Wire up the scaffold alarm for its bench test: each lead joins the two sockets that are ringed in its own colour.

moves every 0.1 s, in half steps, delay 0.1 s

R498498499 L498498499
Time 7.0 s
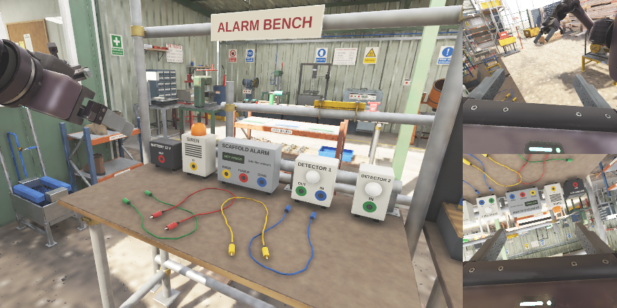C518 R448519352520550584407484532110e399533247 L382507440558507419421529446110e273528460

R498494499 L498496499
R498486499e502484501 L498486499e502486499
R498472499e500470500 L498472499e502470499
R496460499e500458500 L496460499e500458500
R496450499e507454502 L495452497e502456501
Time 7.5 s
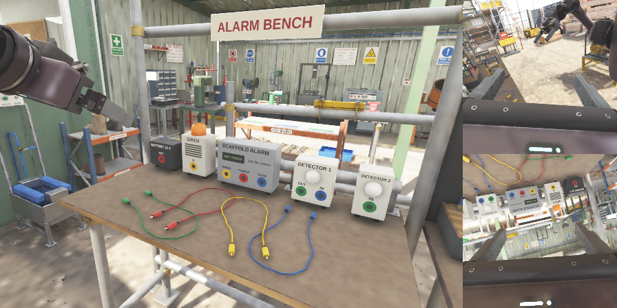C518 R448514352520550584407483532110e399530247 L382503441558507419421529446110e273525460

R498446499e511452503 L497446497e504454501
R498452499e506454500 L498452499e504456501
R498460499e502458499 L498458501e502458501
R498462499e502462499 L498462499e502462499
R498462499e502462501 L498462499e502464499
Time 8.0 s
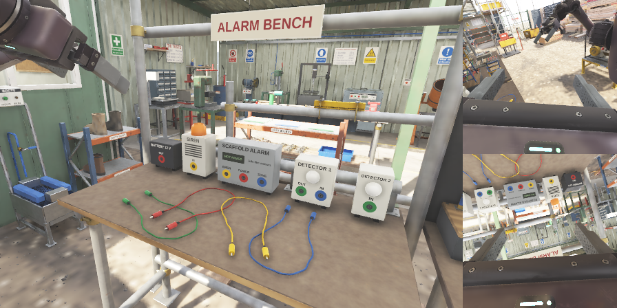C518 R448501352520550584407484532110e400518247 L382489441558507419421529446110e273513460

R498464499e502464501 L496464499e502464499
R498462499e502462501 L496464499e502462499
R498460499e502460499 L497462497e502460499
R498462499e500460500 L497462497e502460499
R498458499e502458499 L498458499e502458499
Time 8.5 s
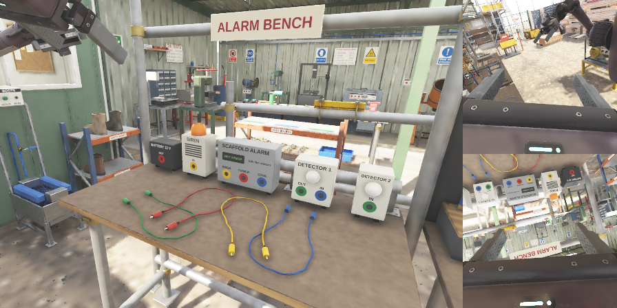C518 R448491352520550584407484532110e400507247 L382479440558507419421529446110e273502460

R496460499e502460499 L498462499e502460501
R496470499e498466501 L496470499e500464500
R498482499e494476500 L498482499e500474500
hold
hold
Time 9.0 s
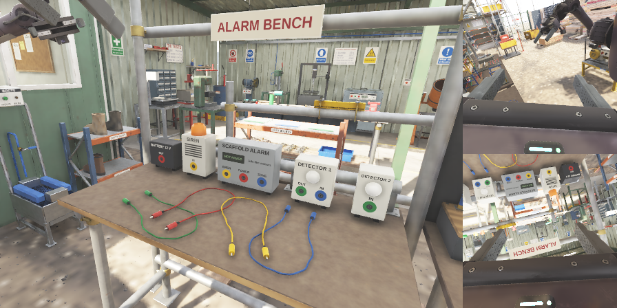C518 R448483352520550584407483532110e399498247 L382472440558507419421529446110e273493460

hold
R498498499
hold
B501498502
B506493510
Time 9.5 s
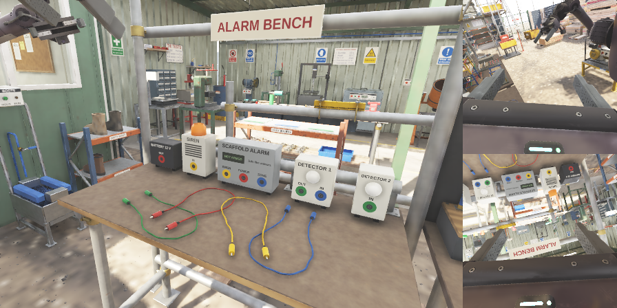C518 R448483352520550584407483532110e399498247 L382472441559507419421529445110e273493460

B514485523
B521476536
B528469546
B534464554
L506500498 B539459562
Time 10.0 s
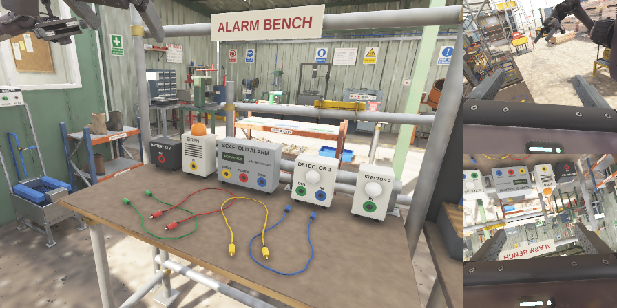C518 R461483369509550586403484520110e421498257 L384472449568507427429529436110e274493455

B542456568
B544455571
B544454571
B543455570
B541458566
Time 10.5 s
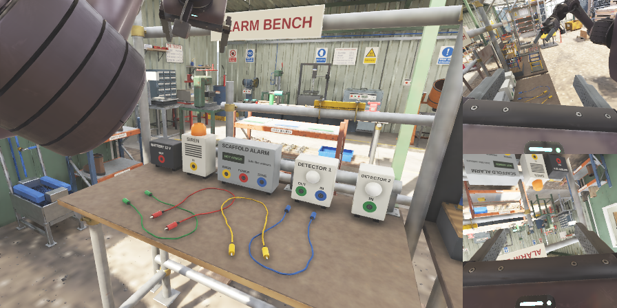C518 R482483411486550585402483493110e472498292 L388472468585507448448529419110e278493445

B537461560
B532466552
B526472543
B519479532
B511487520
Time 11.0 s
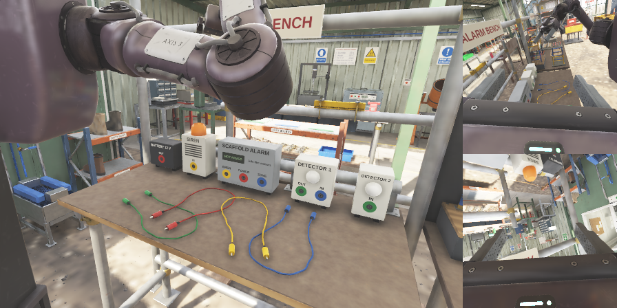C518 R490484447469550581405483473110e506498330 L386472483594507466466529411110e283493437

hold
hold
hold
hold
hold
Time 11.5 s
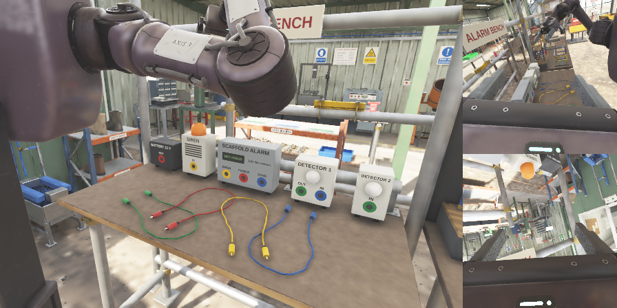C518 R489483449467550580406484471110e511498336 L384471483595507468468529410110e284493435

hold
hold
hold
hold
hold
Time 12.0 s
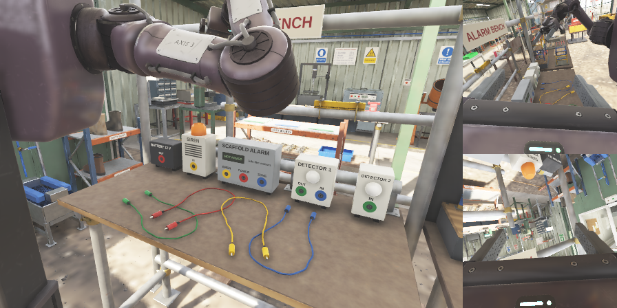C518 R490483451467550580406483471110e511498337 L385472484595507468468529410110e285493436

R492516502493498504460
R489536507482496511460
R484554510473496517460
R480570511464496520500
R473588509456496522500
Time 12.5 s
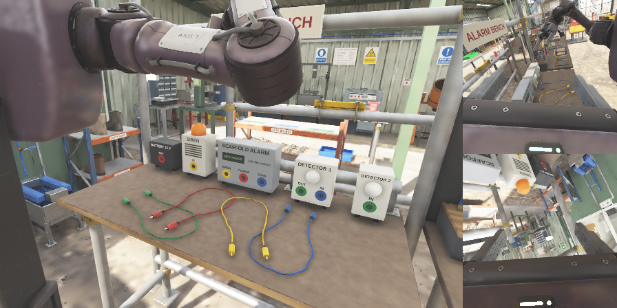C518 R487493452459558571409470472105e513495339 L385472484595507468468529410110e285493436

R466600505450498523460e530470550
R463602499450500521460e531476556
R464600495451502517466e527476557
R463600491450504513500e527480565
R460600488449506511500
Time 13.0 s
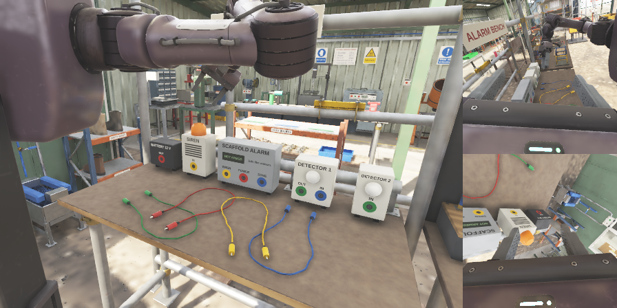C518 R478521454445574539418443494058e521487351 L385472484595507468468529410110e285493436

R458602482450508507500
R458604480452510500500
R457600478456510497500
R457598476457510495500
R457598476460512488500
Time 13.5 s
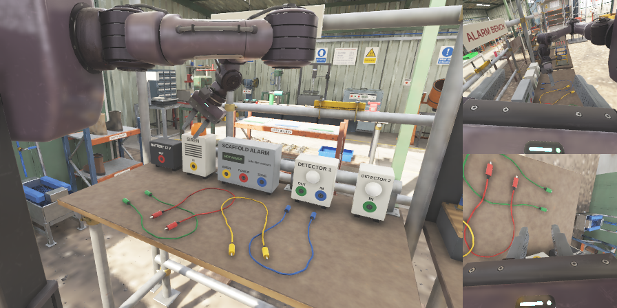C518 R467550449443582506422444528036e526484370 L385472484595507468468529410110e285493436

R457598476463514485500
R455598477466514482500
R455598479467514477500
R455598479471516475500e473536604
R458598480475518474500e464538600
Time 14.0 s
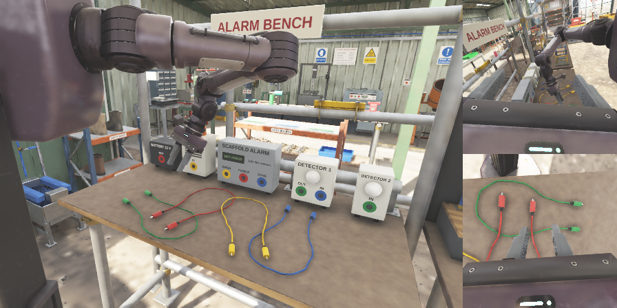C518 R454578444457588482421472554036e526490396 L385472484595507468468529410110e285493436

R464590482481516474500e460540587
R471576483485514475500
R478556487489512482500
R487536491493508489500
R494516493
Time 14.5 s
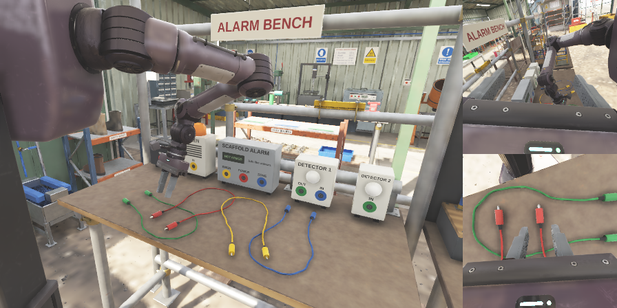C518 R446600440472592472426498567036e516500417 L385472484595507468468529410110e284493436

R499504496499500498500
hold
hold
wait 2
R499496498
hold
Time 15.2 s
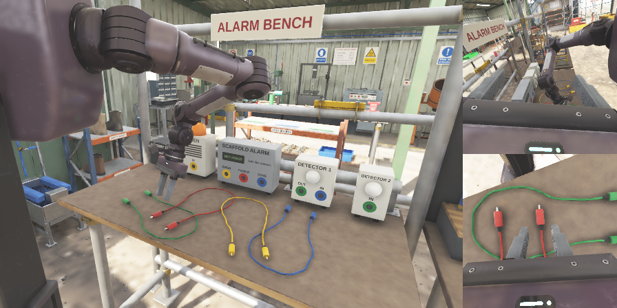C518 R446601440474592471426500567036e515502419 L385472484595507468468529410110e285493435

hold
hold
R496518491
R490536484500498500500
R485546483500496500500
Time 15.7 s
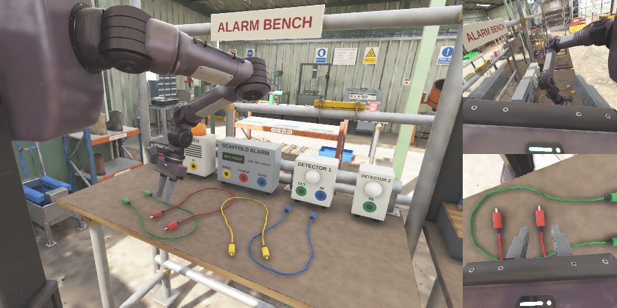C518 R445604439474592471426500567036e515502419 L385472484595507468468529410110e285493435

R485546483
R490540484
R491530488502500499464
R494520491
R497510495
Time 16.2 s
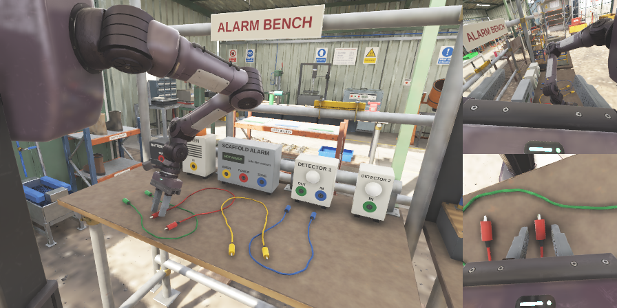C518 R441614436474592471425500566036e511509422 L385472484595507468468529410110e285493436

hold
hold
hold
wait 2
R497476505500508500500
R489452515499520498500
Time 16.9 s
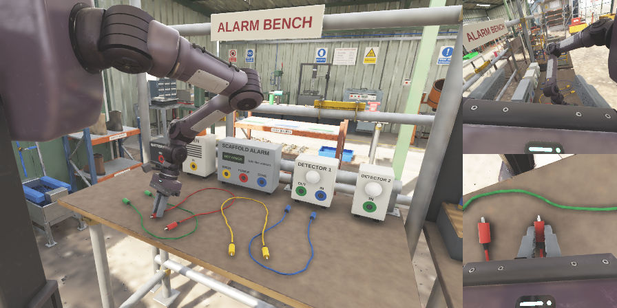C518 R441615435474592471425500566014e511509422 L385472484595507468468529410110e285493435

R477444533498544499500
R468446552496566499500e509484496
R465454563496576499500e504490499
R464466569495578497500e499500502
R462474570496578499500e491510506
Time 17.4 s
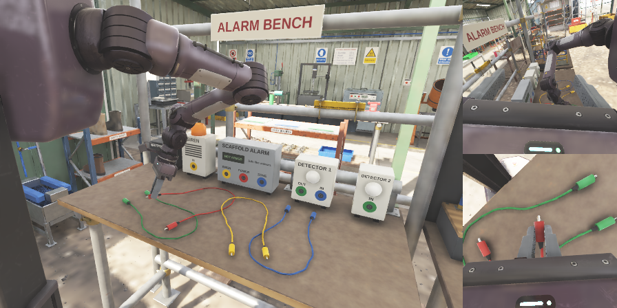C518 R435602447465592483464503593014e514505419 L385472484595507468468529410110e285493436

R463478572496580499500e488510511
R463482574496580501500
R464486575497578503500
R468490576497578503500
R469490578497580503500
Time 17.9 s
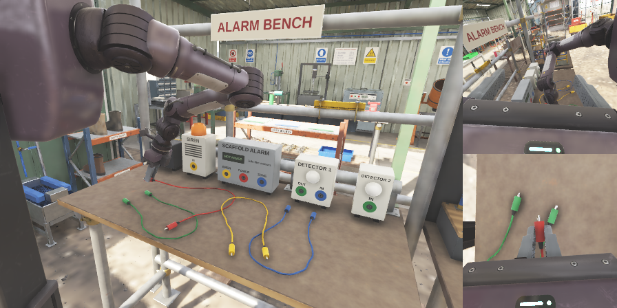C518 R425597468461592508538508592014e511508422 L385472484595507468468529410110e284493435

R469492578495580503500
R471496578497578503500e449522542
R473498579499578504500e445522541
R474498583500578506500e436524541
R476502583499576504500
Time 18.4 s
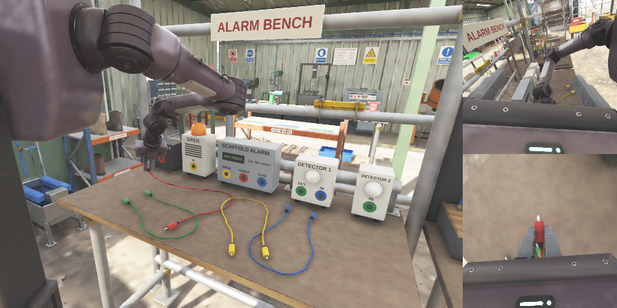C518 R417595491473591531591513540014e499515432 L385472484595507468468529410110e284493435

R479504586499576504500
R481508587502574506500
R486512588503570505500
R495516584503556503500
R503518574501540502500e420494527
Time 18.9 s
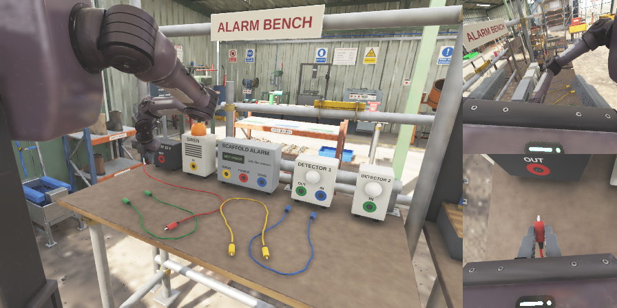C518 R412598516496591542594518471014e477522442 L385472484595507468468529410110e284493435

R510516553501520502500
R511512534
R510506516
hold
hold
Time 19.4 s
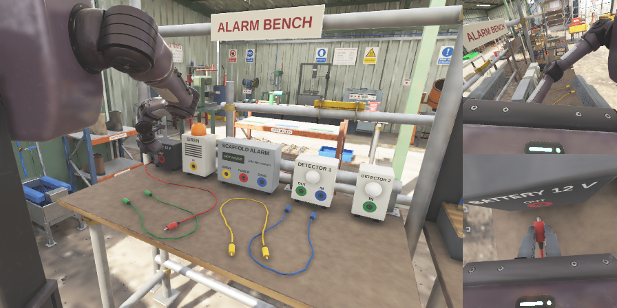C518 R413602530503590543587519454014e464521446 L385472484595507468468529410110e284493435

hold
hold
hold
R503498497
R505498495
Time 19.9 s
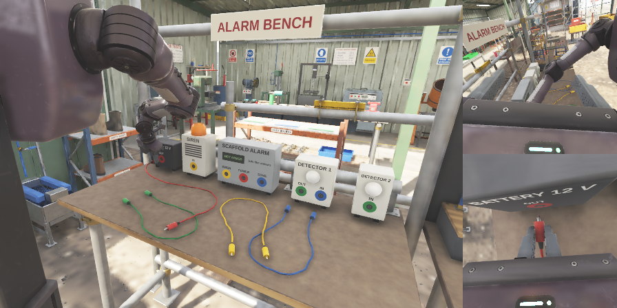C518 R413602530502590543587519455014e464521446 L384472484595507468468529410110e284493435

hold
hold
hold
R505498505
R511498512502502499500
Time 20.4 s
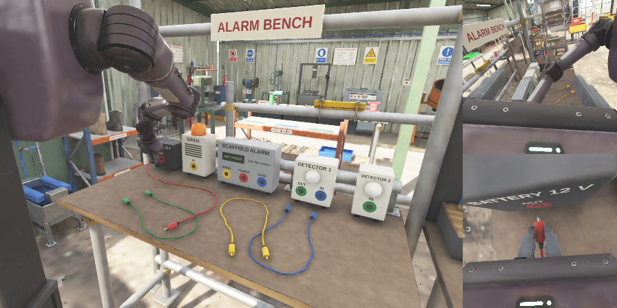C518 R414602530502590543587519455014e465521446 L385472484595507468468529410110e284493435

R511498512
R511498510
R509496512
R510496516
R513498517
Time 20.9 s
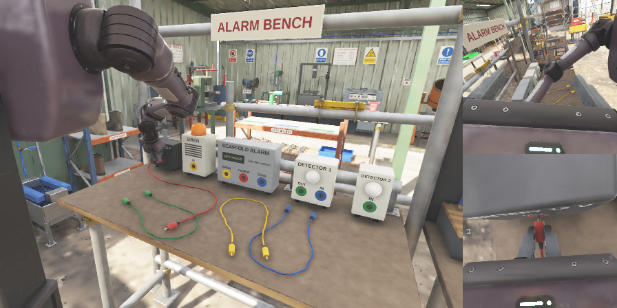C518 R416602533503590543587519454014e464520447 L385472484595507468468529410110e284493435

R514498521
R514498521
hold
R505498505
R500498492
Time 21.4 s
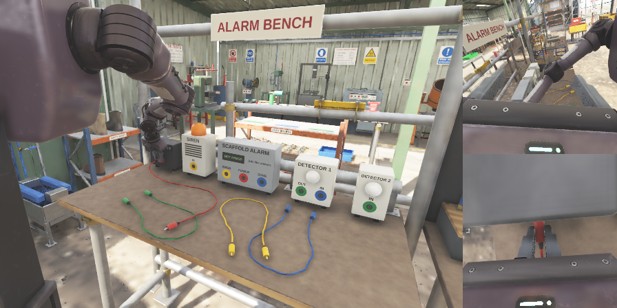C518 R417602535503591542587519454014e461519448 L384471483595507468468529410110e285493436

R499496488
R499496488
hold
hold
R499496490498500501522
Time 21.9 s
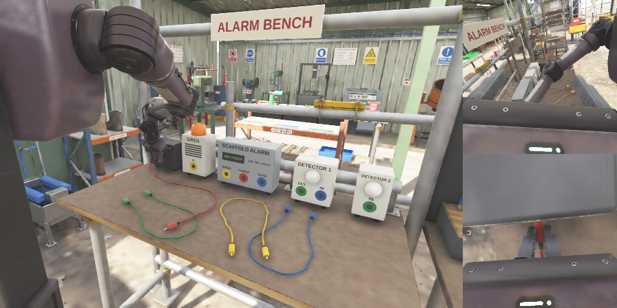C518 R417602535503590544587519454014e464520447 L385472485595507468468529410110e284493435

hold
hold
hold
hold
hold
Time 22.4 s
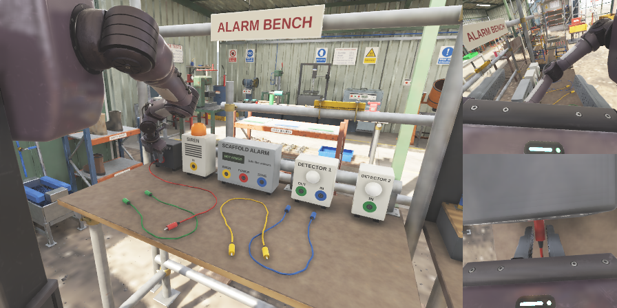C518 R416602534503590543587519454028e464520447 L385472484595507468468529410110e284493435

hold
hold
hold
hold
hold
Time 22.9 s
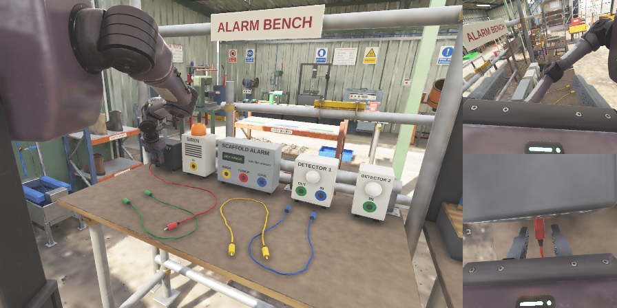C518 R416602534503590543587519454036e463520447 L385472484595507468468529410110e284493435

hold
hold
R504482474502496499500
R508466450501488498500e551496491
R520462427499468498500e584488482
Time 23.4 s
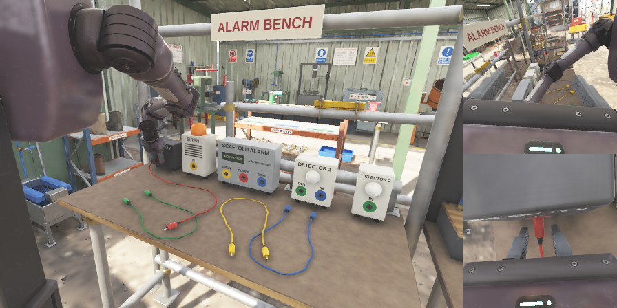C518 R416600532503590543587519455036e466521446 L384472484595507468468529410110e284493435

R530464408499446496500
R537470397501434496500
R539478397501430496500
R540486399501428496500
R538490401501426496500
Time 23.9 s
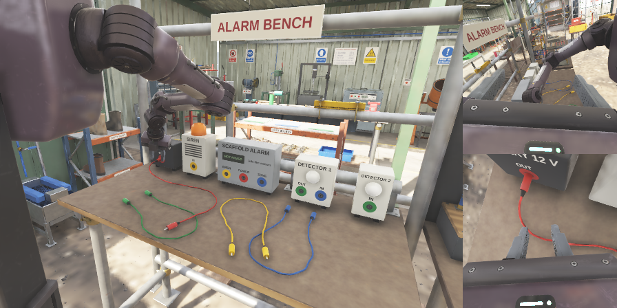C518 R423592508485590541599515502036e494516435 L385472484595507468468529410110e284493435

R540492401501426496500
R542496400501424496500e562462445
R545498402501424496500e554460447
R545498404503424497500e545462449
R545502402503424497500e537468451
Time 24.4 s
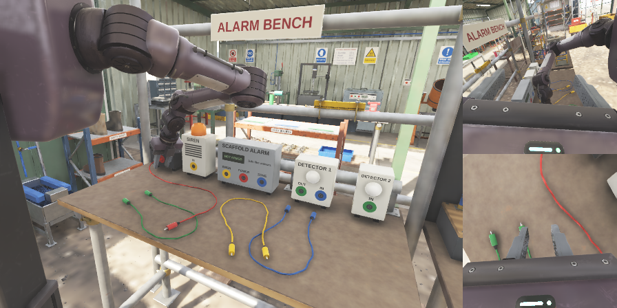C518 R434590481465591524574510566036e514507418 L385472484595507468468529410110e284493435

R545502404503424497500
R546504406504424499500
R548508405504424499500
R548512405503424497500
R548516405506422498500
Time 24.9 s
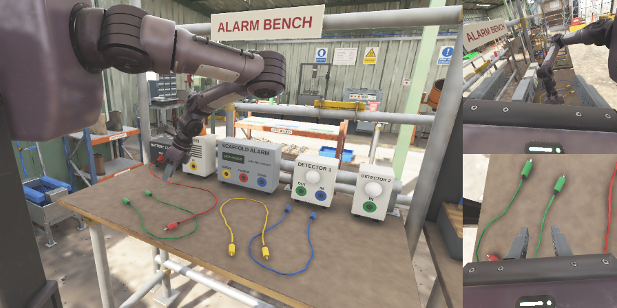C518 R447591454458591499511506599036e522499404 L385472484595507468468529410110e285493435

R546520407506422498500
R545524410504424499500
R538528422504432501500
R530532434504442501500
R519534454502460499500
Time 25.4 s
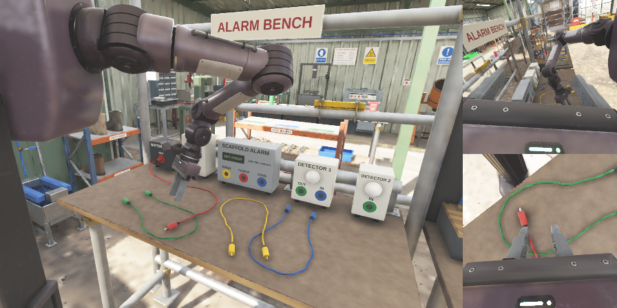C518 R459598430468592476443501582036e524497399 L385472484595507468468529410110e285493436

R508530473502480499500
R500518485502492499500
R498504494500498500500
hold
hold
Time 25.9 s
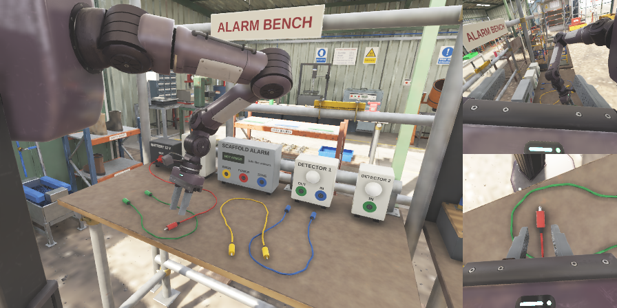C518 R461604423473592472427500569036e524499399 L385472484595507468468529410110e285493436

hold
hold
R498500499
hold
R498498499
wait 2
R499500498
R497506495503500497500
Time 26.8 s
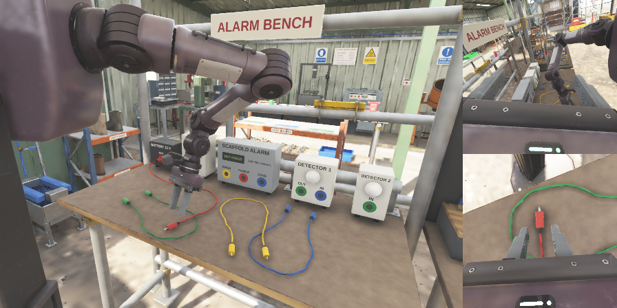C518 R461604423473592472428500569036e524499399 L385472484595507468468529410110e285493436

R493518489508502492500
R491526488513504488500
R491530488515506488500
R491532490512504489500
R494530491507502494500e492512517
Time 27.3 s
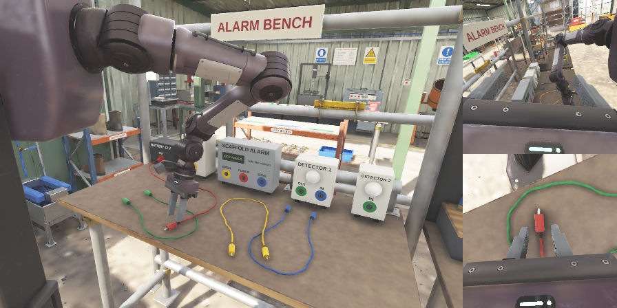C518 R459609421480596480430500571036e523501399 L385472484595507468468529410110e285493436

R497522495502500499464
R497512497500500500500
R497506497
hold
hold
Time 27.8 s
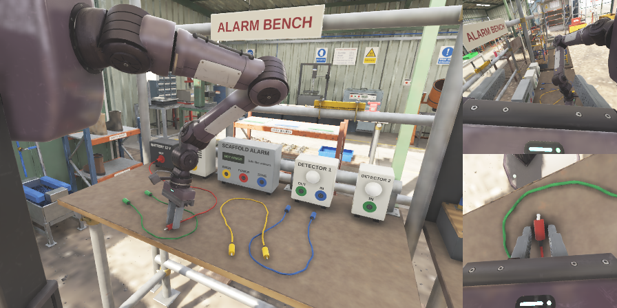C518 R458615420482597482430500571019e522503402 L385472484595507468468529410110e285493436

hold
hold
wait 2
R505476503500510500500
R509454510500524500500
R518448522499548502500
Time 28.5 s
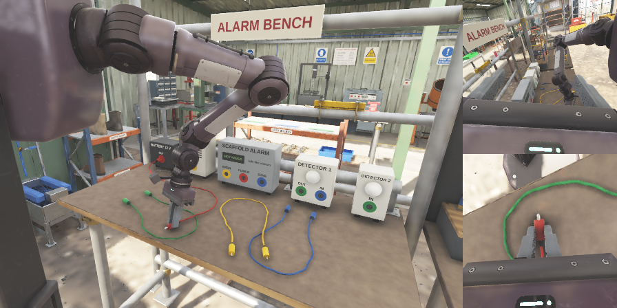C518 R458613420482597483432500574014e523502400 L385472484595507468468529410110e285493436

R529450532497572503500
R536460542497582505500
R539470546499584504500
R541478547499584504500
R542484549499582504500
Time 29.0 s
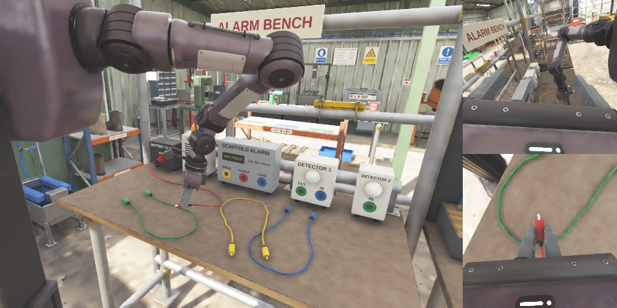C518 R467601430472596497491501600014e527491387 L385472484595507468468529410110e285493436

R545488553501582504500
R545490553502584506500
R547492552502584506500
R549494553503584503500
R551496555503582503500
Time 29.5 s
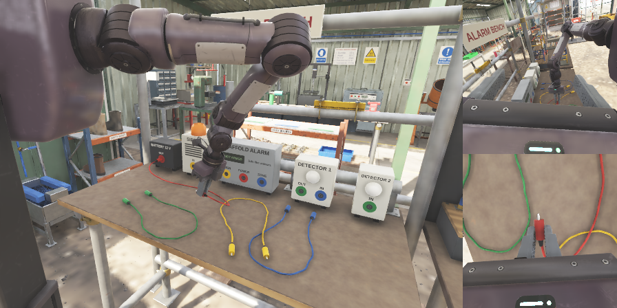C518 R480598445474594520566502575014e527485379 L385472484595507468468529410110e285493436

R554498556503582503500
R554500556504582501500
R554504558504582501500
R557506562504582501500
R560508563504578501500
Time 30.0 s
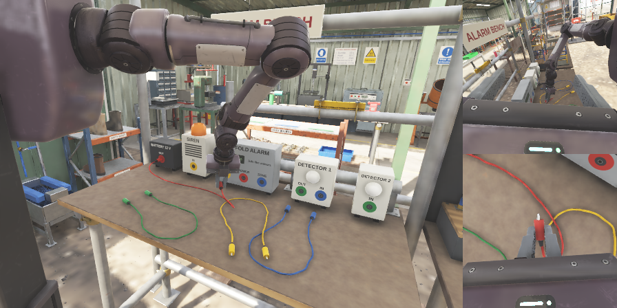C518 R495598461495593536600503505014e527487382 L385472484595507468468529410110e285493436

R555512560504564501500
R548514556504548499500e489528554
R534514543502528499500e490518548
R521508532e490516534
R508504514
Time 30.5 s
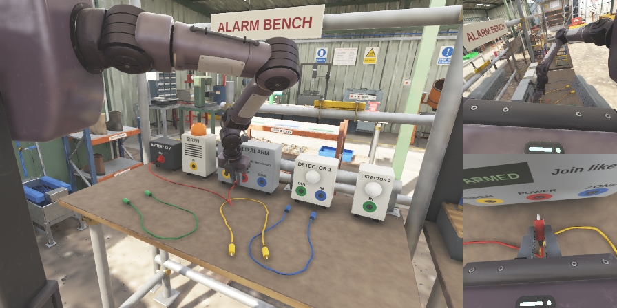C518 R510602477514592536589504454014e526494394 L385472484595507468468529410110e285493436

R500500500
hold
hold
hold
R500498500498500501500
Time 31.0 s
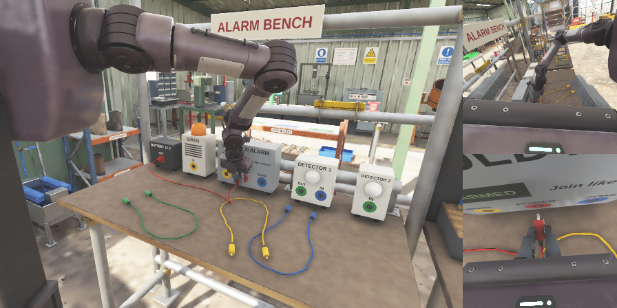C518 R511603479515592536588504454014e525495395 L385472484595507468468529410110e284493435

R501498502
R501498502498500501500
R502498499498500501500
hold
hold
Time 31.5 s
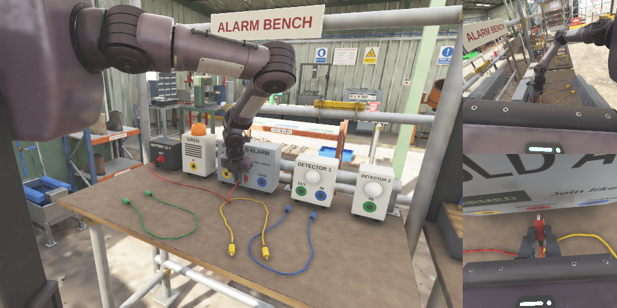C518 R512603479514593535588504453014e525495396 L385472484595507468468529410110e285493436

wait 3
R500498500
hold
R498496499
hold
hold
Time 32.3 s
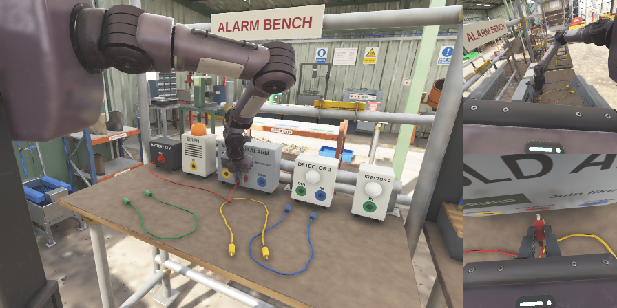C518 R512603480514593535588504453014e525495397 L385472484595507468468529410110e285493436

R499498498
hold
R501498502
R502498506498500501500
R504498507
R504498509
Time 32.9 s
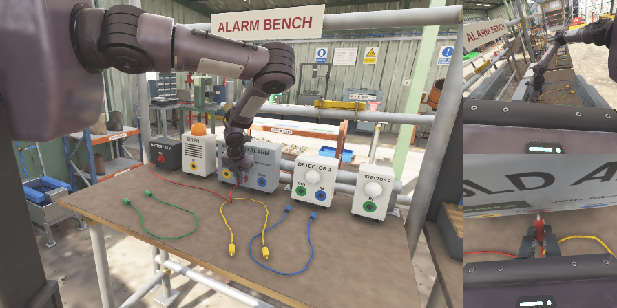C518 R512603481514593534588504453014e525496397 L385472484595507468468529410110e285493436

R505498513
R509498518
R512500524502500499500
R516500531
R517500533
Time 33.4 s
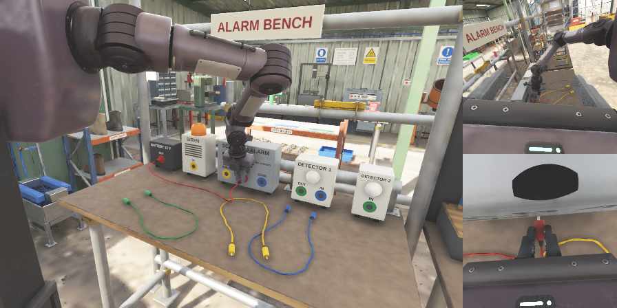C518 R513603482513594532589504454014e524497400 L384471483595507468468529410110e285493436

R516498531
R511498518
R503496505
R501496502
hold
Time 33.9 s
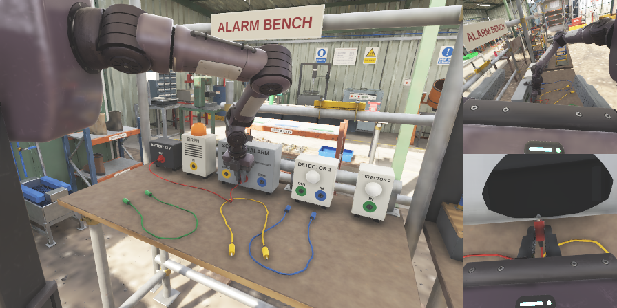C518 R513603482513594532589503454014e524497400 L385472485595507468468529410110e285493436

R501496504
hold
R504496507
R509496520
R517496535
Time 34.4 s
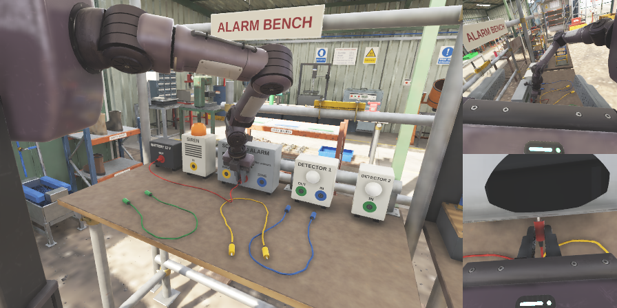C518 R513603482513594532589504454014e524497399 L385472484595507468468529410110e285493436

R521496540
R520496536
R509496518
R499496498
R497496495
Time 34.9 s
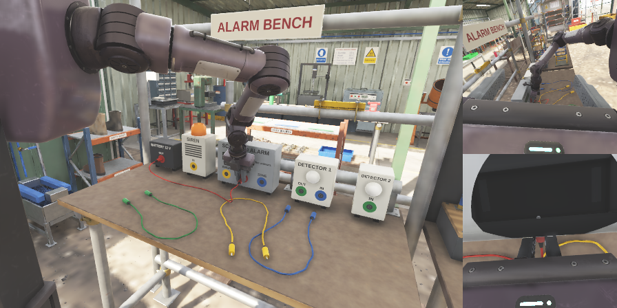C518 R513603483513594531589503454014e523498401 L385472484595507468468529410110e285493436

R497494495
hold
hold
R510494522
R522494544
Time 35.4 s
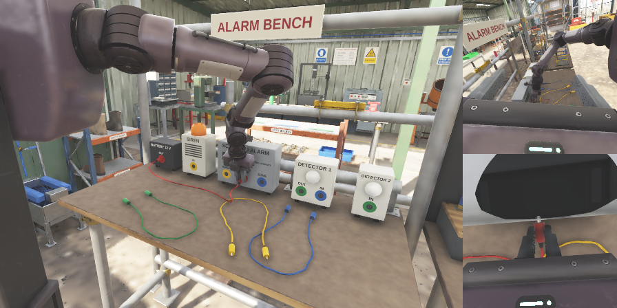C518 R513603483513594533589504454014e524497399 L385472484595507468468529410110e284493436

R525494549
R524496545
R507498513
R495498487
R492498484
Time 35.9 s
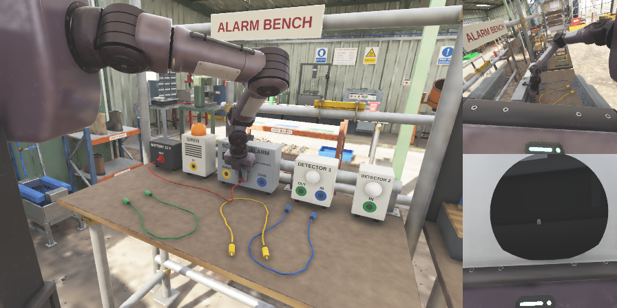C518 R514603485513594533589504454014e523498401 L385472484595507468468529410110e285493436

hold
R492498486
hold
hold
hold
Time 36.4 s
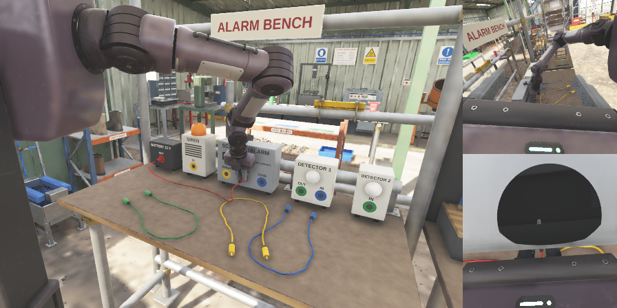C518 R514603485514593534588504454014e524497399 L385472485595507469468529410110e284493435

R492498484
R488498476
R483498467
R479498460
R479498460
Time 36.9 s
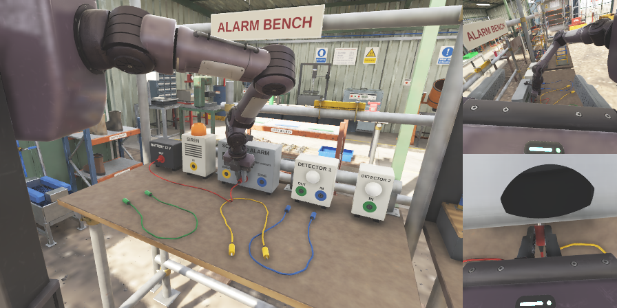C518 R513603482514593535588504453014e525496397 L386472485595507468468529410110e284493435

R493496487
R503500505
R505502511
hold
hold
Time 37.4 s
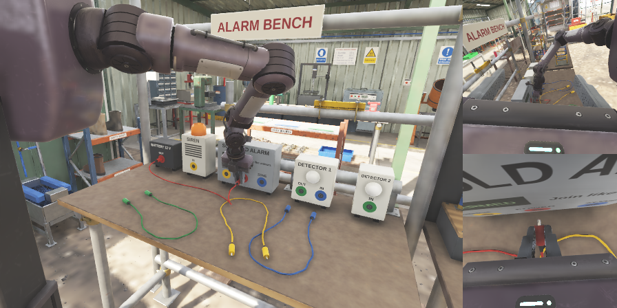C518 R512603480514593534588504453014e525496397 L385472484595507468468529410110e285493436

hold
hold
hold
hold
R498498499
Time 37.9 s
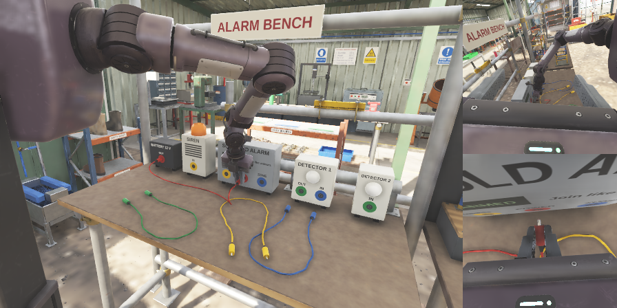C518 R512603480514593534588504454014e525496396 L385472484595507468468529410110e284493435

hold
hold
hold
R503498503
R507498513e495500520
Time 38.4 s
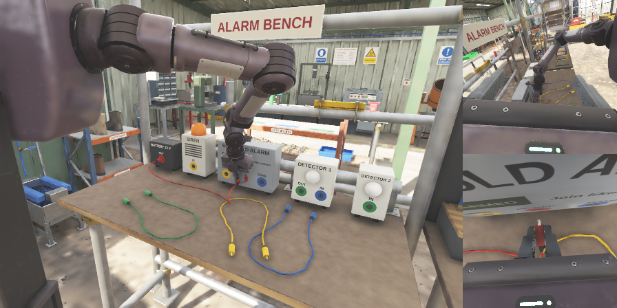C518 R512603480514593534588504454014e525496396 L385472484595507468468529410110e285493436

R506498515
R505498513
R507500511
R508498514
R509498518
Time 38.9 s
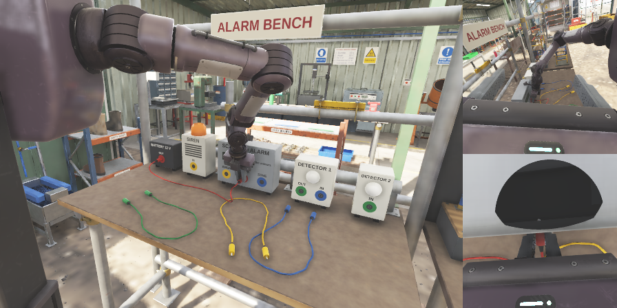C518 R514603484513593534589504454014e524496399 L385472484595507468468529410110e285493436

R512498524
R515498525
R512498522
R504498507
R498498494
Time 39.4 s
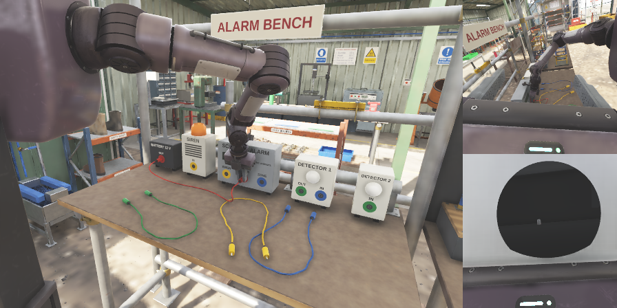C518 R515603485513594533589504454014e523497401 L384472483595507468468529410110e285493436

R497498490
R496498493
hold
hold
R497498495502500499522
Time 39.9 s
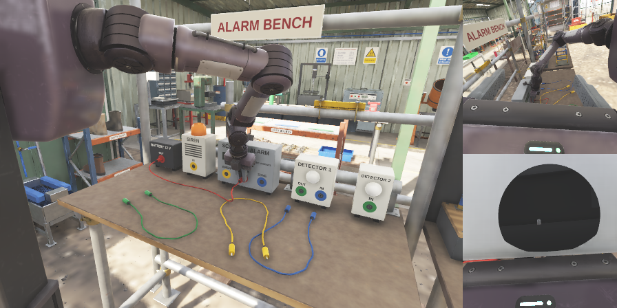C518 R515603485513593534588504454014e524497400 L385472484595507469468529410110e285493436

hold
hold
hold
hold
hold
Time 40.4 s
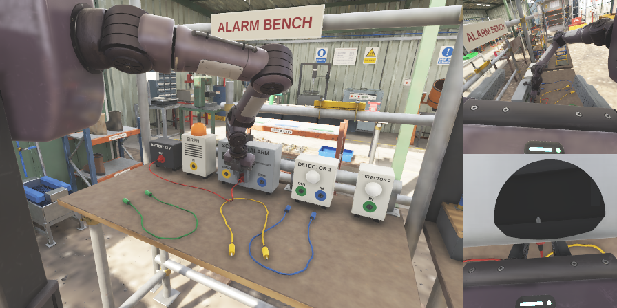C518 R514603484514593534588504454036e524496399 L385472484595507468468529410110e284493435

hold
hold
hold
hold
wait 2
R497496495505500497500
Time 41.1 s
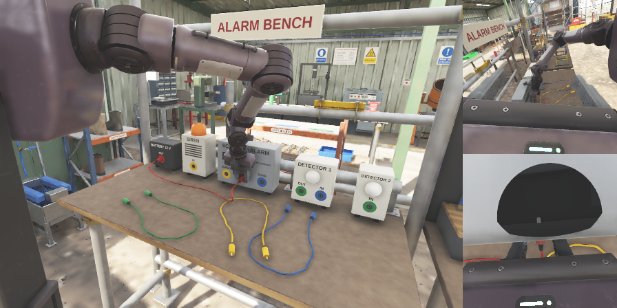C518 R514603484514593535588504454036e524496399 L385472484595507468468529410110e285493435

R494494491511500493464
R496494491
hold
hold
hold
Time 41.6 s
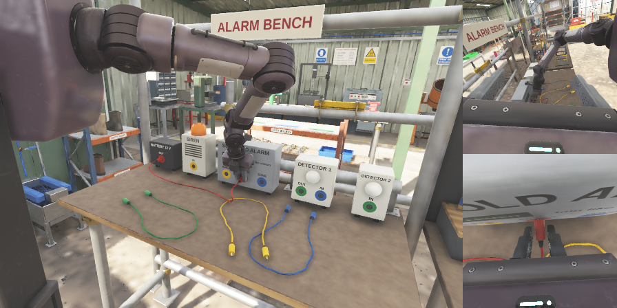C518 R514602483517591539589504454016e525496397 L385472484595507468468529410110e285493435

hold
hold
R499500498
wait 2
R501500502
R504500507
R505500513
R509500520502500499500
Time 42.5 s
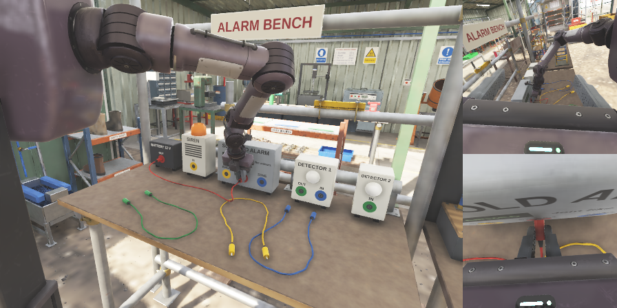C518 R514602483516591538589504454014e525496397 L385472484595507468468529410110e285493436

R510500522
hold
R504500509
R499500496
R497500495
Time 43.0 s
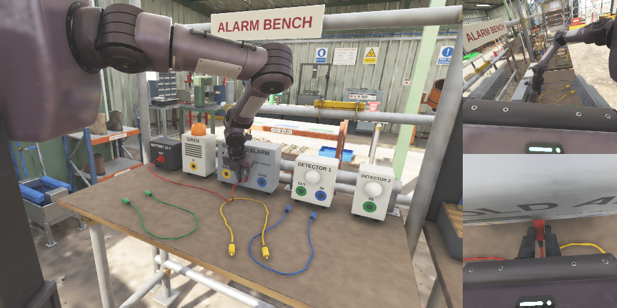C518 R514602483516591538589503454014e524496398 L385472484595507468468529410110e285493436

hold
hold
hold
R497498497500500500522
hold
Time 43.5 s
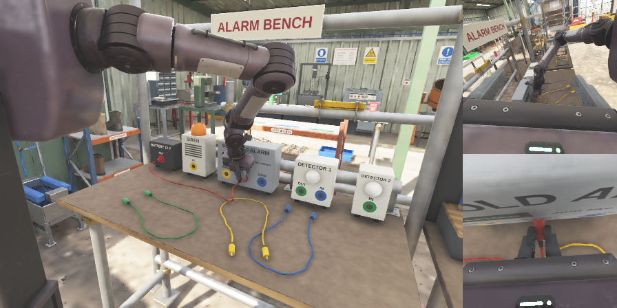C518 R514602483517591539589504454014e525496397 L385472484595507468468529410110e285493436

hold
hold
hold
R499498498
hold
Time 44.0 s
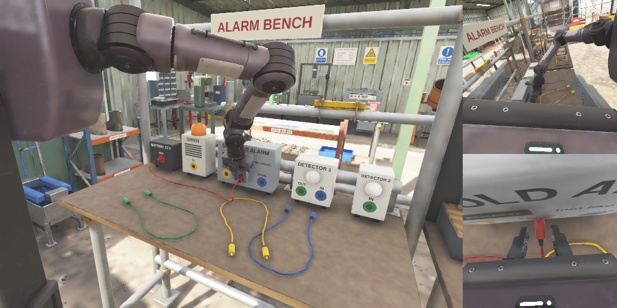C518 R513602483516591539589504454036e525496397 L385472484595507468468529410110e284493435

hold
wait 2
R489480480502496499500
R478462462502486499500
R470458448500458500500
R460462442499432498500
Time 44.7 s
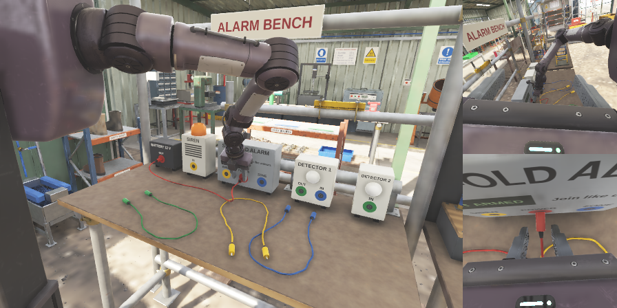C518 R511598479515590540591504458036e526493392 L385472484595507468468529410110e285493436

R458470443502420499500
R459476446502418499500
R462482448502416499500
R462486450502416499500
R464490449500416500500
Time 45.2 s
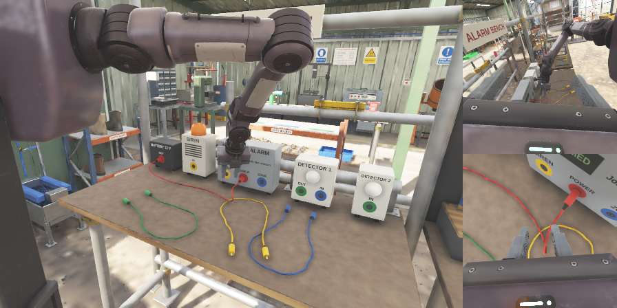C518 R500590464485590541595503530036e527483377 L385472484595507468468529410110e285493436

R466490449500416500500
R468492448502416499500
R468494446502414499500
R468496446500414500500
R472498449500416500500
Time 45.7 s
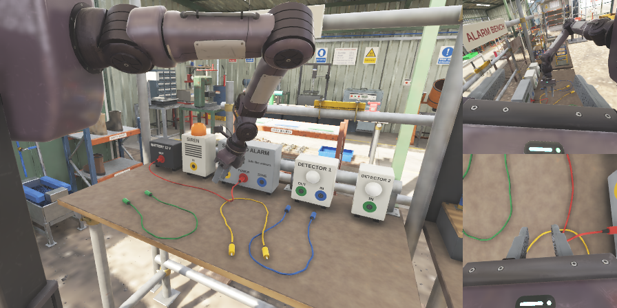C518 R491588451459590518543502590036e527482376 L385472484595507468468529410110e285493436

R474498449500416500500
R476500448501416498500
R477502450501416498500
R479504450502414499500
R481506451502414499500e494524549
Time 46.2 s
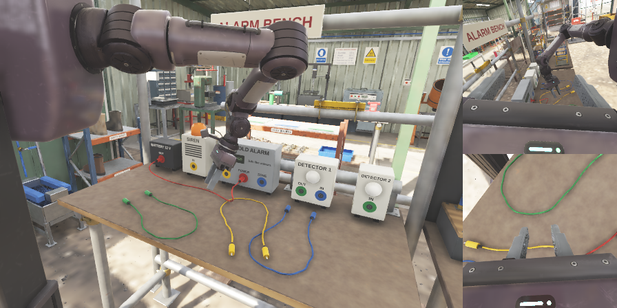C518 R484589437460590483464501593036e527489385 L385472484595507468468529410110e285493436

R484510453501416498500
R484512455501416498500
R484516455500418500500
R488520460501426502500
R491524465502436499500e487516538
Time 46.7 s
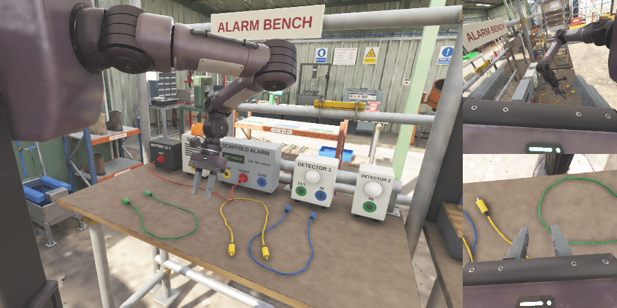C518 R479592424484591461407501538036e525495397 L385472484595507468468529410110e285493436

R494526470502456499500e490508532
R497524480502476499500
R497514488
R499504496
hold
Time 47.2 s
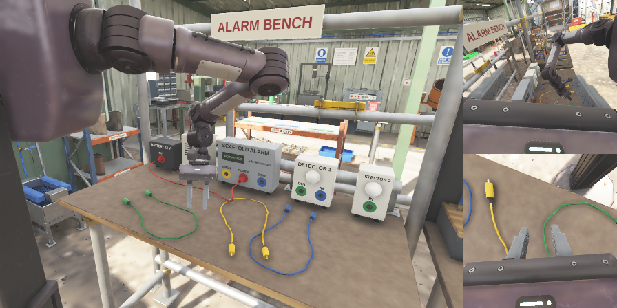C518 R478598418500591459400500502036e523498403 L385472484595507468468529410110e285493436

hold
R499498498500500500500 B500499500
B496492500
R499500498 B488479500
B481466501
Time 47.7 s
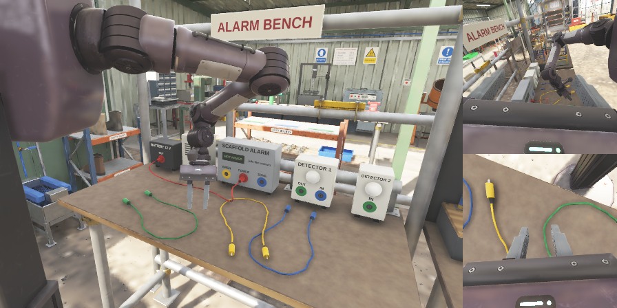C518 R478598418500591458400501502036e524498402 L385472484595507468468529410110e286493435

B476458501
B475457501
B478461500
B484471501
B492485501
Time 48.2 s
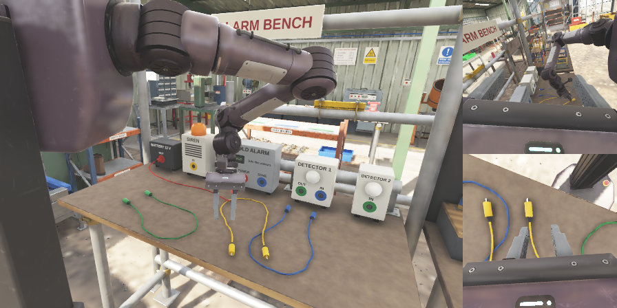C518 R501599404499591459400500502036e545498390 L409471469595508468468529410110e306493422

hold
hold
hold
hold
hold
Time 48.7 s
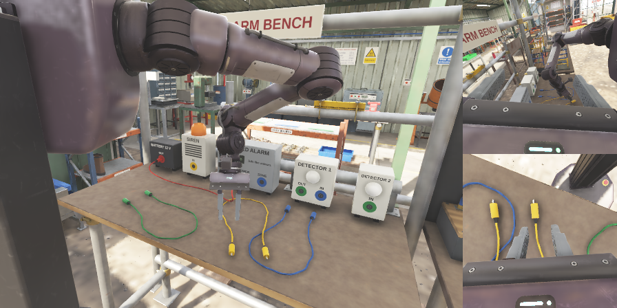C518 R502598404500591458400501502036e548498389 L408472470595506469469529409110e310493420

hold
hold
hold
hold
R496498499500498500500
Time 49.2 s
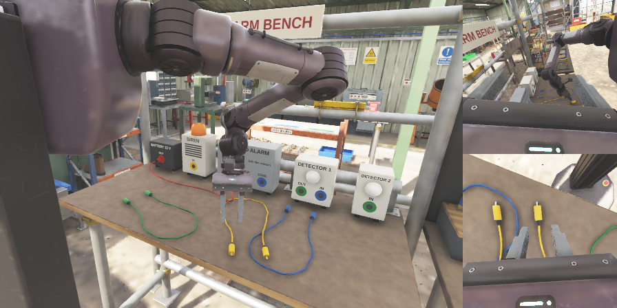C518 R504598403499591459400500502036e549498388 L411472468595507469468529410110e310493420

R496500493500486500500
R495504487502470499500e491500527
R492508486502452501500e484494543
R493508489502442501500e479492553
R494510491502444499500e475492556
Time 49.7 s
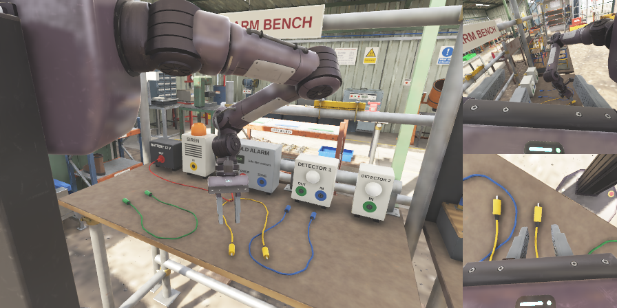C518 R502599401508591460402500480036e547498393 L410472468595507469468529410110e310493420

R494512491502452499500e479498545
R497514488502468501500e487504522
R499516488501480502500
R500512492
R501504496
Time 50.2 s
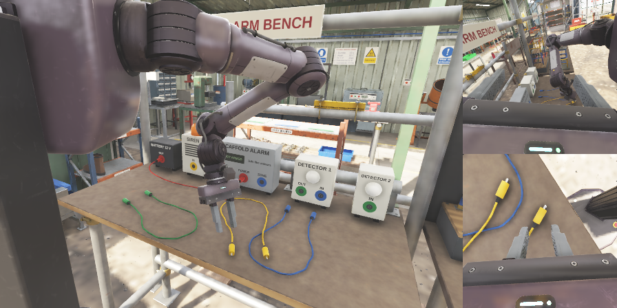C518 R501603399522592467417500444036e543498402 L410472469595507469468529410110e310493420

R499498498502500499500
hold
hold
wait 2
R501500498
R503502497
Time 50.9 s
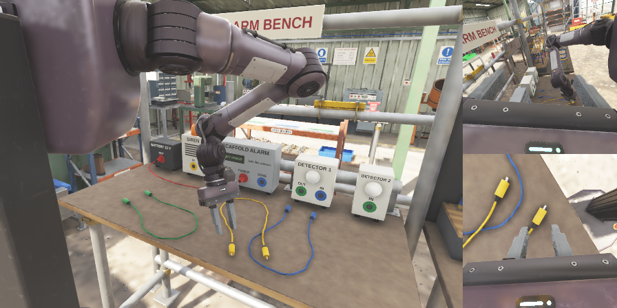C518 R501604399522592468418500443036e542498402 L410472469595507469468529410110e310493420

hold
hold
hold
R503498495502512501500
R505498495505526503500
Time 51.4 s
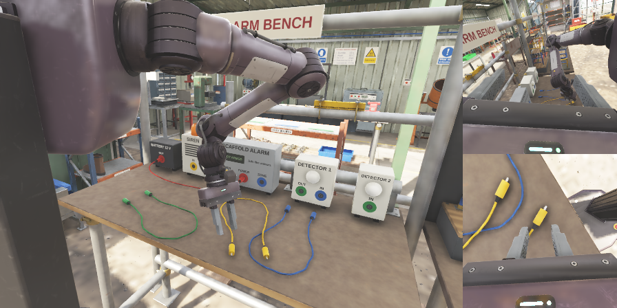C518 R501604399522592468417500444036e543498402 L410472469595507469468529410110e310493420

R507500494507540504500
R509500494509550504500
R507500494509548504500
R505502495509540502500
R505504497507530502500
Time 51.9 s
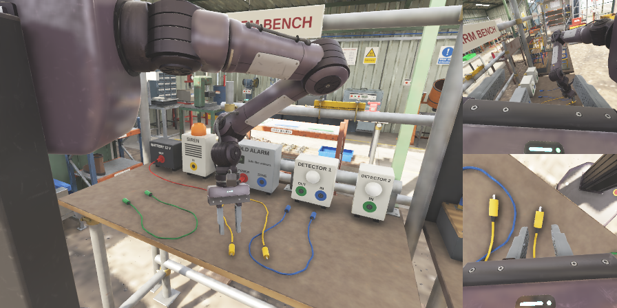C518 R503604398506595470402500481036e549495389 L410472468595507469468529410110e310493420

R505506497504520501500
hold
R499500498500502500500
hold
hold
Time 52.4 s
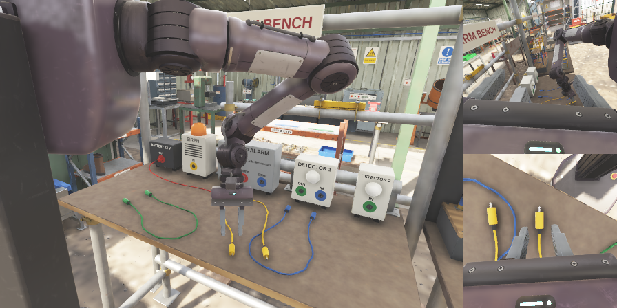C518 R504605397502596471400500494036e551493383 L410472469595507469468529410110e310493420

R500512494496504499500
R502526491489508499500
R502530491485510500500
R499528490485510500500
R499526488492506500500
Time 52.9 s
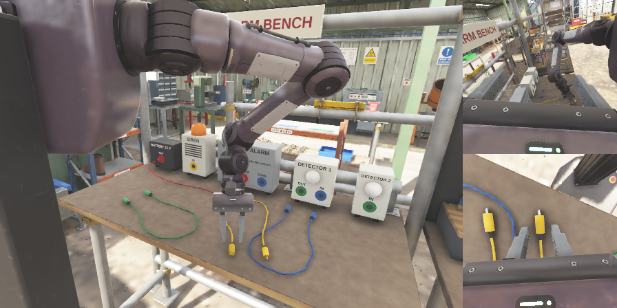C518 R505611396500593463400500500036e549496388 L410472469595507469468529410110e310493420

R499522488498502501464
R499514490
R500506494
R499502496
hold
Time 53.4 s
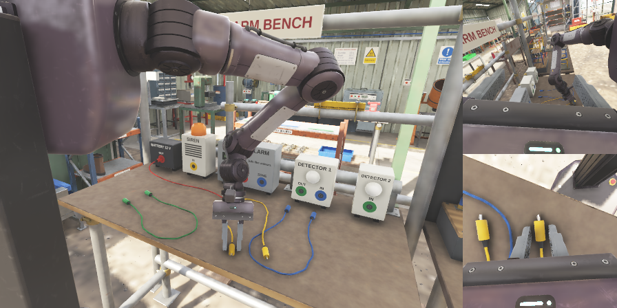C518 R505615394499592461400500502020e548499391 L410472468595507469468529410110e310493420

hold
hold
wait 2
R495478505500508500500
R487456514500520500500
R475448529499542498500e506478492
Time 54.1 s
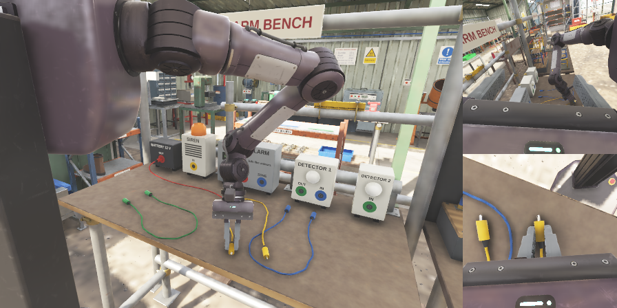C518 R504613394498592461400500504014e548498390 L410472469595507469468529410110e310493420

R462448545499564496500
R456456555499572496500
R453466558497574497500
R454474562497576497500
R455478565497576497500
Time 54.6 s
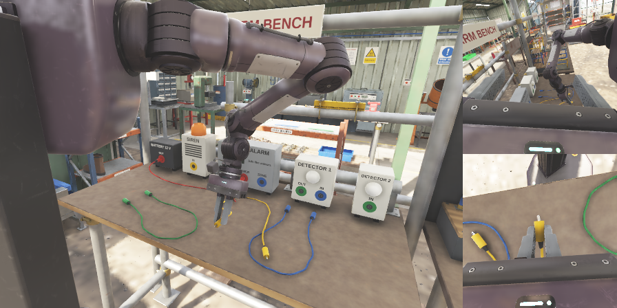C518 R494601408480592466419503558014e550494387 L410472469595507469468529410110e310493420

R453482566498576499500
R453484566498574499500
R455486567498574499500e495502514
R456488571498576499500e494504516
R456490571496576499500e492508518
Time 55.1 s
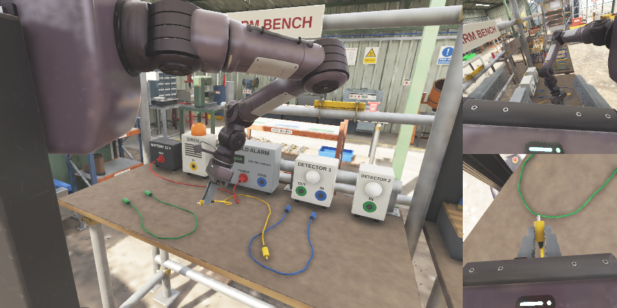C518 R482596427463592485478507597014e549494388 L410472469595507469468529410110e310493420

R458492571496576501500e490510523
R459494575496574501500e489510528
R461494574496574501500
R461496574499574502500
R461498574499576502500
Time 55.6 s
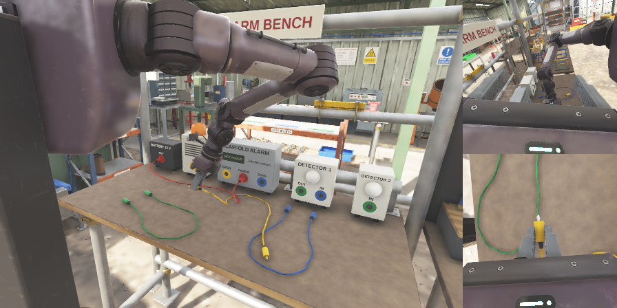C518 R471594448461592509548511587014e546497395 L410472469595507469468529410110e310493420

R464498575499576502500
R466498577499574502500
R467500579499572504500e453524560
R469504578499572504500e446522564
R471504580499572504500
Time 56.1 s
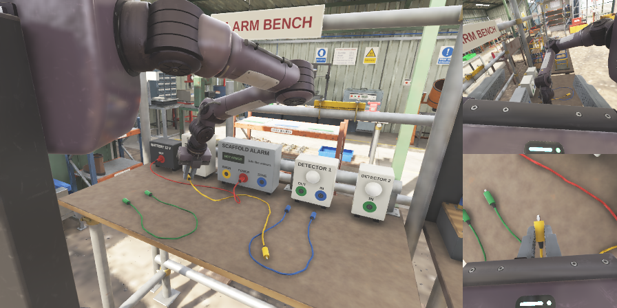C518 R462595470474591532593515534014e538504408 L410472469595507469468529410110e310493420

R474506581499572504500
R476510585501570504500
R481514586501566502500
R490518579501552502500
R495518569502534501500e430512535
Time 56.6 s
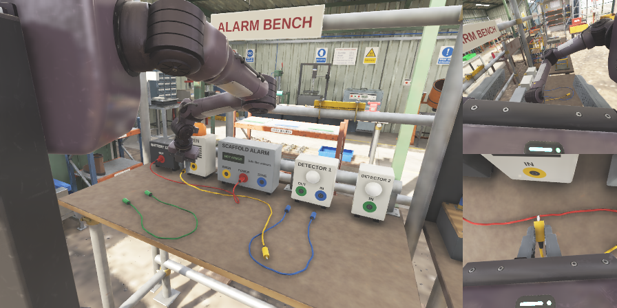C518 R455598495496591542593518469014e518513424 L410472469595507469468529410110e310493420

R505516552502516501500
R510512532
R510506514
R504500501500500500500
hold
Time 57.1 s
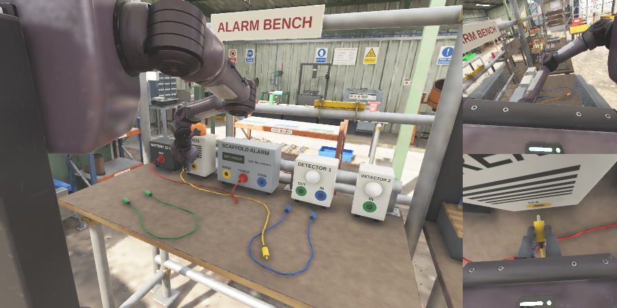C518 R456602508502590543587519455014e508515429 L410472469595507469468529410110e310493420

hold
R505500505
R511500512
R510498514
R507496513
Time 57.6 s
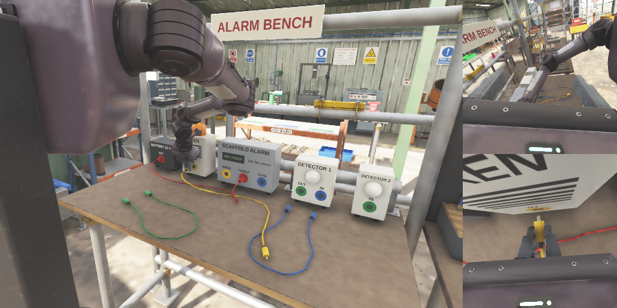C518 R457602509503590543587519454014e507515429 L410472469595507469468529410110e310493420

R509496512
R510498516
R512498522
R515498527
R516498529
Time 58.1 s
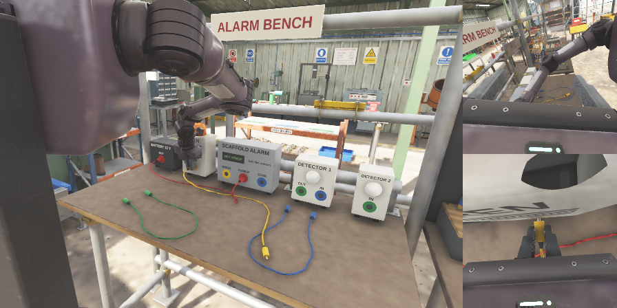C518 R458602512502591541587518455014e505514430 L410471468595507469468529410110e310493420

hold
R506500509
R499498496
R498498492
L502498493
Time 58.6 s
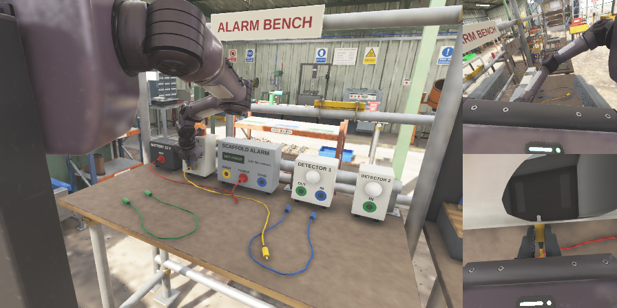C518 R459602513502591542587519454014e505515430 L410472469595507469468529410110e310493420

hold
hold
R500498494500500500522
hold
R498498494
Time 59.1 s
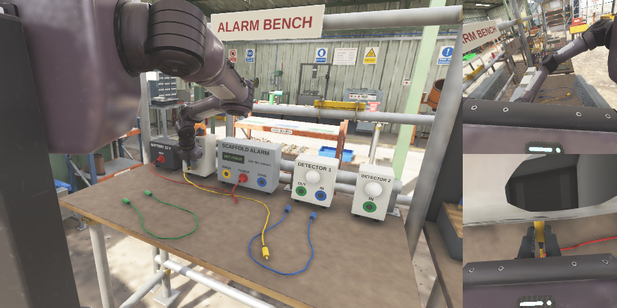C518 R459602513503590543587519455014e506515430 L410472469595507469468529410110e310493420

hold
hold
hold
hold
hold
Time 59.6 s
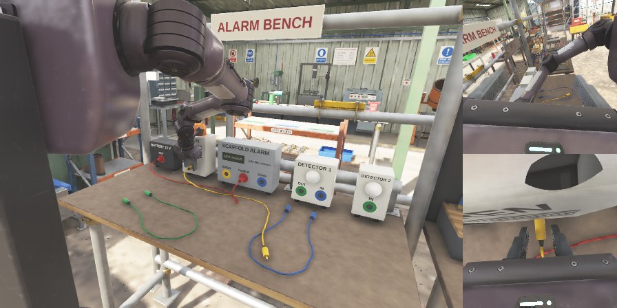C518 R458602512503590542587519455036e506515429 L410472468595507469468529410110e310493419

hold
hold
hold
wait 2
R503498497
hold
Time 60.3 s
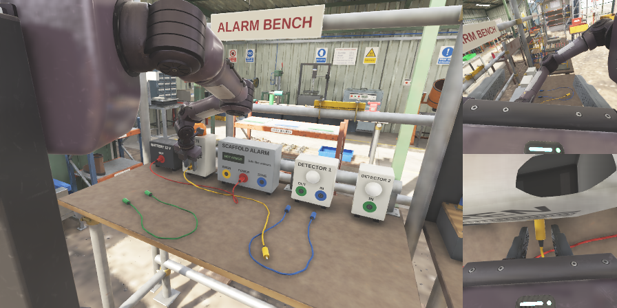C518 R458602512503591542587519455036e506515429 L410472469595507469468529410110e310493420

R503498497
hold
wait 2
R506480474502496499500e518488497
R512464449502488499500
R528460425499464498500
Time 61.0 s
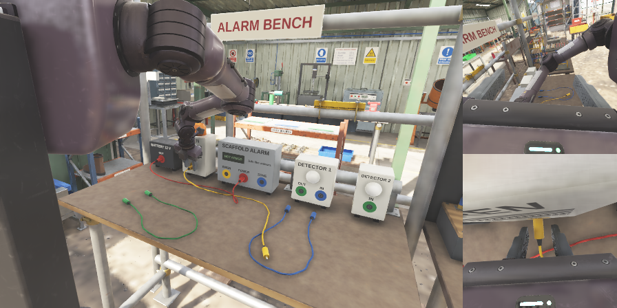C518 R459601510502590543588519456036e509514429 L410472469595507469468529410110e310493420

R540464409499442496500
R550472405501430496500
R554480404501424496500
R555486407501422498500e577458424
R553490408501422498500
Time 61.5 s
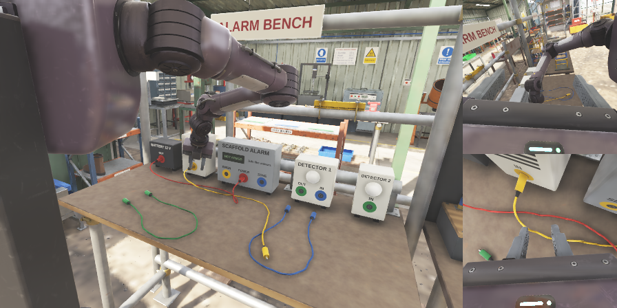C518 R469592487483590540599515506036e535505411 L410472468595507469468529410110e310493419

R555490409503422495500
R556492407503422495500
R557494409501420498500
R559498408501420498500
R561500410504422499500
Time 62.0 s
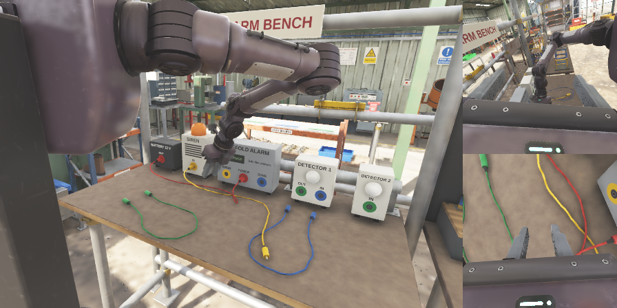C518 R484590461463591520568511573036e548495390 L410472468595507469468529410110e310493420

R561502410504422499500
R563504409504420499500
R563504409504418499500
R564506411506420498500
R564508413506420498500
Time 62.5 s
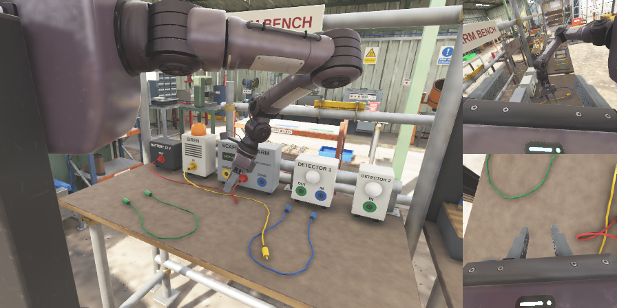C518 R501591436458591493498507600036e552491379 L410472469595507469468529410110e310493420

R564512411504418499500
R564514413504418499500
R563518416504420501500
R561524418505422503500
R553528426503428503500
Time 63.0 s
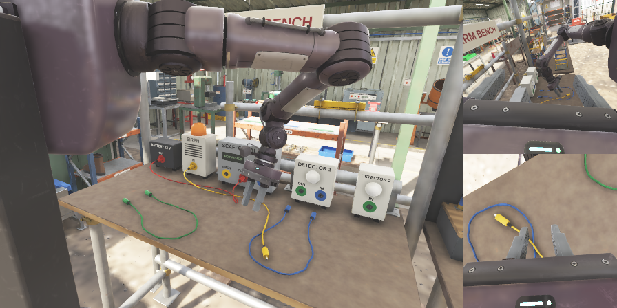C518 R519594412473592470429503571036e553489373 L410472469595507469468529410110e310493420

R544530437502438501500
R528532456502458499500
R513530472502478499500
R503518489
R499504496500498500500
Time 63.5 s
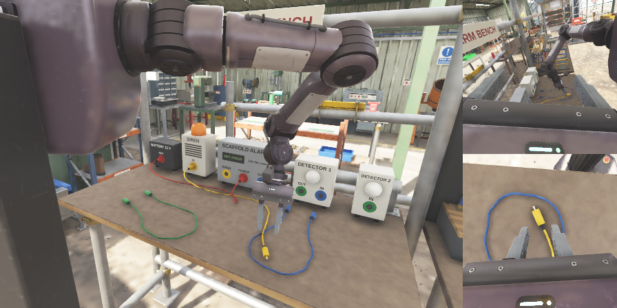C518 R529603397488592463404500529036e553490370 L411472468595507469468529410110e310493420

hold
hold
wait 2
R498500499
R496500499
hold
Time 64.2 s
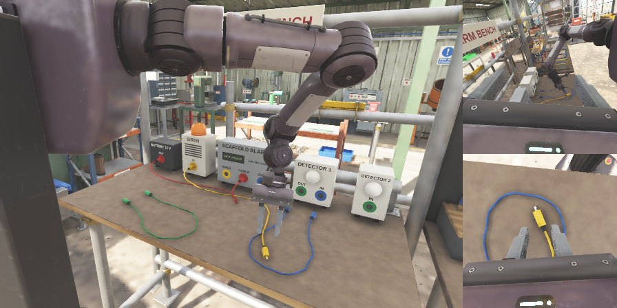C518 R529604396489592462404500529036e553490371 L410472469595507469468529410110e310493420

R498498499
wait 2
R496508493500490500500
R493518489500480500500
R493520489500476500500
R495518489500474500500
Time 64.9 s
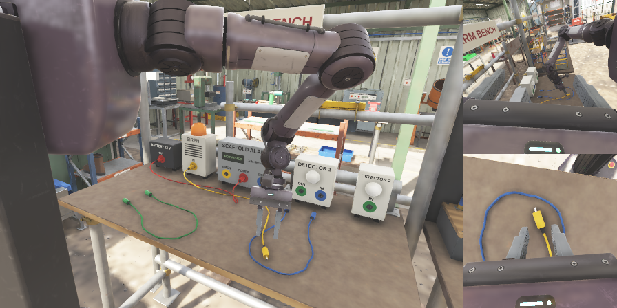C518 R528606396491592462402500521036e552491372 L410472468595507469468529410110e310493420

R497518488502472499500
R499522488502474499500
R498524486500484500500
R498524486500496500464
R499518490
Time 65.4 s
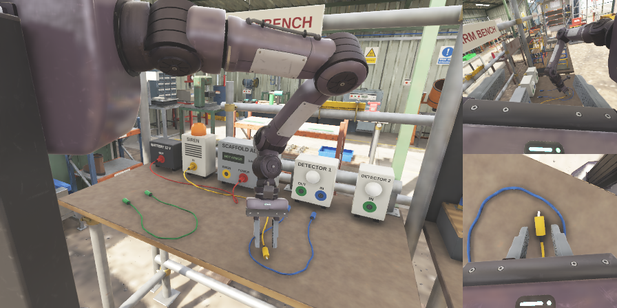C518 R528612393500592461400500499036e552494376 L410472469595507469468529410110e310493420

R498510494
hold
hold
hold
hold
hold
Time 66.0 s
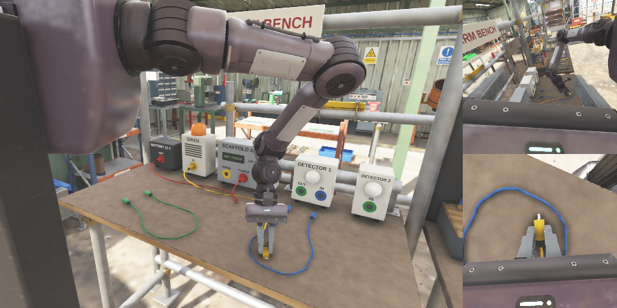C518 R528615392500592461400500499014e551495377 L410472469595507469468529410110e310493420

R495476503500508500500
R488454511499522498500
R478448526499546498500
R467450540499568498500
R461458549499578498500
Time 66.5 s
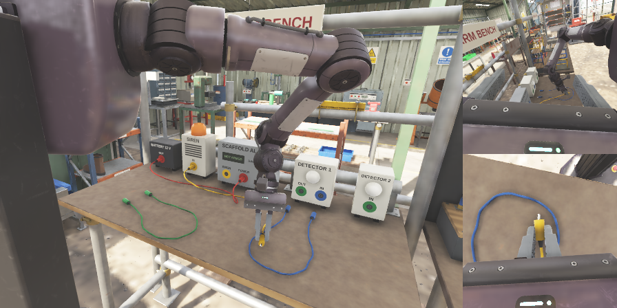C518 R524606396491592462403501525014e552492374 L410472468595507469468529410110e310493420

R460466554499580498500
R461474556498582499500
R461478558498582499500
R462482560498580499500
R462484561498580499500
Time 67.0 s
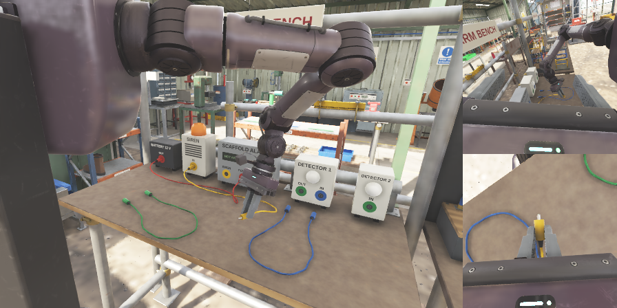C518 R514598413468592477449504586014e553490371 L411472469595507469468529410110e310493420

R462488561498582499500
R465490563498582499500
R467490564498582501500
R468492566498580501500
R470494566498580501500
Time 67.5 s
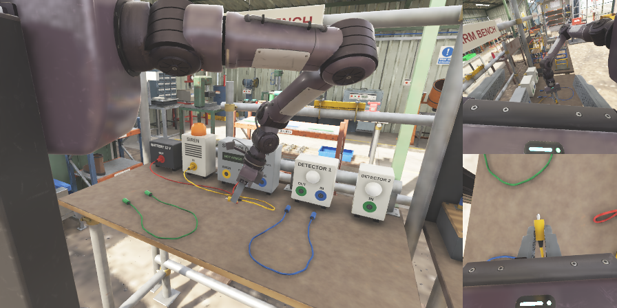C518 R505596431461592504524507597014e553489370 L410472469595507469468529410110e310493420

R470494568498580501500
R471496570499582502500
R472498569499582502500e494516541
R474500569499580502500
R475500572501580502500
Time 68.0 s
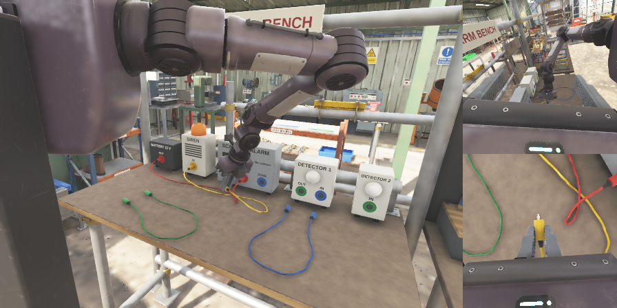C518 R497595451472592529585509552014e552492375 L410472469595507469468529410110e310493420

R477504570499580502500
R480506573499580502500
R483510577501578502500
R486512580501574502500e453536589
R493514576501560502500e447532582
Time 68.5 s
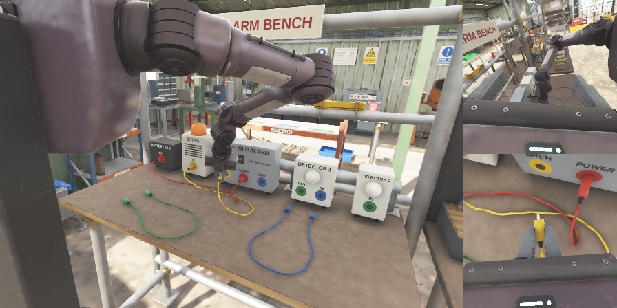C518 R492598473498592540597512479014e546501394 L410472469595507469468529410110e310493420

R499516566502544501500e453526564
R505516550502524501500
R509512533
R506506515
hold
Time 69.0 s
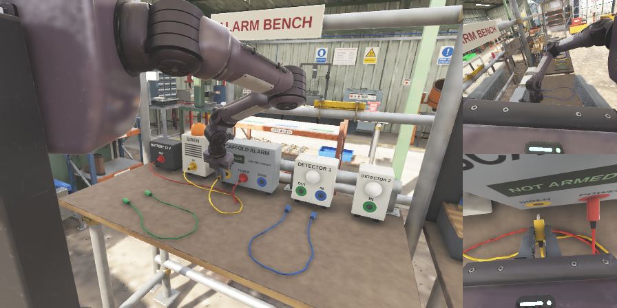C518 R493602488508591540588513454014e536507409 L410472469595507469468529410110e310493420

hold
hold
R505500505
R509500510
R507498513
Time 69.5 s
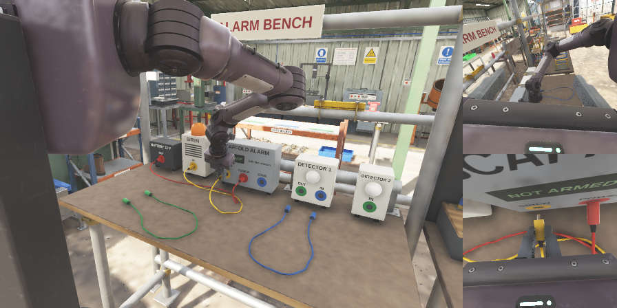C518 R494602489508591540588513454014e536507409 L410472469595507469468529410110e310493420

R507498511
R507498513
R508498516
R512498522
R513500528
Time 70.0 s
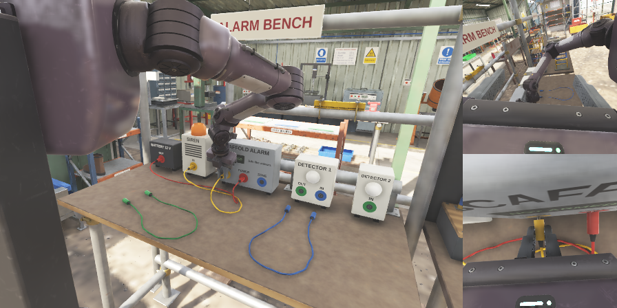C518 R496602492507592539588513454014e535507410 L410471468595507469468529410110e310493420

R516500529
R512500522
R506498509
R499498496
R498498492
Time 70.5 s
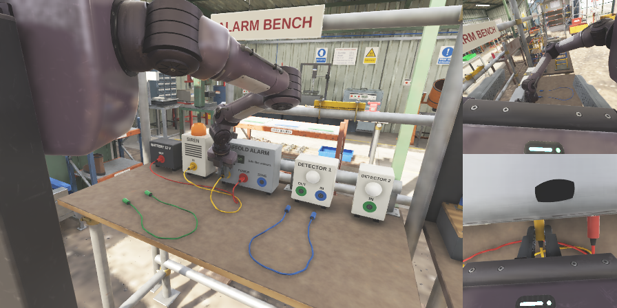C518 R496602493507592539588512454014e534507411 L410472468595507469468529410110e310493420

hold
R498498494
hold
R498498494500500500522
hold
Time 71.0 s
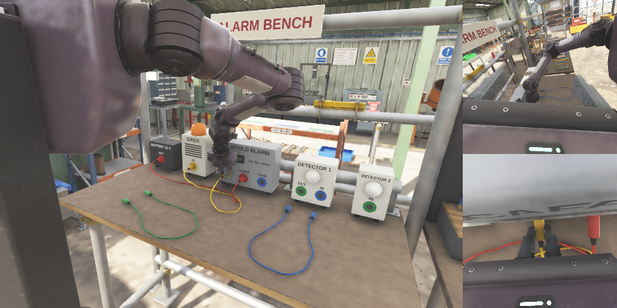C518 R496602493508591540588513454014e535507410 L410472469595507469468529410110e310493420

hold
hold
hold
R499498498
hold
hold
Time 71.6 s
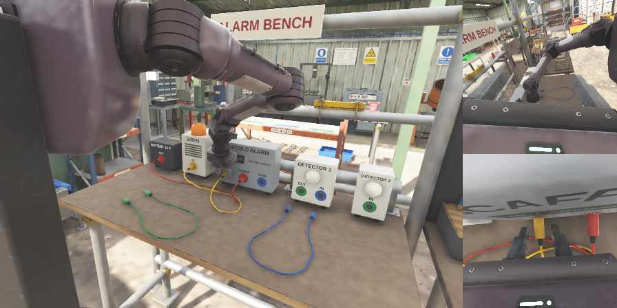C518 R496602492508591540588513454036e535507410 L410472468595507469468529410110e310493420

hold
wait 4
R501498498
hold
hold
hold
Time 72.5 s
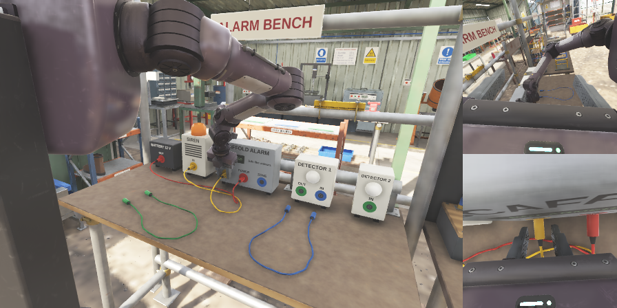C518 R496602492508591540588513454036e535507410 L410472469595507469468529410110e310493420

R506480476
R515462453499500498500
R541456434501500496500e543466452
R566460421503500495500
R584470416503502495500
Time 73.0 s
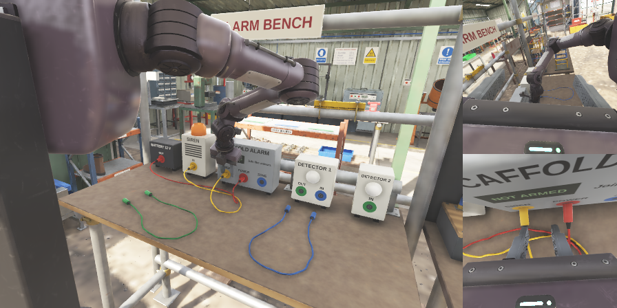C518 R502595481510591541588511454036e541503403 L410472469595507469468529410110e310493420

R592480418501502496500
R596488424500500494500
R597494427500500494500
R597498429498500494500
R600500431499500496500
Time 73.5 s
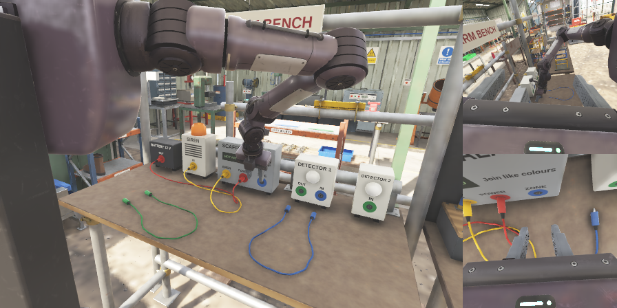C518 R528591459515590541588507453036e552491376 L411472469595507469468529410110e310493420

R602506432499502496500
R602512432498502494500
R601518437498500494500
R601524443499500496500e498490469
R591530454499500496500
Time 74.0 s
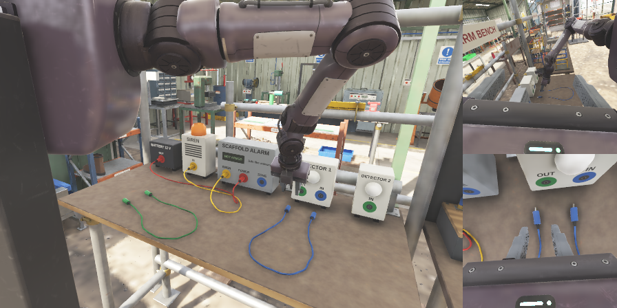C518 R556594441519590540588502453036e552481358 L410472468595507469468529410110e310493420

R574534466499500496500
R550536479497500497500
R527532493
R510518499
hold
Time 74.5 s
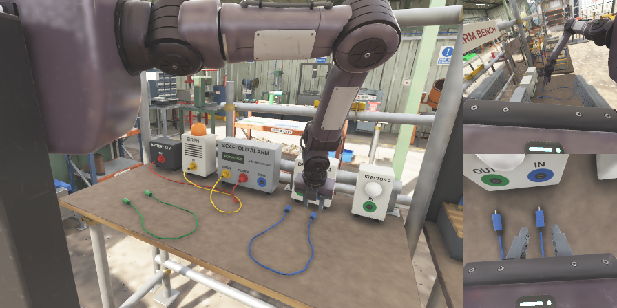C518 R572604434521590538588500453036e552482358 L411472469595507469468529410110e310493420

hold
R497496497
hold
hold
hold
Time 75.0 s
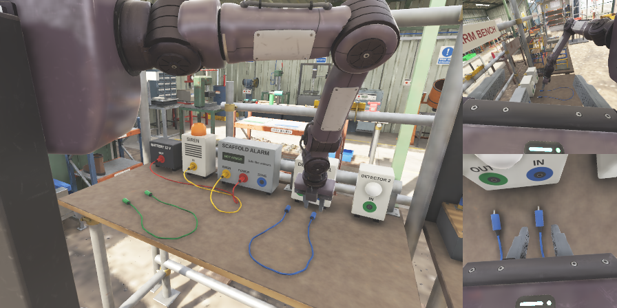C518 R572604434521590538588500453036e553483359 L410472468595507469468529410110e310493420

R496498499
hold
hold
hold
R502512506
R505526511
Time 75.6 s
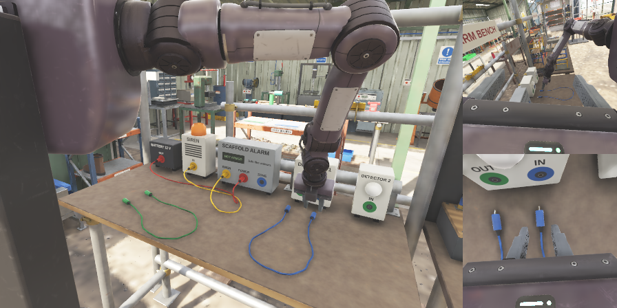C518 R572604434521590538588500453036e553483359 L411472469595507469468529410110e310493420

R508534514
R508536514
R505530513
R504522507500500500464
R501512504
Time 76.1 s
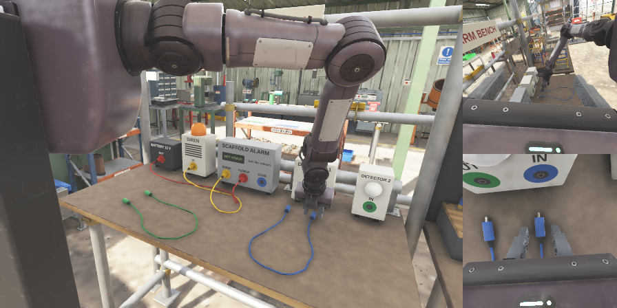C518 R574613439521590538588500453036e553489367 L411472469595507469468529410110e310493420

R498504501
R499500498
hold
hold
hold
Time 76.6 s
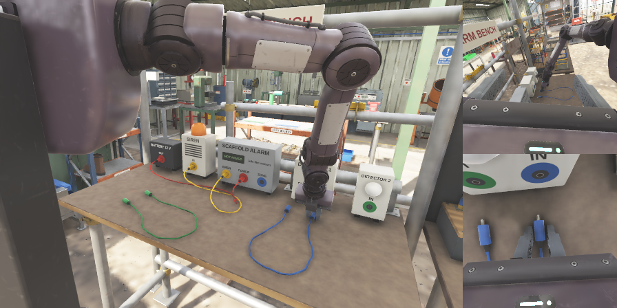C518 R575615439521590538588500453015e553490369 L410472469595507469468529410110e310493420

hold
hold
R498476499
R497452497
R496426486
R497416482498500501500
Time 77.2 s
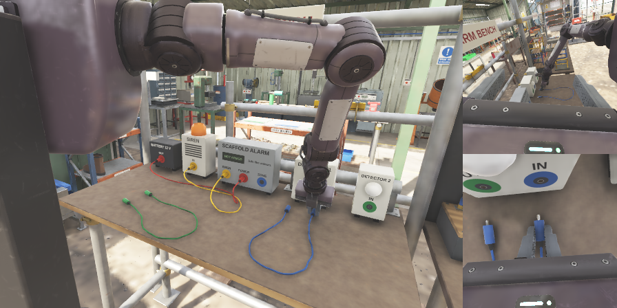C518 R575610439521590538588500453014e553488366 L411472469595507469468529410110e310493420

R508448500497500503500
R521492526497498503500
R521512534
R513512528
R505506513
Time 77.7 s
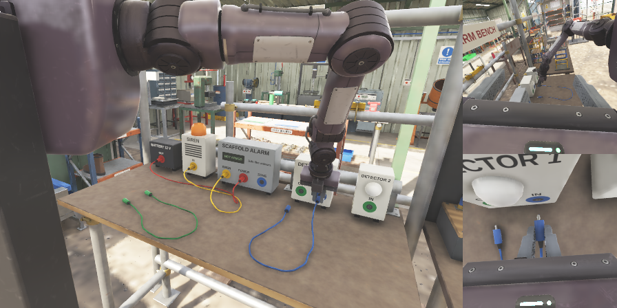C518 R578601442519591537589500454014e553485363 L410472468595507469468529410110e310493420

hold
hold
hold
hold
hold
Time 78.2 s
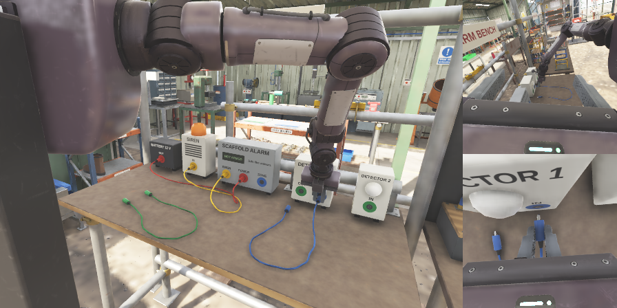C518 R579601443519591537589500454014e553486364 L410472468595507469468529410110e310493420

hold
R499500498
hold
hold
hold
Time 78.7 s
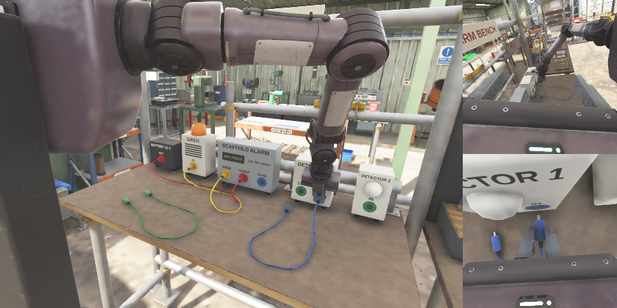C518 R579602444519591537589500454014e553486364 L411472469595507469468529410110e310493420

hold
R502498506
R503496512
R505496513
R505498513
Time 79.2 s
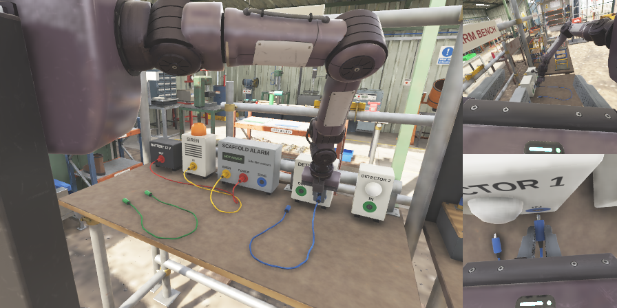C518 R580602445519591537589500454014e553487365 L411472469595507469468529410110e310493420

R506498515
R509498518
R510498524
R513498528
R514498529
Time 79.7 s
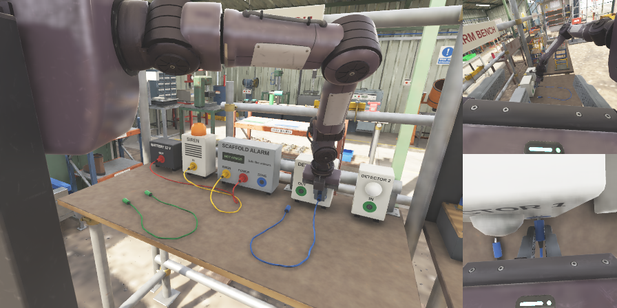C518 R581602447518592535589500454014e553488368 L410471468595507469468529410110e310493420

hold
R504498509
R499498496
R497498495
hold
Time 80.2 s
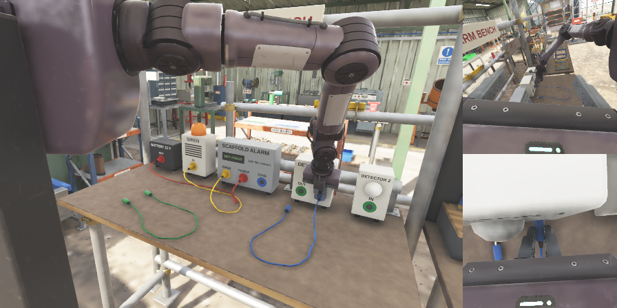C518 R581602448519591536589500454014e553488368 L410472469595507469468529410110e310493420

hold
R498496499500500500522
hold
hold
hold
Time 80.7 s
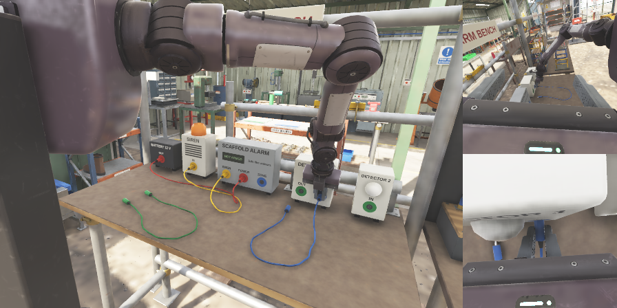C518 R581602448519591536589500453014e553488368 L411472469595507469468529410110e310493420

R497498497
hold
hold
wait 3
R497496497
hold
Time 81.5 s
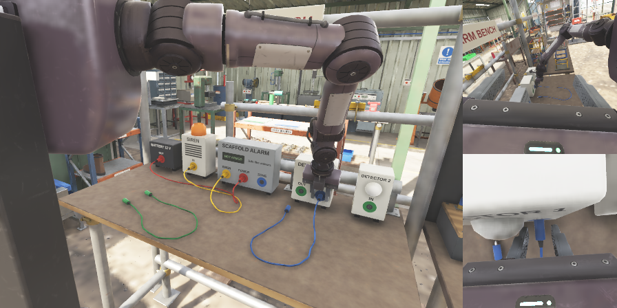C518 R581602448519591536588500453036e553488368 L411472469595507469468529410110e310493420

R499496496
hold
hold
R488480485
R474460470
R449452464503498497500
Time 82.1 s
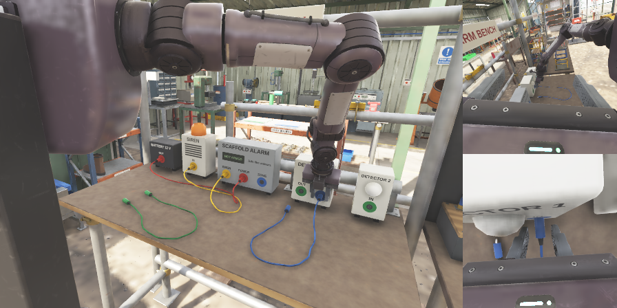C518 R580600447519591536589500454036e553487366 L411472469595507469468529410110e310493420

R423456464505498497500
R406478479506500498500e497486472
R402508496504498499500e501508504
R421534512e504522530
R445550518498500501500
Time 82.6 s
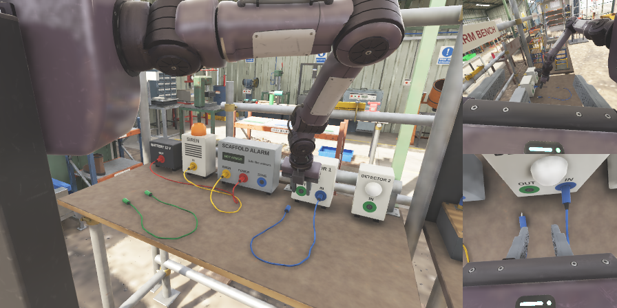C518 R559593441521589540589500455036e552481356 L410472468595507469468529410110e310493420

R470546518
R488534509
R497516503
hold
hold
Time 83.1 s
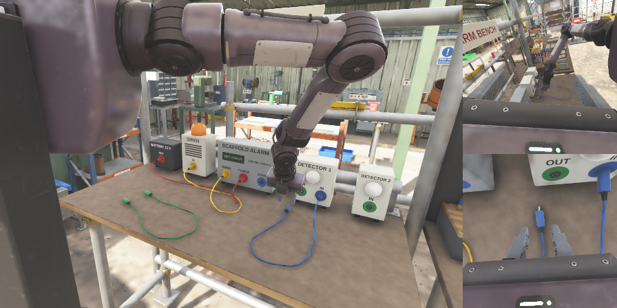C518 R552604445520590539589500454036e553487365 L411472469595507469468529410110e310493420

hold
R503512505500498500500
R507528513500496500500
R506536515500494500500
R506534515
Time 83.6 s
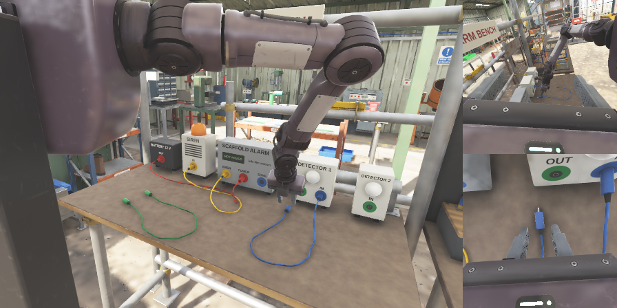C518 R553607446520590539590500456036e553489368 L410472469595507469468529410110e310493420

R505528511500498500500
R504522507500498500464
R501514504500500500500
R500506500
hold
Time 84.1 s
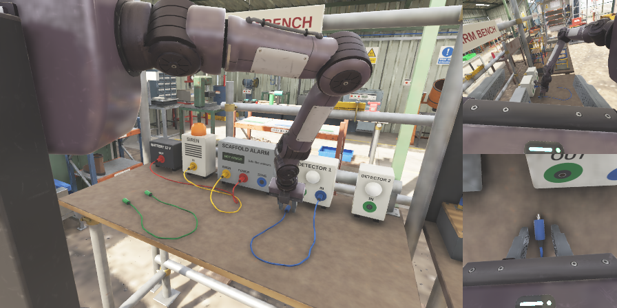C518 R555615450518590539591500458036e552494374 L411472469595507469468529410110e310493420

R499498498
hold
hold
hold
hold
R496478499
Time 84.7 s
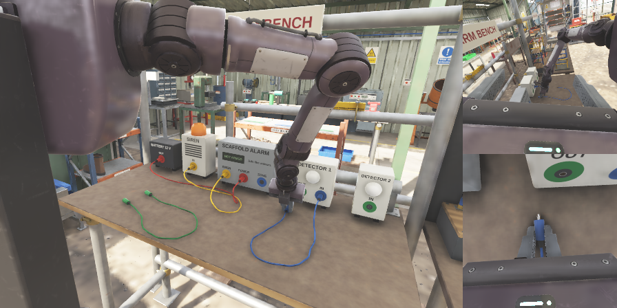C518 R555615450518590539591500458014e552494374 L410472469595507469468529410110e310493420

R490454501
R470434504501502502500
R450426505
R431438514503502503500
R417458523503504503500
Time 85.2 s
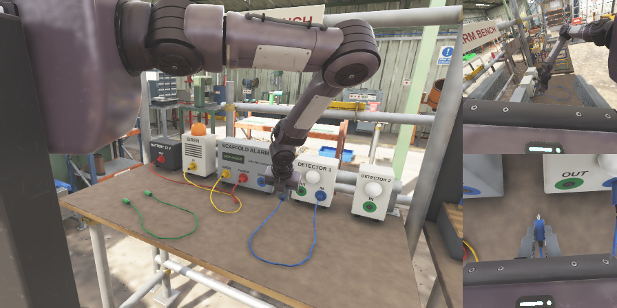C518 R549603451518590539590501457014e553489368 L411472468595507469468529410110e310493420

R414480537501504504500
R421498547501504504500
R448514553501502504500
R474522552e483528562
R494518541502500501500e487514547
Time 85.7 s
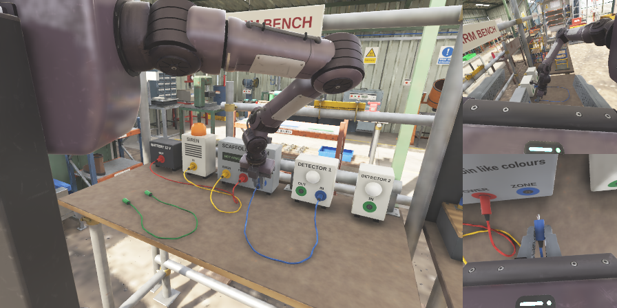C518 R529599462516590540589505454014e551494379 L410472469595507469468529410110e310493420

R503512526e491508529
R505504511e493510514
hold
hold
hold
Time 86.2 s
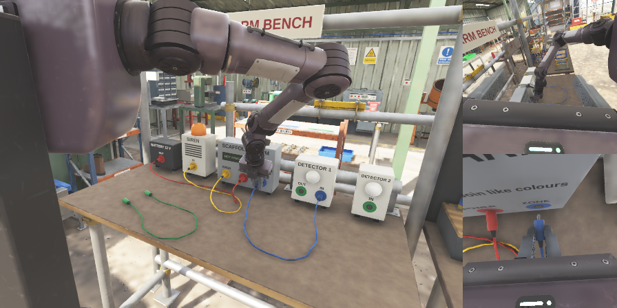C518 R529602469515590541589506454014e550497385 L410472468595507469468529410110e310493420

R503500505
R507500513
R505498513
R505498511
R505498513
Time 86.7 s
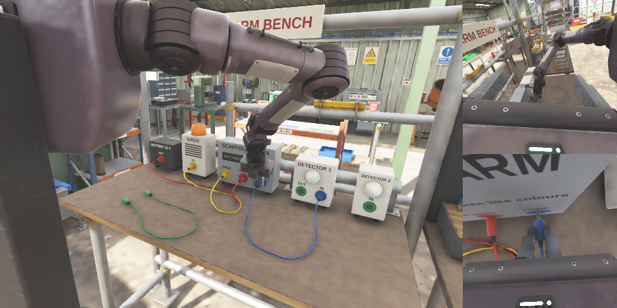C518 R530602472515590541589506454014e549497386 L410472469595507469468529410110e310493420

R506498517
R509498520
R512498524
R512500524
hold
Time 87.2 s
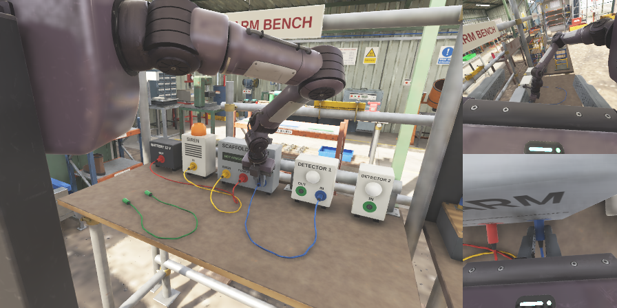C518 R532602474515591540589505455014e548498389 L410472468595507469468529410110e310493420

R504498509
R499498496
R496498493
hold
hold
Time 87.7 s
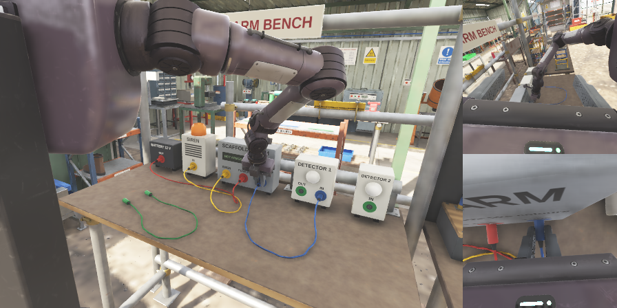C518 R532602474516590541589505454014e549498388 L411472469595507469468529410110e310493420

R497498495500500500500
hold
R497498495500500500522
hold
R497498495
hold
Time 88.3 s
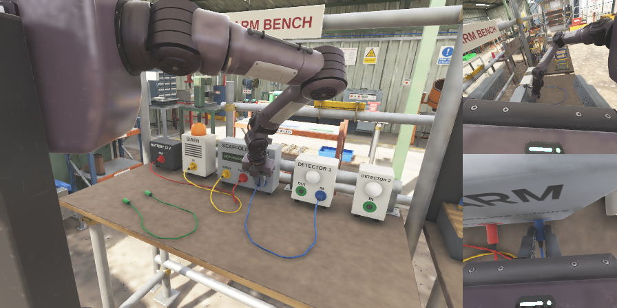C518 R531602474516590541589506454014e549498387 L411472469595507469468529410110e310493420

hold
hold
hold
hold
hold
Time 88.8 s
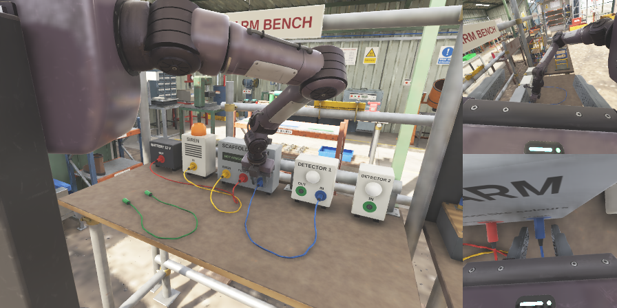C518 R531602474516590541589506454036e549498387 L410472468595507469468529410110e310493420

hold
R499498498
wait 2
R484480486500498500500
R462464473500494500500
R432458468501482498500
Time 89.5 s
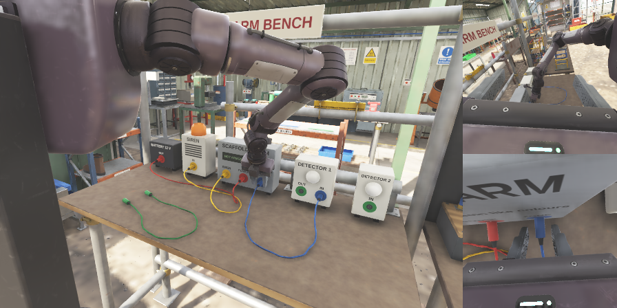C518 R530601473515590541589506455036e549497386 L410472469595507469468529410110e310493420

R404460471501470498500
R391468477501464498500
R384478484501460498500e492506527
R382488489501458498500e488510540
R382492491501458498500e481514548
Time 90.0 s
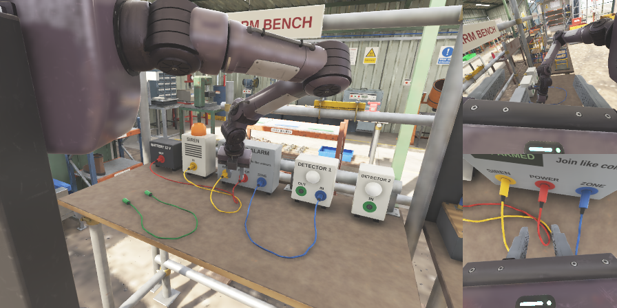C518 R504592467505589545598504481036e549496386 L410472468595507469468529410110e310493420

R383494493500458500500
R383496495500456500500
R383502493501456498500
R381506496501456498500e455526567
R382510500499456498500e448524571
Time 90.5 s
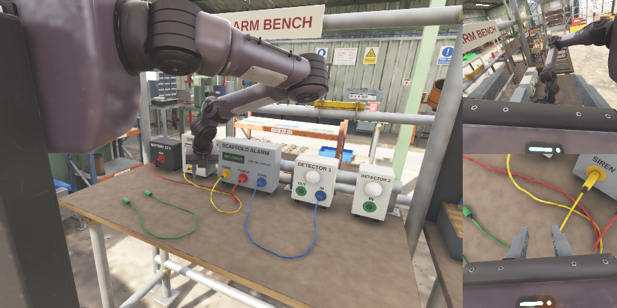C518 R471591466488589544597502523036e543501400 L410472469595507469468529410110e310493420

R385512501499458498500e443524568
R386520500499458498500e435524567
R391524501499458498500e429522562
R404528504499462498500e431522551
R422534504499468498500e436522539
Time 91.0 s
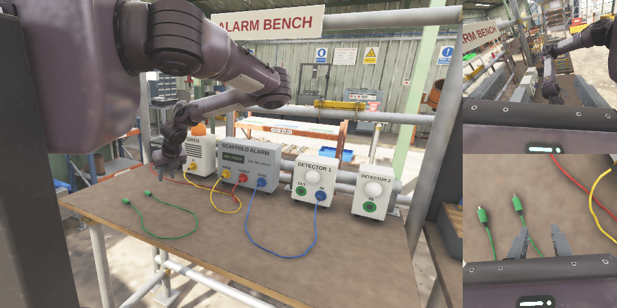C518 R439596468473590535580500560036e526508419 L410472469595507469468529410110e310493420

R449534503500480500500e453518527
R472528503500490500500
R490514503
R500504500
hold
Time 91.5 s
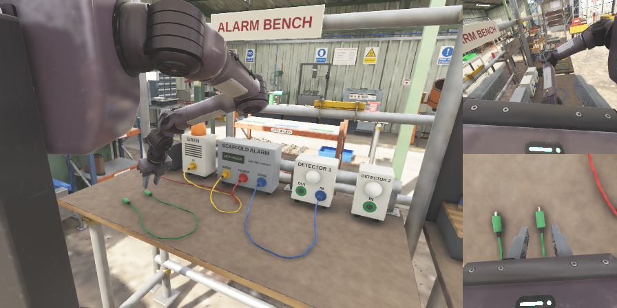C518 R426604469468590530568500573036e515512426 L410472469595507469468529410110e310493420

hold
hold
hold
R503498497
R505500497
hold
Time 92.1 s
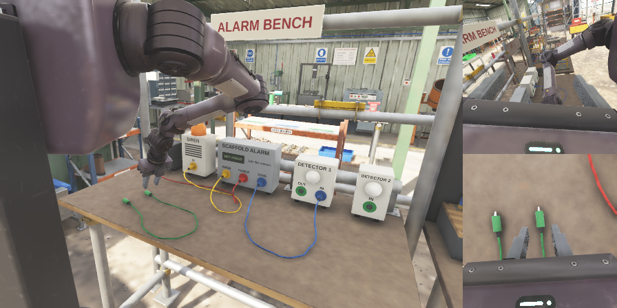C518 R426604469468590530568500573036e515512426 L410472469595507469468529410110e310493420

hold
hold
R495512503501498502500
R490526509
R488534509500496500500
R488534511
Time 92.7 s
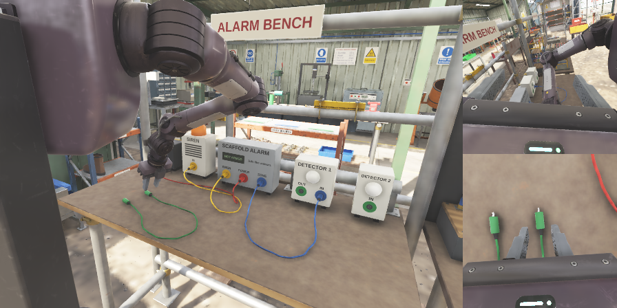C518 R425607470467590529567500574036e514514426 L410472469595507469468529410110e310493420

R490530509
R493522504502500499464
R496512501
R498506501501500502500
hold
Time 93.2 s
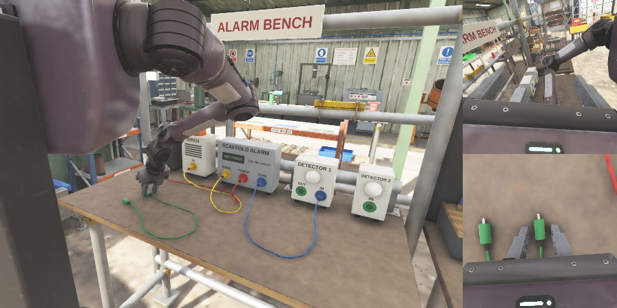C518 R422615473468590529566499575029e508518427 L410472469595507469468529410110e310493420

R503500497500500500500
hold
hold
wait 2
R511476495500502500500
R525452492500508500500e529472499
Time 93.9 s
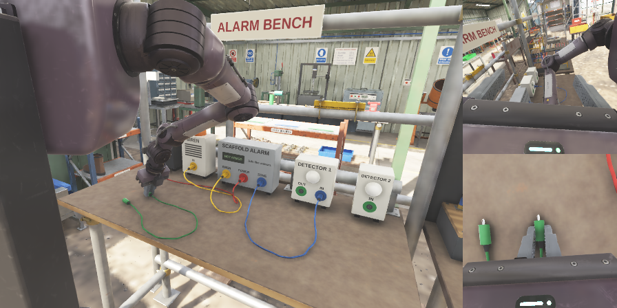C518 R422615473467590529566500575014e508518427 L410472469595507469468529410110e310493420

R554438484500518500500
R585438476500528500500
R604448471500532500500
R612460469500534500500
R614470468500534500500e575468437
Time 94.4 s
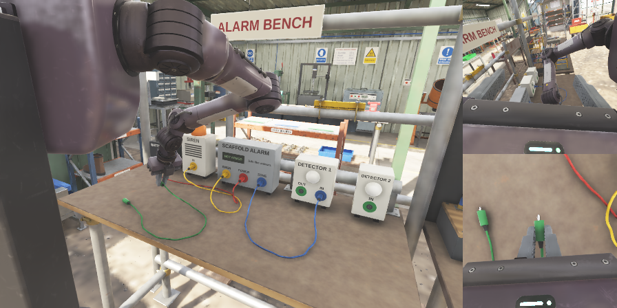C518 R440601468473590535580500560014e525510419 L410472469595507469468529410110e310493420

R614476468500534500500e570462434
R614480468500534500500
R616484470500534500500
R617488472500534500500
R616492470500534500500
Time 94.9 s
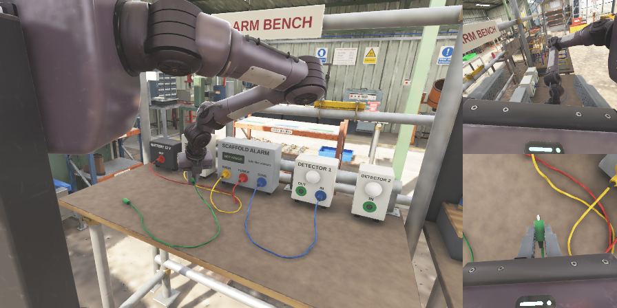C518 R472594459486590542595500531014e544501397 L410472469595507469468529410110e310493420

R616494470500534500500
R619494473500534500500
R618498476500532500500
R618500478499532498500
R618502478499532498500
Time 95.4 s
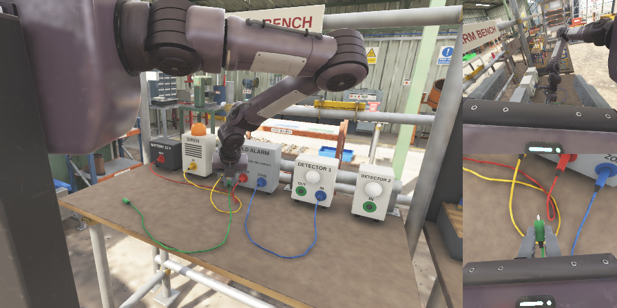C518 R505593451500590544600501499014e552491373 L410472468595507469468529410110e310493420

R619504480500532500500
R620508483500532500500
R619510488500530500500
R616514495500528500500
R613518504500526500500
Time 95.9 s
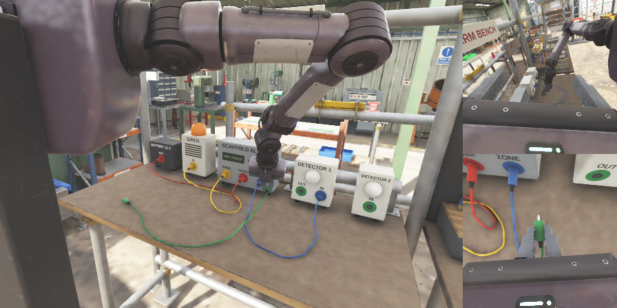C518 R538595446513590542595500469014e553484362 L410472468595507469468529410110e310493420

R597522514499520498500
R574524524501514498500
R548520525
R524514521
R507506513500500500500
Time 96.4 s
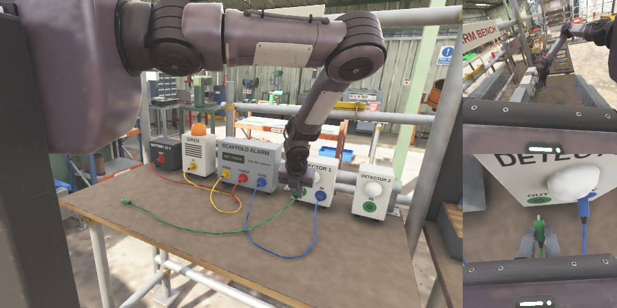C518 R563601450520590539589500454014e553487366 L411472469595507469468529410110e310493420

hold
hold
hold
hold
R499498498
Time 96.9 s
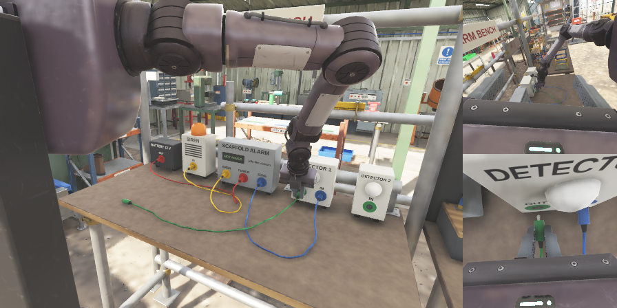C518 R564602452520590539589500453014e553488368 L411472468595507469468529410110e310493420

R497498497
hold
hold
hold
R501496504
R505496511
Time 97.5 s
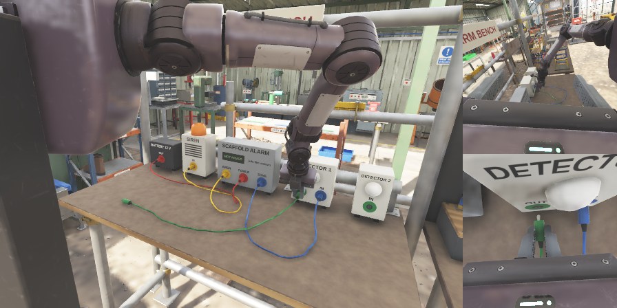C518 R564602452520590539589500454014e553488368 L411472469595507469468529410110e310493420

R504496514
R503498512
R507498513
R508498516
R510498522
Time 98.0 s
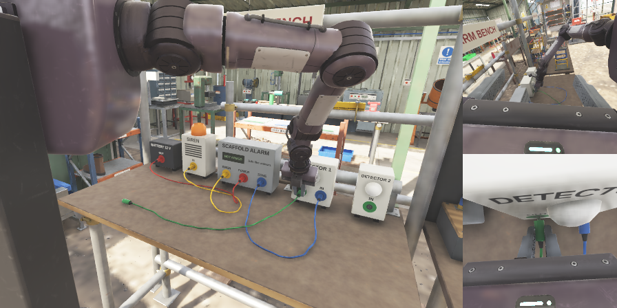C518 R565602455520590539589500454014e553490370 L410472468595507469468529410110e310493420

R513498526
R513498528
hold
R504498507
R499498496
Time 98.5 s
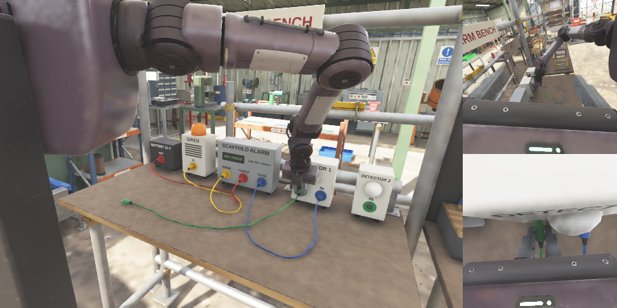C518 R566602456520591537589500454014e552491372 L410472468595507469468529410110e310493420

R496498493
hold
hold
hold
R497498495500500500522
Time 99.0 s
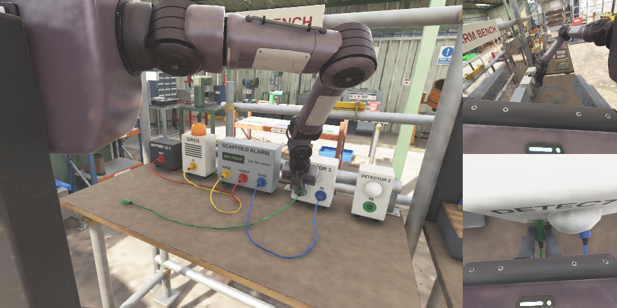C518 R566602456520590539589500453014e553490371 L411472469595507469468529410110e310493420

hold
hold
R497498495
hold
hold
hold
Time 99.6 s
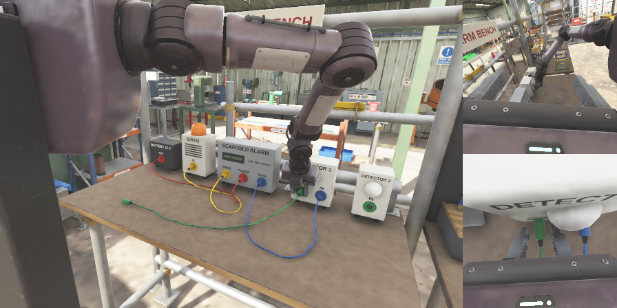C518 R566602456520590539588500453036e553490371 L410472468595507469468529410110e310493420

hold
R478480487502498499500
R454464475502494499500
R422460471500484500500
R395464476500472500500
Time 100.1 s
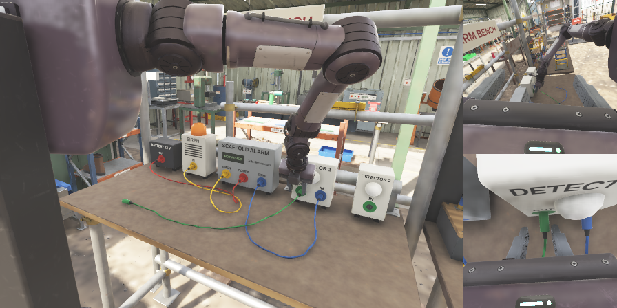C518 R561599454520590540589500455036e553487367 L411472469595507469468529410110e310493420

R382470483502466499500
R378478490502464499500
R376484493502462499500
R376488493502462499500
R377490495500462500500
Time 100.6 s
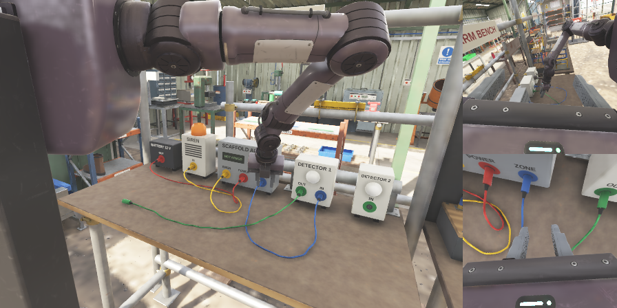C518 R529591450507589545599500486036e553484363 L410472469595507469468529410110e310493420

R377492495500462500500
R375494495501462502500
R375496497501462502500
R375498497500460500500e490538565
R375500497500460500500e482540575
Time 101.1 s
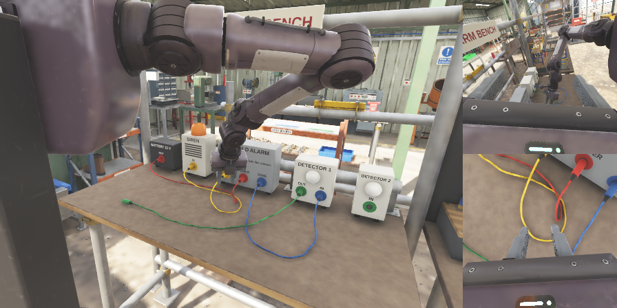C518 R495590450490589545598500522036e552492373 L410472469595507469468529410110e310493420

R378502501502462499500
R378506499500462500500
R378506499498460501500
R378506499498460501500
R380510498499462498500e435538591
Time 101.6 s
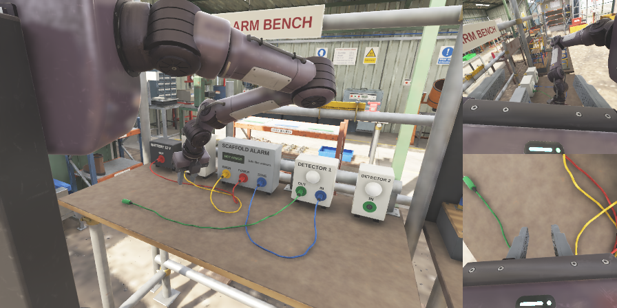C518 R460591451474589537582500557036e545504395 L410472469595507469468529410110e310493420

R380514500499462498500e426534589
R380520500499460498500e420534581
R384524499500460500500e411532571
R399528501500466500500
R418532501498472501500
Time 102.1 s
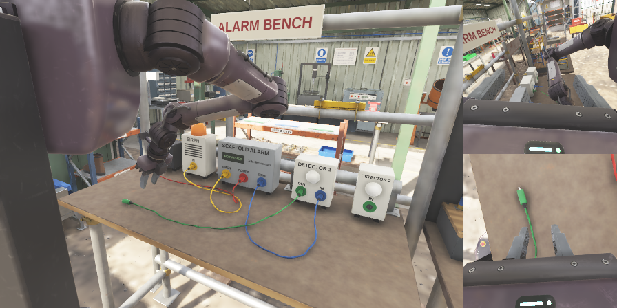C518 R427596452463590524555500584036e524514418 L410472469595507469468529410110e310493420

R444532500498480501500
R469528502500490500500
R490516501
R499504498
hold
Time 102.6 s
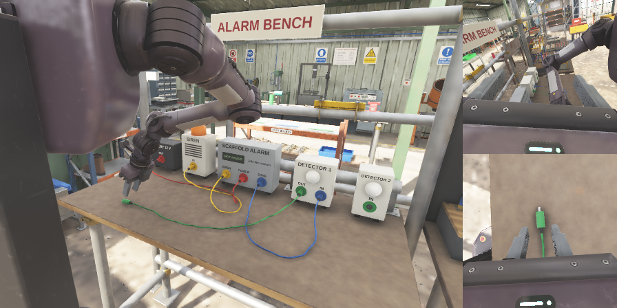C518 R413604454460590517541500591036e511519424 L410472469595507469468529410110e310493420

hold
hold
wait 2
R504498499
hold
hold
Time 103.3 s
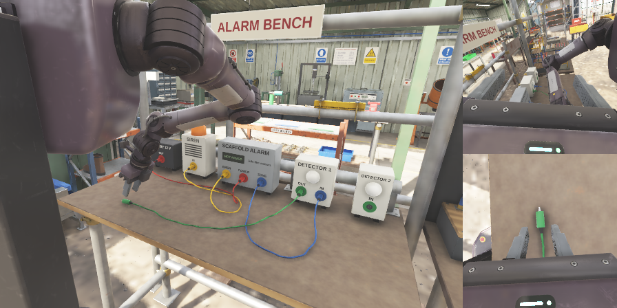C518 R413604454460590518541500591036e511519424 L410472469595507469468529410110e310493420

hold
R496514499
R490528503
R486534504
R485534506
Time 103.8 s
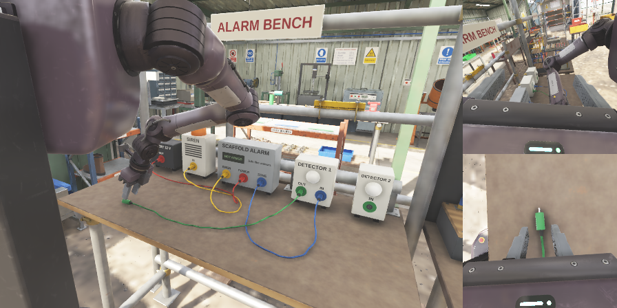C518 R411608454460590517541500591036e509521424 L410472469595507469468529410110e310493420

R486530504
R490524501502500499464
R494514502
R500506500500500500500
R501502498e493494506
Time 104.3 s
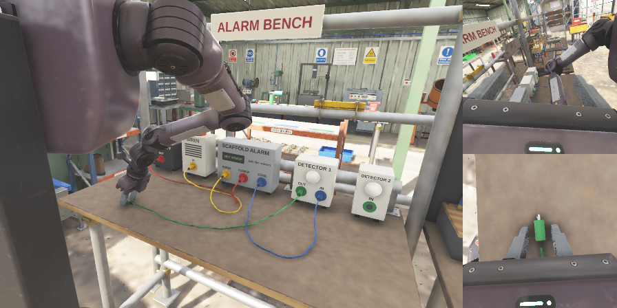C518 R408615456460590518541500591035e504525424 L410472469595507469468529410110e310493420

Re495494505
hold
hold
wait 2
R513474495500502500500
R529450491500506500500
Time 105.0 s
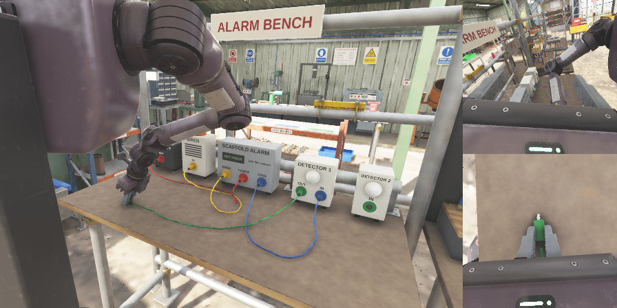C518 R408615456460590518541500591014e504524425 L410472469595507469468529410110e310493420

R562440484500516500500
R595440475500526500500
R610448471501532502500e599462452
R618460467500532500500
R620468469500530500500
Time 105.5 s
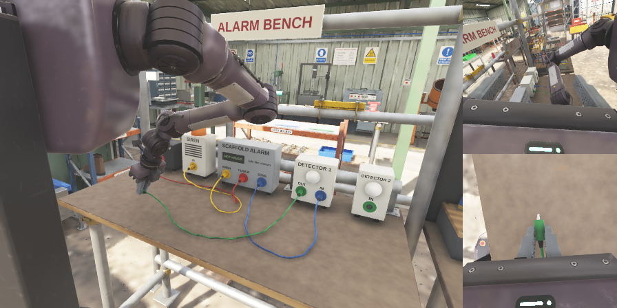C518 R427601451464590525557500582014e524517417 L410472469595507469468529410110e310493420

R620476469500530500500
R621480471500532500500
R622482470500532500500
R622484470500530500500
R622488470500530500500
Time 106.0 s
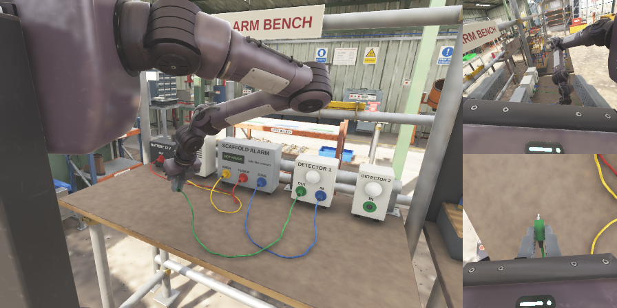C518 R461594442473590535579500561014e546504391 L410472469595507469468529410110e310493420

R625490472500530500500
R625490472500530500500
R623492472499530498500
R623494472499530498500e498446422
R625496474500530500500
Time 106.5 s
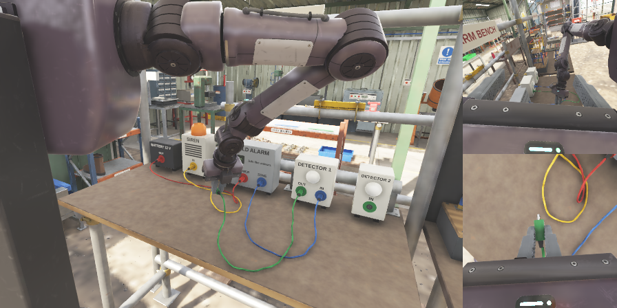C518 R495591434484590541593500536014e553484363 L410472468595507469468529410110e310493420

R624496476502528499500
R623498474500528500500
R624498476500530500500
R624500476499530498500
R624502478500528500500
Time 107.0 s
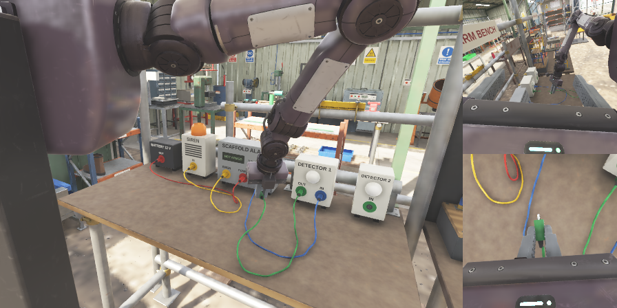C518 R530590426496590544600500509014e549472346 L410472468595507469468529410110e310493420

R624504478500528500500e495498487
R625504480499528498500e498506492
R624504484499528498500e503508503
R624506484500528500500e507514511
R625510488502528499500
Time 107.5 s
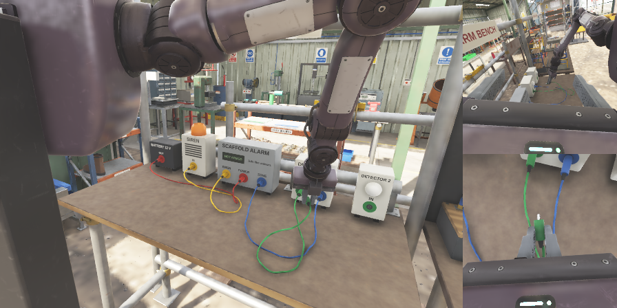C518 R565592421508590543598500481014e548471343 L411472468595507469468529410110e310493420

R624514493501526498500
R622518499499526498500
R618520509500524500500
R600524518500516500500
R579524525499510498500
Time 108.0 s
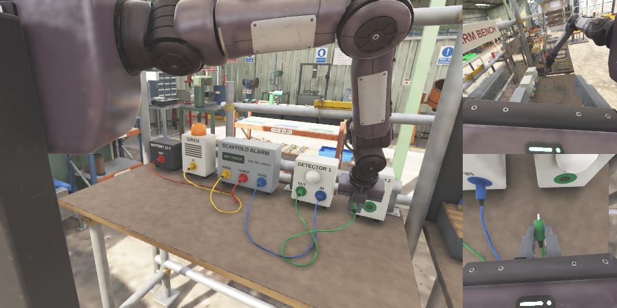C518 R600597419518590540591501458014e551479353 L411472468595507469468529410110e310493420

R550520526
R526516522
R509506510
R500500500
hold
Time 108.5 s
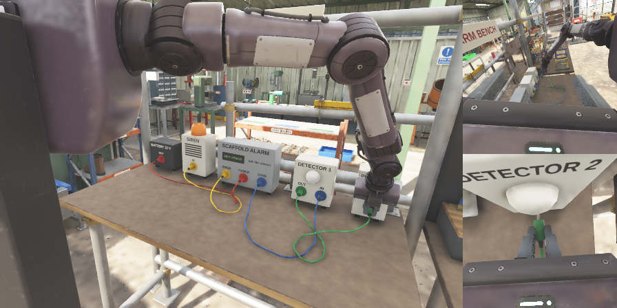C518 R614602425520590538589500454014e553487365 L411472469595507469468529410110e310493420

hold
hold
hold
R496496499
hold
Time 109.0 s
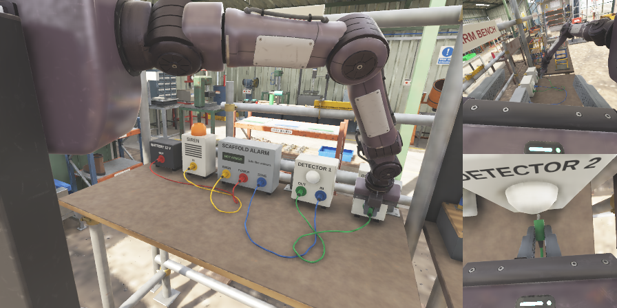C518 R614602425520590539589500454014e553488365 L411472469595507469468529410110e310493420

R495496497
hold
hold
R499498498
R501498502
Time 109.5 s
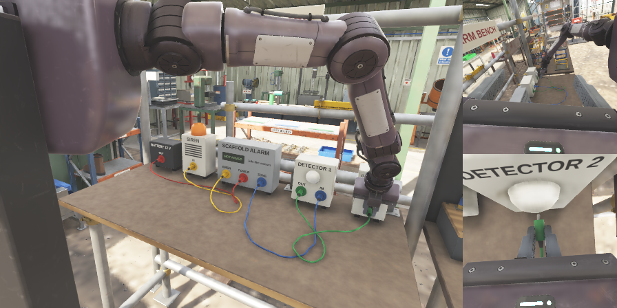C518 R613602425520590539589500454014e553487365 L411472469595507469468529410110e310493420

R502498508
R505498513
R505498513
R505498511
R506496515
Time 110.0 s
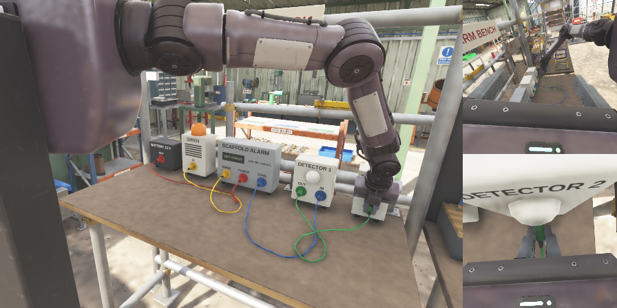C518 R615602428520590539589500454014e553489367 L411472469595507469468529410110e310493420

R509498518
R510498524
R512498524
R512498522
R508498514
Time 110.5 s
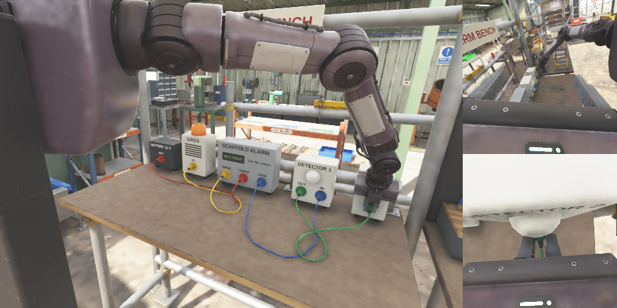C518 R616602430519591537589500454014e552491371 L410472468595507469468529410110e310493420

R500498500
R496498493
hold
R497498495502500499500
hold
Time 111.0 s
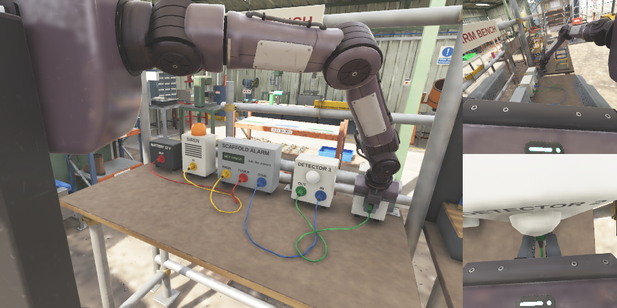C518 R616602430520590538589500454014e553490369 L411472469595507469468529410110e310493420

hold
R497496497500500500522
hold
hold
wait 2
R497496497
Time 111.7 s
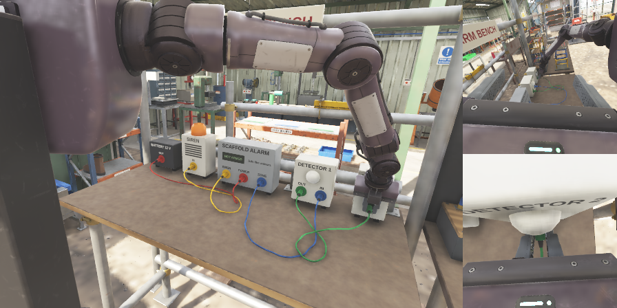C518 R616603430520590539588500453025e553490368 L411472469595507469468529410110e310493420

hold
hold
hold
hold
hold
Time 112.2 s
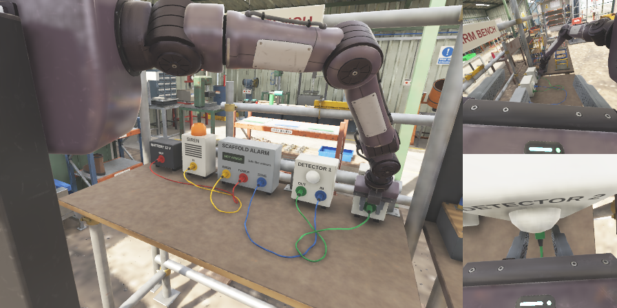C518 R615602430520590539588500453036e553490368 L411472469595507469468529410110e310493420

hold
hold
R491478482500500500524
R482454463
R471432445502500499500
R464420433504500499500e485440403
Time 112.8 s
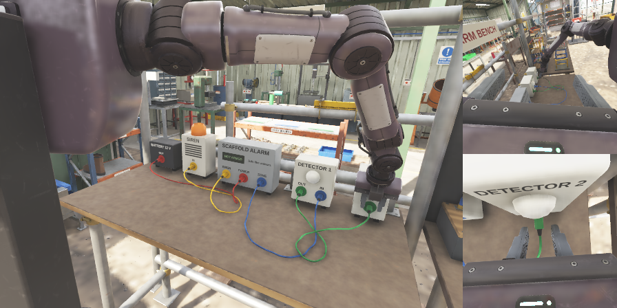C518 R613596425521590539588500453042e553485362 L411472469595507469468529410110e310493420

R463414427e477444403
R461418428502498499500
R464432431
R468454440499500502500
R481490466497500503500
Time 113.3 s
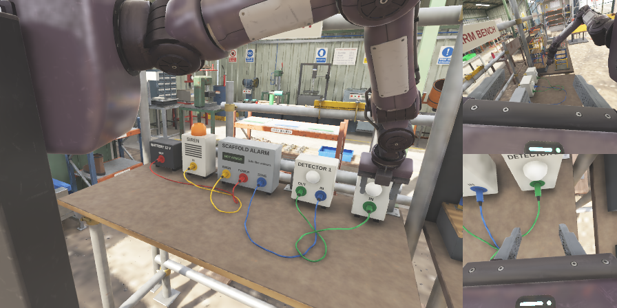C518 R603575405522589540588500453060e545469336 L410472468595507469468529410110e310493420

R493518489
R500520500498500501500
hold
hold
hold
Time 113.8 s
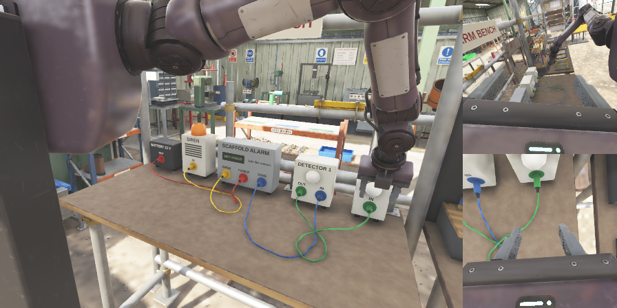C518 R602578403521590538588500453060e544467335 L411472469595507469468529410110e310493420

hold
hold
hold
hold
hold
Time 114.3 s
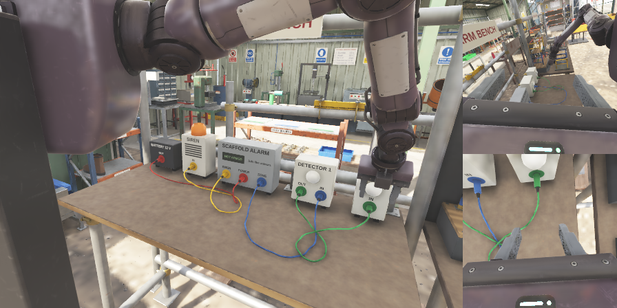C518 R602577403521590539588500453060e544467335 L411472469595507469468529410110e310493420

hold
hold
hold
hold
hold
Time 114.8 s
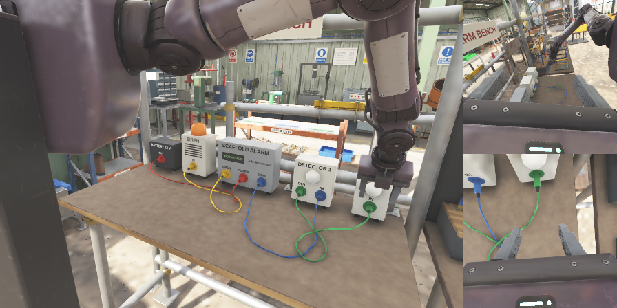C518 R602577403521590539588500453060e544467335 L410472468595507469468529410110e310493420

hold
hold
hold
hold
hold
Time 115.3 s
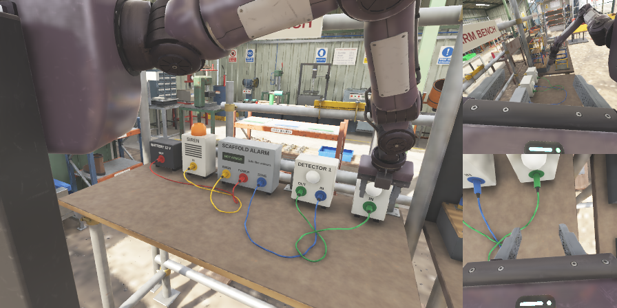C518 R602577403521590539588500453060e544467335 L411472469595507469468529410110e310493420

done
